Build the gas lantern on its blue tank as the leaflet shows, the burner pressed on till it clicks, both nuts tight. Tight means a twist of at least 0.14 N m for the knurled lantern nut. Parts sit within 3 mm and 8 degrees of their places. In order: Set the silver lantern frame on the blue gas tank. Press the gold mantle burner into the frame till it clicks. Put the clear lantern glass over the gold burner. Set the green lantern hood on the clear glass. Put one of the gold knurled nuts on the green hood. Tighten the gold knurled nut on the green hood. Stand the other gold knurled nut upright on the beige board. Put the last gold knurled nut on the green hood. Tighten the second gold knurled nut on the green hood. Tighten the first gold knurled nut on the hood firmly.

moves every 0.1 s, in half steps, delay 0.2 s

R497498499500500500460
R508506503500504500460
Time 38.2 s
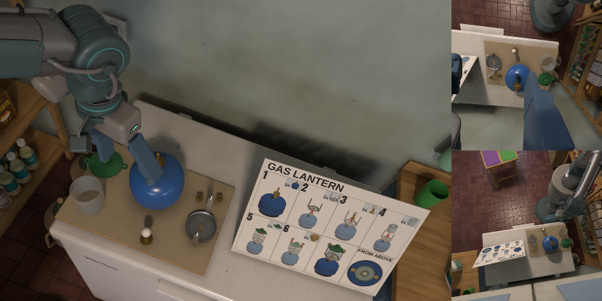C554 R473646342500600500412500547090e403553283

R522518509500510500460
R541538515500520500460
R557556520500530500460
R565570523500540500475
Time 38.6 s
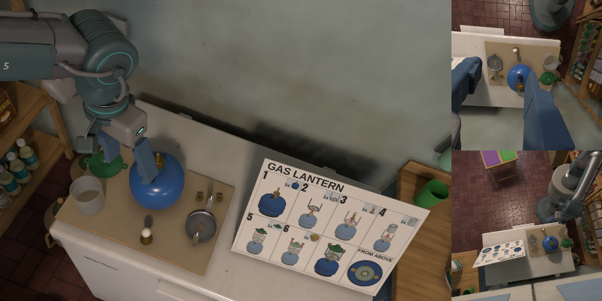C554 R479652345500600499417500556050e408556287

R568574524499544498500
R568574524499546498500
R566574525501548497500
R566576525501550497500
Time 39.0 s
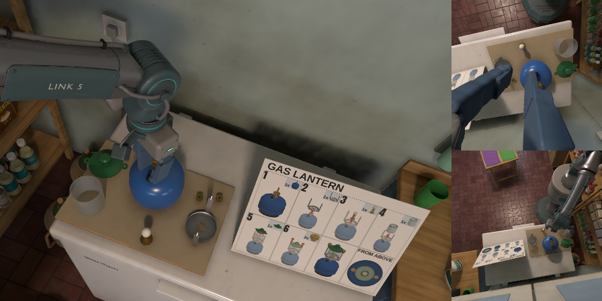C554 R492667350499600498436501577025e423564297

R566576525501552497500
R566576525500552496500
R566574525500552496500
R566574525501552497500
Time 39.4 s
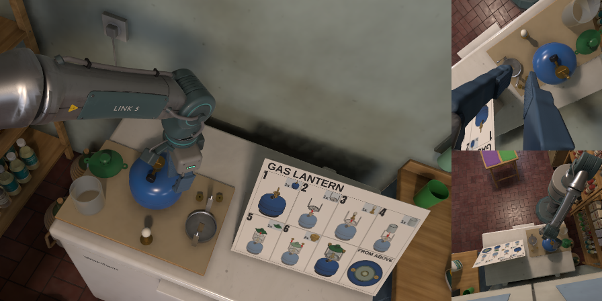C554 R509686356499600498474502596025e437577305

R566576525501552497500
R566576525501552497500
R561574523500550496500
R548562518500540496500
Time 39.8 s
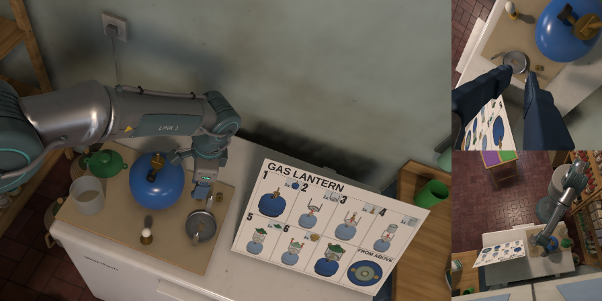C554 R521700360499600498507502600025e450595312

R531546513501528497500
R517524507501516497500
hold
hold
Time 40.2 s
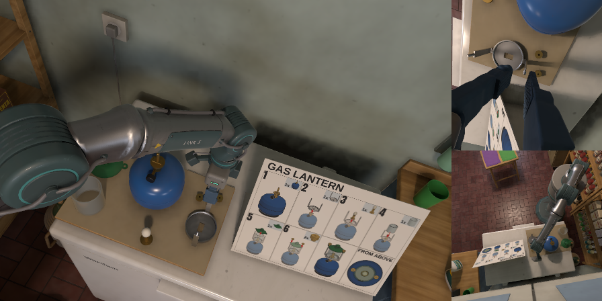C554 R530712363499600498529503596025e457607315

R497496499
hold
R497500499
R495510498
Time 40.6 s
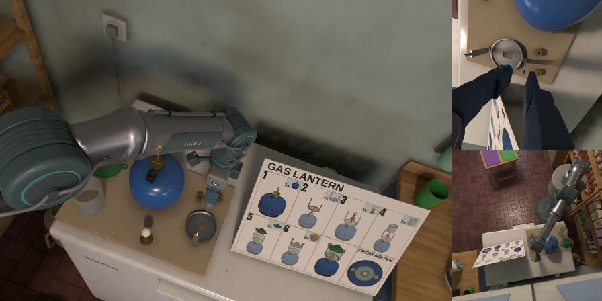C554 R530712363500600498529502596025e457607315

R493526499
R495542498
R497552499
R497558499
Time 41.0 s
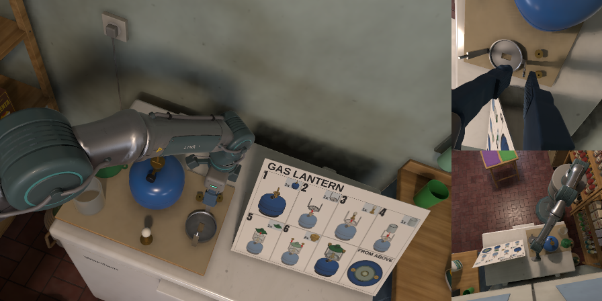C554 R529719363500600498529502596025e458610316

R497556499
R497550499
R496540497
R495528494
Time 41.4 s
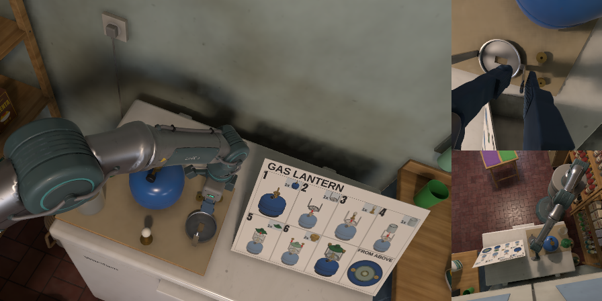C554 R529730363500600498529502596025e460617318

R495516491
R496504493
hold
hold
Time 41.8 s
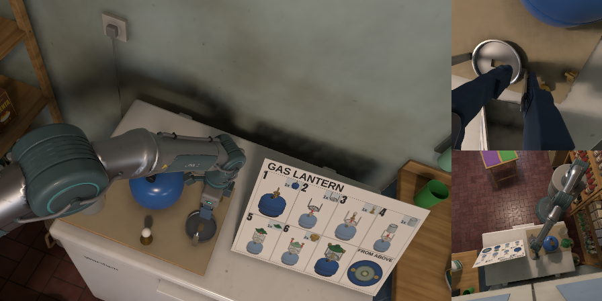C554 R529734362500600498529502596025e461619318

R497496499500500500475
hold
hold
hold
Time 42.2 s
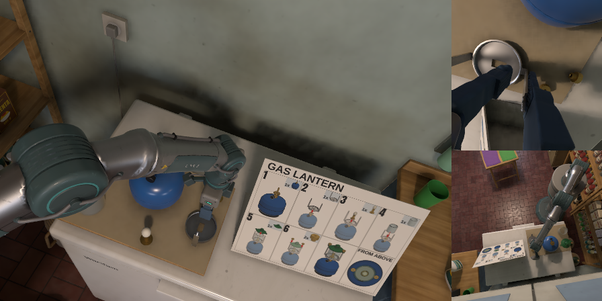C554 R529734362500600498529502596004e461619318

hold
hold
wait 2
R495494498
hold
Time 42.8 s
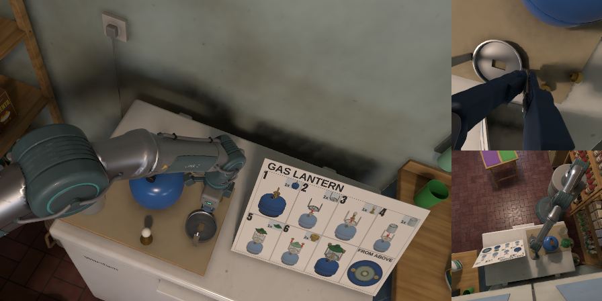C554 R529734362500600498529502596002e461619318

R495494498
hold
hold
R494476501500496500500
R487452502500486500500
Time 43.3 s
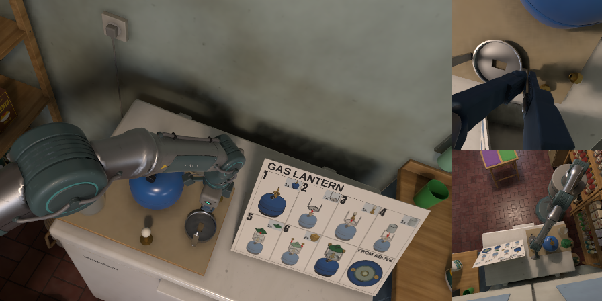C554 R528734362500600498529502596002e461618317

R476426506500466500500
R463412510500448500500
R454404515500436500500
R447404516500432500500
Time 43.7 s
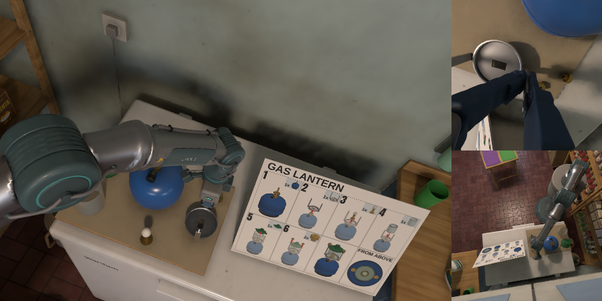C554 R524721363501600499507501600002e456607317

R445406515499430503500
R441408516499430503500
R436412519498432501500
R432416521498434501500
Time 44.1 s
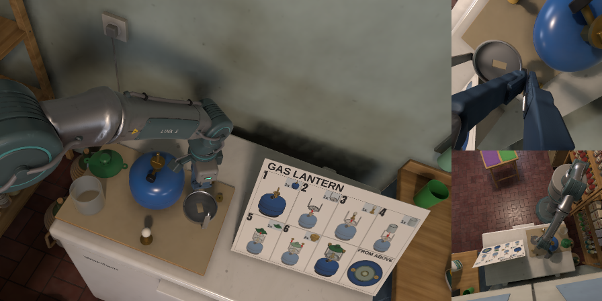C554 R515704367501600499463501593002e446592315

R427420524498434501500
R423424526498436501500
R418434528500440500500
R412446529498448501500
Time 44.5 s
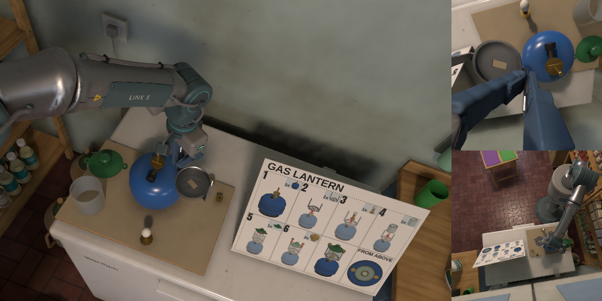C554 R499685372502600499419502559002e434579313

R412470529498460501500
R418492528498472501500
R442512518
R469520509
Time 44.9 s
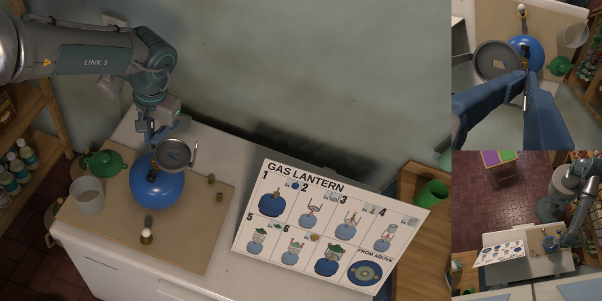C554 R481679379502600499405503532002e423573313

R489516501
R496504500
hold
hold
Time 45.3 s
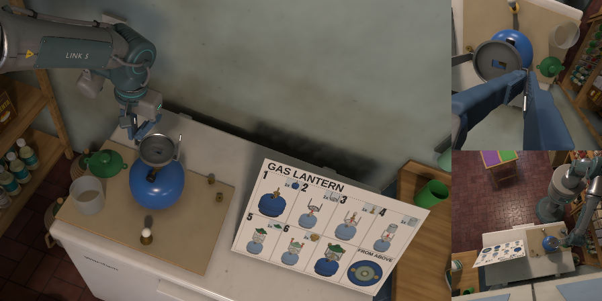C554 R477682380502600499405502530002e422573315

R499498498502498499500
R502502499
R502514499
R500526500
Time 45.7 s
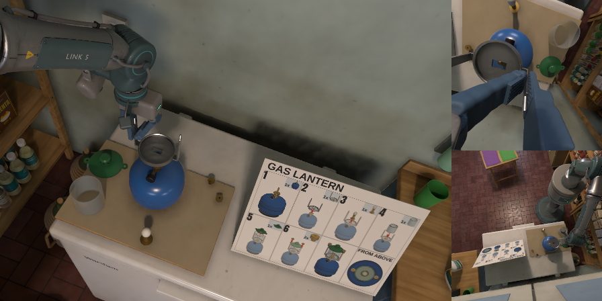C554 R478682380502600500404502530002e422573314

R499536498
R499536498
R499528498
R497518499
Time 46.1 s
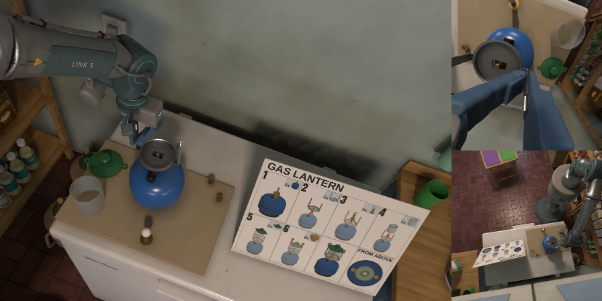C554 R478690380502600500404502530002e424575317

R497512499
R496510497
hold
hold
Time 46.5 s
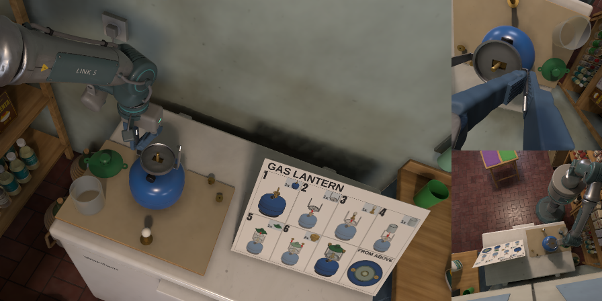C554 R478693380502600500405502530002e425577318

hold
R497498499500500500512
hold
hold
R499496498
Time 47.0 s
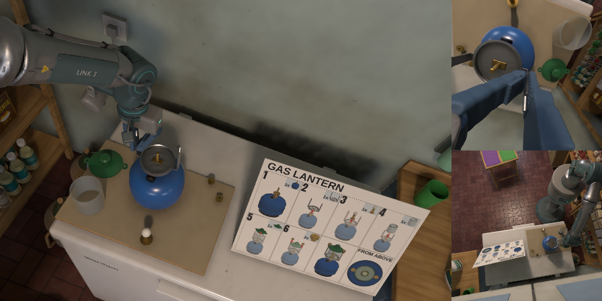C554 R478694380501600500405502530018e425577318

hold
hold
R497498499
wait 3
R494494501
R491488500
R491470500
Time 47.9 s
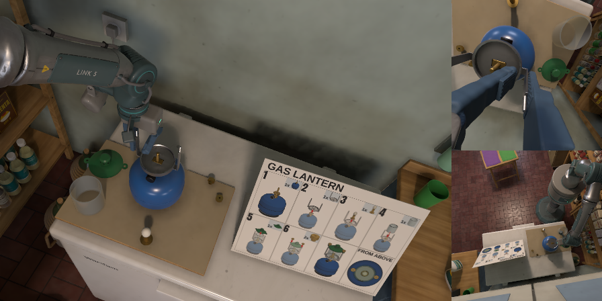C554 R478694380502600500405502530018e425577318

R495450498
R496428497
R498418496500500500520
R499428494
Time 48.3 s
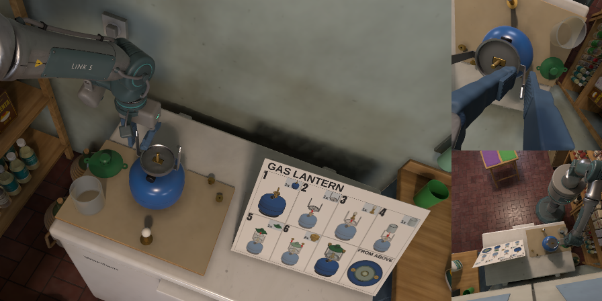C554 R477684381502600500405502530018e422573315

R501448484499498498500
R508480462499494498500
R514506439500494500500
R517528419500492500500
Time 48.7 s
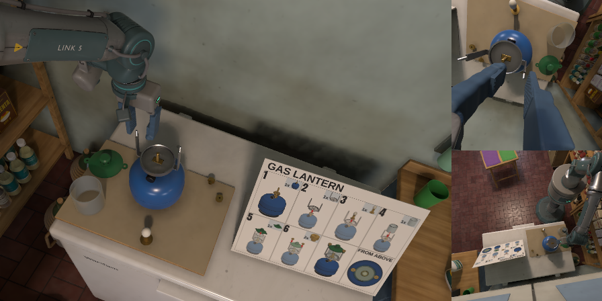C554 R478674377503600500404503528038e419569310

R518542412499490498500
R516554411499490498500
R514562417499490498500
R511570425500488496500
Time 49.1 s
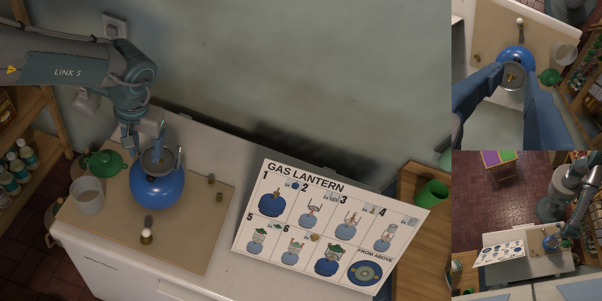C554 R481681362503600500403503522038e421566303

R508578431500486496500
R505584439498482496500
R502588447498480496500
R500590460499478494500
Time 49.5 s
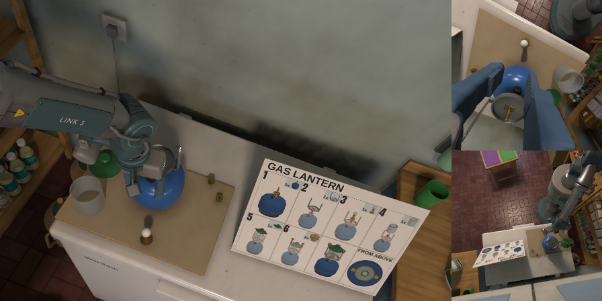C554 R484699345505600500401505511038e427568301

R497584468499476494500
R496566479497476495500
R497546490498480496500
R496522497500488496500
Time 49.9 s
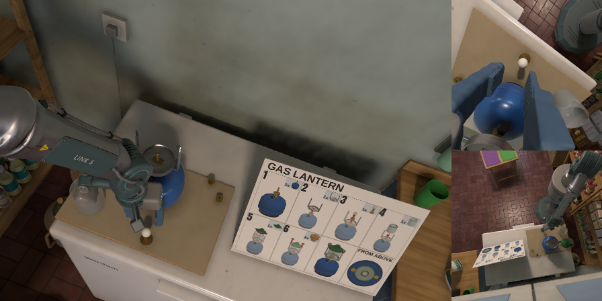C554 R484717338508600500401508493038e434574304

hold
hold
hold
R500516500501500502500
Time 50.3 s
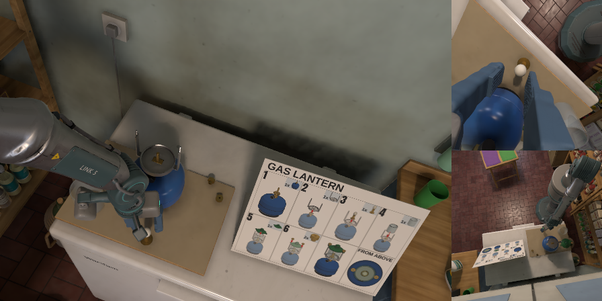C554 R484720338510600501401510488038e435576305

R500536500
R502554499
R503560501500500500500
R503562501
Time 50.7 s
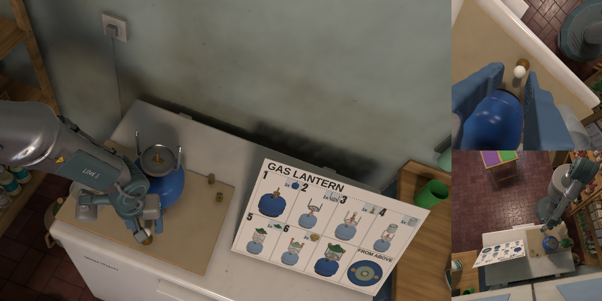C554 R485726338509600501401509488038e439580307

R504554500
R504538500
R504520500
R503508501
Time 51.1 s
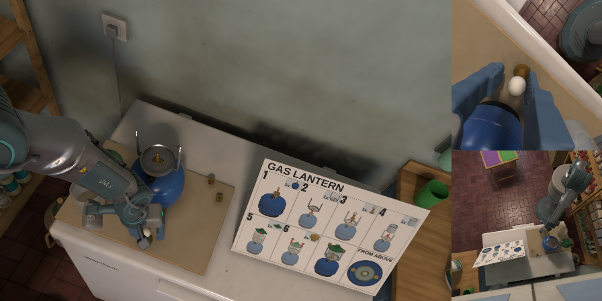C554 R486738338508600501401508488038e446589311

hold
R499498498
R499496498500500500462
hold
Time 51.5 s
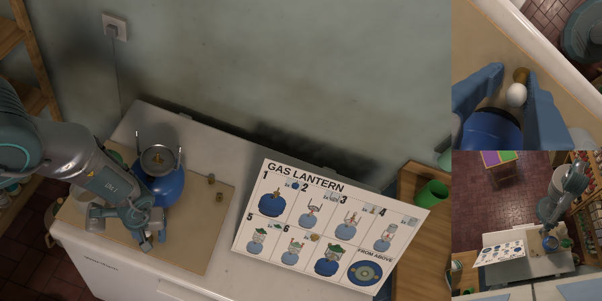C554 R487740338508600501401508488038e446590312

R497498499
hold
hold
hold
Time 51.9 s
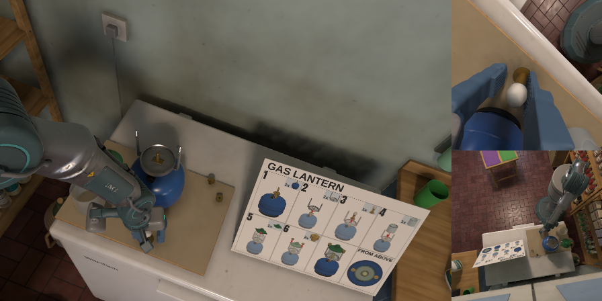C554 R487740338508600501401508488016e447590312

hold
hold
R496478500500502500500
R496456500500508500500
R493430504500516500500
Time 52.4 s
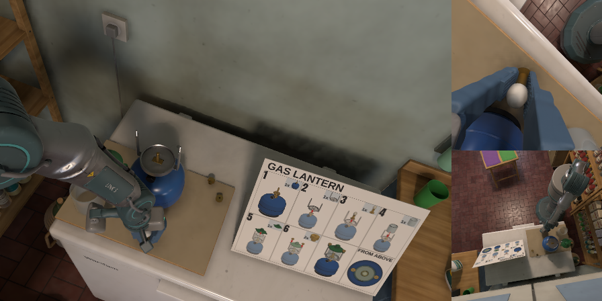C554 R487739338508600501401508488016e446589311

R489414510500526500500
R487404518501532502500
R483402524499534503500
R484402531499538503500
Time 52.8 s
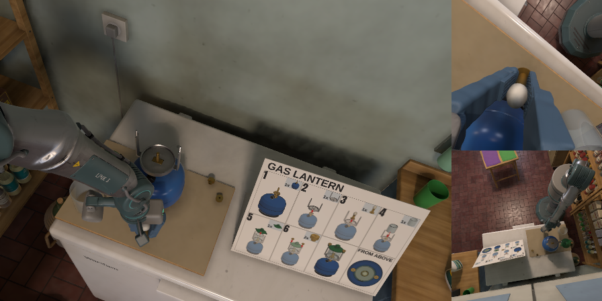C554 R485725340509600500400509502016e437578307

R487404536501542502500
R490408541501546502500
R491412549499550503500
R497418560498556501500
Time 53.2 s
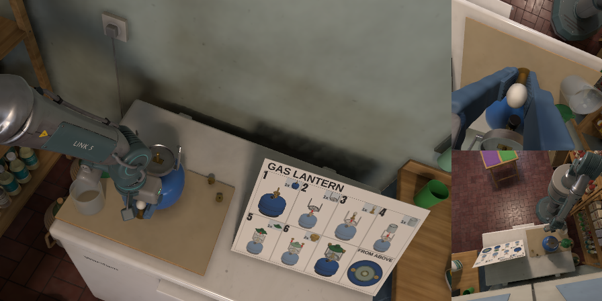C554 R483703348507600498407507535016e427570304

R503426568500560500500
R514438576500566500500
R521454581500570500500
R527478580499566498500
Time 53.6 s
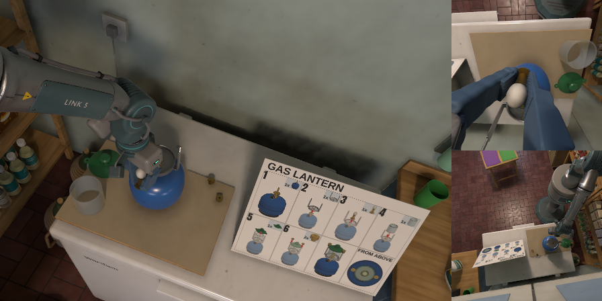C554 R483689360505600495427507567016e424570308

R529498570499558498500
R522514547499540498500
R512520523501520497500
R503514505
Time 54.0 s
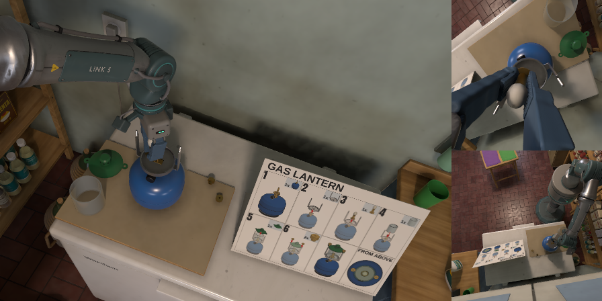C554 R490686377502600491466509594016e430580318

hold
R497498499500500500500
hold
hold
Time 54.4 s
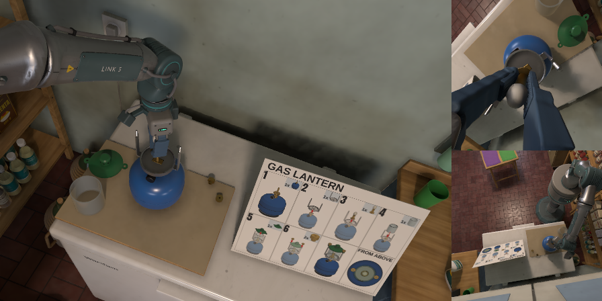C554 R490688377503600492469509595016e430581319

hold
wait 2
R499500498
R499502498
R499506498501500502500
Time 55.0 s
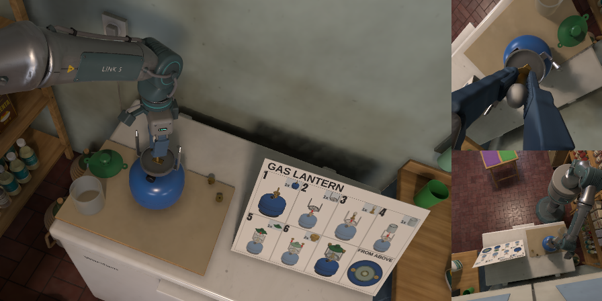C554 R491689378503600492469509595016e431581319

R499508498
R499510498
R497508499
R496508500
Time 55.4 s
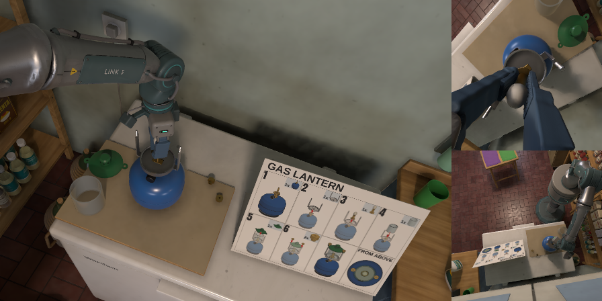C554 R491691377502600492469508595016e432582319

R497512499
R497512499
R497508499
R497506499
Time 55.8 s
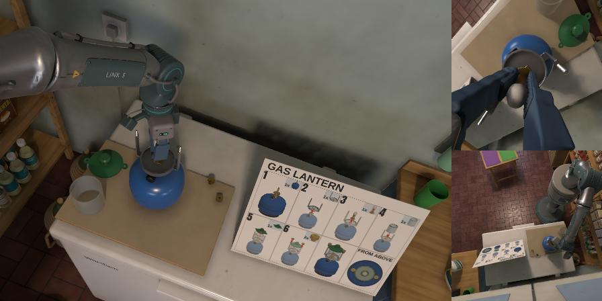C554 R491694378502600492469508595016e432583320

R497508499
R497510499
R497508499
R497508499
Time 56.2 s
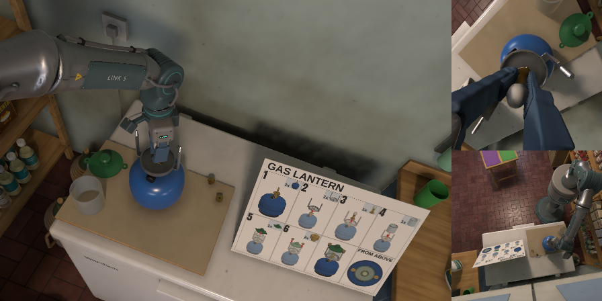C554 R491696378502600492469508595016e433584321

R499510498
R499510498
R499508498
R497508499
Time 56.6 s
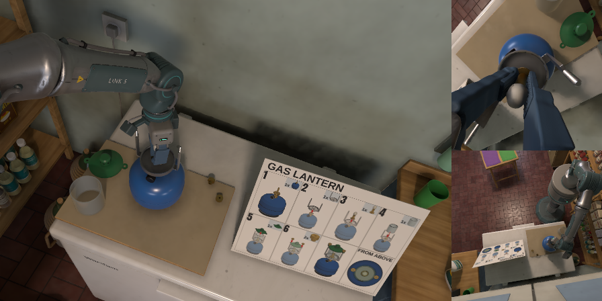C554 R491698377502600492469508595016e433585321

R497510499
R497514499
R497518499500500500500
R497520499
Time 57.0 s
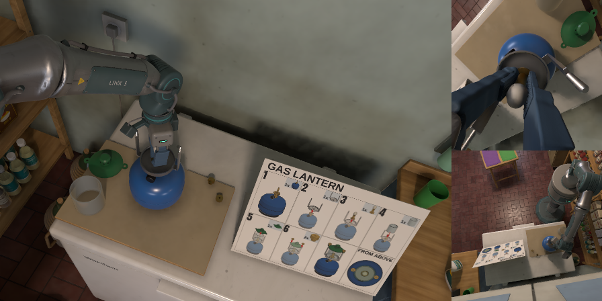C554 R491699378502600492469509595016e434586322

hold
R499516498
R499512498
R499506498
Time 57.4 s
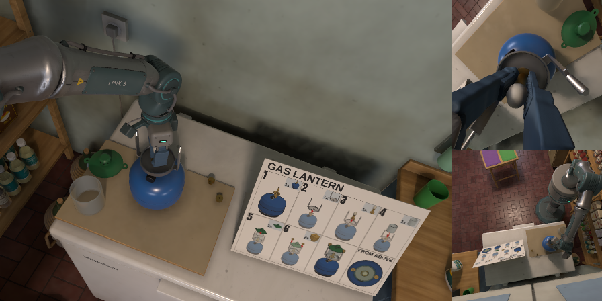C554 R491699377503600492469509595016e434586322

R499502498
R499496498
R499492498
hold
hold
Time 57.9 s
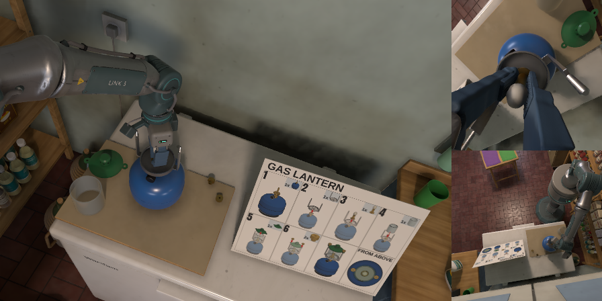C554 R491699377503600492469509595016e433586322

R496496497500500500500
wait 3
R496496497500500500520
hold
hold
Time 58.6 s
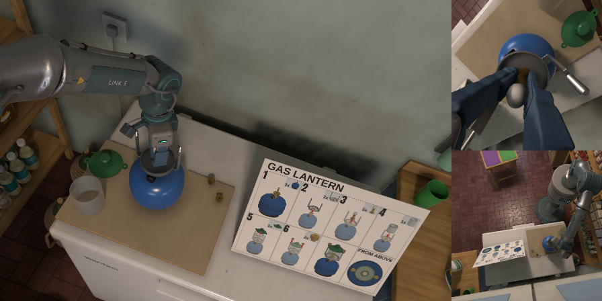C554 R491699377503600492469508595016e433585321

hold
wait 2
R498490501
R498478505
R497456508
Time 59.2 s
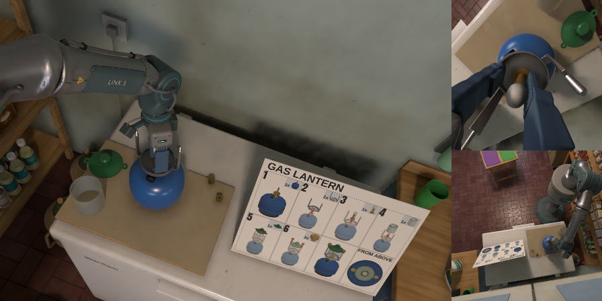C554 R490699378502600492469509595036e433585321

R495436507
R494420505
R494418501501500502489
R489436488
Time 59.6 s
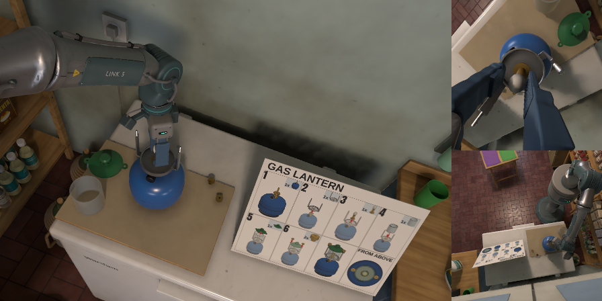C554 R490687379503600492469508595036e430581319

R480458470504502503500
R459488447505502502500
R439512432
R426536434503500501500
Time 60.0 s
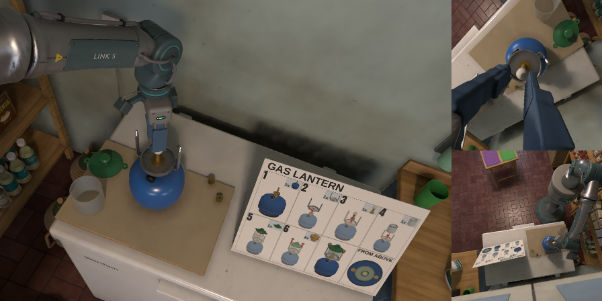C554 R486678374501600495470506595025e426574312

R423554445503500501500
R423570454
R425576462501502502500
R426578468503502501500
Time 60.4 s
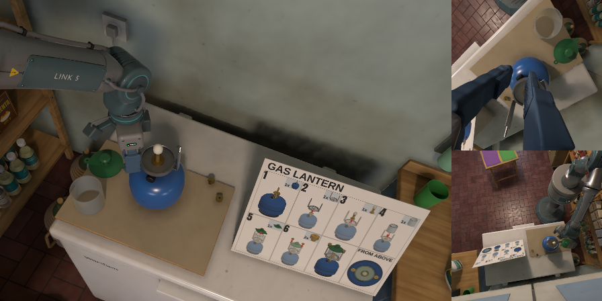C554 R471689361501600497470504595025e419567306

R428580474
R433582478503500501500
R440580483
R453564488503500501500
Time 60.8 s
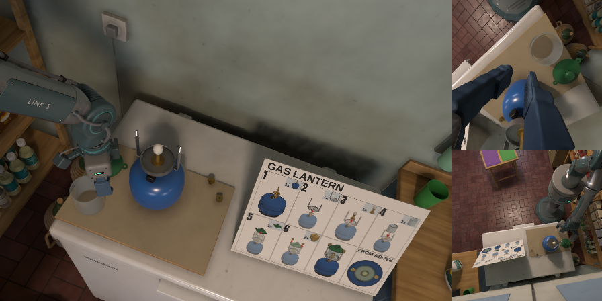C554 R456707356501600498470502595025e417568310

R470544493
R485520497
R494506496
R499498498
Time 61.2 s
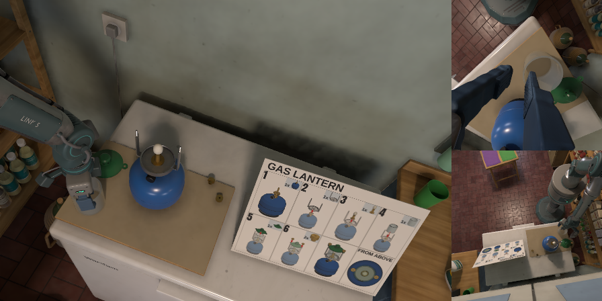C554 R449717354500600499470501596025e418571314

hold
hold
hold
hold
R500498500
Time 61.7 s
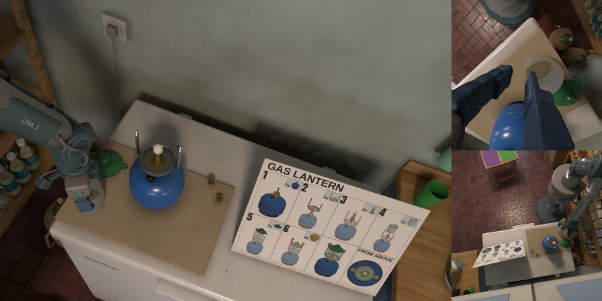C554 R449717354500600499470501595025e419571314

hold
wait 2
R496512497501502502500
R496528497
R498538496
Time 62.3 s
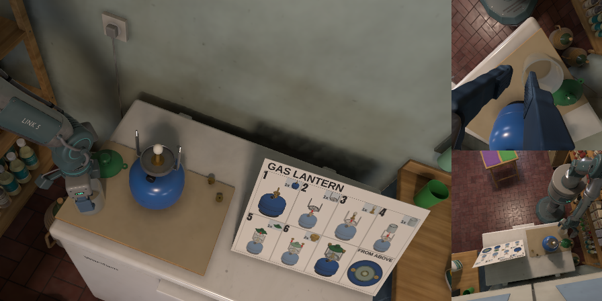C554 R449718355500600499470501596025e419572315

R499538498
R498530496
R499518494
R499506494
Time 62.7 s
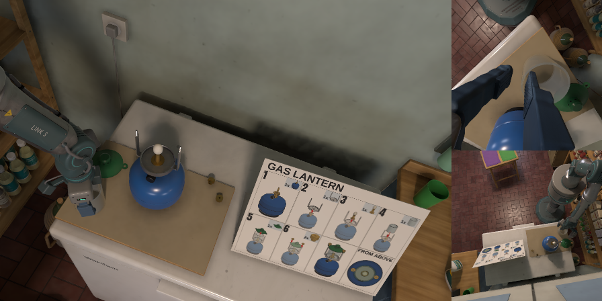C554 R449727354499600500471500596025e423576319

hold
hold
R497498499502500499475
hold
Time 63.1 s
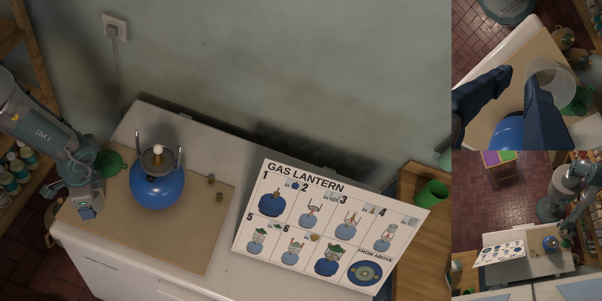C554 R449728354499600500471500596025e423577319

R499498498
hold
hold
hold
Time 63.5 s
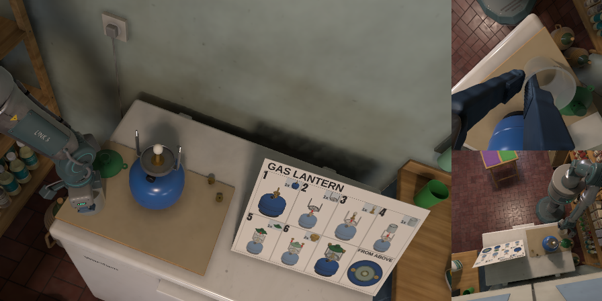C554 R449728354499600500471499596005e423577319

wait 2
R502478499
R505456497
R517432494
R530418489
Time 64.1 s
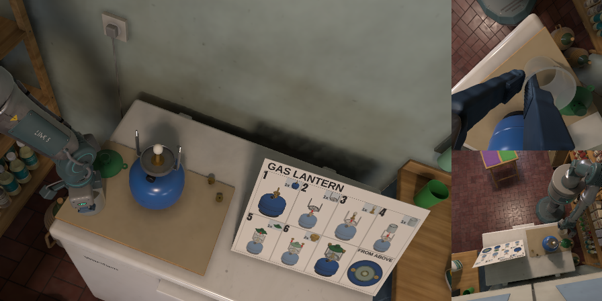C554 R450725354500600500471500596005e422574317

R542408490500498500500
R547406492
R548406493
R549406495
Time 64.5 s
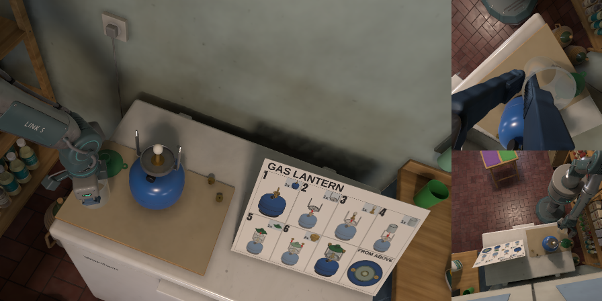C554 R458706352500600501470499595005e418566306

R550408497
R551408499
R553410502
R553410507500500500500
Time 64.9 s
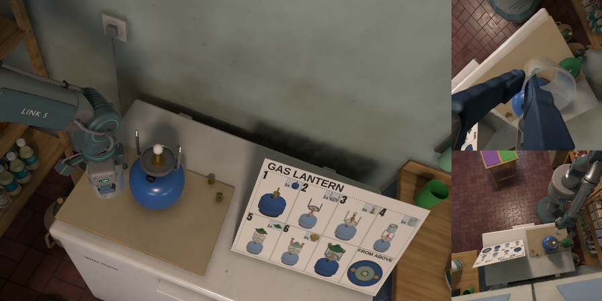C554 R469686351500600500470500595005e416562298

R554412513500498500500
R556414518
R557420527
R556428539
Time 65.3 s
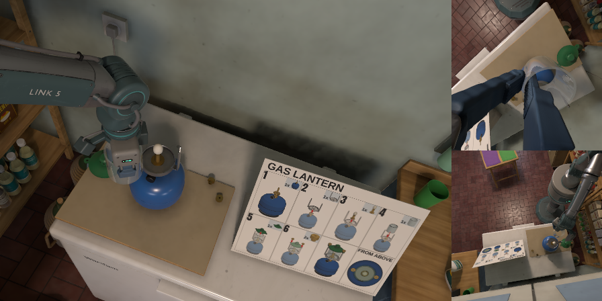C554 R480670353499600500470500595005e417562296

R548450550
R539476554
R522502543
R506516526503498501500
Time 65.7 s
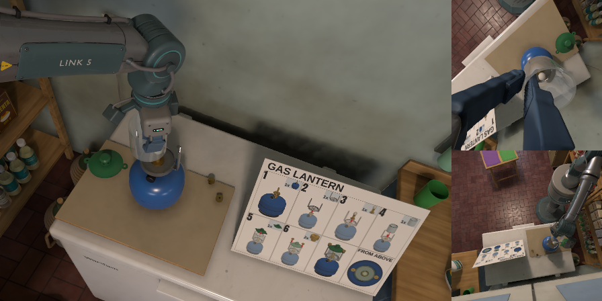C554 R493658364499600500470500595005e424567302

R497512508
R496502500502500499500
hold
hold
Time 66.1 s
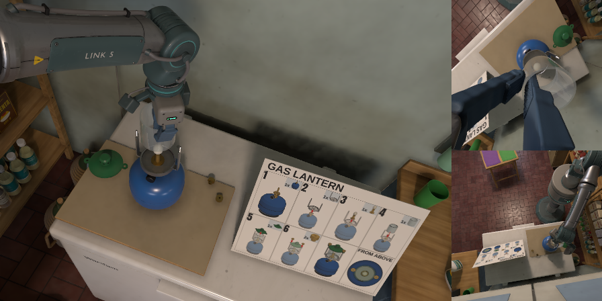C554 R494661367499600500469499595005e426569305

hold
hold
hold
hold
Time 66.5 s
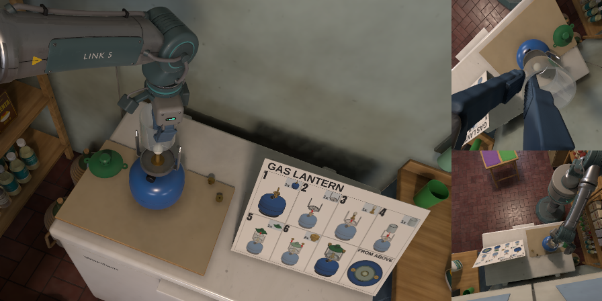C554 R494661367499600500469499595005e426569305

hold
R496498500
R498502501
R498518501
R498534501
R497548499
R497552499
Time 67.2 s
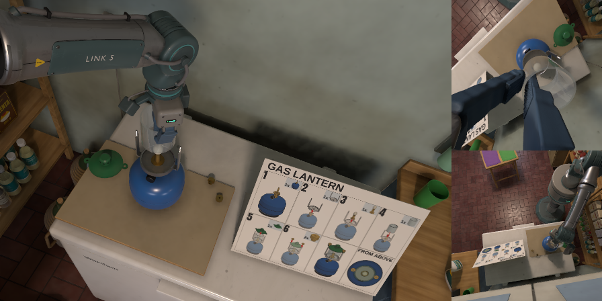C554 R494666368499600500469499595005e427570306

R497554499
R497552499
R496546500
R497538499
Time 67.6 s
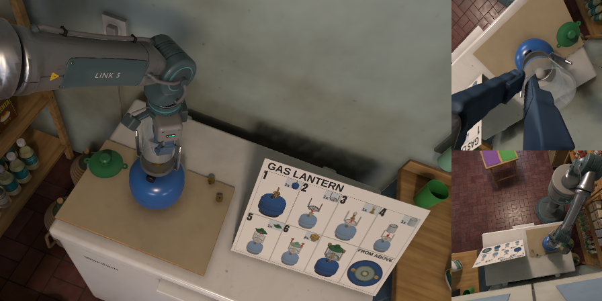C554 R494678368499600500469499595005e429573308

R496526497
R496514497
R497508499
R496508500
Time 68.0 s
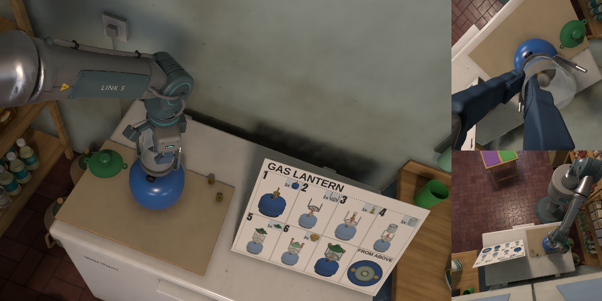C554 R494684368499600500469499595005e431575310

R497510499
R497508499
R497504499
hold
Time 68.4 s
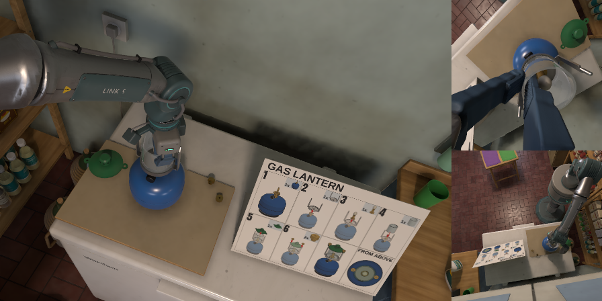C554 R494687368499600500469499595005e432576310

hold
R497498499500500500514
hold
hold
hold
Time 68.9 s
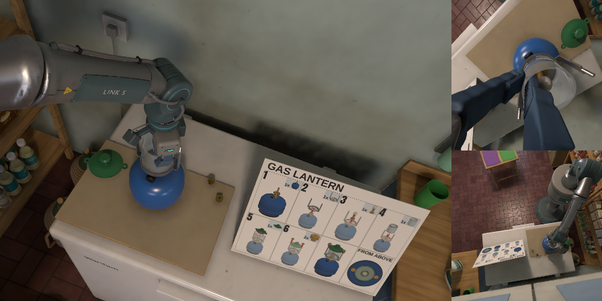C554 R494687368499600500469499595020e432576310

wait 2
R496488500
R495476503500500500526
R493456504
R488444499
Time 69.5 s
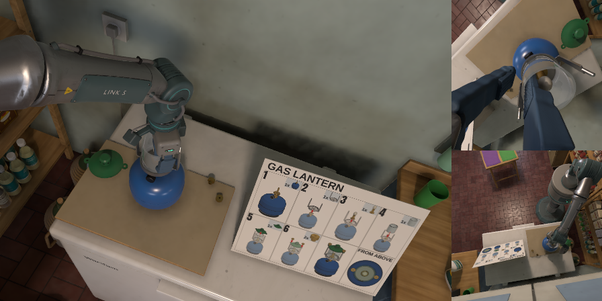C554 R494685368499600501469499595020e431576310

R469450496
R442470496
R415496505
R401520517
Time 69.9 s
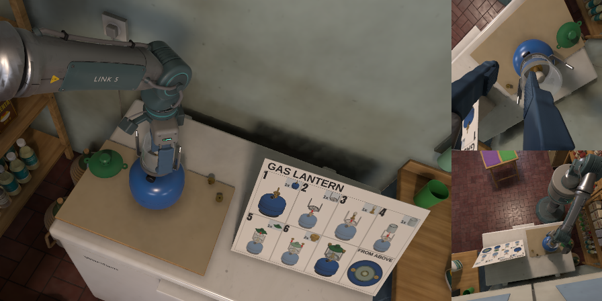C554 R490676368499600501469499595046e425570307

R404544528
R418560537
R431574544
R439580547500502500500
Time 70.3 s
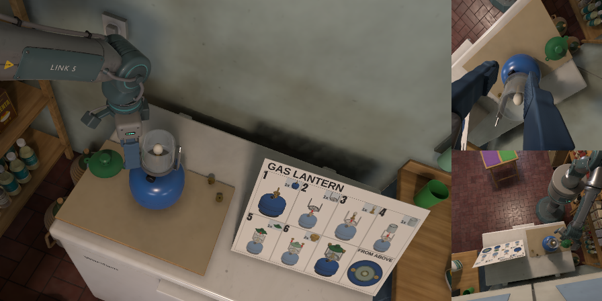C554 R471682372499600500469499595046e418568310

R447582550
R454584550
R461588551
R466588553
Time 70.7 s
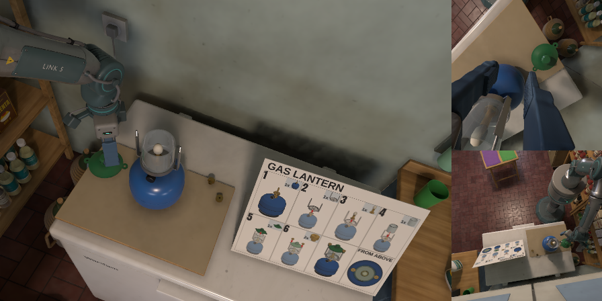C554 R458700383500600500470500595046e418576322

R472588550502502499500
R477584548
R484568535
R491546522502500499500
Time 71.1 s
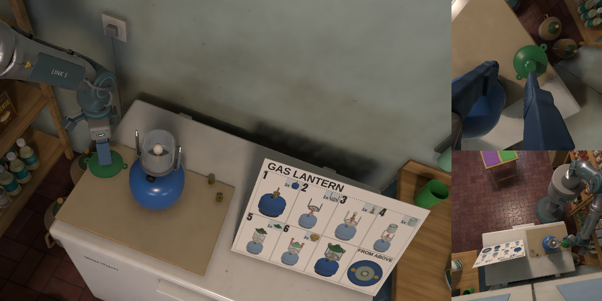C554 R452719394500600499471501596046e419589335

R498520510
hold
R500496500
R499496498500500500500
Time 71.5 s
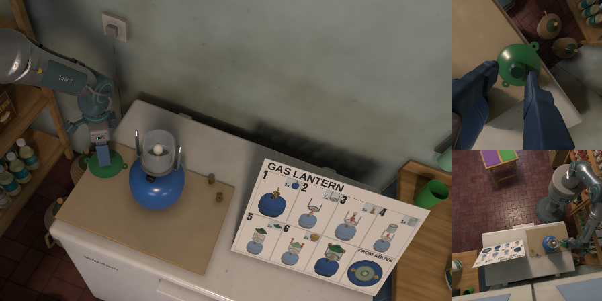C554 R450728398500600500471500596046e419594339

hold
R499498498
hold
hold
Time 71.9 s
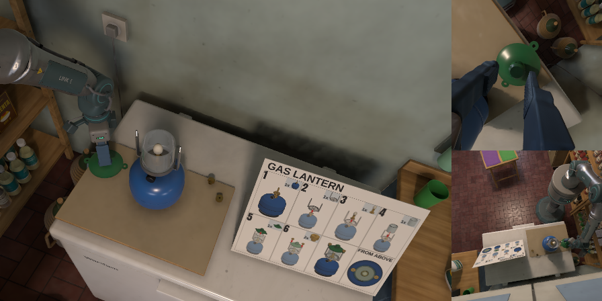C554 R450728398500600500471500596046e419594339

hold
R501496497
hold
R501498497
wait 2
R498510496
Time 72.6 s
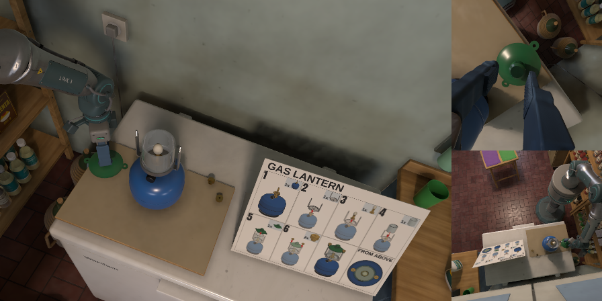C554 R450728398500600500471500596046e420594339

R496524497
R496536497
R499536498
R500526496
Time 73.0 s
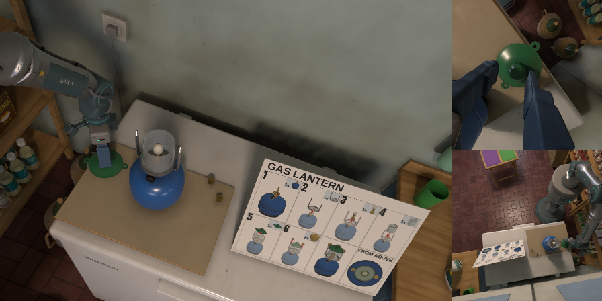C554 R450733398500600499471500596046e420597341

R500516491
hold
R500500496
hold
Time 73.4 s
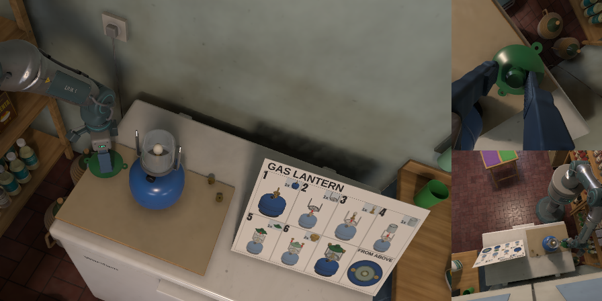C554 R450738397500600500471500596046e421599342

R501498497500500500460
R499498498500500500460
R499498498500500500460
R499496498500500500460
R500496500500500500469
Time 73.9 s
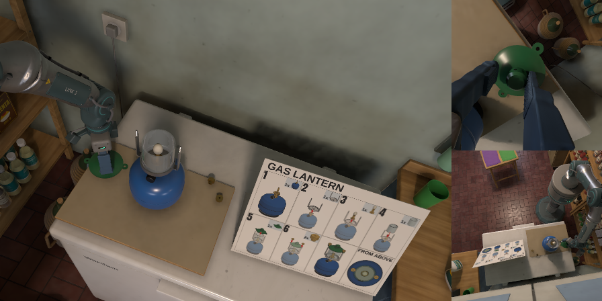C554 R450738397500600500471500596036e421600342

hold
R499498498
hold
hold
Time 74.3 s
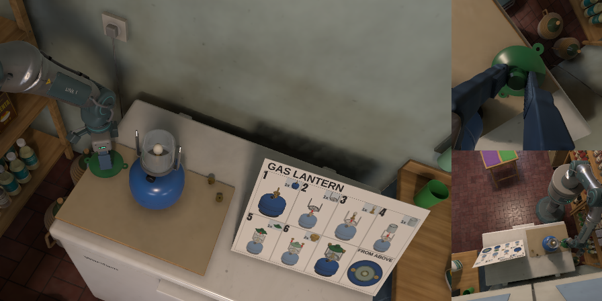C554 R450738397500600500471500596030e421600342

R499476498
R500454500
R504428503502502499500
R505412506500504500500
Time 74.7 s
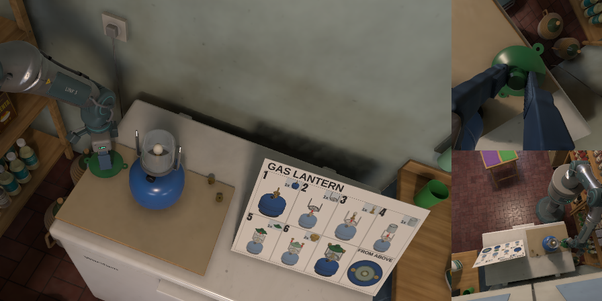C554 R450733398500600500471500596030e421597340

R511400512500506500500
R517398516500506500500
R522398518500506500500
R525398519498506501500
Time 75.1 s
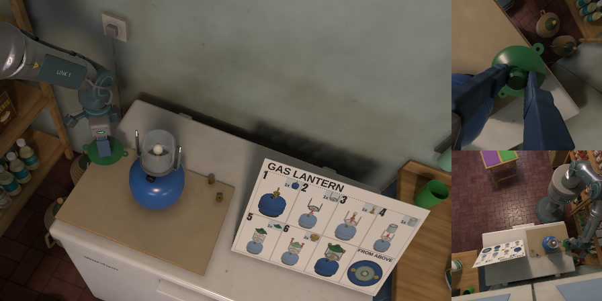C554 R453714400500600500474500597030e418587334

R528398515498506501500
R532400511500506500500
R538402505502506499500
R543404501500508500500
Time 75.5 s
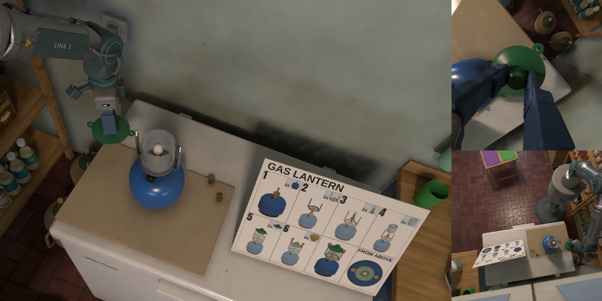C554 R458696404500600500478500598030e418582330

R550408493500508500500
R555414481500508500500
R561426465500508500500
R562438450500508500500
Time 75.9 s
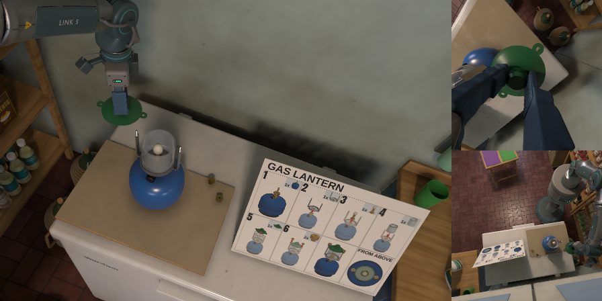C554 R468676404500600500484500599030e420580325

R564458436500508500500
R562476424499508498500
R554498421499508498500
R542512429499506498500
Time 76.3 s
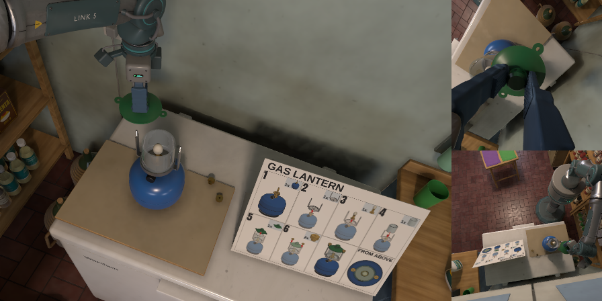C554 R484665390500600501490499600030e425576318

R526524449500504500500
R511522472500504500500
R502514490499502498500
hold
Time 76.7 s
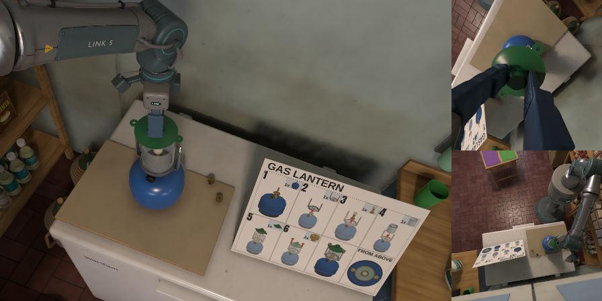C554 R490669379500600501494499600030e427574313

hold
hold
R496496497
hold
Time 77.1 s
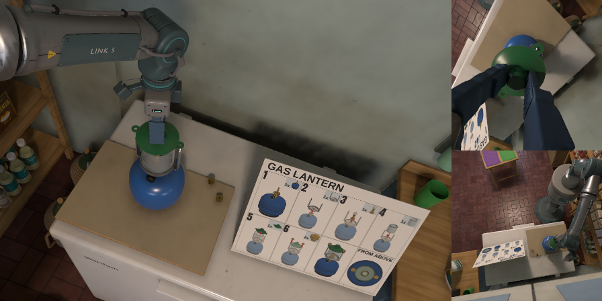C554 R491670379500600501494500600030e427575313

R498498501
R499500503498500501500
R499504503
R498508501
R497508499
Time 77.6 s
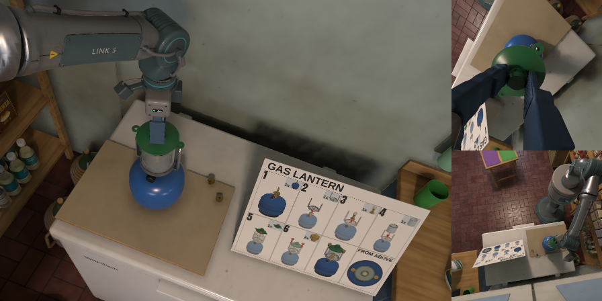C554 R491671380500600500494500600030e428576313

R496508497
R496508497
R497510499
R497510499
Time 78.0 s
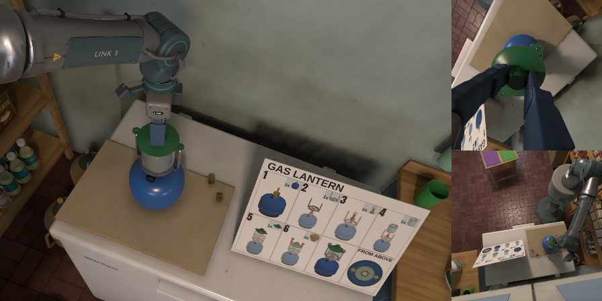C554 R491673379500600500494500600030e428576314

R497508499
R496506497
R496506497
hold
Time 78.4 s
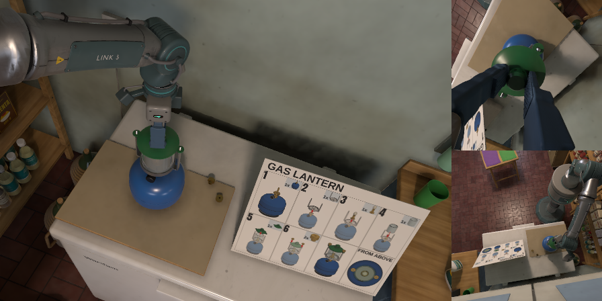C554 R491676379500600500494500600030e429577314

hold
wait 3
R496496500
hold
hold
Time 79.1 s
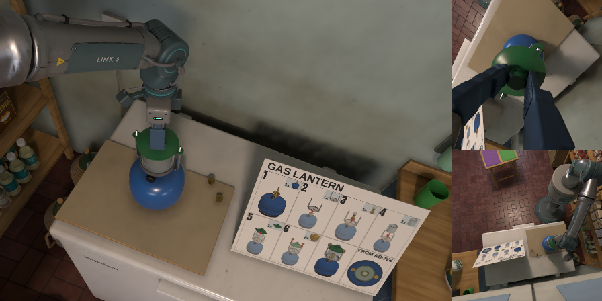C554 R491676380500600500494500600030e429577314

R497496499500500500512
hold
hold
hold
hold
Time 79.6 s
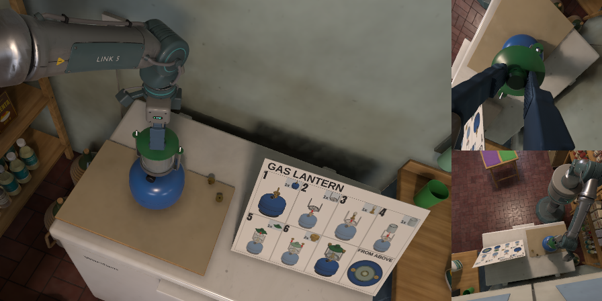C554 R491676380500600500494500600043e429577315

hold
R496494502
R496484505
R496466505
R500452500502500499488
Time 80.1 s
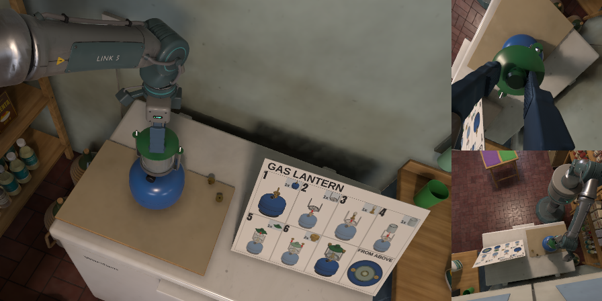C554 R491675380500600500494500600043e429577315

R517460494504500500500
R537478490505498502500
R563506488505498502500
R579528487504498500500
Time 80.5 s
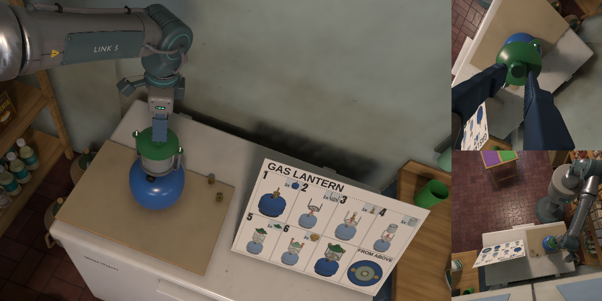C554 R496668379499600503493497600031e430576313

R582550485504498500500
R578562485504498500500
R571572489506498499500
R563578492506498499500
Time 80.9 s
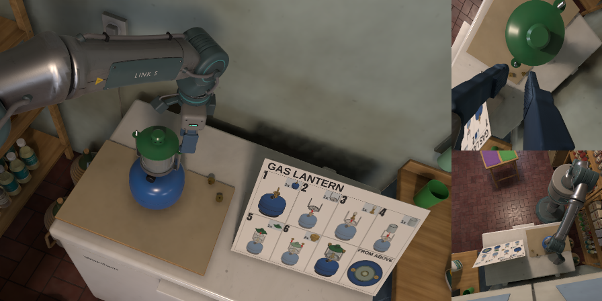C554 R514680377498600506492494600031e442587314

R557584493506498499500
R551588494506498499500
R545590495508498498500
R541594497
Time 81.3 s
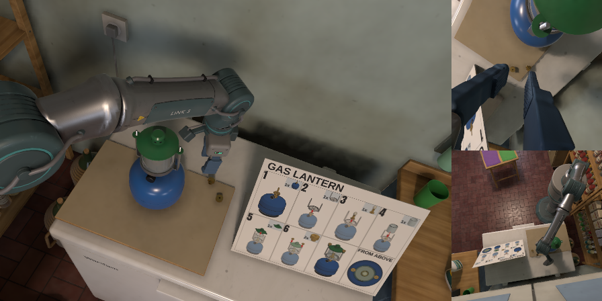C554 R525696375497600509491491599031e453601316

R537596497505498497500
R529598499506498499500
R524594499506498499500
R518588500
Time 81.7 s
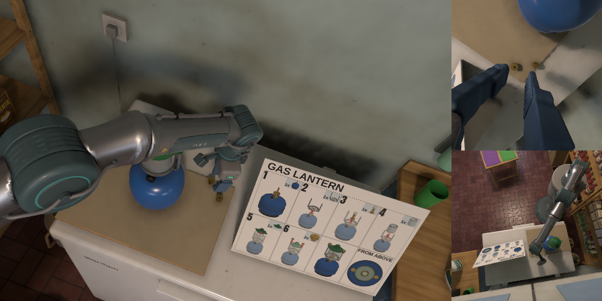C554 R533717375497599513489487599031e461617317

R510570502504500498500
R503548501
R499522498
R496504497501500497500
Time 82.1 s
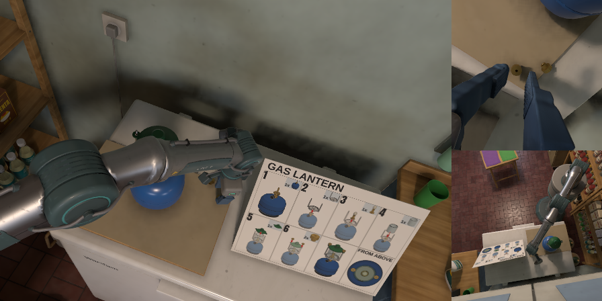C554 R536733375497599515489485598031e464629318

hold
hold
R497506499
R497518499
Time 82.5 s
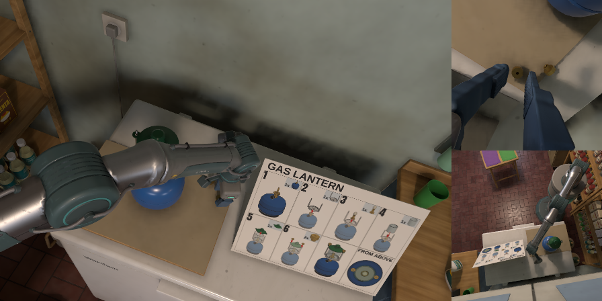C554 R536734375498599515489484598031e464629318

R496526497500498500500
R496524497
R495518496
R497510495
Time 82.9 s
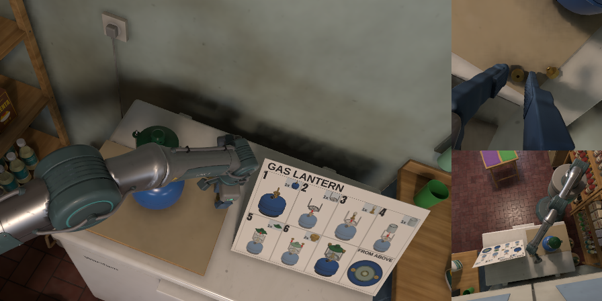C554 R536739375497599515488485598031e465633318

R497504495
hold
hold
R495496498499500498485
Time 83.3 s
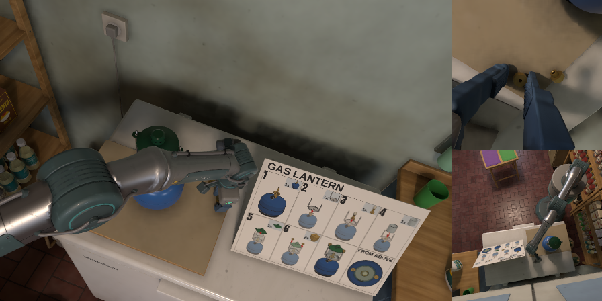C554 R536741374498599515488484598031e465634318

hold
hold
hold
R497496499500500500493
R497496499
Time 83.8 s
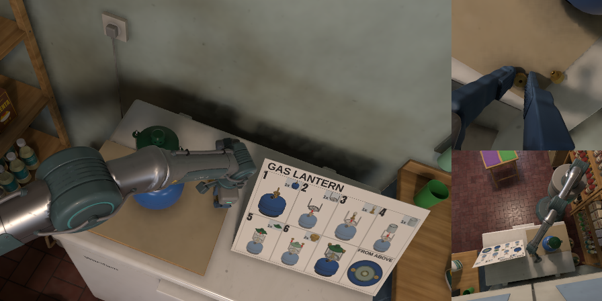C554 R536741374498599515488485598020e465633318

hold
hold
R496474497
R495450498
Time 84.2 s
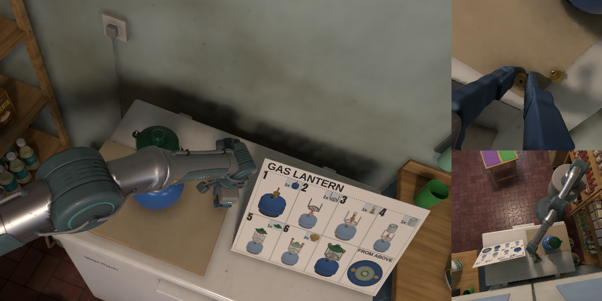C554 R536741374498599515488485598019e465633318

R490418498
R483402497
R476390497
R470390498
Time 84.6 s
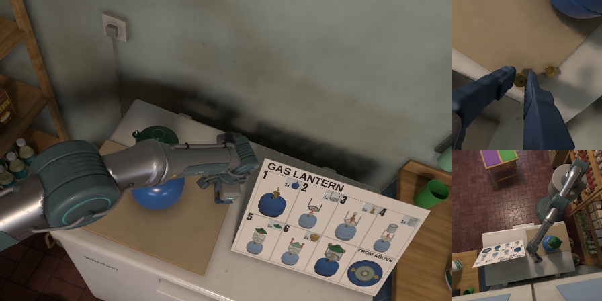C554 R535726374499599515488485598019e462621317

R463390498500502500500
R459390498
R453392497
R450396499
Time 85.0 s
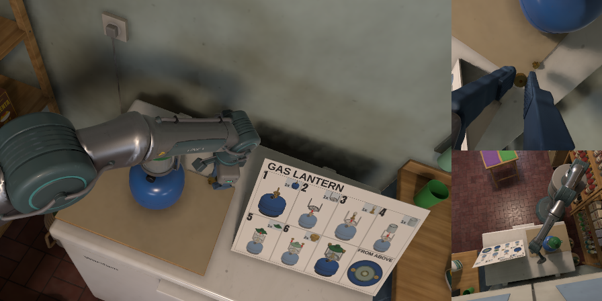C554 R529706374499599516488484598019e455603314

R445400501
R438402502499502503500
R432406503
R424412505
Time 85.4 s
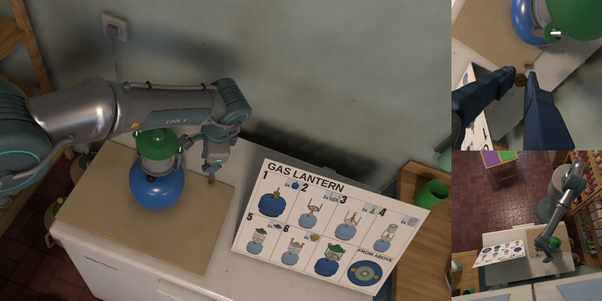C554 R518683374499599516489484598019e444587310

R415422510500500500500
R410434512500502500500
R401454517
R396478521
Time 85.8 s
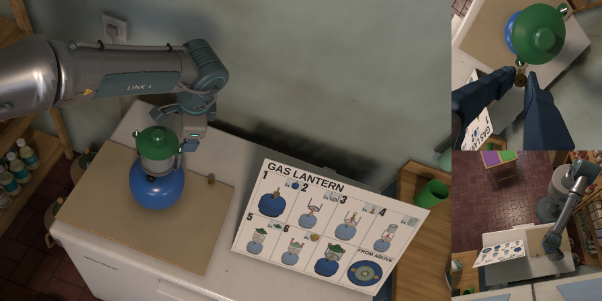C554 R503668376500599516490484598019e431573307

R400510524
R413534524500502500500
R441542516
R471536508
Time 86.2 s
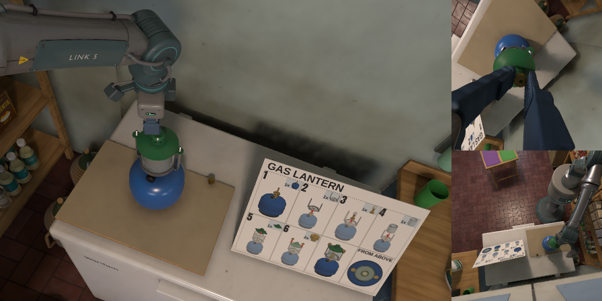C554 R483666381500599515491485598019e420567306

R489522501
hold
hold
hold
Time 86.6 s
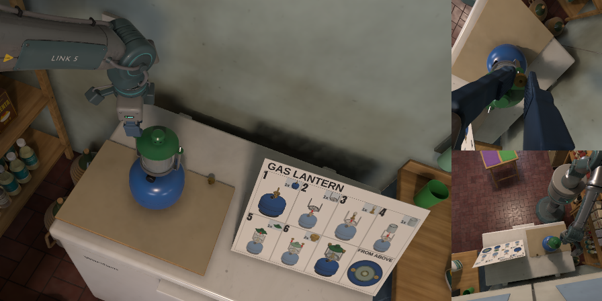C554 R477673383500599516491485598019e419567307

R500498500
R503498501
R503502501
R500506500502500499500
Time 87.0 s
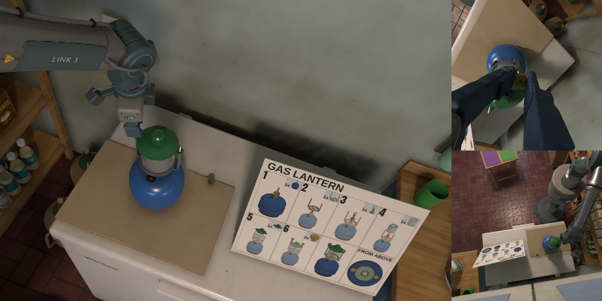C554 R478673383500599516491484598019e420568308

R497508499
R496508497
R496508497
R497510499
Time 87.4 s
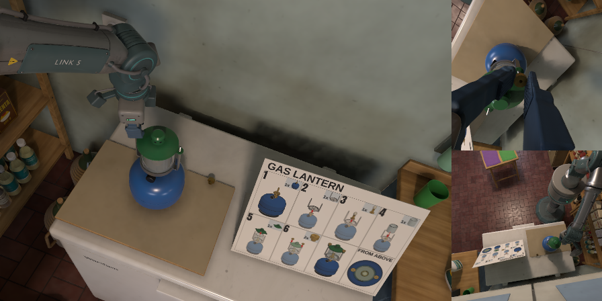C554 R478675383500599516491484598019e420568308

R497510499
R497506499
hold
hold
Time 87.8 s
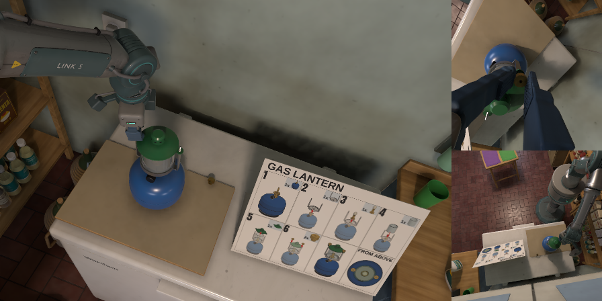C554 R478677383500599516491484598019e421569309

R503496501498544501500
R507496501499588503500
R508496498501608502500
R508496494500608500500
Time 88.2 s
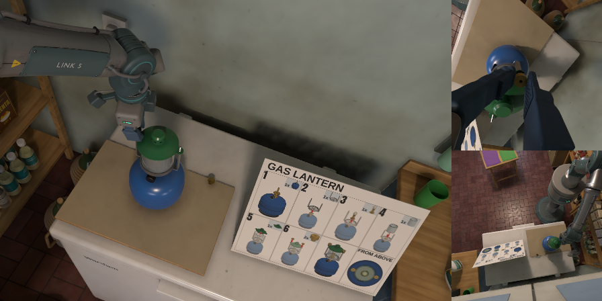C554 R479677383505599515532484594019e420569309

R507498492500608500500
R506498490499608498500
R504498487499608498500
R503496487500608500500
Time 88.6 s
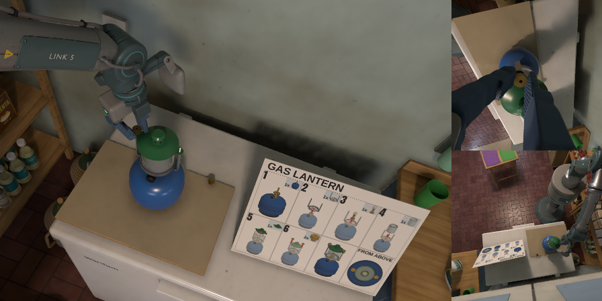C554 R481677382514599507589484543019e418568310

R500496487500608500500
R497498486500600500510
R495498491499564498507
hold
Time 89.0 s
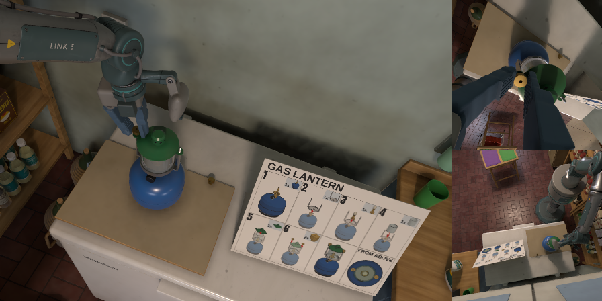C554 R481677380516599497596484478019e418570313

R497496499500504500500
hold
hold
hold
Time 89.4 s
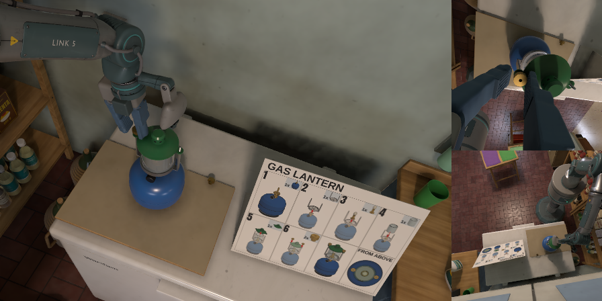C554 R481677379515599495593484468026e419571314

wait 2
R501498502500456500500
R504498507500412500500
R502496508500394500500
R496498511500392500500
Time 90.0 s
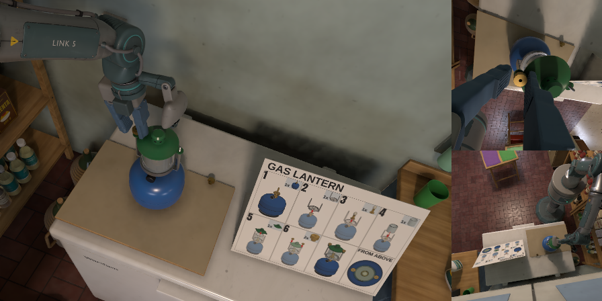C554 R482677380516599498598484488026e418570313

R493498513502392499500
R490498512502392499500
R488496506502392499500
R487496505502394499500
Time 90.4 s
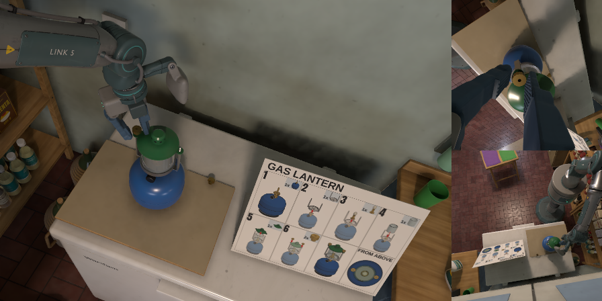C554 R481677383512599511571484569026e419569310

R485498501500394500500
R485498501500400500491
R489498501501436502500
R495498498501476502500
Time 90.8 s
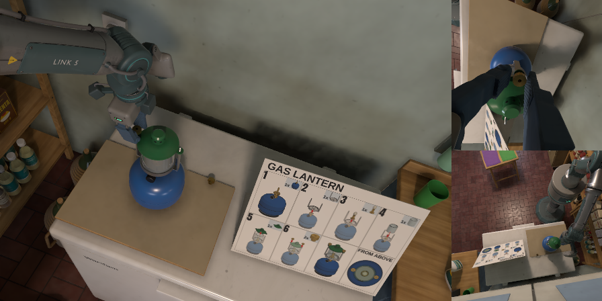C554 R478677384501599516503484599026e421569309

hold
R498498496500500500493
hold
R499498498500508500500
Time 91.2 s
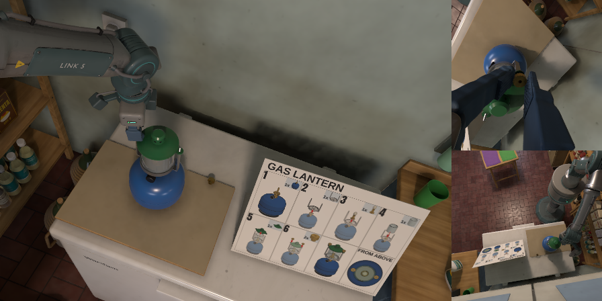C554 R478677383499599516493484598021e421569309

R504498498500544500500
R507498496500584500500
R508498494500602500500
R510498493499606498500
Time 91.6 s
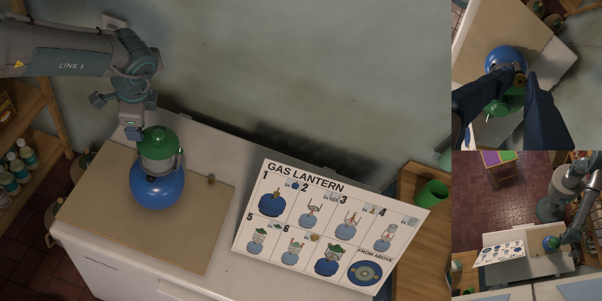C554 R479677383504599516524484596021e420569309

R509498491499606498500
R506498490500608500500
R504498487500608500500
R503498487500606500500
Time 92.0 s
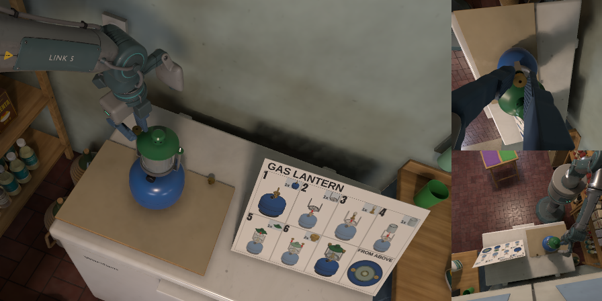C554 R481677382513599510578484560021e418568310

R500498487499606498500
R498498487499600498510
R497498490500564500505
R497498495500524500500
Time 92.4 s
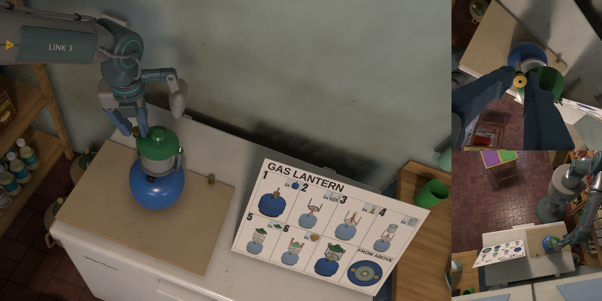C554 R481677380516599497596483479021e418570313

hold
hold
hold
R498496501500492500500
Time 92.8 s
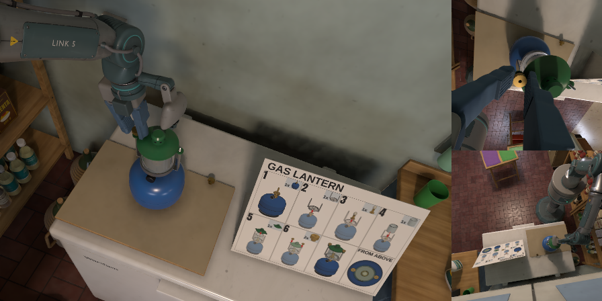C554 R481677379516599495594483469026e419571314

R500496504500456500500
R502496508500418500500
R500496509500398500500
R496498511500394500500
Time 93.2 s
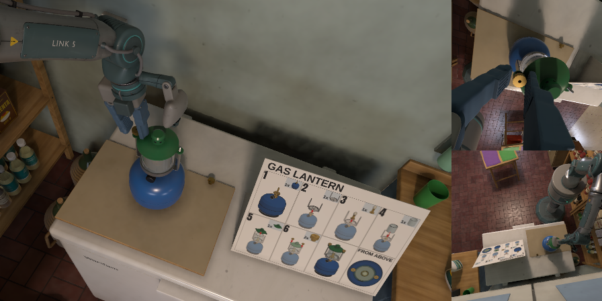C554 R482677380516599498598483489026e418570313

R493498513502392499500
R489496510502392499500
R488496506502392499500
R487498505500394500500
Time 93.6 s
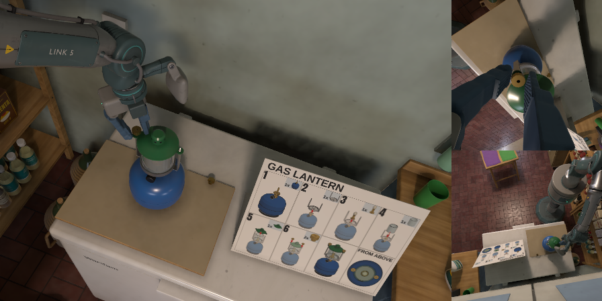C554 R481677383512599511571484569026e418568310

R485498501500394500500
R487498500501400502491
R490496498501436502500
hold
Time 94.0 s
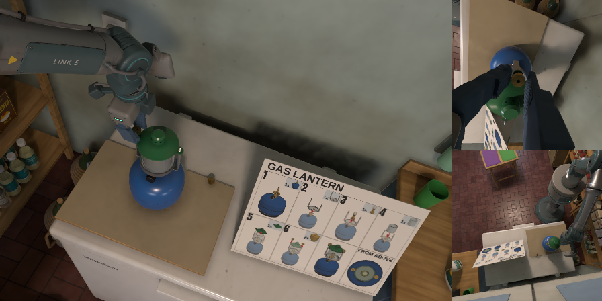C554 R478677384501599516503484599026e421569309

R496498497500496500500
R497498499500506500500
R502498499500544500496
R507498496500584500500
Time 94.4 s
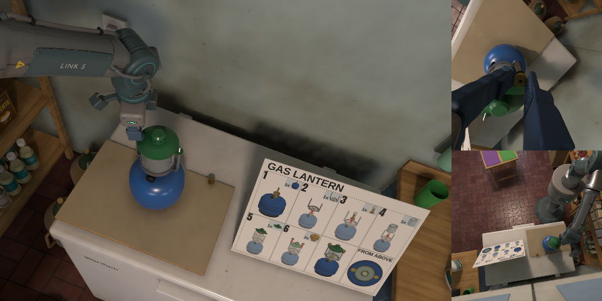C554 R478677383499599516494484599020e421569309

R508498494500604500500
R509498491500606500500
R509498491499606498500
R506498490499606498500
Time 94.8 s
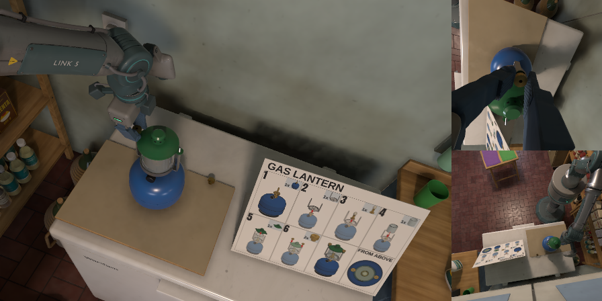C554 R480677383508599514550484585020e419568309

R505498488499608498500
R503498487500608500500
R500498487500608500500
R497498486499600498510
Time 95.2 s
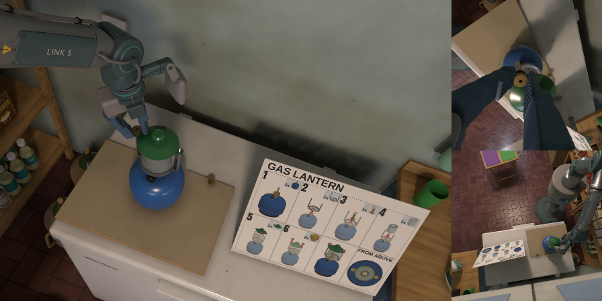C554 R481677381516599503597484515020e418569312

R497498490499562498506
R497498495500524500500
R498498496500504500500
R499498498500492500500
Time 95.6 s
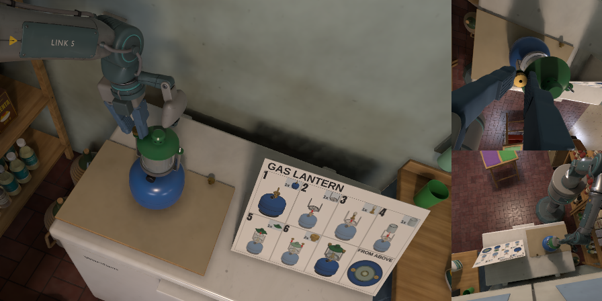C554 R481677379516599495593483469026e419571314

R500496504500454500500
R503496510500416500500
R499496512500398500500
R496496511502394499500
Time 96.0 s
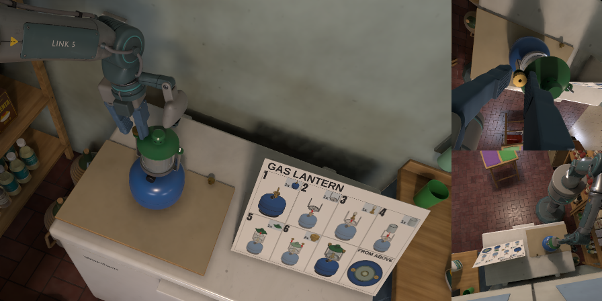C554 R482677380517599499599483499026e418570313

R492496511502392499500
R491496509502392499500
R488498508502394499500
R487498505500394500500
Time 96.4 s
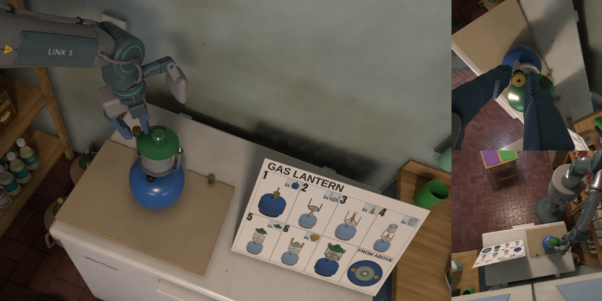C554 R481677382513599510577483562026e418568310

R485498501500392500500
R485498501501400502500
R488498499501436502500
hold
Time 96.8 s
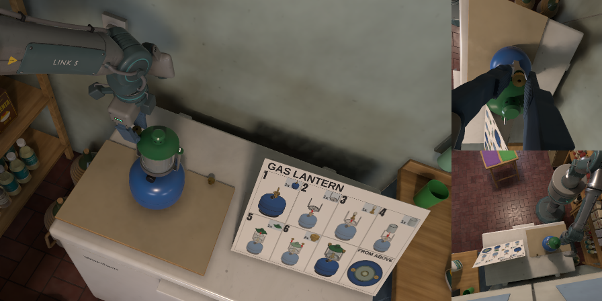C554 R478677384501599516503484599026e421569309

hold
hold
hold
R497498499500500500492
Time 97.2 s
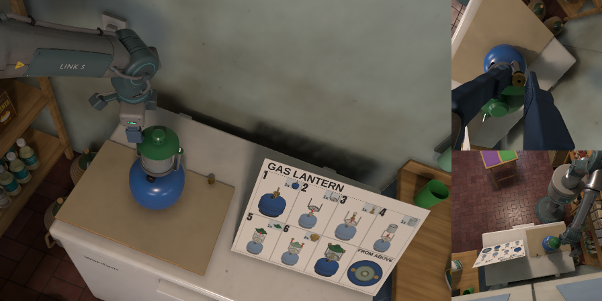C554 R478677384499599517493483598026e421569309

hold
hold
R499496498500500500493
hold
hold
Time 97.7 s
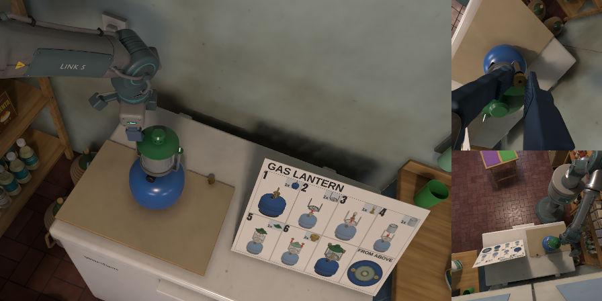C554 R478678384499599516493483598021e421569309

R497498499501506497500
R503498496499544498500
R506498495500584500500
R510498493500602500500
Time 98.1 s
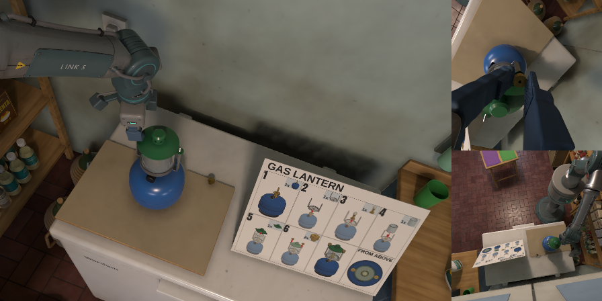C554 R478678384500599517498483599021e421569309

R509498491500606500500
R509498491500608500500
R506498490500608500500
R504498487499606498500
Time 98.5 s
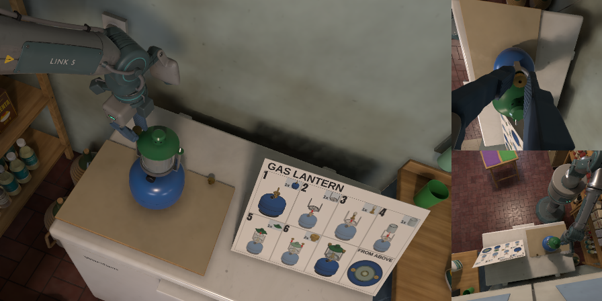C554 R480677383511599513566483574021e418568309

R502498486499606498500
R500498487500608500500
R498498487500600500510
R497498490500562500505
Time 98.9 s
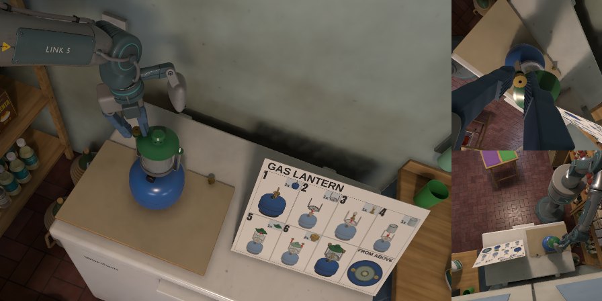C554 R481677380517598501598483506021e418569312

R497498495499524498500
hold
R498496501500492500500
R500496504500456500500
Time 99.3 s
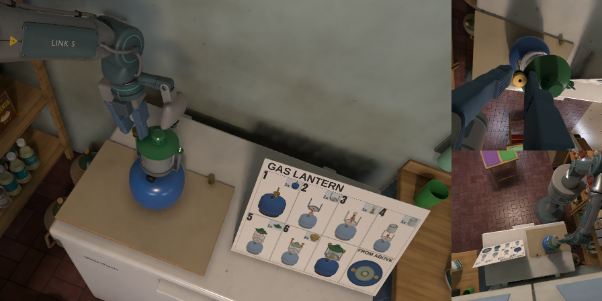C554 R481678379517598494593482468026e418571314

R502496508500416500500
R498496510500396500500
R496496511500394500500
R492498511500394500500
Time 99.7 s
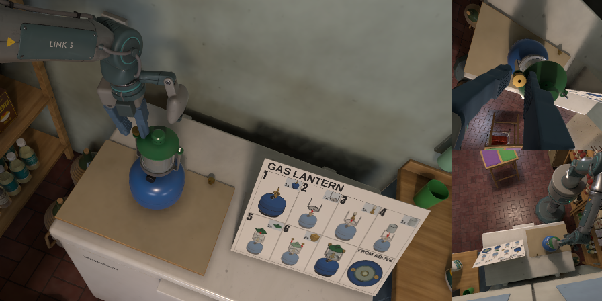C554 R482677380517598501598483508026e418569312

R492498511502392499500
R488496508503392501500
R486496503501392502500
R485498501500394500500
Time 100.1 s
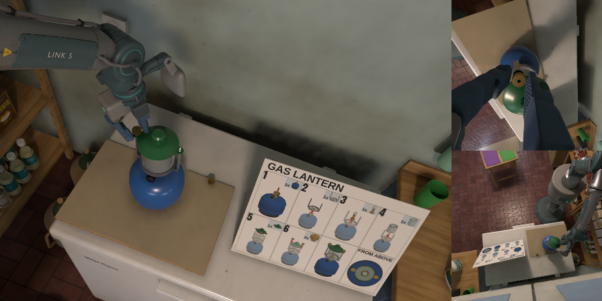C554 R480677383510599514556483581026e419568309

R485500501502400499491
R488498499502436499500
R495496498500476500500
hold
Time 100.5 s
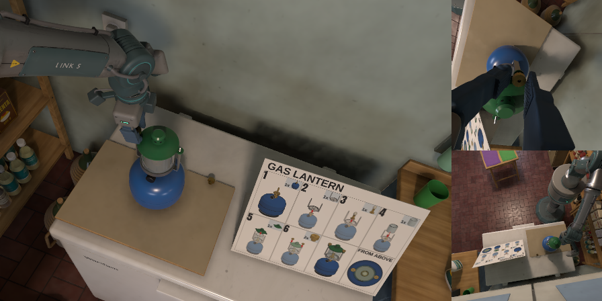C554 R478678383500599517497483598020e421569309

R499496498501508502500
R503496496501544502496
R507498496500584500500
R509498495499604498500
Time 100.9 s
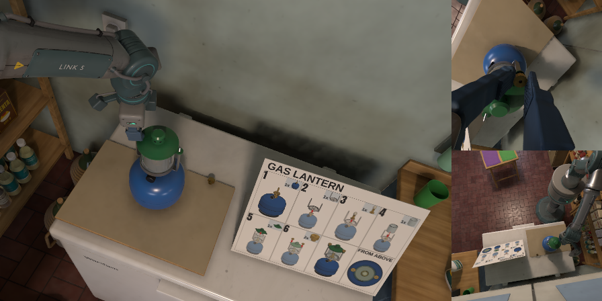C554 R478677383501598517506483598020e421569309

R510498493499606498500
R508498489500606500500
R505498488500606500500
R504498487500606500500
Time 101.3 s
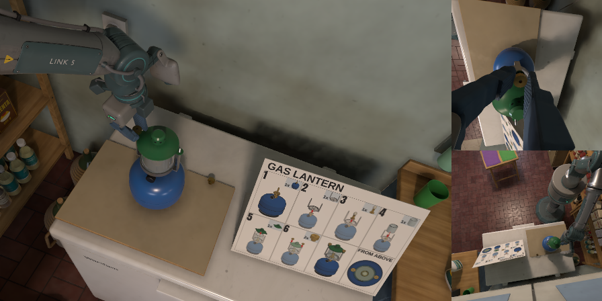C554 R481677382513598512572483567020e418568309

R502498486499608498500
R501498484499608498500
R499498485500600500510
R497498490500564500506
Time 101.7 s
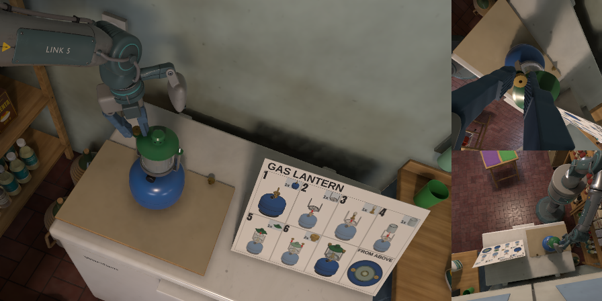C554 R481678380518598501598482506020e418569312

hold
hold
R498496501500492500500
R501496506500456500500
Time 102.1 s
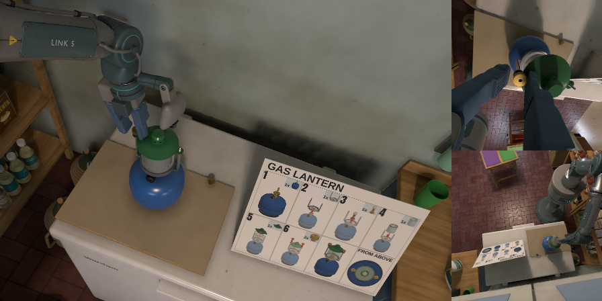C554 R481678379517598494593482468026e418570314

R503496510500416500500
R500496509500396500500
R496496511502394499500
R492498511502394499500
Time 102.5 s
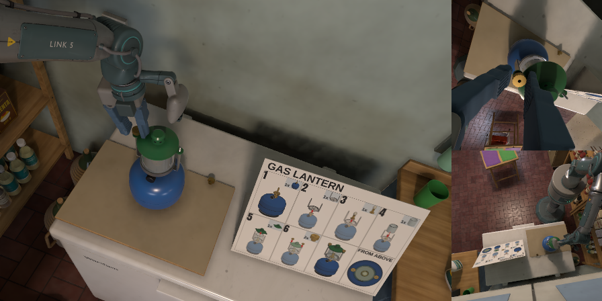C554 R482677381517598501598483508026e418569312

R489496510502392499500
R488498506500392500500
R487498505500394500500
R485498501500394500500
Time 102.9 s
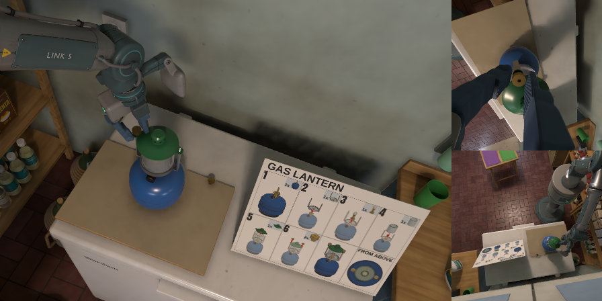C554 R480677383512598513563482575026e419568309

R486498498501400502492
R490498498503436501500
R496498500503476501500
R497496499500496500493
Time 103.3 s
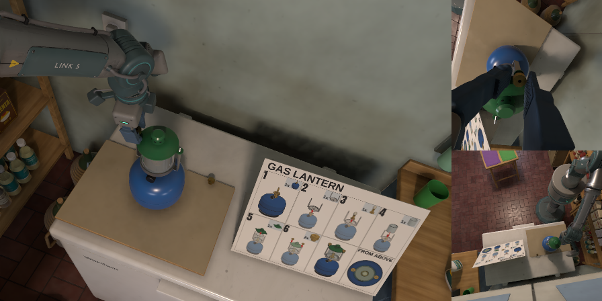C554 R478678383500599517497483598023e421569309

R497496499
hold
R497496499500508500500
R503496496500544500500
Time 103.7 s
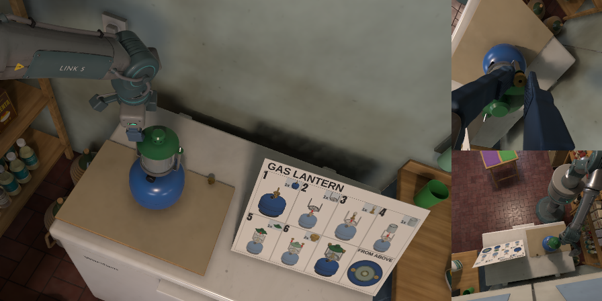C554 R478678383499598517493482598021e421569309

R507498496500582500500
R508498494500602500500
R508498494500606500500
R507498492500608500500
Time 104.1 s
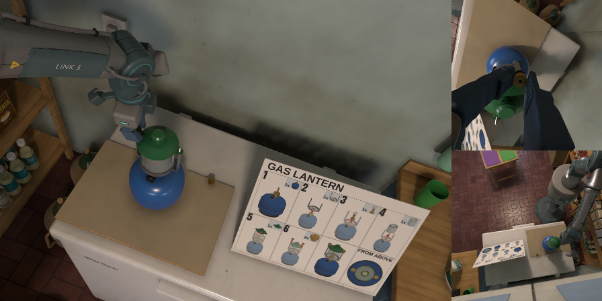C554 R480678383507598516541482590021e419568309

R506498490499608498500
R504498487499608498500
R502498486500608500500
R500498487500606500500
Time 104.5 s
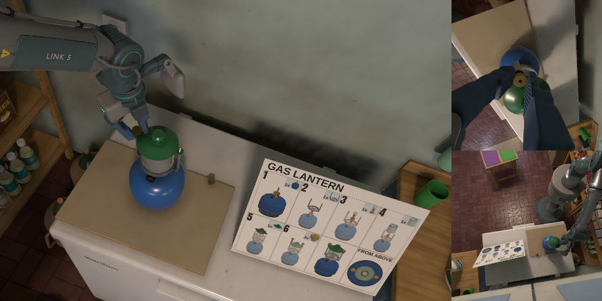C554 R481678382516598508588482543021e417568311

R498498487500600500510
R498498492499564498505
hold
hold
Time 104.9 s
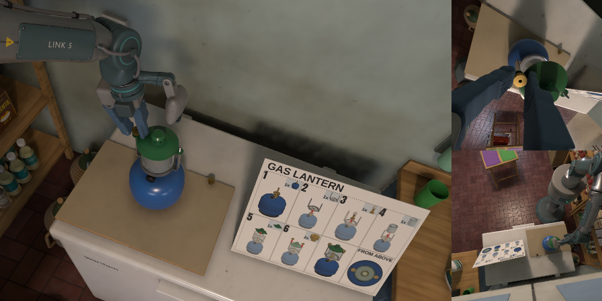C554 R481678379517598495594482472022e418570314

R497496499500492500500
R499496503500456500500
R502496508500418500500
R500496509500398500500
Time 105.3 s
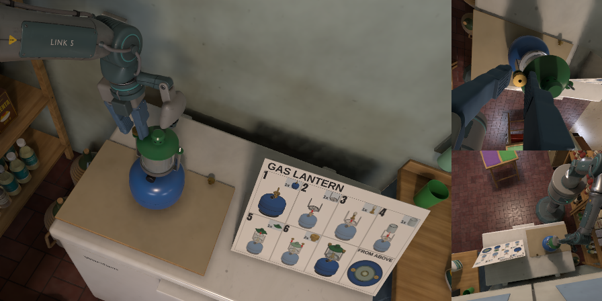C554 R481678379518598495595482474026e418570313

R496496511500392500500
R492496511500392500500
R490496512502394499500
R488498508503394501500
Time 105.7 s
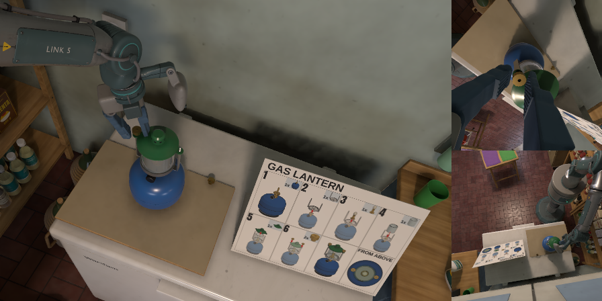C554 R481677382516598509583482554026e418568310

R486500503501392502500
R485498501500392500500
R485498501500400500500
R489496501502436499500
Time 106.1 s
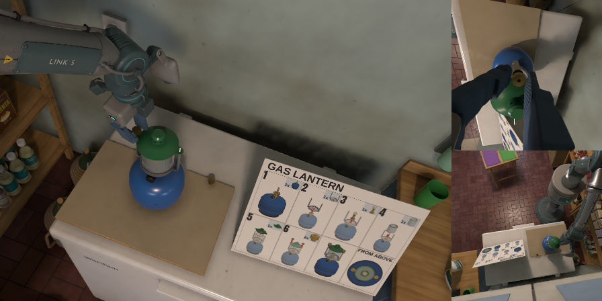C554 R479678383504598517521482596026e420568309

hold
R496496497501496502500
hold
hold
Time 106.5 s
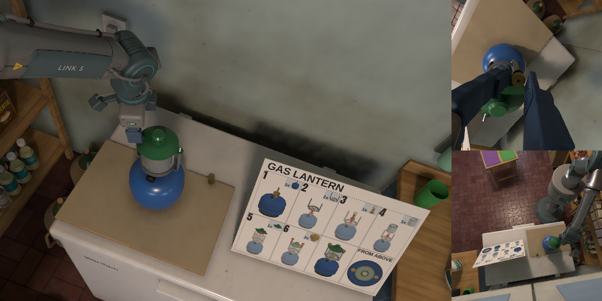C554 R478677384499598518493482598026e421569309

hold
R496500497499502498491
hold
R497498499
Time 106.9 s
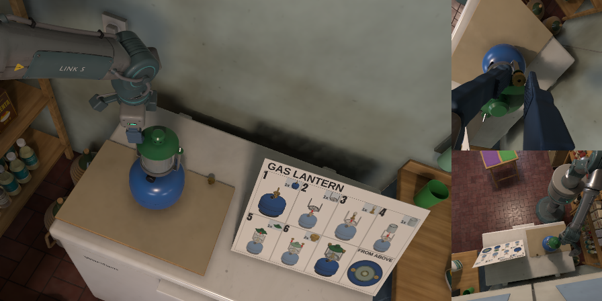C554 R478678383499598518493482598021e421569309

hold
R497496499500506500500
R504496498500542500495
R507498496500584500500
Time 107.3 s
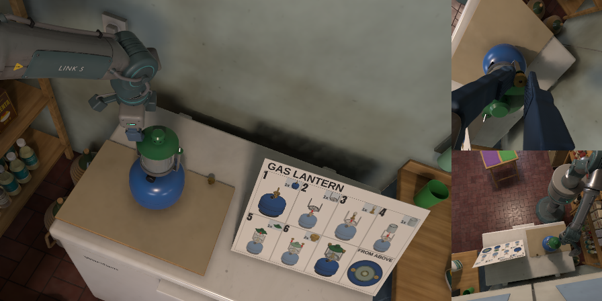C554 R478678383500598518495482598020e421569309

R508498494500604500500
R509498491500606500500
R509498491500606500500
R506498490499608498500
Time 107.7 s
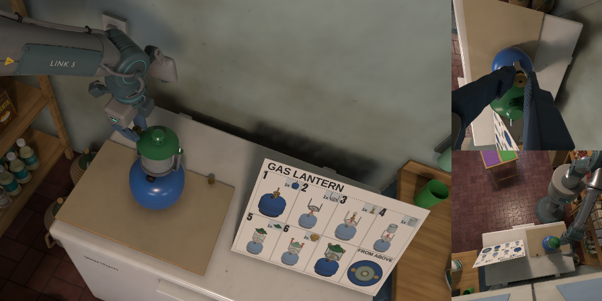C554 R480678383510598514558482580020e419568309

R505498488499608498500
R503498487499608498500
R502498486499606498500
R497498486499600498510
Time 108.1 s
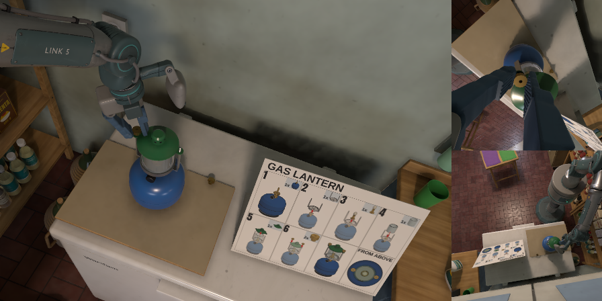C554 R481678380518598501598482505020e418569312

R497498490501564497506
hold
R498498496500504500500
R497498499500492500500
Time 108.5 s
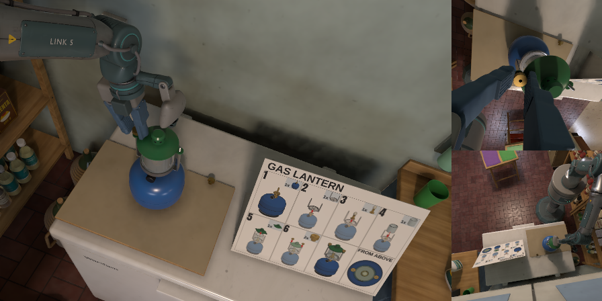C554 R481678379518598494593481469026e418571314

R500496504500456500500
R502496508500416500500
R500496509500396500500
R496496511500394500500
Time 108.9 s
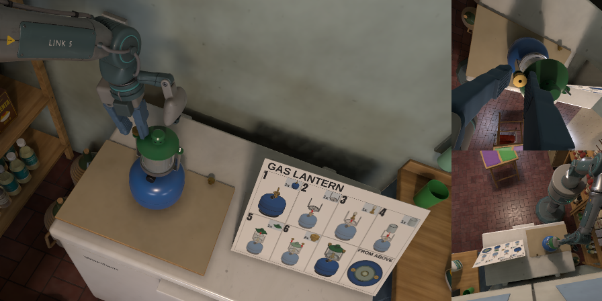C554 R482678380519598499598481498026e418569313

R493496513500394500500
R492496511500392500500
R488498506501392502500
R484498504501392502500
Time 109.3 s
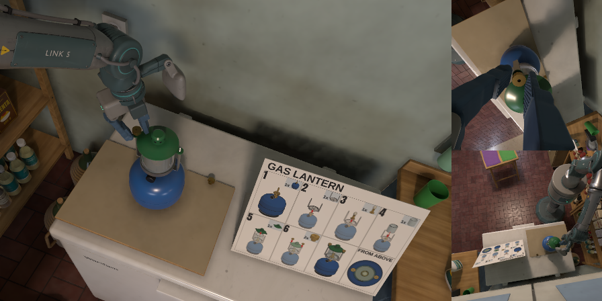C554 R481677383513598513564482575026e418568310

R485498501501394502500
R487498500503400501492
R491498500503436501500
R495498498500476500500
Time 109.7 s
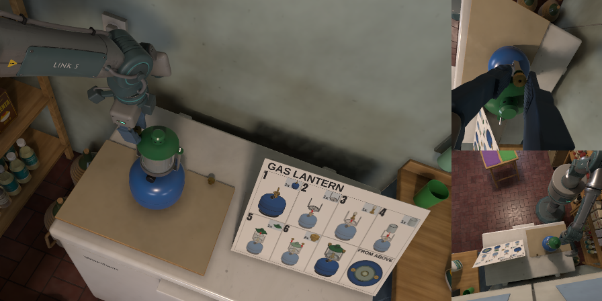C554 R478678383501598518504482598026e421569309

R497498499500496500493
hold
hold
R499496498500508500500
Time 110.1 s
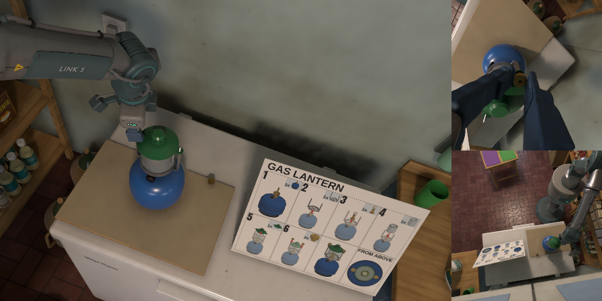C554 R478678383499598518493482598021e421569309

R503498496499544498500
R507498496499584498500
R508498494500604500500
R508498494500606500500
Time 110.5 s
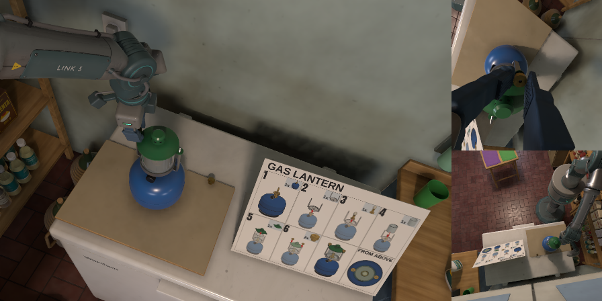C554 R479678383505598517523482596021e420568308

R507498492499606498500
R506498490499606498500
R504498487502608499500
R502498486502608499500
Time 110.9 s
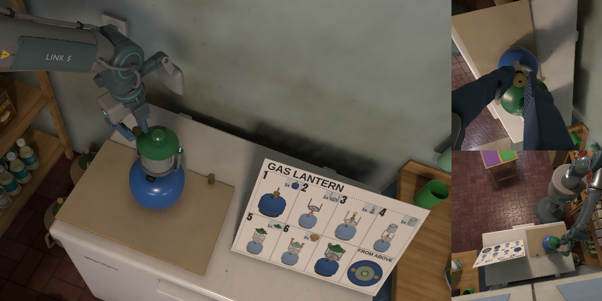C554 R481678382516598509584482552021e418568310

R500498487499608498500
R498498487499600498510
R498498492499564498505
hold
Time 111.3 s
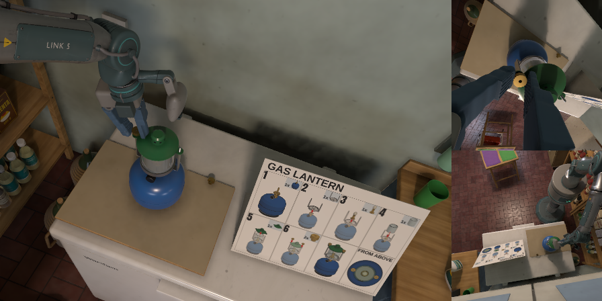C554 R481678380518598496596481479021e418570314

hold
R497496499500492500500
R499496503500456500500
R502496508500416500500
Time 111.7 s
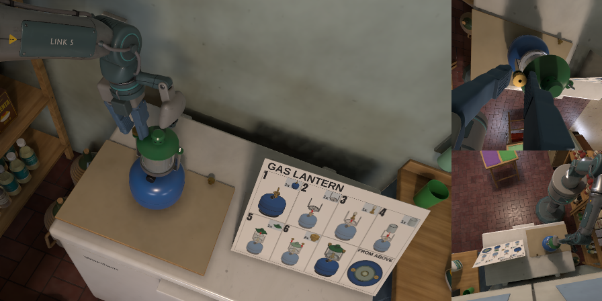C554 R481678379518598494594481470026e418571314

R500496509500396500500
R496496511500394500500
R493498513501394502500
R490496512501392502500
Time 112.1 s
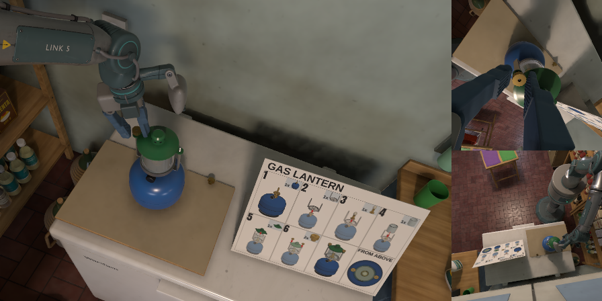C554 R481678382517598507587481545026e417568311

R488498506502392499500
R486498503502394499500
R485498501501394502500
R487498500501400502491
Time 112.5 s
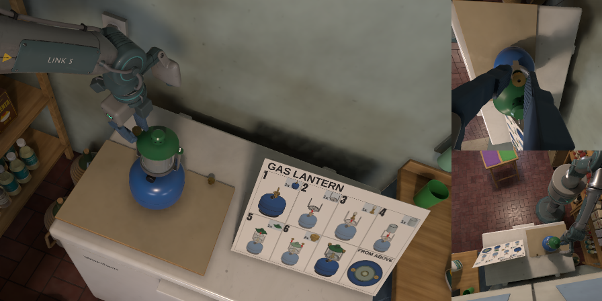C554 R479678383507598517531482593026e419568308

R491498500501436502500
R495496498500476500500
hold
R496496497500508500500
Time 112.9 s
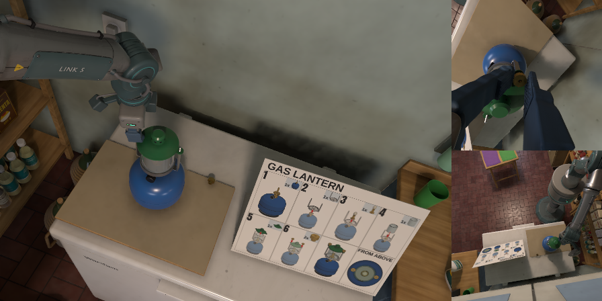C554 R478678383499598518493482598020e421569309

R502498499500544500500
R507498496500582500496
R508498494502604499500
R508498494502608499500
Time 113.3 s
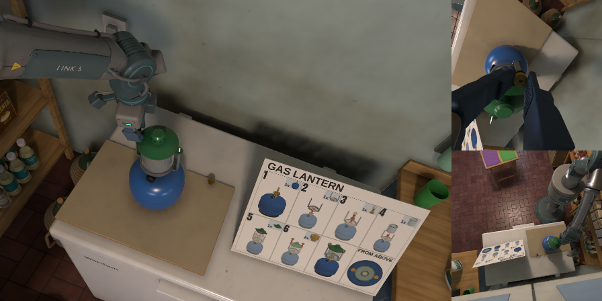C554 R479678383504598517523482596020e420568308

R507498492499606498500
R506498490499606498500
R504498487499608498500
R502498486500608500500
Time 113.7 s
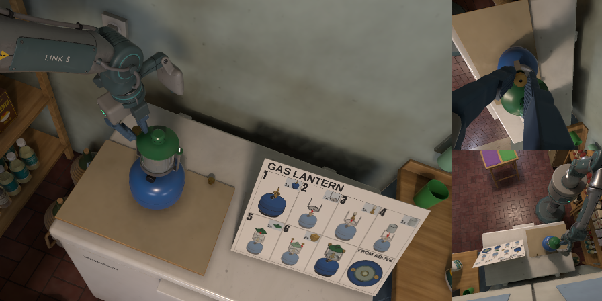C554 R481678382517598508588481543020e417568310

R500498487500608500500
R498498487499600498510
R498498492499562498506
R499498494500524500500
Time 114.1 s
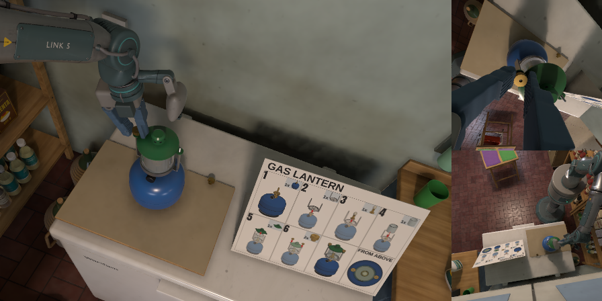C554 R481678379519598494594481473020e418570314

hold
R497496499500492500500
R500496504500456500500
R502496508500416500500
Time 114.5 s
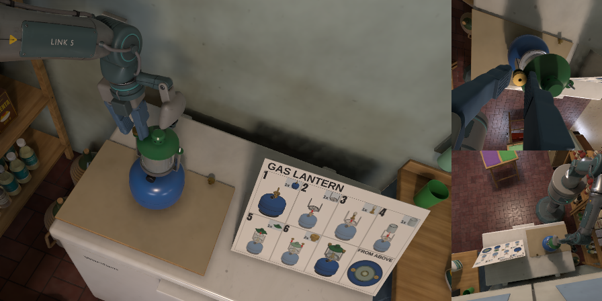C554 R481678379518598494594481470026e418571314

R500496509502396499500
R496496511502392499500
R493496513500394500500
R490498512500394500500
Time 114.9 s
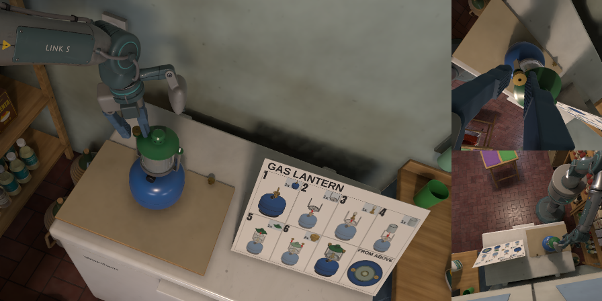C554 R482678381518598506591481536026e417568311

R488500508500392500500
R486498503503392501500
R485496501501392502500
R485496501500400500500
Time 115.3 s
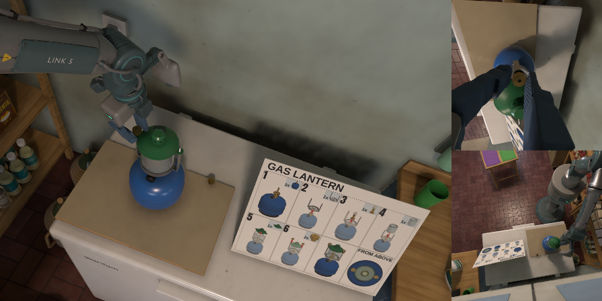C554 R479678383506598517530481593026e419568308

R489498501500436500500
hold
hold
hold
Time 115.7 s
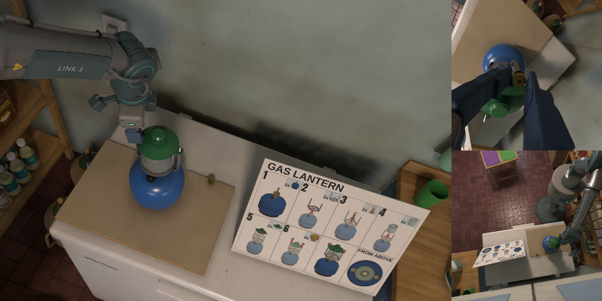C554 R478678384499598518493482598026e421569309

R497498499501500502500
R497498499501500502492
hold
hold
hold
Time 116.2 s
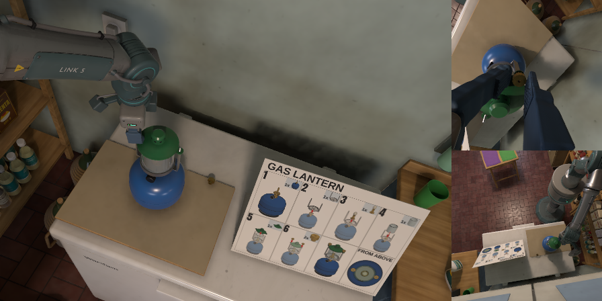C554 R478678384498598519493481598022e421569309

R497496499500500500493
hold
R497496499500506500500
R501496497500544500500
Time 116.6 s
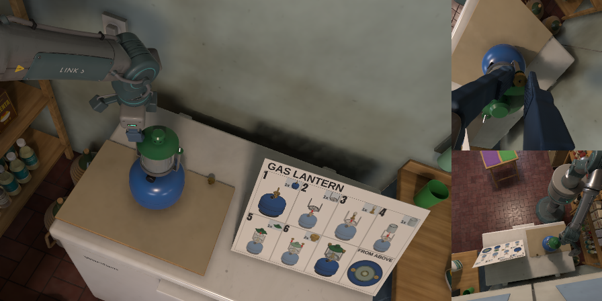C554 R478678384498598519493481598021e421569309

R506498495499584498500
R508498494499604498500
R509498491499606498500
R509498491500606500500
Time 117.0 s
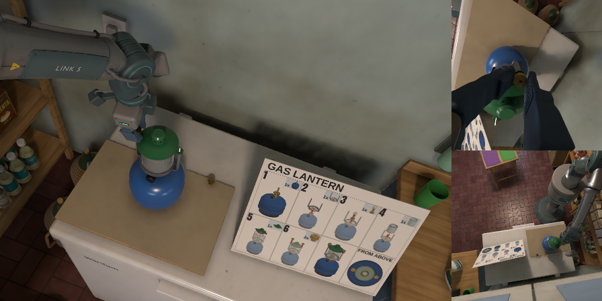C554 R479678383508598517542481589021e419568308

R506498490500606500500
R505498488499608498500
R503498487499608498500
R499498485499608498500
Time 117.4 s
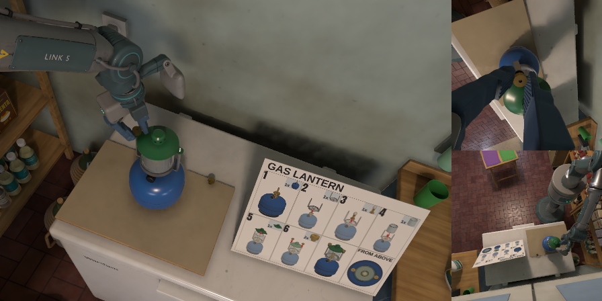C554 R481678382517598508588481543021e417568311

R497498486500600500510
R497498490500564500505
hold
hold
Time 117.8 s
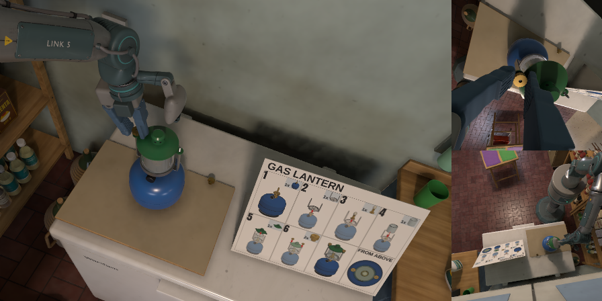C554 R481678379518598494593481470022e418571314

R497496499499492498500
R500496504500456500500
R503496510500416500500
R501496511502396499500
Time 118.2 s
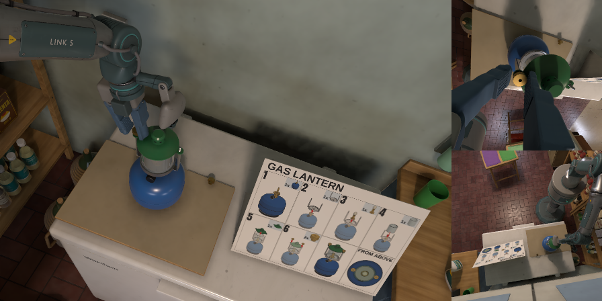C554 R481678379519598494594480474026e418570314

R496496511502394499500
R492496511502394499500
R489498510500392500500
R488498508500392500500
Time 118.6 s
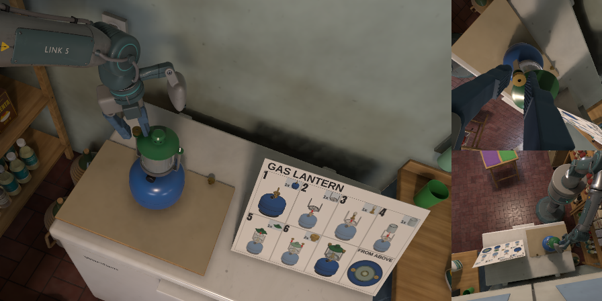C554 R482677382518598508587481544026e417568310

R487498505501394502500
R485498501503394501500
R484498499503400501491
R488498499500436500500
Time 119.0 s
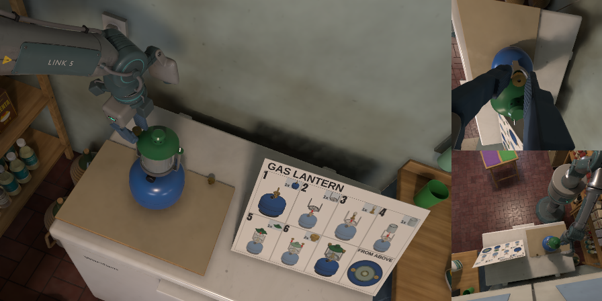C554 R479678383506598518531481593026e420568308

R496498500500476500500
R497496499
R499496498500506500500
R503496496500544500500
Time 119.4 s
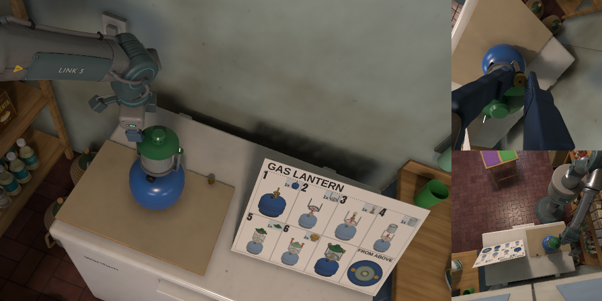C554 R478678383499598519494481598020e421569308

R507496496500584500496
R508498494500604500500
R508498494499606498500
R507498492499606498500
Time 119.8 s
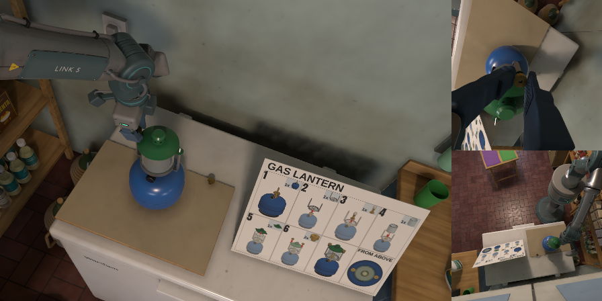C554 R479678383506598518533481592020e419568308

R506498490500606500500
R504498487500608500500
R502498486499608498500
R499498485499608498500
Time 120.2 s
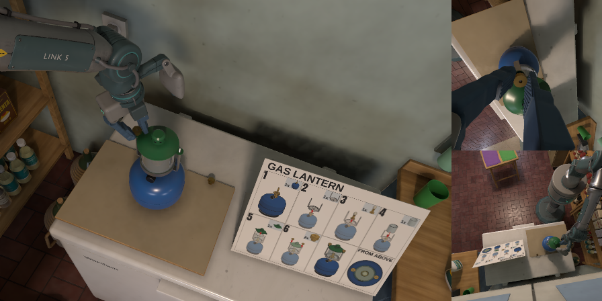C554 R481678381518598507592481534020e417568311

R497498486499600498510
R497496490500564500506
hold
hold
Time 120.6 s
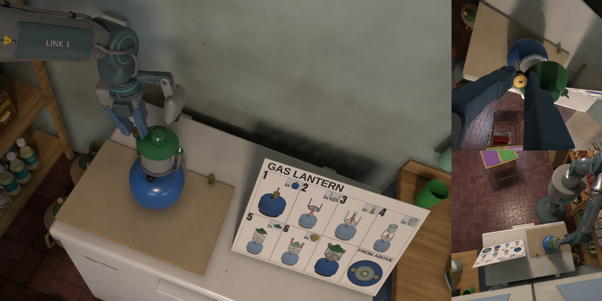C554 R481678379519598494594480472020e418570314

R499498498500492500500
R502498504500456500500
R503496510500416500500
R499496512502396499500
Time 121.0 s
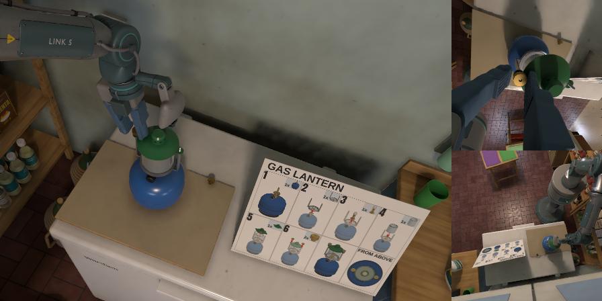C554 R481678379519598495594480473026e418570313

R496496511502394499500
R492496511502394499500
R489498510500392500500
R488498508500392500500
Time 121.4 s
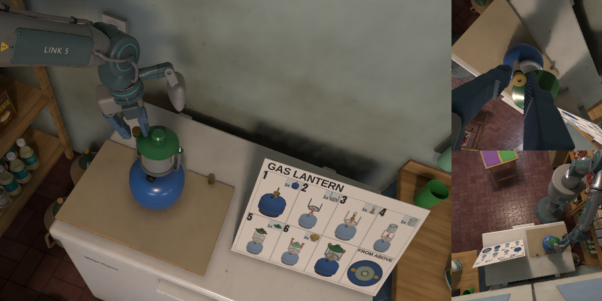C554 R481678382517598510583480553026e417568310

R487498505502392499500
R485498501503394501500
R484498499501400502492
R491498500500436500500
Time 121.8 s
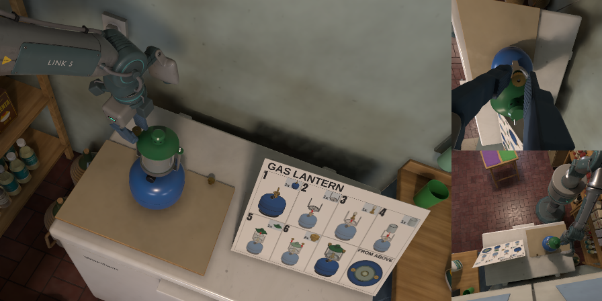C554 R479678383507598518530480593026e420568308

R496498500500476500500
hold
R496496497503500501493
hold
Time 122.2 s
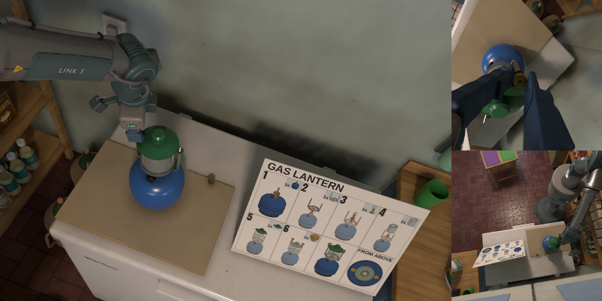C554 R478678383499598519493481598021e421569308

R499496498500508500500
R502496499497544499500
R507498496497584499500
R508498494500604500500
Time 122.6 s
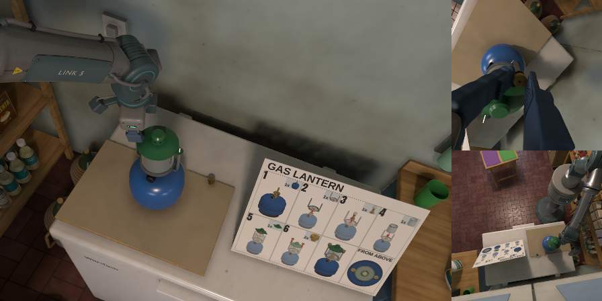C554 R478678383500598520499480598021e421568308

R509498491502606499500
R507498492499606498500
R506498490499606498500
R505498488500608500500
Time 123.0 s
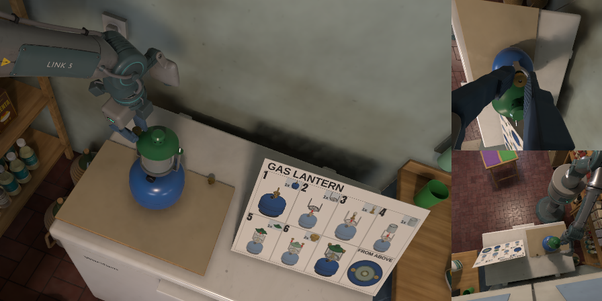C554 R481678382515598513572480566021e418567309

R502496486500608500500
R499498485500608500500
R497498486499600498510
R497496490499564498505
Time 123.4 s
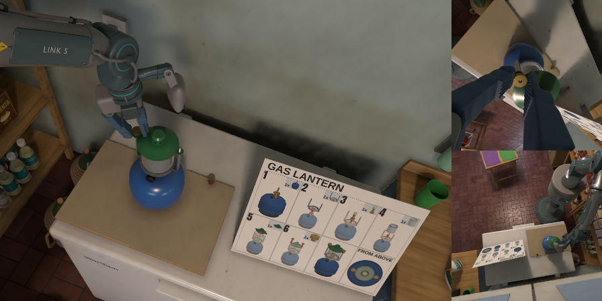C554 R481678380520598499598480496021e417569312

hold
hold
hold
hold
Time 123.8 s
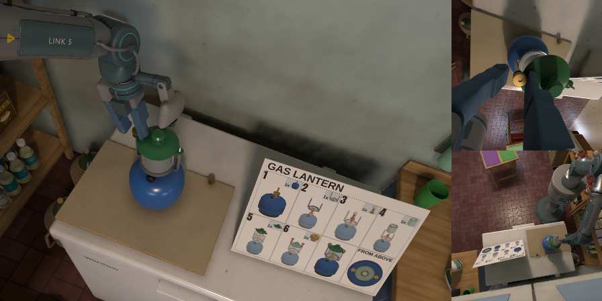C554 R481678379519598493593480468026e418570314

R498498501500492500500
R500498504500456500500
R502496508500418500500
R500496509500398500500
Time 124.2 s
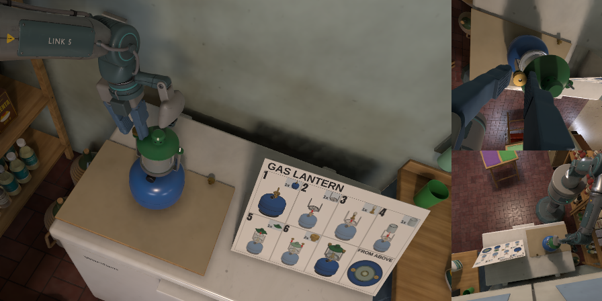C554 R481678379520598494594480474026e417570314

R496496511502394499500
R493496513503392501500
R489498510500392500500
R488498508500392500500
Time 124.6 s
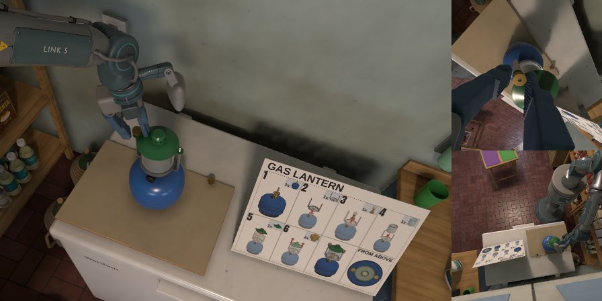C554 R481678382518598509587480544026e417568310

R485498505503392501500
R485498501503394501500
R487498500502400499500
R489496501500436500500
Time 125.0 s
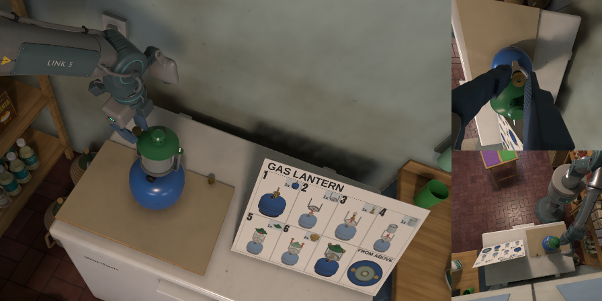C554 R479678383505598519521480596026e420568308

hold
R496496497501496502500
hold
hold
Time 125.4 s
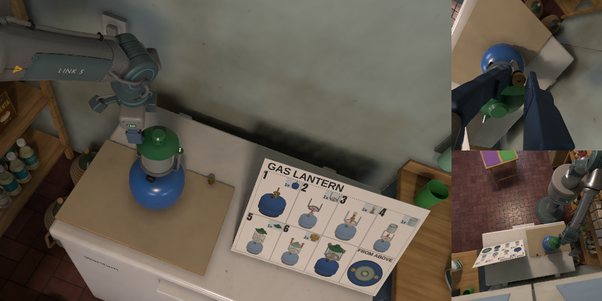C554 R478678384499598520493480598026e421569308

R497498499
R496498500499500498491
hold
R497498499
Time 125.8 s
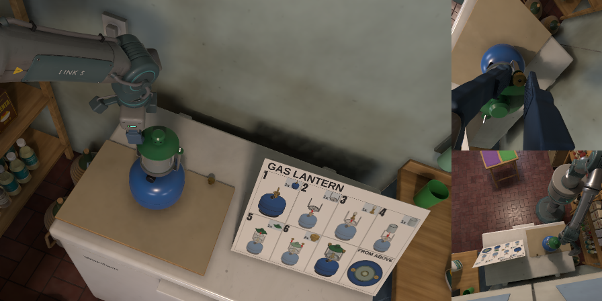C554 R478678383499598520493480598026e421569308

hold
R499498498500508500500
R503498496500544500496
R507498496500584500500
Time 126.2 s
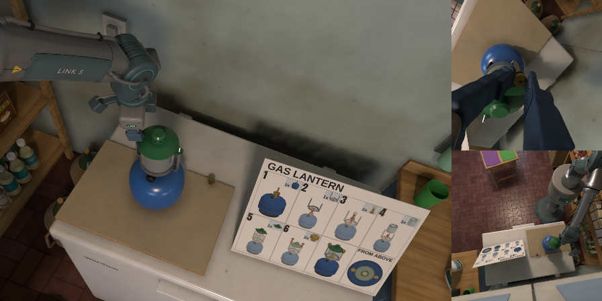C554 R478678384500598520499480598020e421569308

R510498493500604500500
R510498493499606498500
R508500489499606498500
R508500489500608500500
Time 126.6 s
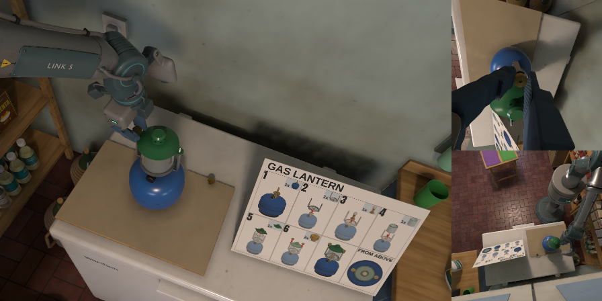C554 R480678383514598515565480573019e418567308

R504498487500608500500
R503500485499606498500
R502500486499606498500
R498500487500600500510
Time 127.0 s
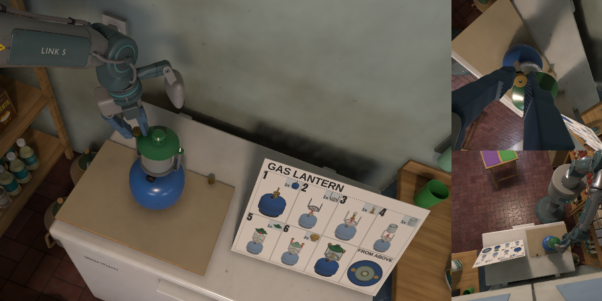C554 R481678380521598501598479506019e417568311

R497498490500564500507
R499498494499524498500
hold
R498498496500500500500
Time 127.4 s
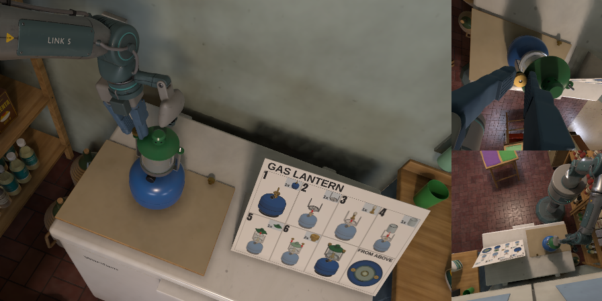C554 R481678379520598493593479469019e417570314

hold
hold
hold
R498498501500494500500
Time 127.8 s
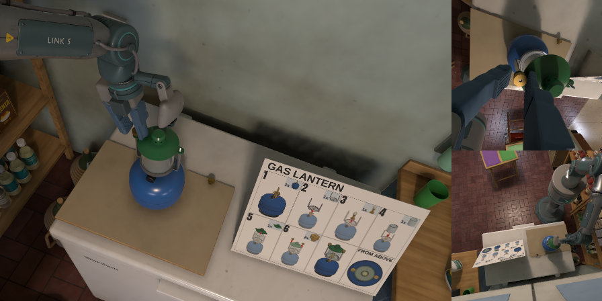C554 R481678379520598493593479469027e417570314

R500498504500456500500
R502496508500416500500
R501494511500396500500
R496496511500394500500
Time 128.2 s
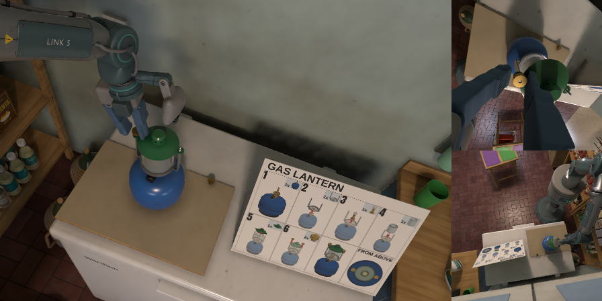C554 R482678380521598501598479508027e417569313

R493498513502394499500
R489498510503394501500
R488496506501392502500
R487498505500392500500
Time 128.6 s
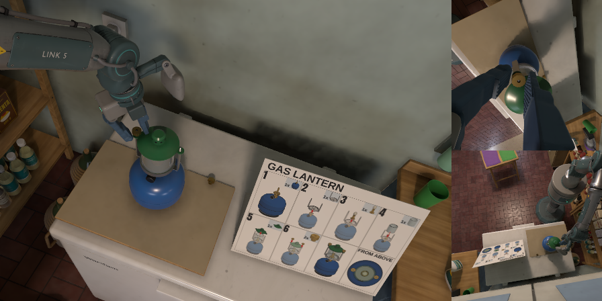C554 R481678383515598514571480568027e417567309

R486498503500392500500
R485498501501400502491
R488498499503436501500
hold
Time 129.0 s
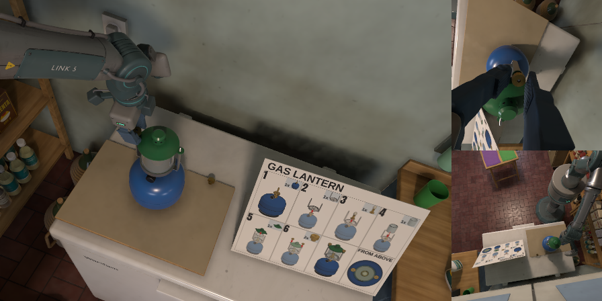C554 R478678384500598520498480598027e420568308

R496496497500496500500
R497496499500500500493
R497496499
R499496498500508500500
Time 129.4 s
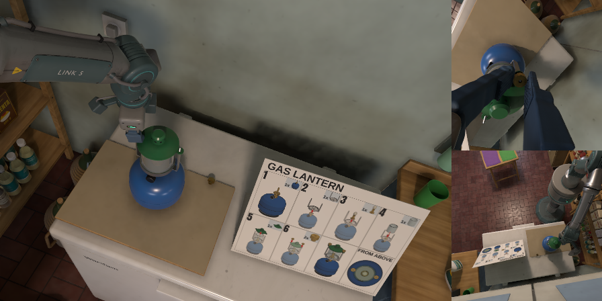C554 R478678383499598520493480598021e421569308

R503496496500544500500
R507496496500584500500
R508498494499602498500
R508498494499606498500
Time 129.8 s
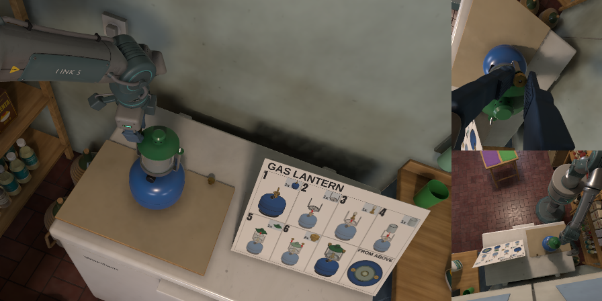C554 R479678383505598520524480595021e420568308

R507498492500608500500
R505496488500608500500
R504496487500606500500
R502496486499606498500
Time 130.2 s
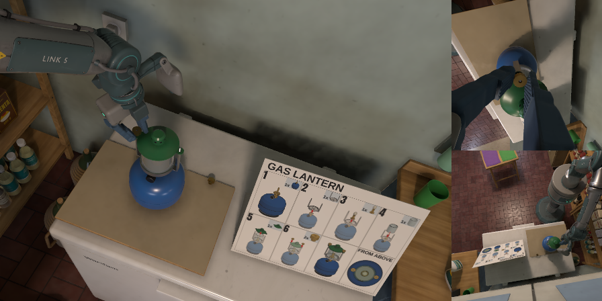C554 R481678382517598510584480551021e417567309

R500498487499608498500
R497498486499600498510
R497496490500564500505
R497496495500524500500
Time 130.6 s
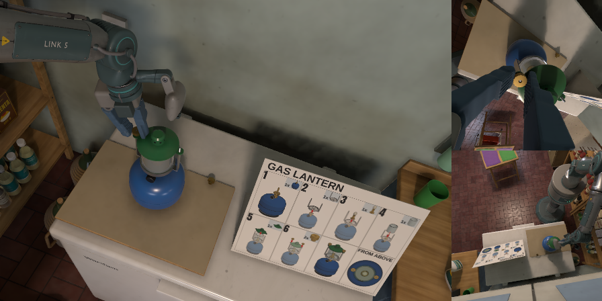C554 R481678379520598494594479473030e417570314

hold
R497498499
hold
hold
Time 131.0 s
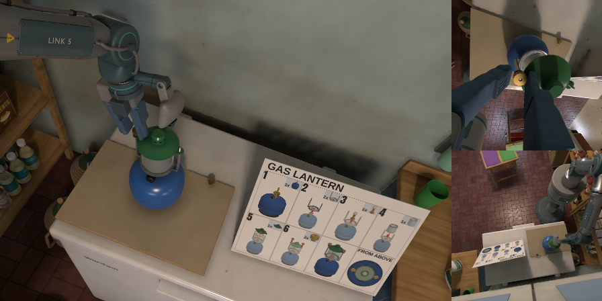C554 R481678379520598493593479469026e418571314

hold
R501494497
R503486496
R501468497500498500500
R499454498498490501500
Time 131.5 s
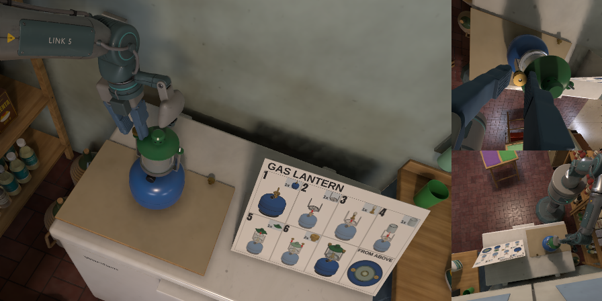C554 R482677379520598493593479469026e418570314

R497450504494462505500
R495454507489432510500
R495460512489420510500
R494468510489422510500
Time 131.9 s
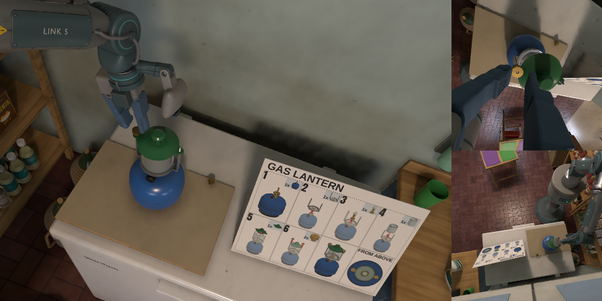C554 R482668380518598494598482496026e416569312

R495476507491438509500
R497482504494456505500
R498490501499476503500
R497494499
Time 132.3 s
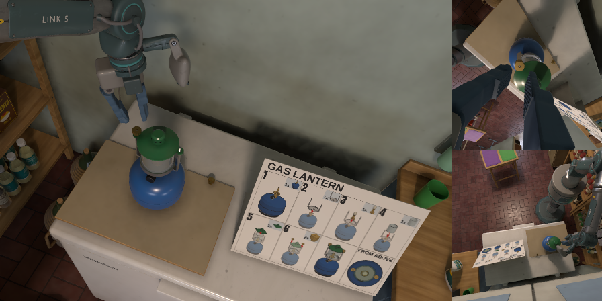C554 R481663382514599494590489541026e417569312

hold
hold
B500499500
B503493500
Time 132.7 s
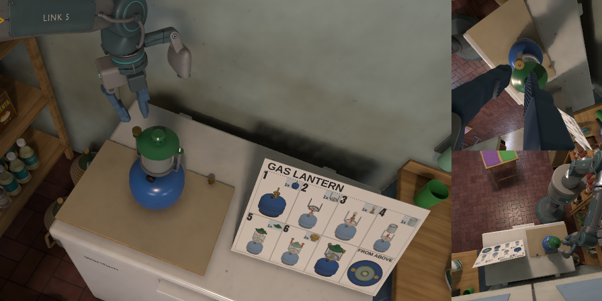C554 R481662382514599495589489545026e417569312

B509482500
B516469500
B522458500
B525450500
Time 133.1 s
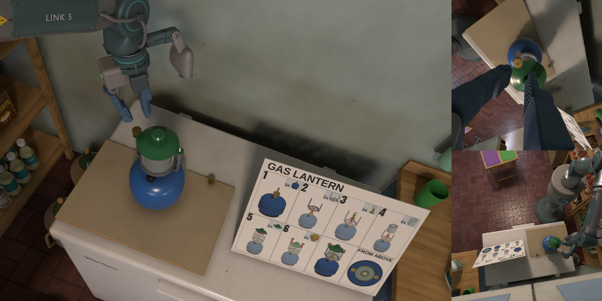C554 R486662382515599495589489544026e425569312

B527445500
B527445500
B526448500
B523455500
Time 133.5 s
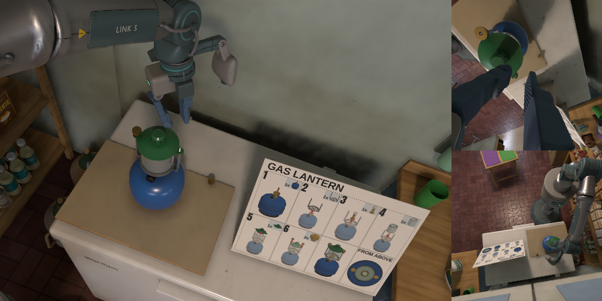C554 R514662381514599495589489544026e449569311

B518464500
B512476500
hold
hold
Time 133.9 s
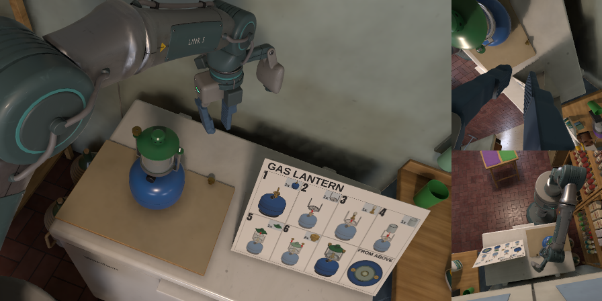C554 R532662380514599495589490544026e466568310

hold
R499514503496480505505 B500500500
R502532508491458509500
R498552514487434514500
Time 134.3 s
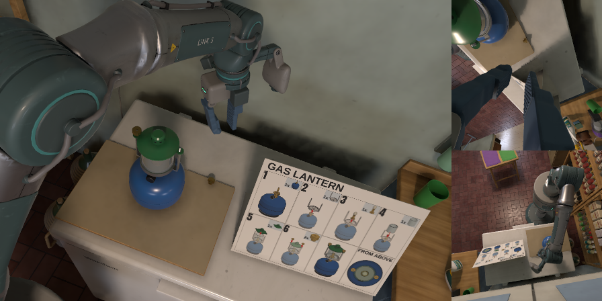C554 R531662380514599495588490546026e468569311

R493564517484418517500
R491576518484408522500
R493584517486404525500
R495592516489402528500
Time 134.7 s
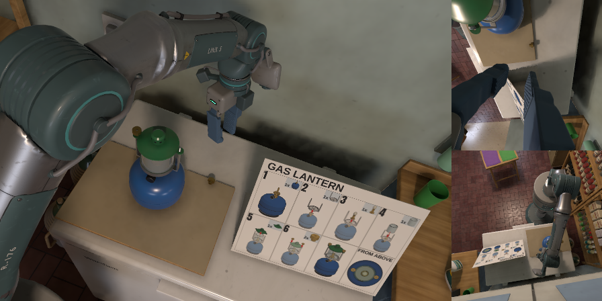C554 R531674384506599490555505584031e474578319

R494598514490404530500
R494600514495408530500
R494602514497412529500
R495602512499416530500
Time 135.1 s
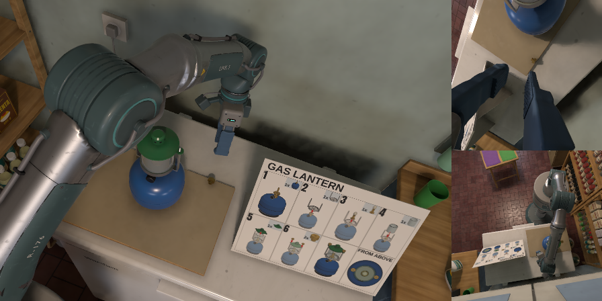C554 R530698388494598480476518596031e481594330

R493604508500418531500
R493600504502422530500
R494592501504430529500
R492570497506446524500
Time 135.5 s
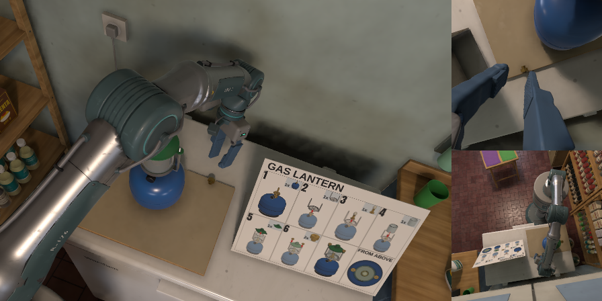C554 R529720390486595473423507564031e487613338

R492548493505462518500
R495522494502480508500
hold
hold
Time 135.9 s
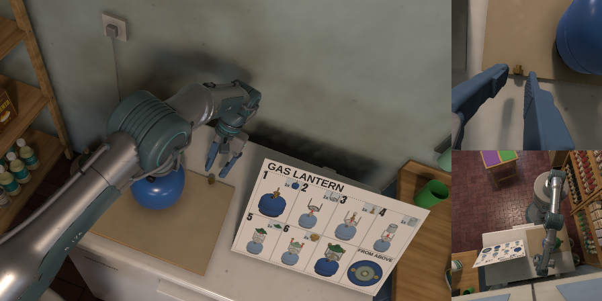C554 R528732389481594470408494538031e490623341

R497496499502500499500
hold
hold
hold
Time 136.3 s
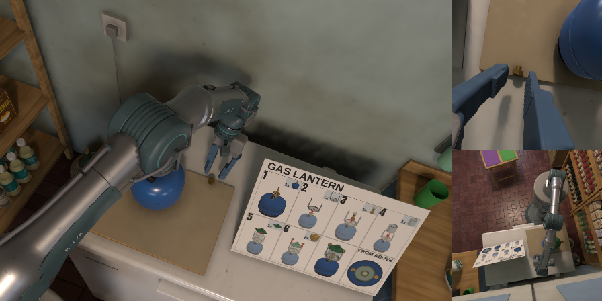C554 R528732389482594471408494538031e490623341

hold
R499498498
R501498497
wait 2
R496496497
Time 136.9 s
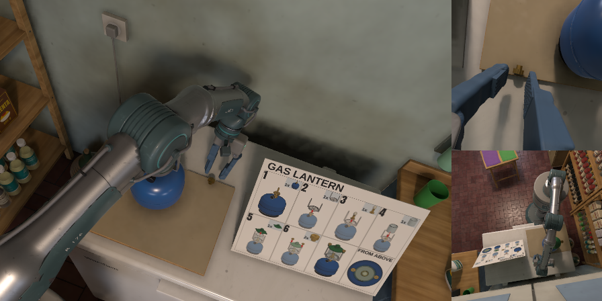C554 R528732389482594471408494538031e490623341

hold
R495504496
R495516489
R492528484
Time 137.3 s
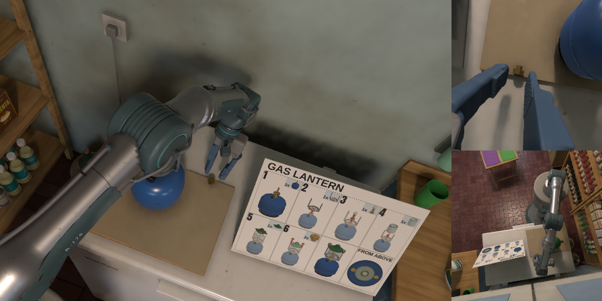C554 R528733389482594471408494538031e490623341

R494534483
R495530487
R499518489
R499508494
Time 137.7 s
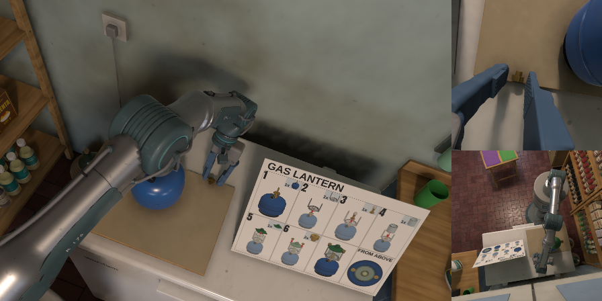C554 R527739386482594471408494538031e491625341

hold
hold
R499496498500500500483
hold
hold
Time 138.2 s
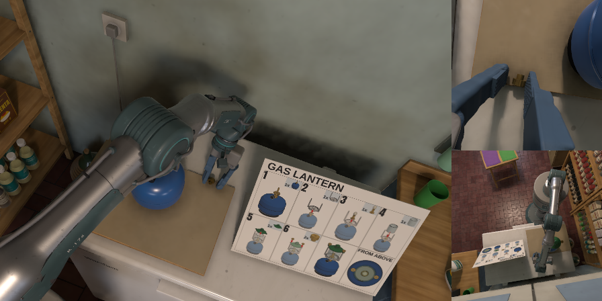C554 R527740385482594471408494538031e491625341

hold
hold
hold
R497498499500500500491
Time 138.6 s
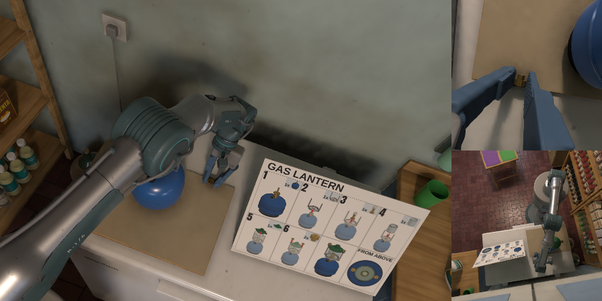C554 R527740385482594471408494538019e491625341

hold
hold
R497478499
R496456497
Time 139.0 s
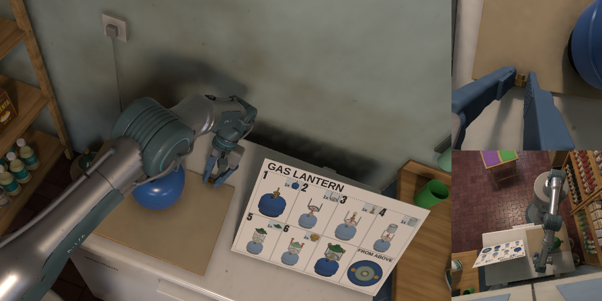C554 R527740385481594471408494538019e491626341

R496434497
R495424496
R496408493504498503500
R495396489507494505500
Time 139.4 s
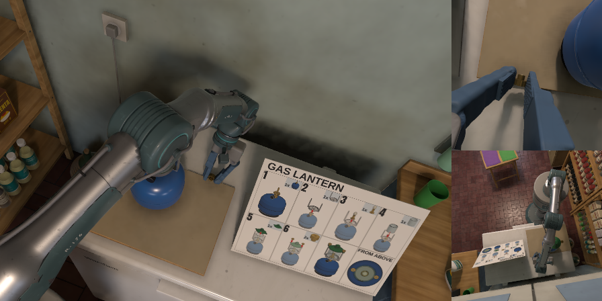C554 R527731385482594471408494538019e489617339

R493388481511490508500
R489392474516488510500
R486410464525482514500
R485430456531478518500
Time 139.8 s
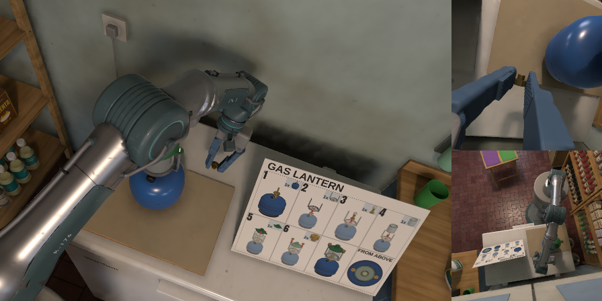C554 R526710383480595477406488532019e486599330

R484460454536474518500
R484482454538474517500
R483504457538474517500
R483514457539476514500
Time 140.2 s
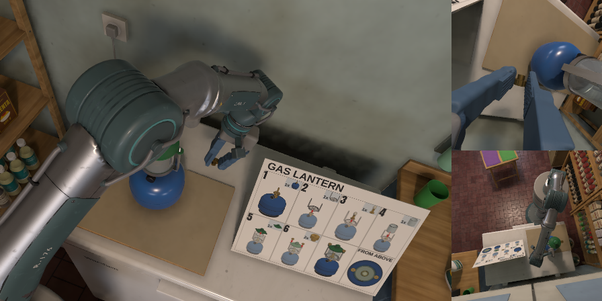C554 R523697373469595498405470508019e485584317

R483526457541476510500
R483532457543476510500
R483540457542474508500
R483546457543476505500
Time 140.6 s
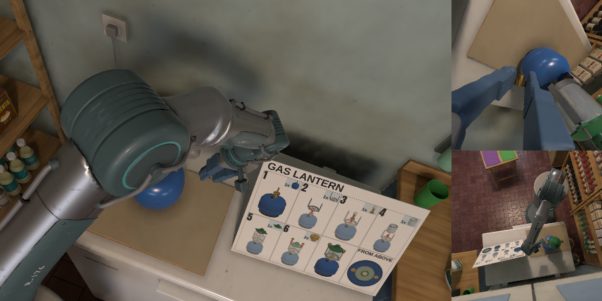C554 R520702365461590516408463484019e489581307

R484552459545478504500
R484554459544478502500
R484560459546478501500
R483564462545480500500
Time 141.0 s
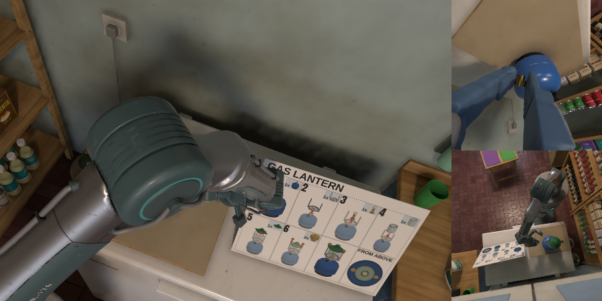C554 R517714355451578538416470454019e499586301

R484566463544482498500
R485564467541484497500
R489552474534488496500
R492536484523492497500
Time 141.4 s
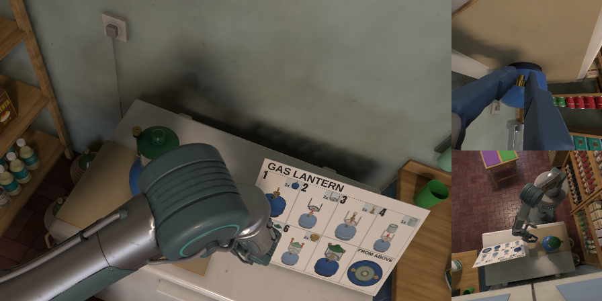C554 R514728347445563554424488436019e512600296

R494518492513496498500
hold
hold
hold
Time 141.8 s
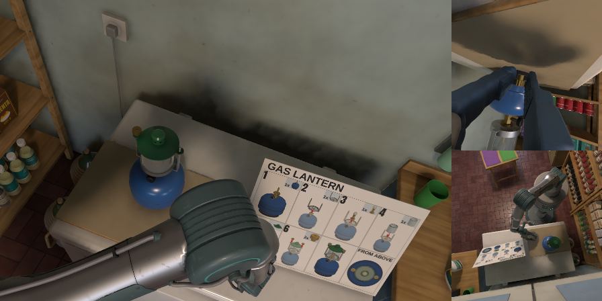C554 R513734345443557559426496433019e517607294

R497500499
R497504499
R497508499
R499510498
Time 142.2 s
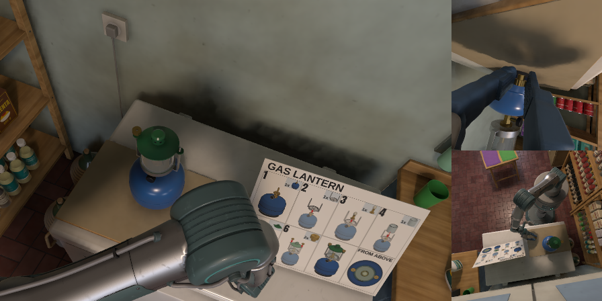C554 R513734345443557559426496433019e517607294

R500510500
R500508500
R497508499
R497510499
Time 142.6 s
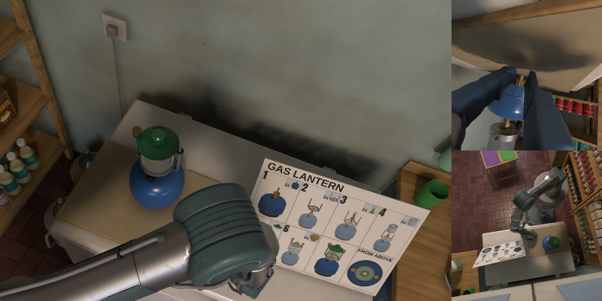C554 R513736345443557559426496433019e518610295

R497508499
hold
hold
R497498499500500500512
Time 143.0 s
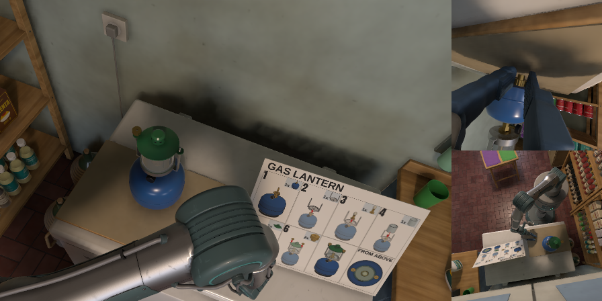C554 R513739345443557559426496433019e519611295

hold
hold
hold
hold
hold
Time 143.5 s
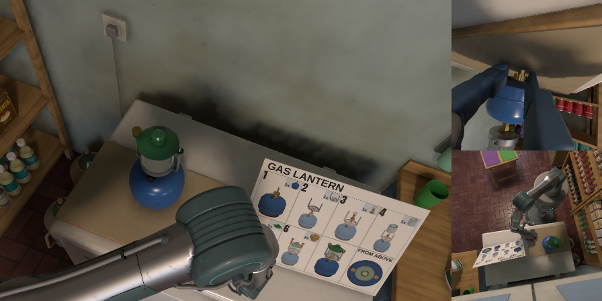C554 R513739345443557559426496433031e519611295

hold
R495496496
R494492492
R503484483
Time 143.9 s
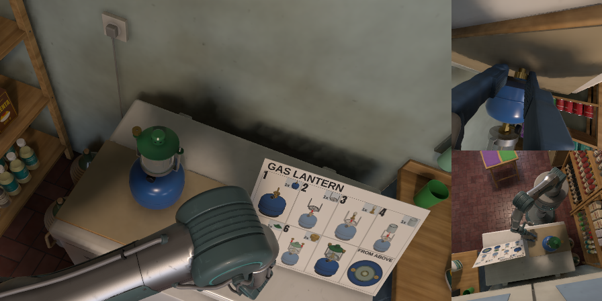C554 R513738345443557559426496433031e519611295

R513478478
R522472473
R522470473496500497500
R514468479484498486500
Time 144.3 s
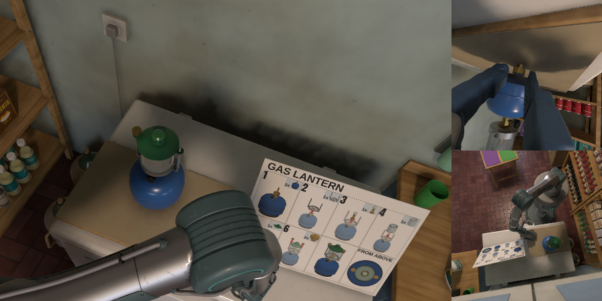C554 R516734340444558559426496433031e519608291

R503470492468496476500
R487476514458496470500
R473488527452494468500
R472504523446494465500
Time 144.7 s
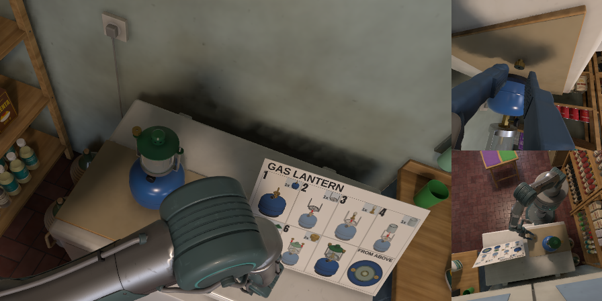C554 R516729340454578542426493433031e509594294

R480516513441494458500
R489520505440492457500
R496518500442492460500
R501512497458496470500
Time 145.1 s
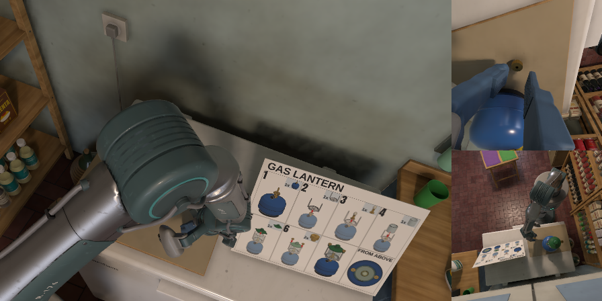C554 R513732343479598503427486433031e493585309

R501504497480498483500
hold
R498498496
hold
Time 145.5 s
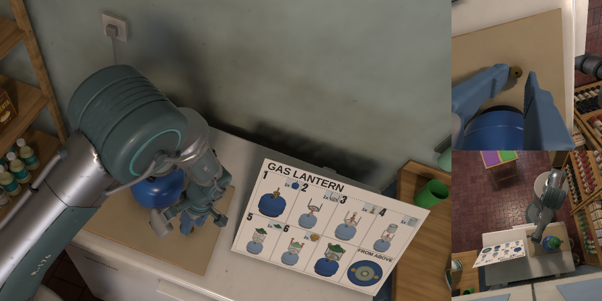C554 R514734343489599489426485434031e487586317

hold
hold
R497498499
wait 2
R500514500
R503530501
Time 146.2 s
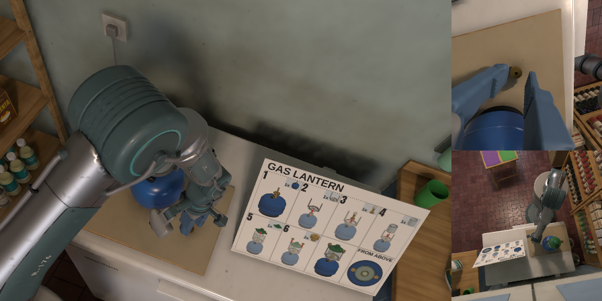C554 R514734343489599489426485434031e487586317

R504532503
R505522504
hold
R497502499
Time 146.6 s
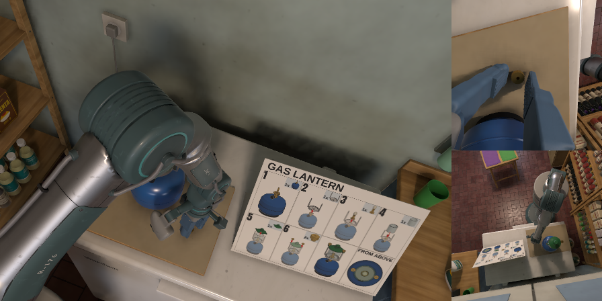C554 R514739344489599489426484434031e490591319

hold
R497498499500500500485
hold
hold
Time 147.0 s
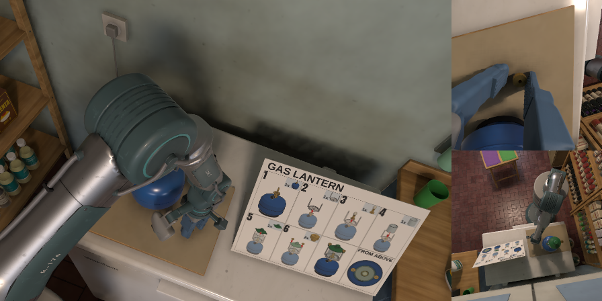C554 R515740344489599489426484434031e490591320

hold
R497496499500500500492
hold
hold
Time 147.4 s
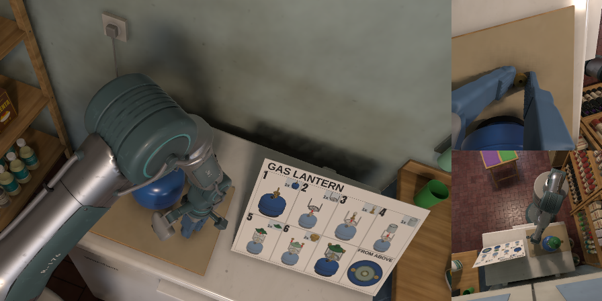C554 R515740344489599489426484434020e490591320

R497498499502500499504
hold
hold
hold
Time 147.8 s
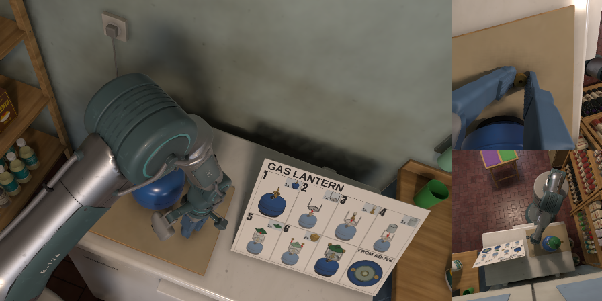C554 R515740344489599490426485434020e490591320

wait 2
R497476499500494500500
R498454501500488500500
R499426503500480500500
R499408507500474500500
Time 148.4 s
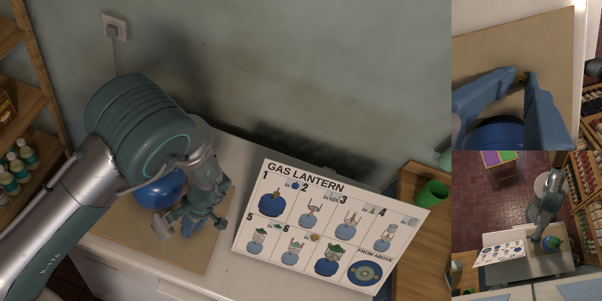C554 R515738344489599490428485432020e488588318

R497396513500472500500
R497396515497474499500
R497394520498476501500
R496394522498476501500
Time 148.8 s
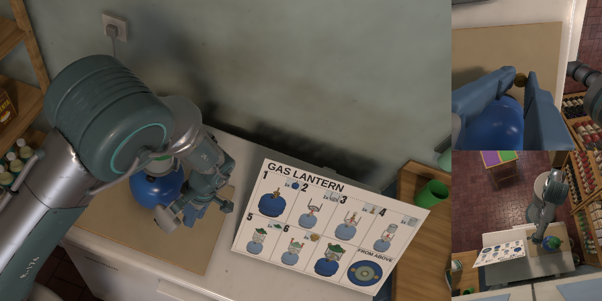C554 R515718346491599488442485420020e479576312

R492396524500476500500
R489398528500476500500
R487398531498474501500
R484400535498472501500
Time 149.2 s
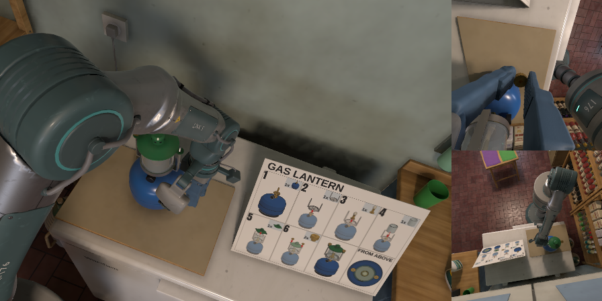C554 R514697351494599486457485411020e469567306

R478404540497468504500
R472412546497462504500
R466438549496458502500
R463464546496456502500
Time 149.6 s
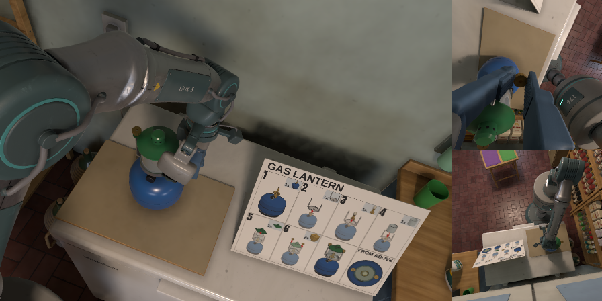C554 R511676359496599484478483404020e462563304

R469496532499468503500
R481518516499482503500
R493518504501492502500
hold
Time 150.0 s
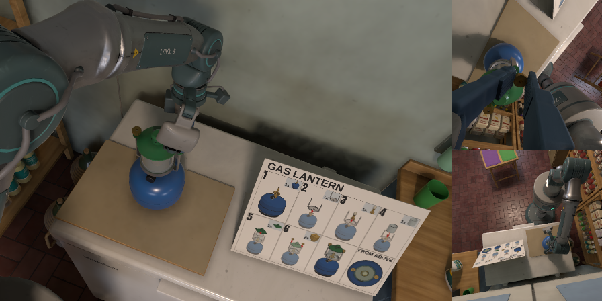C554 R504672368500598481505481402020e459564307

hold
hold
hold
hold
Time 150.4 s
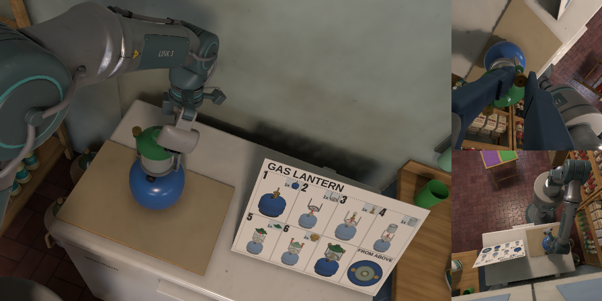C554 R504673368500598481506481402020e459564308

R499498498499500498500
R502500499
R502504499
R502506499
R499508498
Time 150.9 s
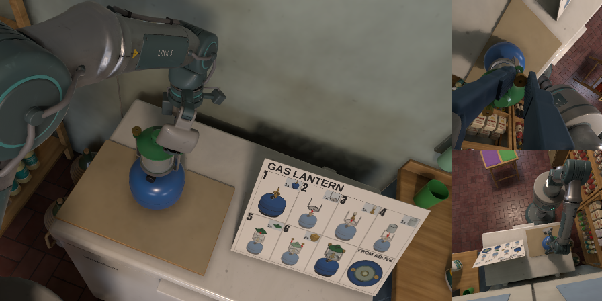C554 R504673368500598481506481402020e459565308

R499510498
R499510498
R499508498
R499508498
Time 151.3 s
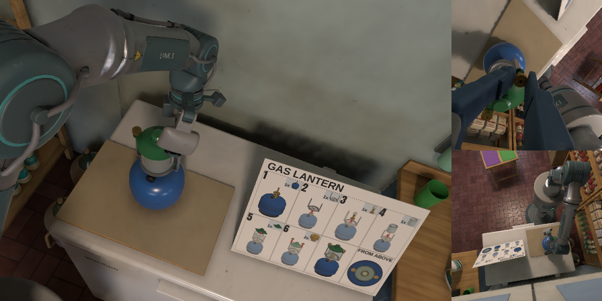C554 R505676368500598481506481402020e460565309

R496508497
hold
hold
R499498498
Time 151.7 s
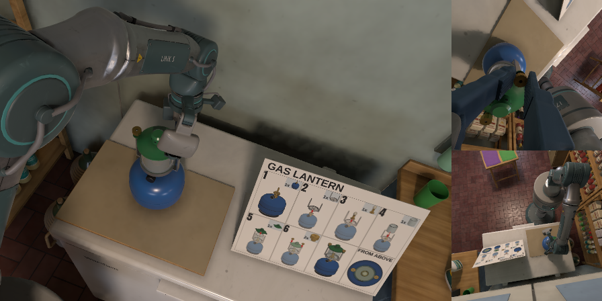C554 R505678368500598481506481402020e460566310

hold
R497498499500518500500
R491496500503562496500
R487496502504600495500
R487496505505616497500
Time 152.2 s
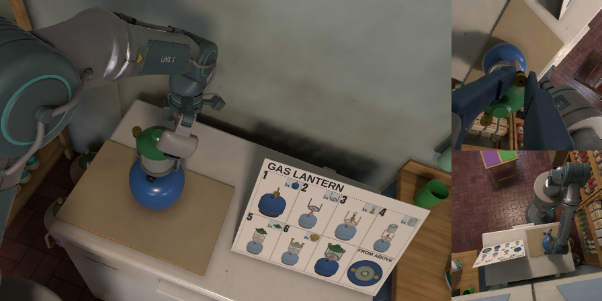C554 R504678368498598482487482403020e461566309

R488496506502618499500
R491496509500618500500
R492496511500618500500
R495496512502618499500
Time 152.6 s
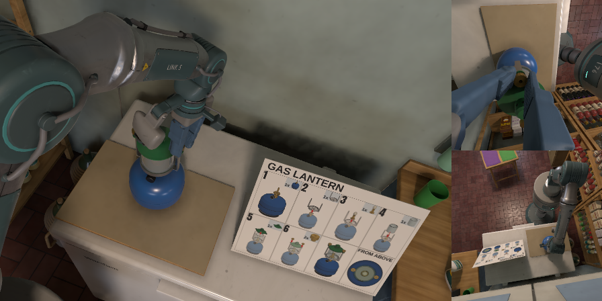C554 R502677370487599490417484447020e462565308

R495496512502618499500
R499496512502618499500
R502496513503618501500
R504496512502618499500
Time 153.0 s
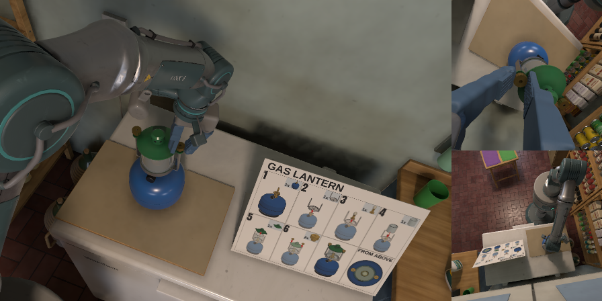C554 R502678372485599504406485529020e462563304

R506498508500618500500
R507498505500618500500
R511498504502618499500
R512498501502616499500
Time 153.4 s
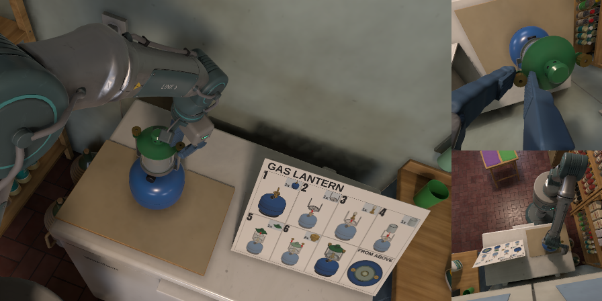C554 R503678374492599513452485586020e459561301

R510496497502614499500
R509496495499612498500
R508496494499604498510
R506498495500564500506
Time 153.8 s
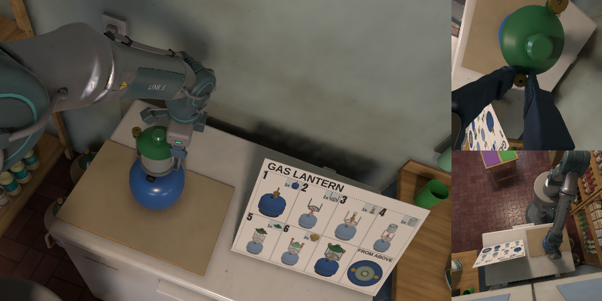C554 R505677375506599515533484593020e456560299

hold
R500498496500502500500
hold
hold
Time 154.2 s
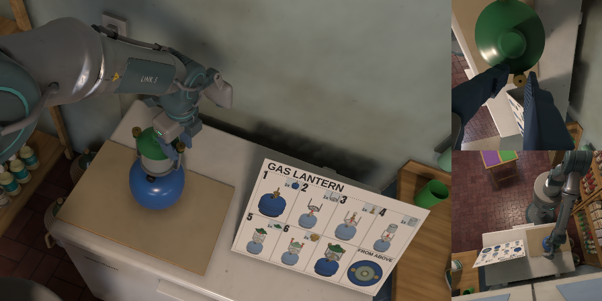C554 R507677374511599512565484574026e456560300

R497498499
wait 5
R498496496
hold
hold
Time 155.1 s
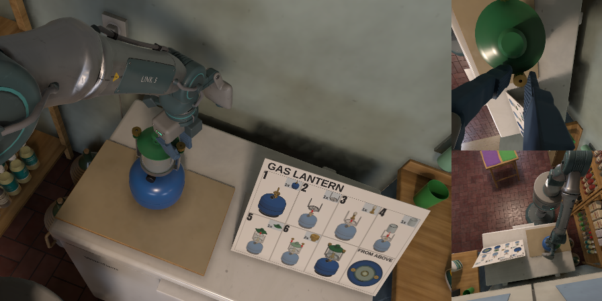C554 R507677374511599512565484574026e456560300

R499498498
hold
R497498499500490500500
R493496504500450500500
R490496507500410500500
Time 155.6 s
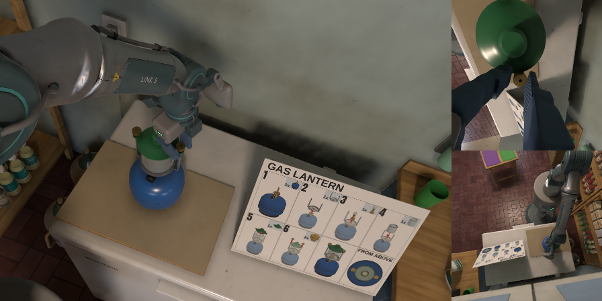C554 R507677374511599512563484576026e456559300

R488496506500390500500
R486498503501386502500
R483498497501386502500
R484498495501386502500
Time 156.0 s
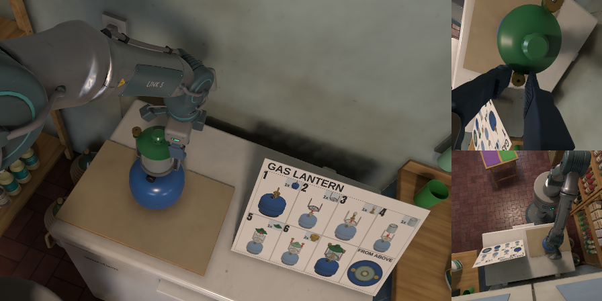C554 R504677375500599515496485599026e458560300

R485496492500386500500
R487498488500386500500
R491498487500386500500
R492498484499386503500
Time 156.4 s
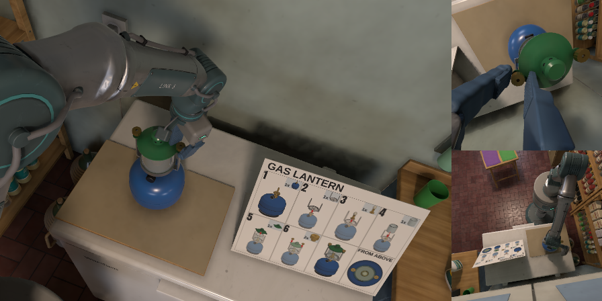C554 R501677374487599509418485555026e460562302

R495498485499386503500
R496498484500386500500
R501498484500386500500
R503498485500386500500
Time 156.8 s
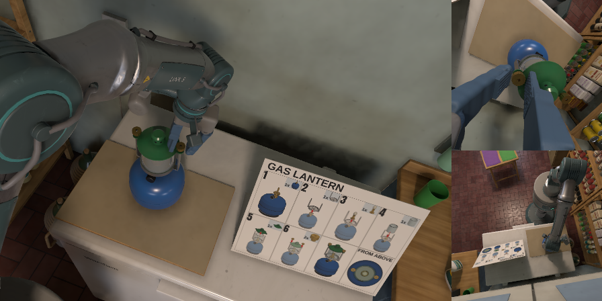C554 R501677371485599496404484476026e462564306

R507498487498388501500
R510498488499388498500
R512498492499386498500
R509498495500396500492
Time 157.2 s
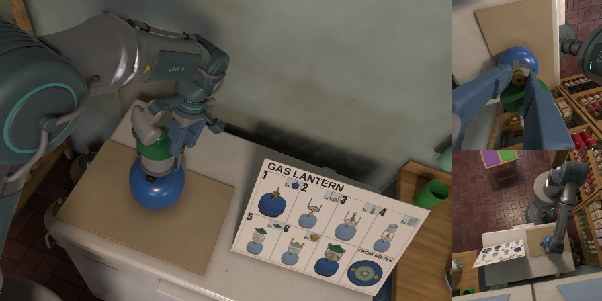C554 R503677368493599485454484413026e462565308

R505498497500438500500
hold
R499498498499498498500
R499496498499500498494
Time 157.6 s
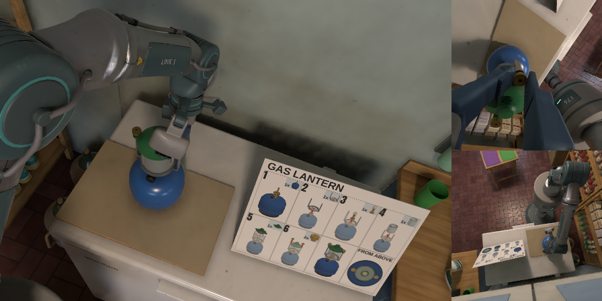C554 R504677368499599483490483402021e460565309

hold
R497498499500512500500
R493498499500554500500
R489498501500598500500
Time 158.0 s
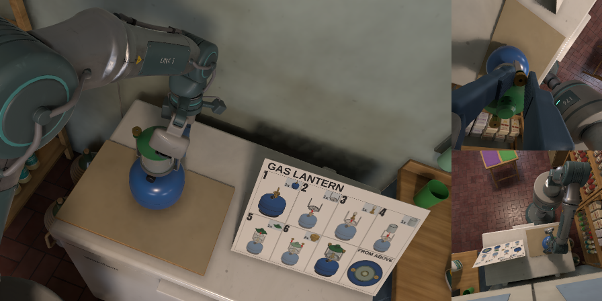C554 R504677368499598483487483402020e460565309

R488498506502618499500
R488498508503620501500
R491498509501620502500
R494498510500620500500
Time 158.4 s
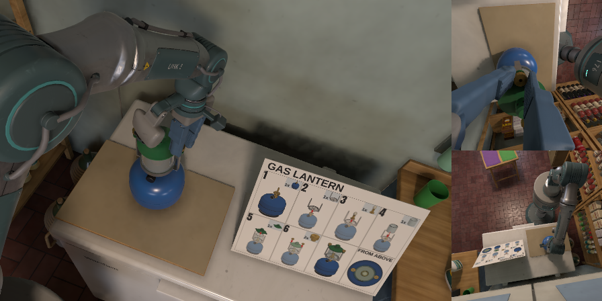C554 R502677370488599489422484440020e462565308

R495496512500618500500
R497496513502618499500
R502498513502620499500
R505498511502620499500
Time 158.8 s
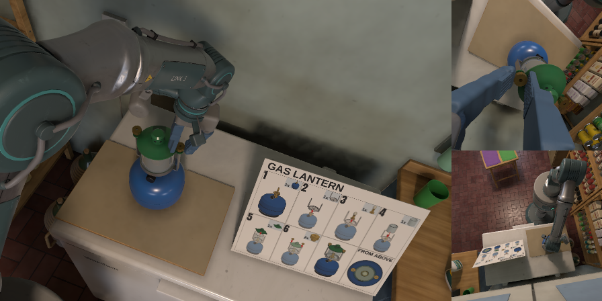C554 R501677372484599503404484522020e462564304

R506498508502620499500
R507498505502620499500
R509498504500620500500
R510498502500618500500
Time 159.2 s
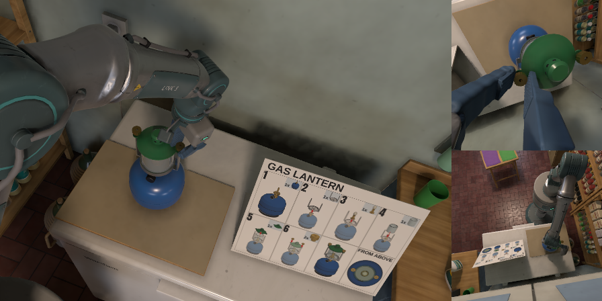C554 R503677374494599515466484593020e459561300

R511498499501616497500
R510498497501606497510
R505498497500570500506
R501498497500528500500
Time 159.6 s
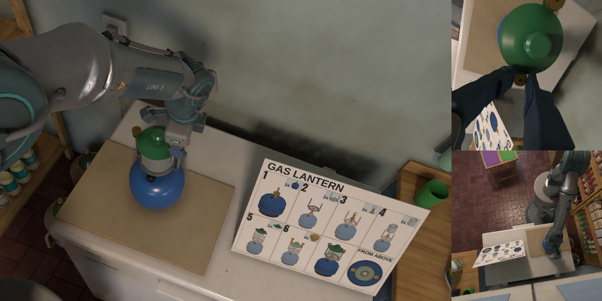C554 R506677375507599515536483592020e456559299

R499498498
R497498499499494498500
R494496501500458500500
R488496504500418500500
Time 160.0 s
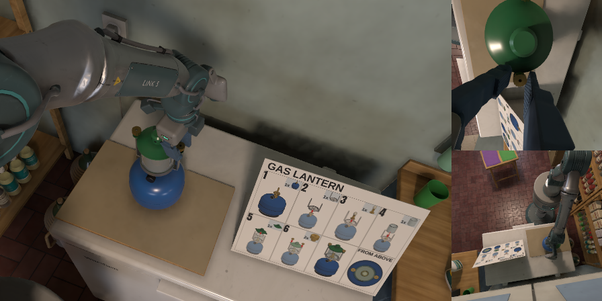C554 R506677375508599514546483587026e456559299

R487496502500392500500
R486498498500382500500
R484498495501380502500
R485496492501380502500
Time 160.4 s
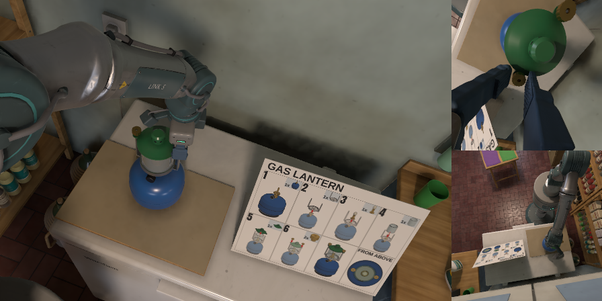C554 R504677375497599516478484596026e458560300

R486496489501380502500
R488498486498380501500
R492498484498380501500
R495498482498380501500
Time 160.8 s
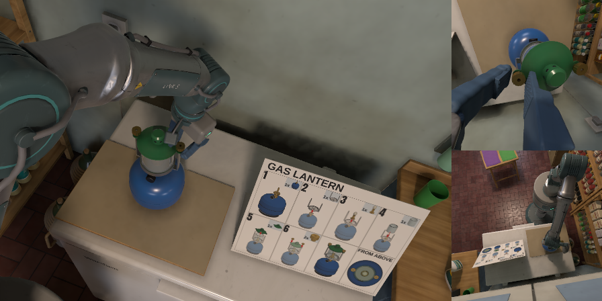C554 R501677373485599505407484534026e461563303

R498498483500380500500
R501498484500380500500
R505498484498380501500
R509500487498380501500
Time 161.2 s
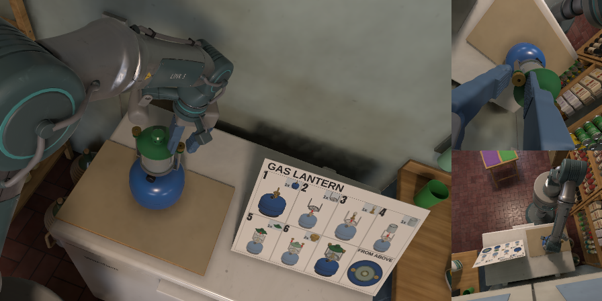C554 R501677370486599491415484450026e462565307

R512498492500380500500
R512498492500382500500
R508498494499416498500
R503498496499462498500
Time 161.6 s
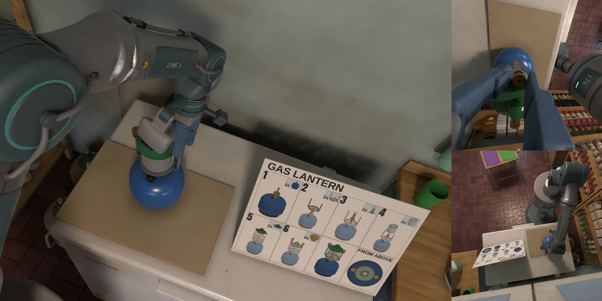C554 R504677368497598483482483403026e461566309

hold
hold
hold
R498498501500502500491
hold
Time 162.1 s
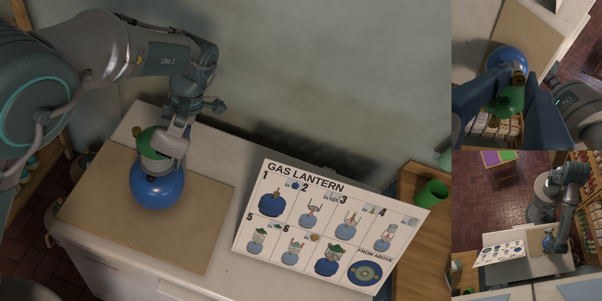C554 R504677368499598482490482402026e460565309

hold
hold
R498498496500504500494
R495498498502524499500
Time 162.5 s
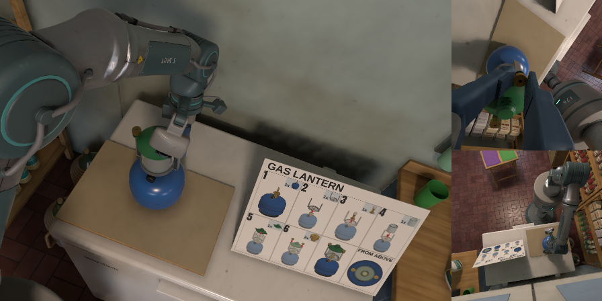C554 R504677369499598482490482402021e461566309

R494498501502546499500
R492498502500558500500
R492498502500566500500
R490498503500586500500
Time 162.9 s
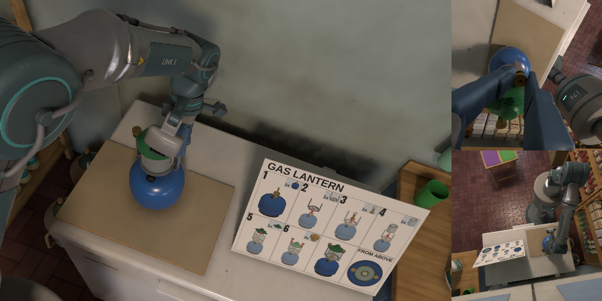C554 R503677369495599484462483409020e461566309

R489498505501606502500
R491498509501616502500
R492498511500620500500
R495498512502620499500
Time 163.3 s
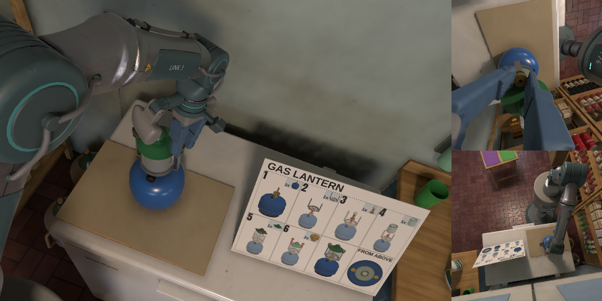C554 R502677370485599492411483457020e463566308

R497498513502620499500
R501498511503620501500
R504498512502620499500
R505498509502620499500
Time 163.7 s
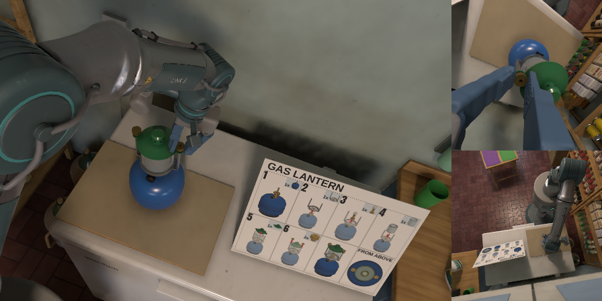C554 R502678373484599505407484532020e462563303

R508498507502618499500
R509498504502618499500
R510498502500616500500
R511498499502612499500
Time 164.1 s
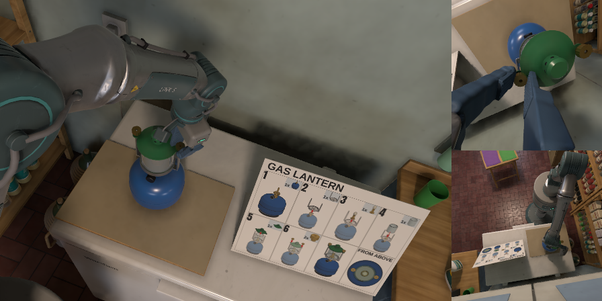C554 R503678375494599516464483592020e459560300

R510498497502608499510
R507498496502578499507
R504498498502536499500
R499498498
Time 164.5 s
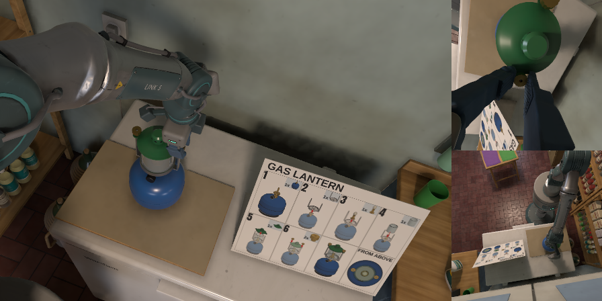C554 R506677375508598516541483590020e456559299

R496498497500498500500
R493496499500466500500
R490496503500424500500
R488496504500398500500
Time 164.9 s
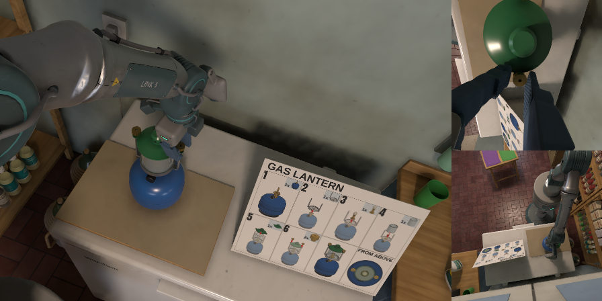C554 R506677375508598516540482590027e456559299

R487498500500388500500
R485498497500384500500
R485498492500382500500
R486496489498380501500
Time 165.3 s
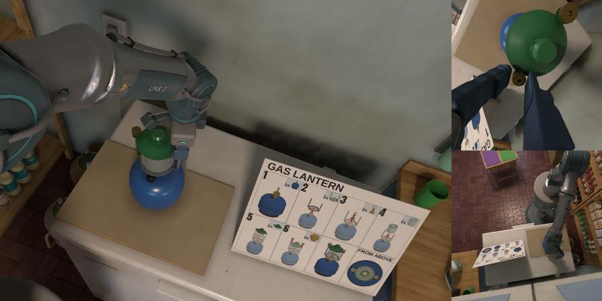C554 R503677375496599517474483595027e459561300

R486498487498380501500
R491498487500380500500
R495498485500380500500
R497498481498380501500
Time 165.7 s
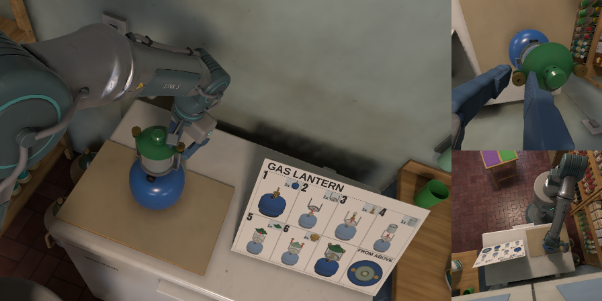C554 R501677373485599507410483541027e462563304

R500498482498380501500
R503498485498380501500
R507498487498380501500
R511498490499380498500
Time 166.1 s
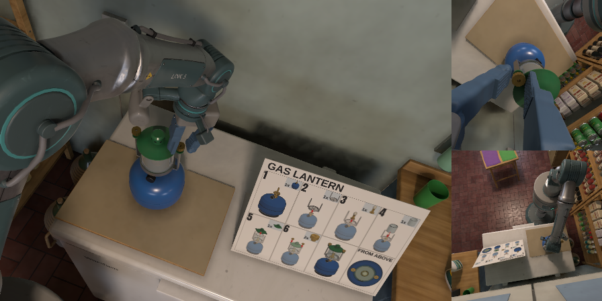C554 R501677370485598490417483447027e463565308

R513500491499380498500
R508498494500402500491
R504498495498450501500
R502498499499486498500
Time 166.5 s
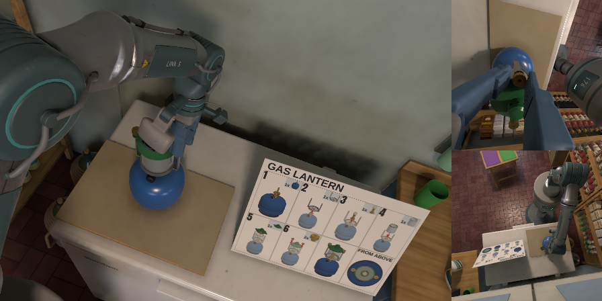C554 R504678368496598483476482404027e461566309

R500498500499500498493
hold
hold
R495498498500522500500
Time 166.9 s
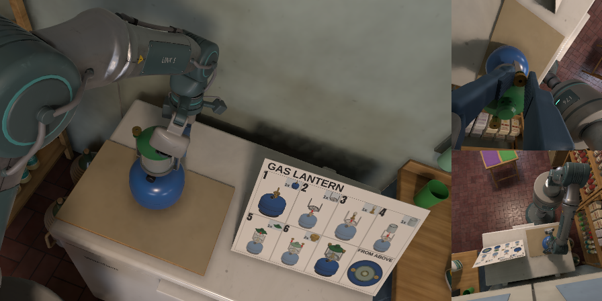C554 R504678368499598481489481402021e461566310

R491498500502568499500
R488498504502604499500
R488498506501618502500
R488496508501620502500
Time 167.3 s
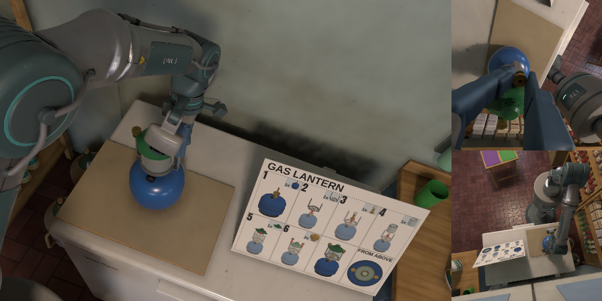C554 R503678369492598484449482416021e462566309

R491496509500620500500
R494498510502620499500
R497498513502620499500
R500496513502620499500
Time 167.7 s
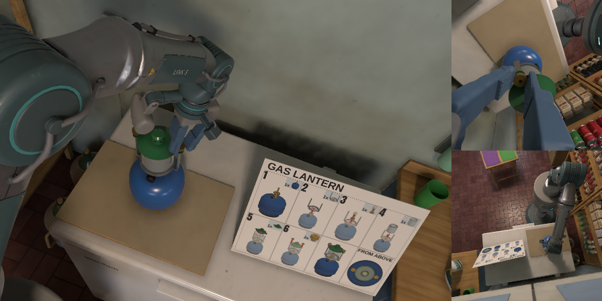C554 R501678371483598496402483486021e463565306

R502496513503620501500
R505498509503620501500
R506498508502620499500
R508498507500618500500
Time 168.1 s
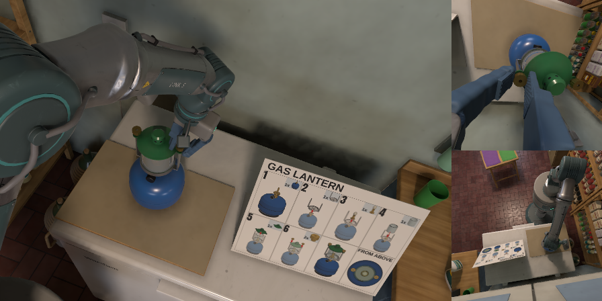C554 R502678374487598512428482567021e461562302

R511498504502616499500
R512498501502614499500
R510498497502612499500
R509496495502600499510
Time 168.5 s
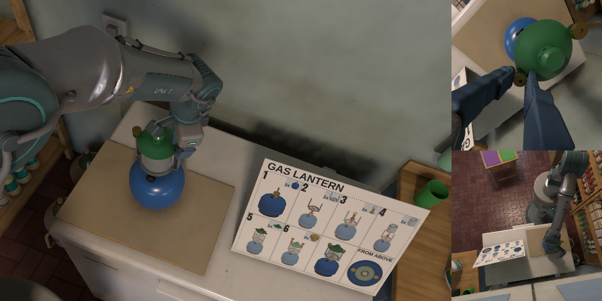C554 R505678375501598518503482598021e457560299

R505496497502562499505
hold
R499498498
R496498497499488498500
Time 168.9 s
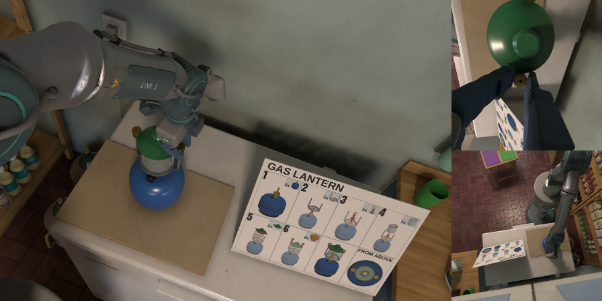C554 R506677375509598516548481586028e456559299

R492496502499450498500
R488496504500412500500
R487498502498392501500
R486498498498386501500
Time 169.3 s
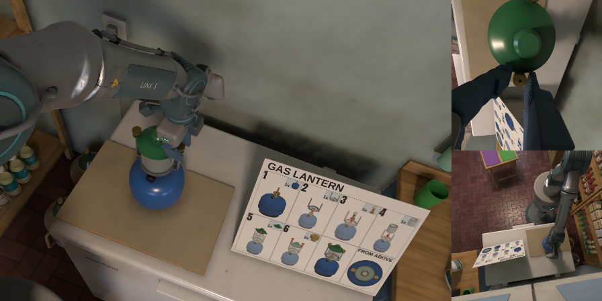C554 R505677375506598517526482595026e456559299

R485498497501384502500
R485496492501382502500
R486496487500380500500
R488498486498378501500
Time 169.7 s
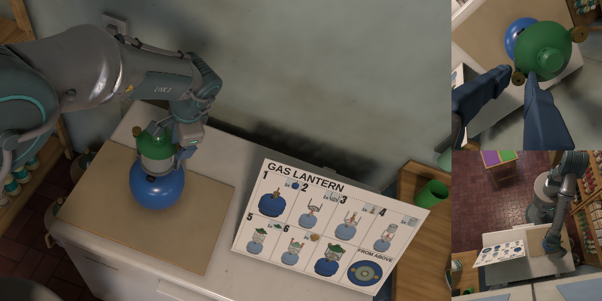C554 R503677375491598515447482583026e460561301

R492498484498380501500
R495500485498380501500
R498498483498380501500
R502498481498380501500
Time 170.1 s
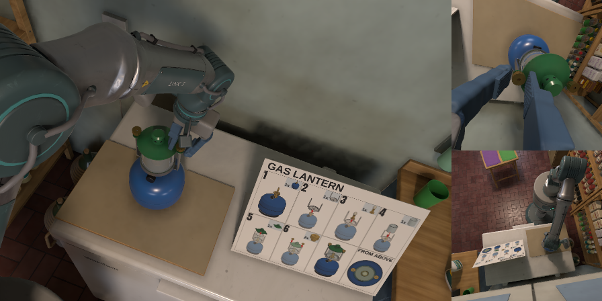C554 R501677372483598502402483512026e463564305

R505498484500380500500
R510498488500380500500
R511498490497380499500
R512500492497384499500
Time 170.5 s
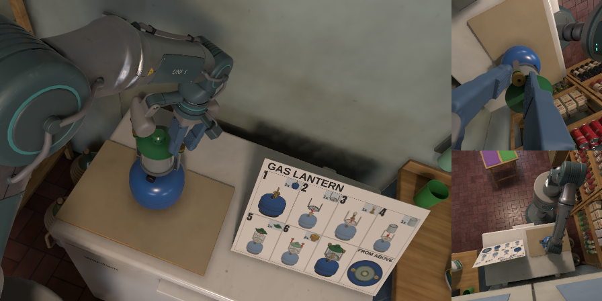C554 R502677369487598487429482432026e463566309

R507498496500420500500
R503498496500468500500
hold
hold
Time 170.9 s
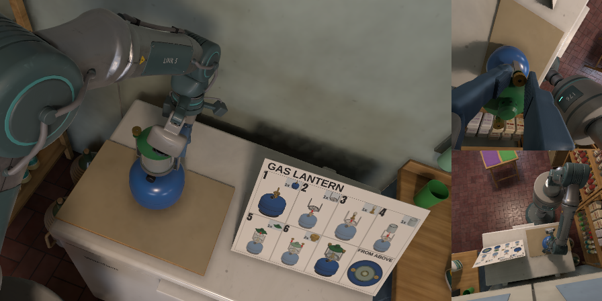C554 R504677368498598481489481402026e461566310

R497498499500500500500
R496498500500500500491
hold
hold
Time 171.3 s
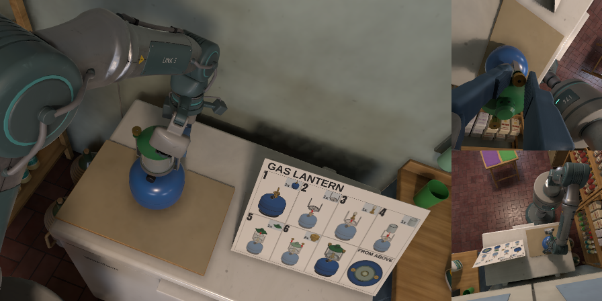C554 R504678368498598481489481402026e461566310

hold
R499496498500508500500
R494496501500550500500
R490498503502594499495
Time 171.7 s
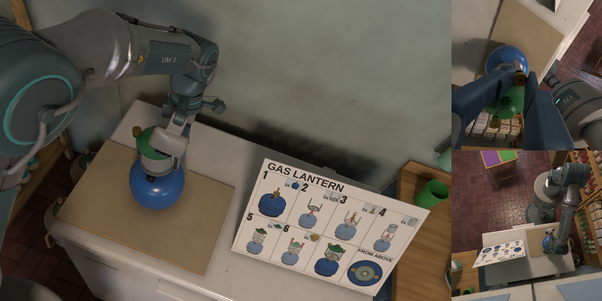C554 R504678368498598481488481403020e461566310

R488498504502616499500
R488498506500620500500
R489498510500620500500
R493498513500620500500
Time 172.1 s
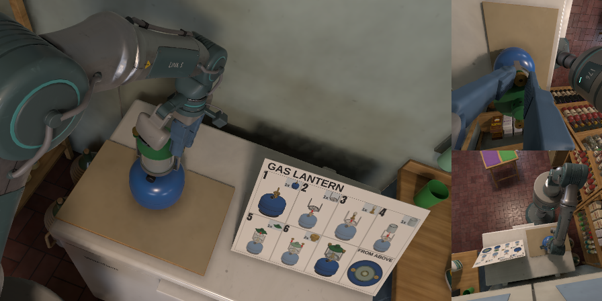C554 R502678369488598487430482431020e463566309

R495498512503620501500
R497498513502620499500
R499498512502620499500
R504498512502618499500
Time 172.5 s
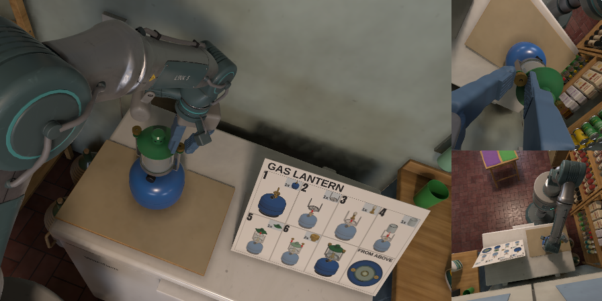C554 R501678372482598501402482511020e463564305

R505498509503618501500
R508498507503620501500
R509498504502618499500
R510498502501614497500
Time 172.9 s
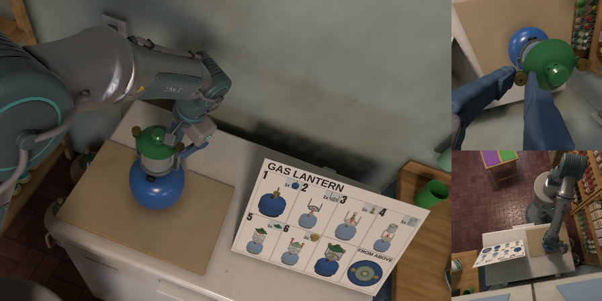C554 R503678374490598515446482582020e460561300

R509498500502610499500
R510498497502608499510
R505498497502578499506
R502498499500536500500
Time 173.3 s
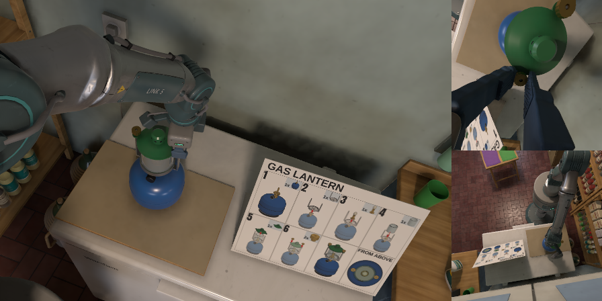C554 R506678375507598518533481592020e456559298

hold
hold
R496496500499472498500
R490496503499432498500
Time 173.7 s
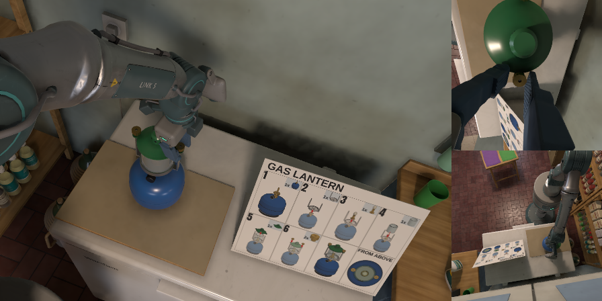C554 R506678375510598516548481586028e456559299

R488496504500402500500
R487498500501390502500
R485498497501386502500
R483498493500382500500
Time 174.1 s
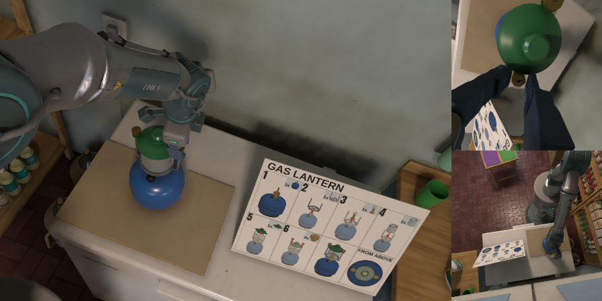C554 R504677375499598518488482598026e458560299

R486496489500380500500
R486498487498380501500
R490498485498380501500
R493498486498380501500
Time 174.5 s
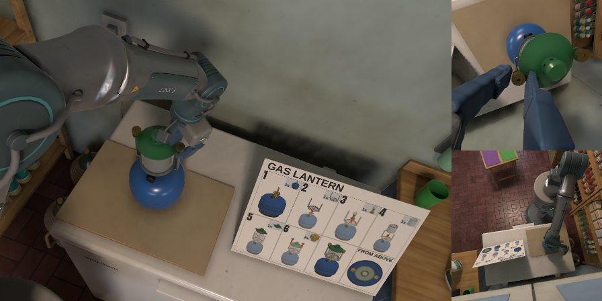C554 R501677374485598510418482554026e461562302

R496498484498380501500
R500498482498380501500
R504498482498380501500
R506498486498380501500
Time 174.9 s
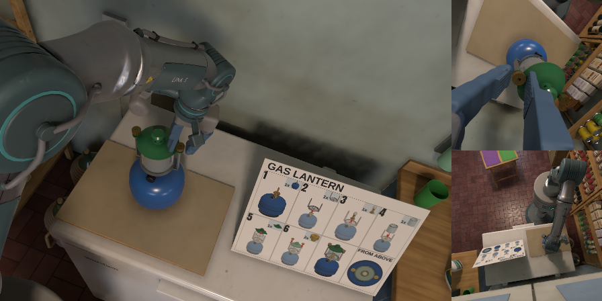C554 R501678371483598494406482471026e463565307

R510500488500380500500
R512500492500382500500
R511498495499396498492
R505498497499438498500
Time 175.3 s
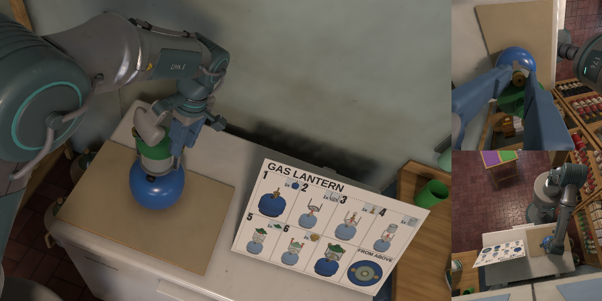C554 R503678369493598482463481409026e462566310

hold
R499498498500498500493
hold
hold
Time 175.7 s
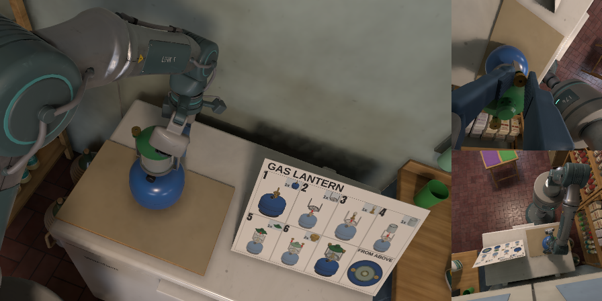C554 R504678368499598481489481402021e461566310

R496496497500516500500
R491498500500560500500
R487498502500600500500
R488498506500616500505
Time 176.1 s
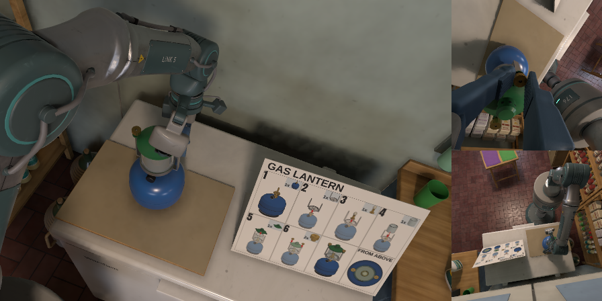C554 R503678369495598481471481406020e461566310

R488498508501620502500
R489498510503620501500
R492498511502620499500
R496498513500620500500
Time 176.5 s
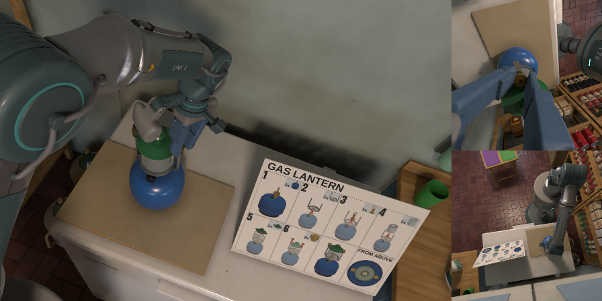C554 R502678370484598490414481452020e464566308

R498498514501620502500
R502498513502620499500
R503498510502620499500
R505498509502620499500
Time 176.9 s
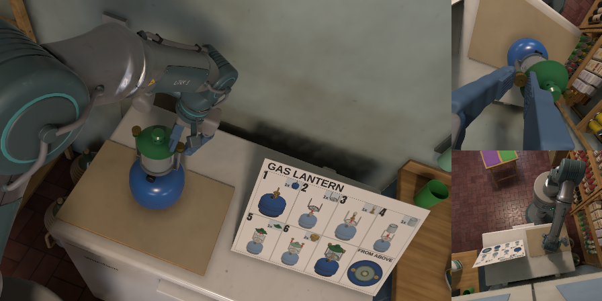C554 R502678373483598508413481546020e463563303

R508498507502618499500
R509498504502616499500
R510498502502614499500
R511498499502610499500
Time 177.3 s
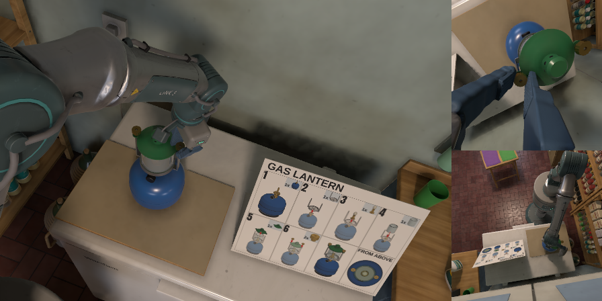C554 R504678375496598519479481596019e458560299

R510498497502604499510
R507498496502570499507
R501498497499530498500
R499498498499506498500
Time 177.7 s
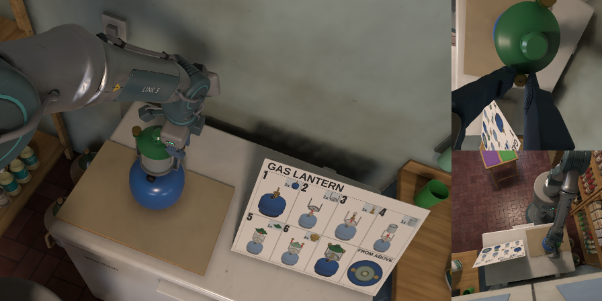C554 R506678375509598518542480588021e455559298

R499496498500496500500
R496496500500464500500
R490496503500424500500
R487496505500398500500
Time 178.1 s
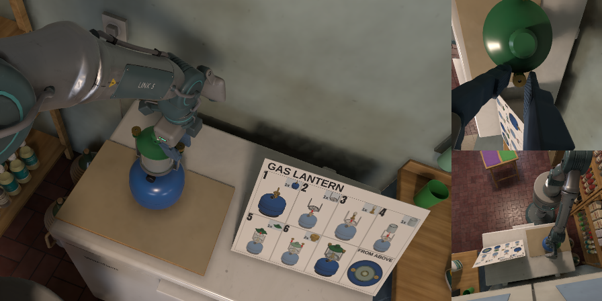C554 R506678375509598518539480590027e455559298

R487496500500390500500
R484498495500386500500
R485498492501382502500
R486498489499380503500
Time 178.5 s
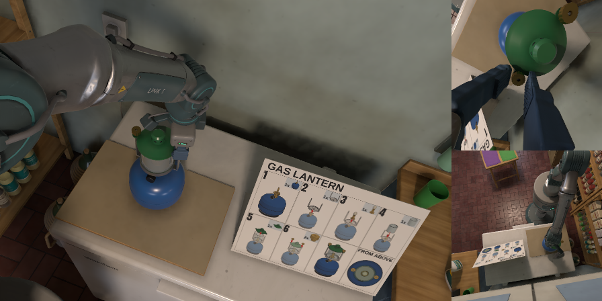C554 R503677375496598519474481595027e459560299

R487498488498380501500
R490498485498380501500
R494498483500380500500
R498498483500380500500
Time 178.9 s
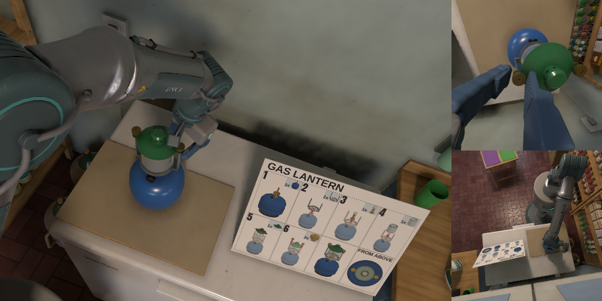C554 R501677373483598508411481541027e463564304

R500498482498380501500
R503498485497380499500
R507498487497380499500
R510500488498380501500
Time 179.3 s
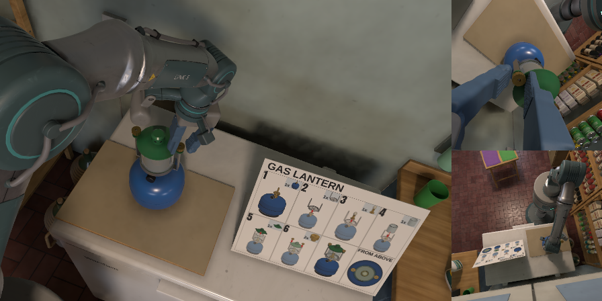C554 R501677370483598491412481457027e463566308

R513500491498380501500
R510498493499402498500
R503496496499448498500
R499496498
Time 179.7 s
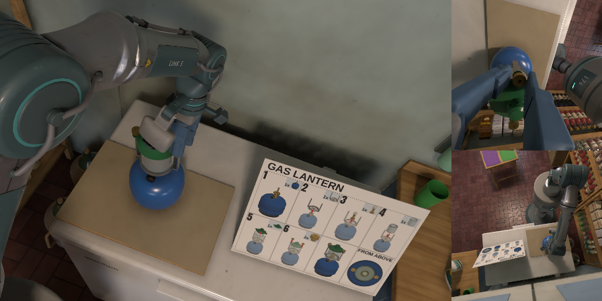C554 R504678368497598480483480404027e461566310

hold
hold
R499498498
R499498498502502499491
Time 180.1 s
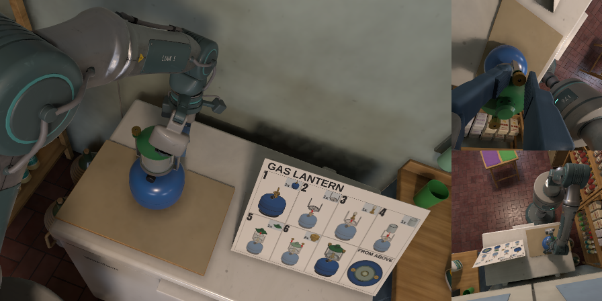C554 R504678368499598479489479403027e461566311

hold
R499498498500500500500
R499498498500500500493
hold
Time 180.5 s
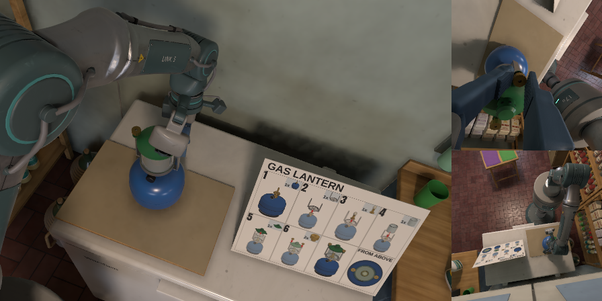C554 R504678368499598480488480403021e461566310

hold
R496498497500506500500
R493498499501542502500
R489498501501582502500
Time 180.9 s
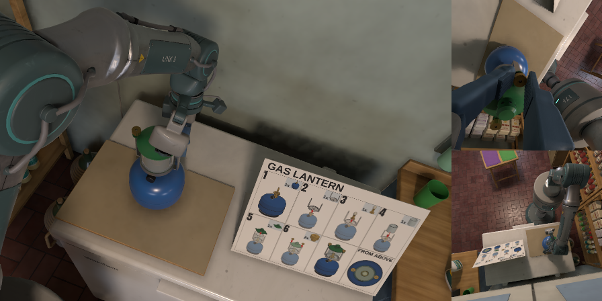C554 R504678368499598480488480403021e461566310

R489498505500602500500
R490498507500606500500
R490498507501606502500
R491498509503606501500
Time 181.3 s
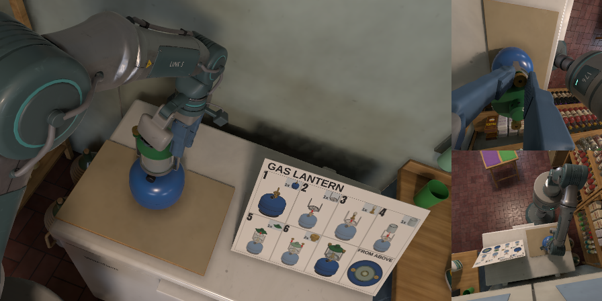C554 R502678369487598485429480433021e464567310

R494498510502606499500
R496498511500608500506
R499498512501608502500
R501498511503606501500
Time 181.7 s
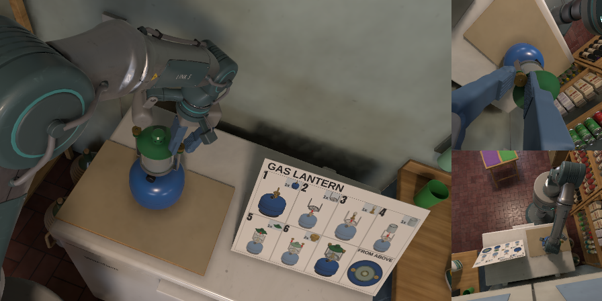C554 R501678371481598498402481493020e464565306

R503498510502606499500
R505498509500606500500
R506498508500606500500
R507498505502608499500
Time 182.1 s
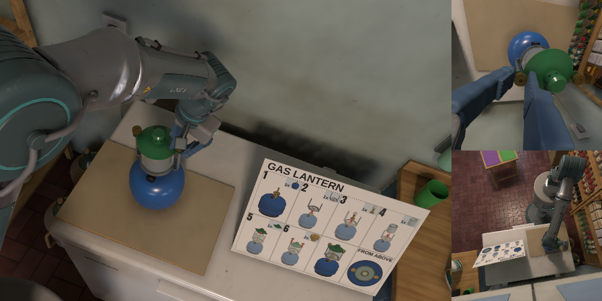C554 R502678374486598514432480571020e461562301

R508498503502608499500
R510498502502600499510
R505498502502562499506
R500500500502524499500
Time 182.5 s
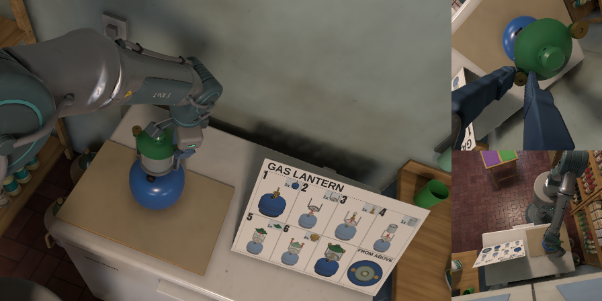C554 R504678375499598520492480598020e457559298

hold
R497498499500492500500
R493494499500456500500
R488494499500416500500
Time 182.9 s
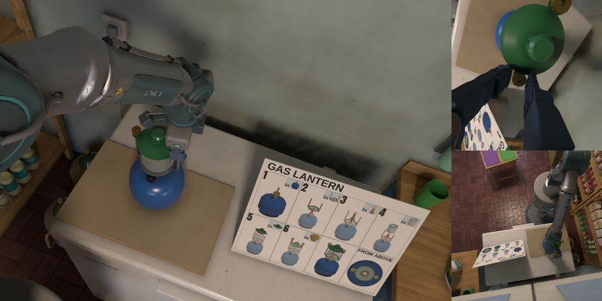C554 R505678375503598521511479597026e457559298

R487496497500396500500
R486498494500394500500
R487498491500394500500
R487498488500392500500
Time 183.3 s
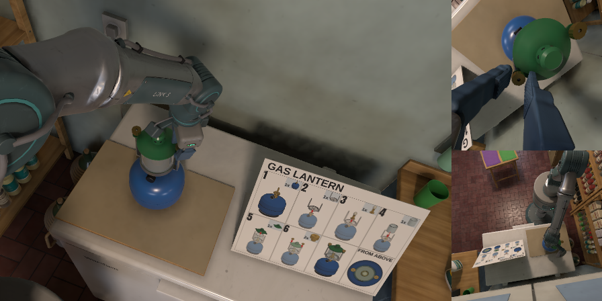C554 R503678375491598518454480586026e460561300

R491498487498392501500
R493498486498394501500
R496498484498394501500
R498498483500394500500
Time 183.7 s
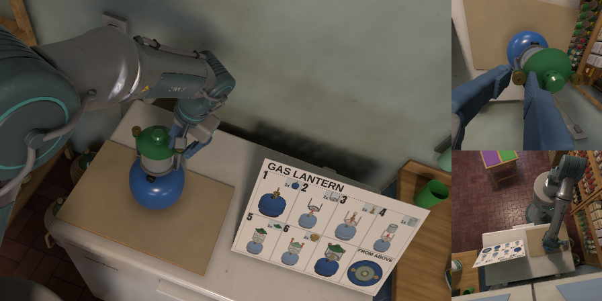C554 R501678373480598504404480519026e463564305

R501498484500394500500
R503498485499394498500
R507498487499394498500
R509498491499394498500
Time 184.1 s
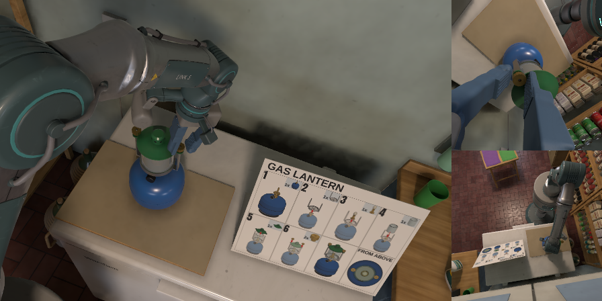C554 R501678370482598491414480454026e464566308

R510498493497394499500
R509498495497400499500
R505498497500436500500
hold
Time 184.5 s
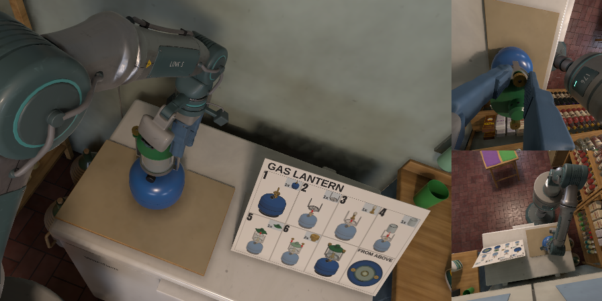C554 R503678368494598480471479407026e462567311

hold
hold
R499498498
R499498498499500498492
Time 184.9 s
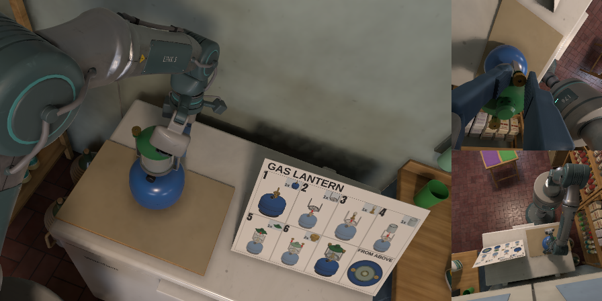C554 R504678368498598480489480403026e461566311

hold
R499498498500500500500
hold
R499498498500500500494
hold
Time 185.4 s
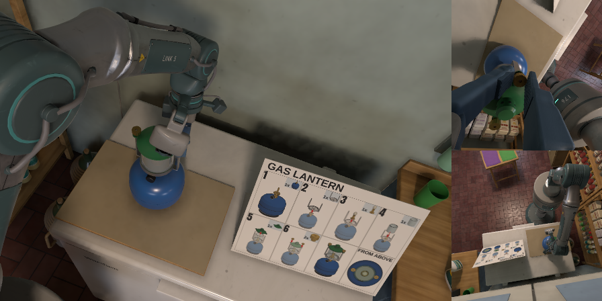C554 R504678368498598479489479403020e461567311

R499498498500500500490
hold
R499498498500506500500
R495498496500528500500
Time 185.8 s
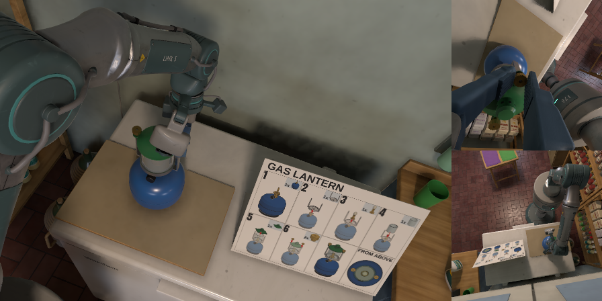C554 R504678368498598479490479403020e461567311

R491498496502552499500
R490498498502566499500
R491498500500568500500
R492498502500568500500
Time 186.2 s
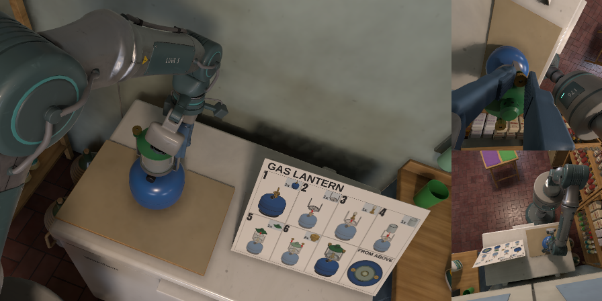C554 R503678368492598481459480411020e462567310

R492498502500566500500
R493498504500566500500
R494498505500568500500
R494498505500568500500
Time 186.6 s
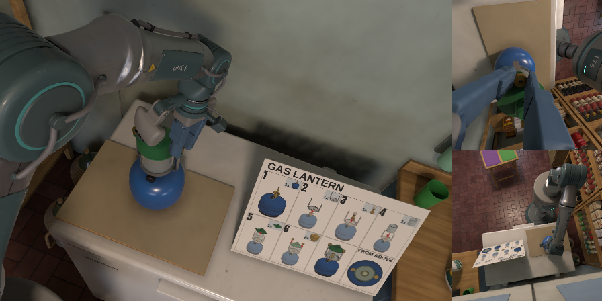C554 R502678369485598486426480436020e464567309

R494498505502568499500
R496498505502568499500
R496498506503568501500
R496498506501566502500
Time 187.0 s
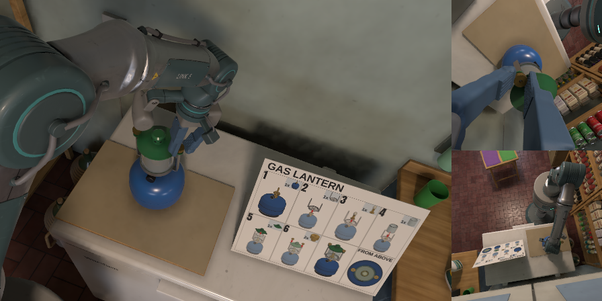C554 R501678370481598496403480485020e464565306

R499498507500568500500
R499498507500568500500
R499498507500568500500
R501498506500568500500
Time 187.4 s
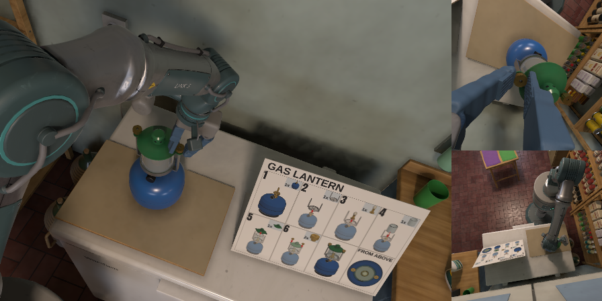C554 R501678372481598505406480526020e463564303

R502498504500568500500
R502498504502568499500
R502500504502568499500
R502500504502568499500
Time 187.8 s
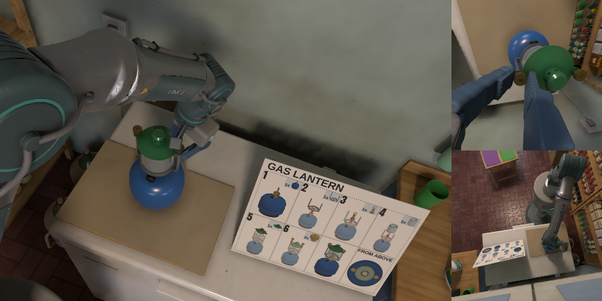C554 R502678373486598513429480567021e461561300

R504500503500564500500
R501500502500546500500
R498500501500526500500
R497502499502512499500
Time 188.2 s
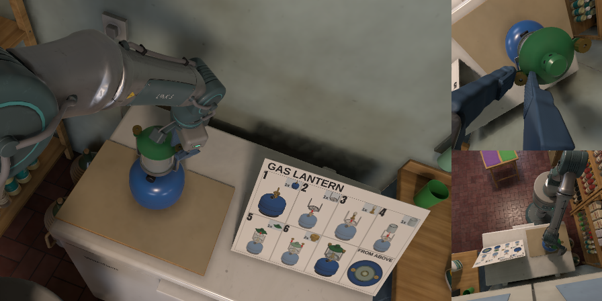C554 R503677374494598519469480593020e459560299

hold
R496502500
hold
R496502500501500502505
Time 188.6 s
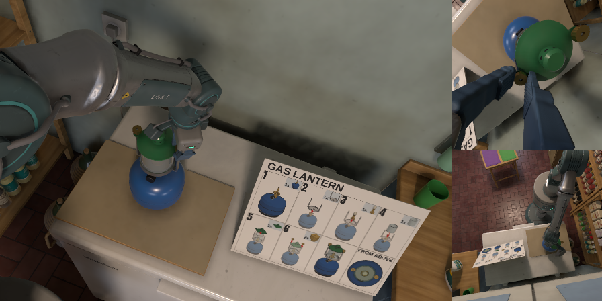C554 R504677374496598520473480594020e458560298

R494502501501498502500
R494500501500496500510
R494502501500496500506
R495498498
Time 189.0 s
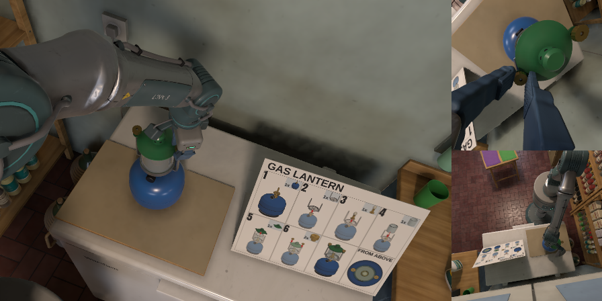C554 R503678374495598520472480594030e458560298

hold
hold
hold
hold
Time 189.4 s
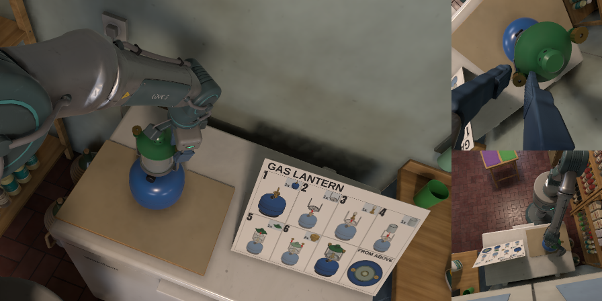C554 R503678374495598520472480594026e458560298

hold
R498492501
R497482504500498500500
R497462504499494498500
R496450500500482496500
R495454498498452487500
R490468498499422480500
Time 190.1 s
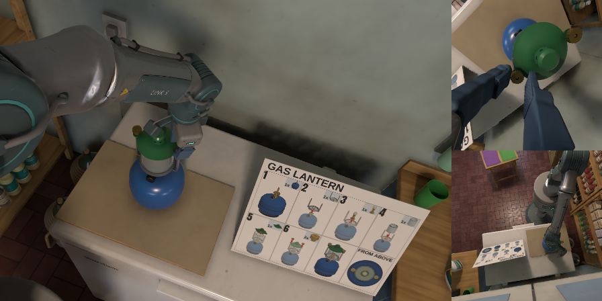C554 R503673375495598519468480593026e456558296

R487478502497406477500
R481480503495402478500
R478478505494400479500
R475480504492398479500
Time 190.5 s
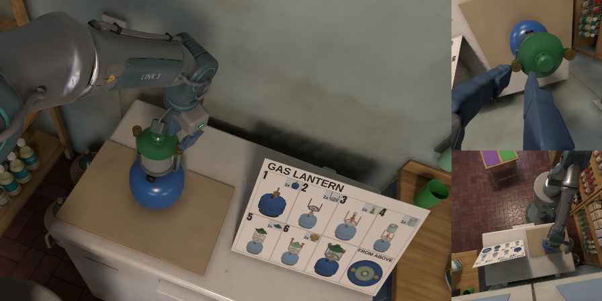C554 R500666375499599515416491553026e453557295

R474486502491398482500
R475488504489398483500
R475492504489398483500
R473494505488398486500
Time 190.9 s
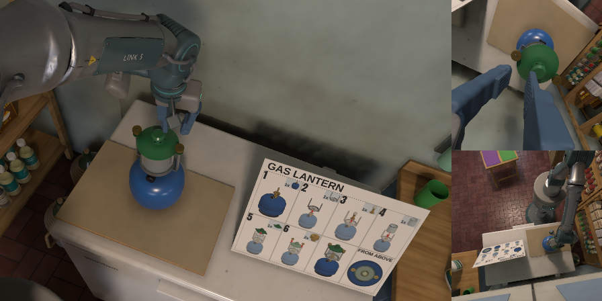C554 R495663376504599509402506481026e450556295

R475500504486398487500
R477502503485398488500
R477506503484398490500
R477508503482398491500
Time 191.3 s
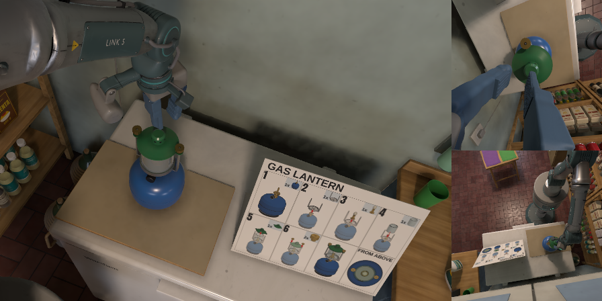C554 R490663378509599504443509418026e447557297

R479510502480400492500
R480512501481400494500
R483514502480398497500
R485516501479398497500
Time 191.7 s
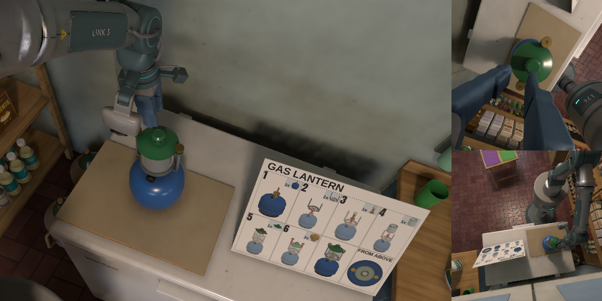C554 R486665379513599499505499400026e446557300

R487518500479400497500
R488520499479404497500
R492516497479418499500
R495512498482434500500
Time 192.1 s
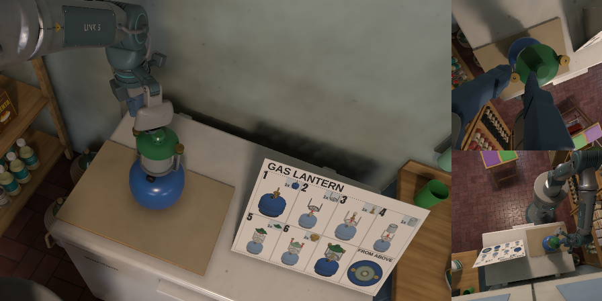C554 R483670380518598494577482438026e445559304

R499506498491462500500
hold
hold
hold
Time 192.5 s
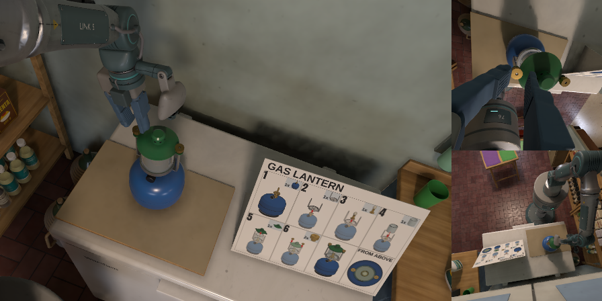C554 R482672380520598492592478467026e444560306

R499498498500500500500
hold
R499502498
R499510498503500501500
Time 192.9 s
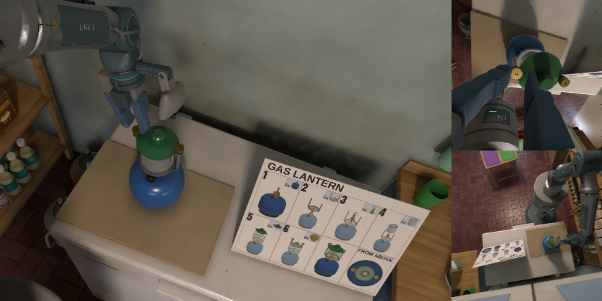C554 R482672380520598492592478467026e444560306

R499516498
R501520497
R499520498
R496514497
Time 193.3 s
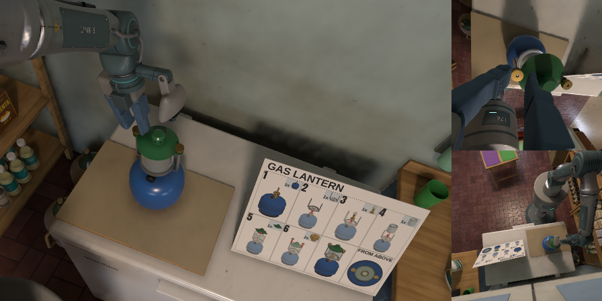C554 R482675380520598493592479466026e445560307

R496506497
hold
R499498498
hold
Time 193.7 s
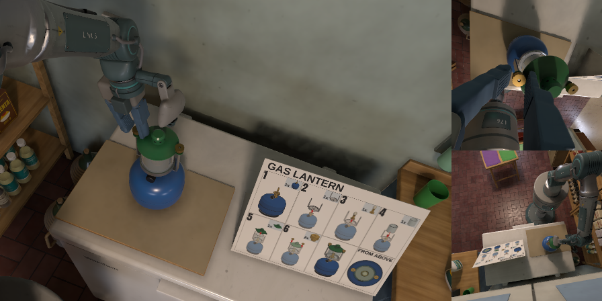C554 R482678380520598493592479466026e445561308

hold
hold
R498498496500500500491
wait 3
R501498497500500500490
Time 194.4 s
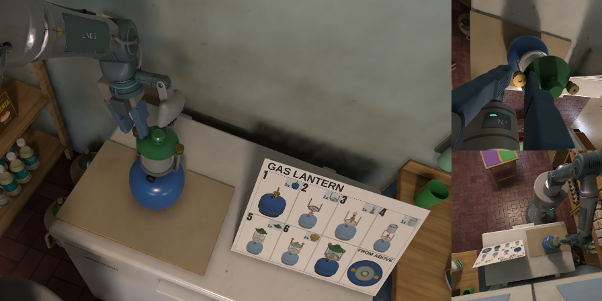C554 R481678380520598493592479466021e445561308

hold
R499498498502504499500
R498498496502526499500
R496498493500548500500
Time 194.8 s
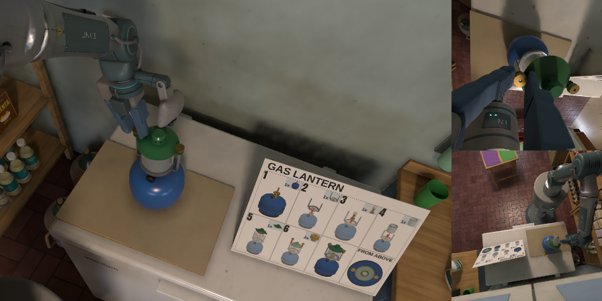C554 R481678380520598493591479465020e445561308

R496498493500560500500
R495498491500560500500
R496498493500546500500
R497500495498528501500
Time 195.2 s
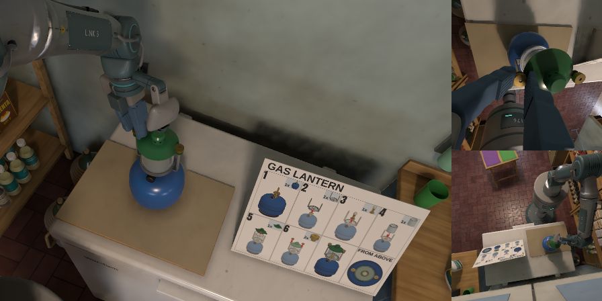C554 R481678379517598487575479438020e446562310

hold
R501500497500506500500
hold
hold
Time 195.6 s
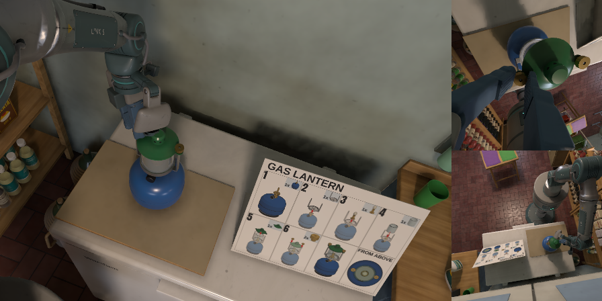C554 R480678379514598484563479426020e447563311

R502500495500494500505
R501500493500486500500
R501500493500486500500
R499500494500490500500
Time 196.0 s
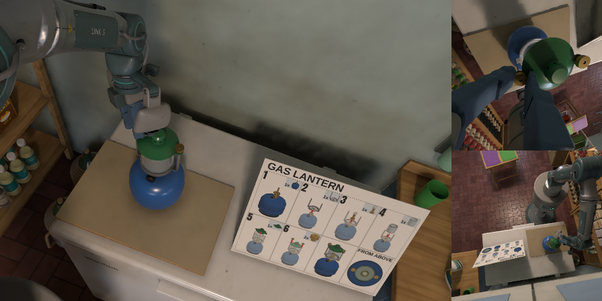C554 R480677378514598485566479428020e446563311

R500500496
R500500496499498498510
R501500497499498498506
R499498498
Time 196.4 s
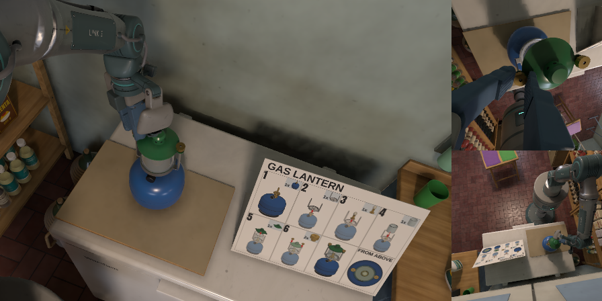C554 R480678378515598485569479430025e446562310

hold
hold
hold
hold
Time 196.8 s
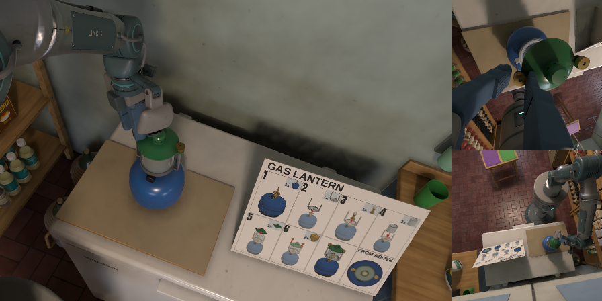C554 R480678378515598485569479431026e446562310

R502492495
R504484494
R502466495
R500446496
R497430490
R493424481
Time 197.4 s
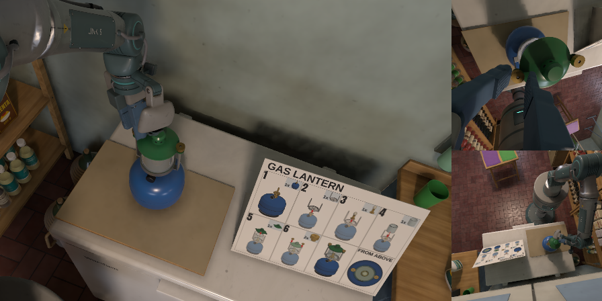C554 R481671377515598485569479431026e445560307

R485428465
R480436452
R475444443
R476448445
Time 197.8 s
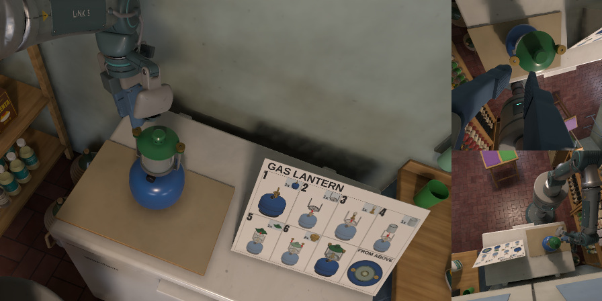C554 R478657371516598486569479431026e441555296

R482458455
R488470468
R494486483
R498494492
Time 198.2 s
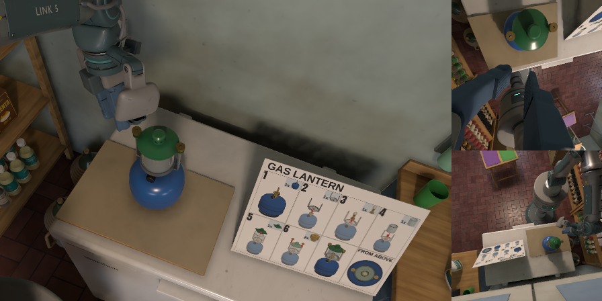C554 R474648362516598486569479431026e438552285

hold
hold
hold
hold
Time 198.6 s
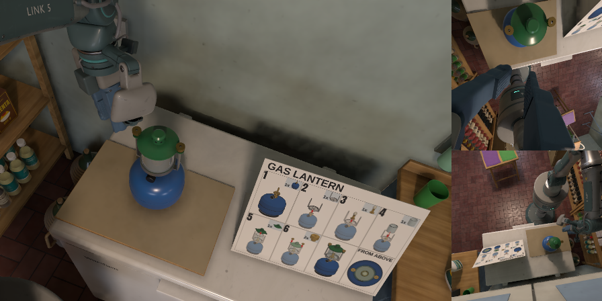C554 R474647361515598485569479431026e438552284

hold
R501498497
hold
hold
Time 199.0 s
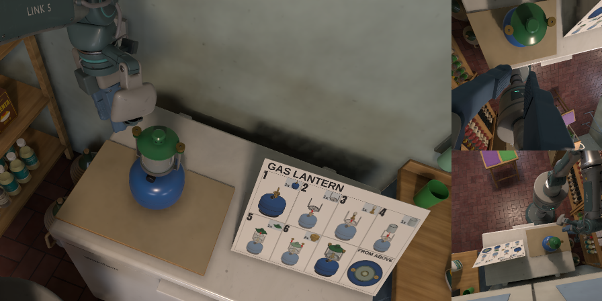C554 R474647361515598485569479431026e438552284

hold
hold
hold
hold
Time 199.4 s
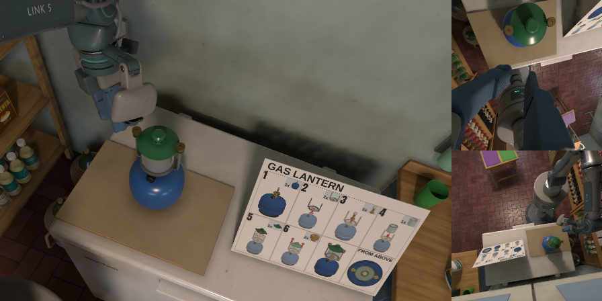C554 R474647361515598485569479431026e438552284

done
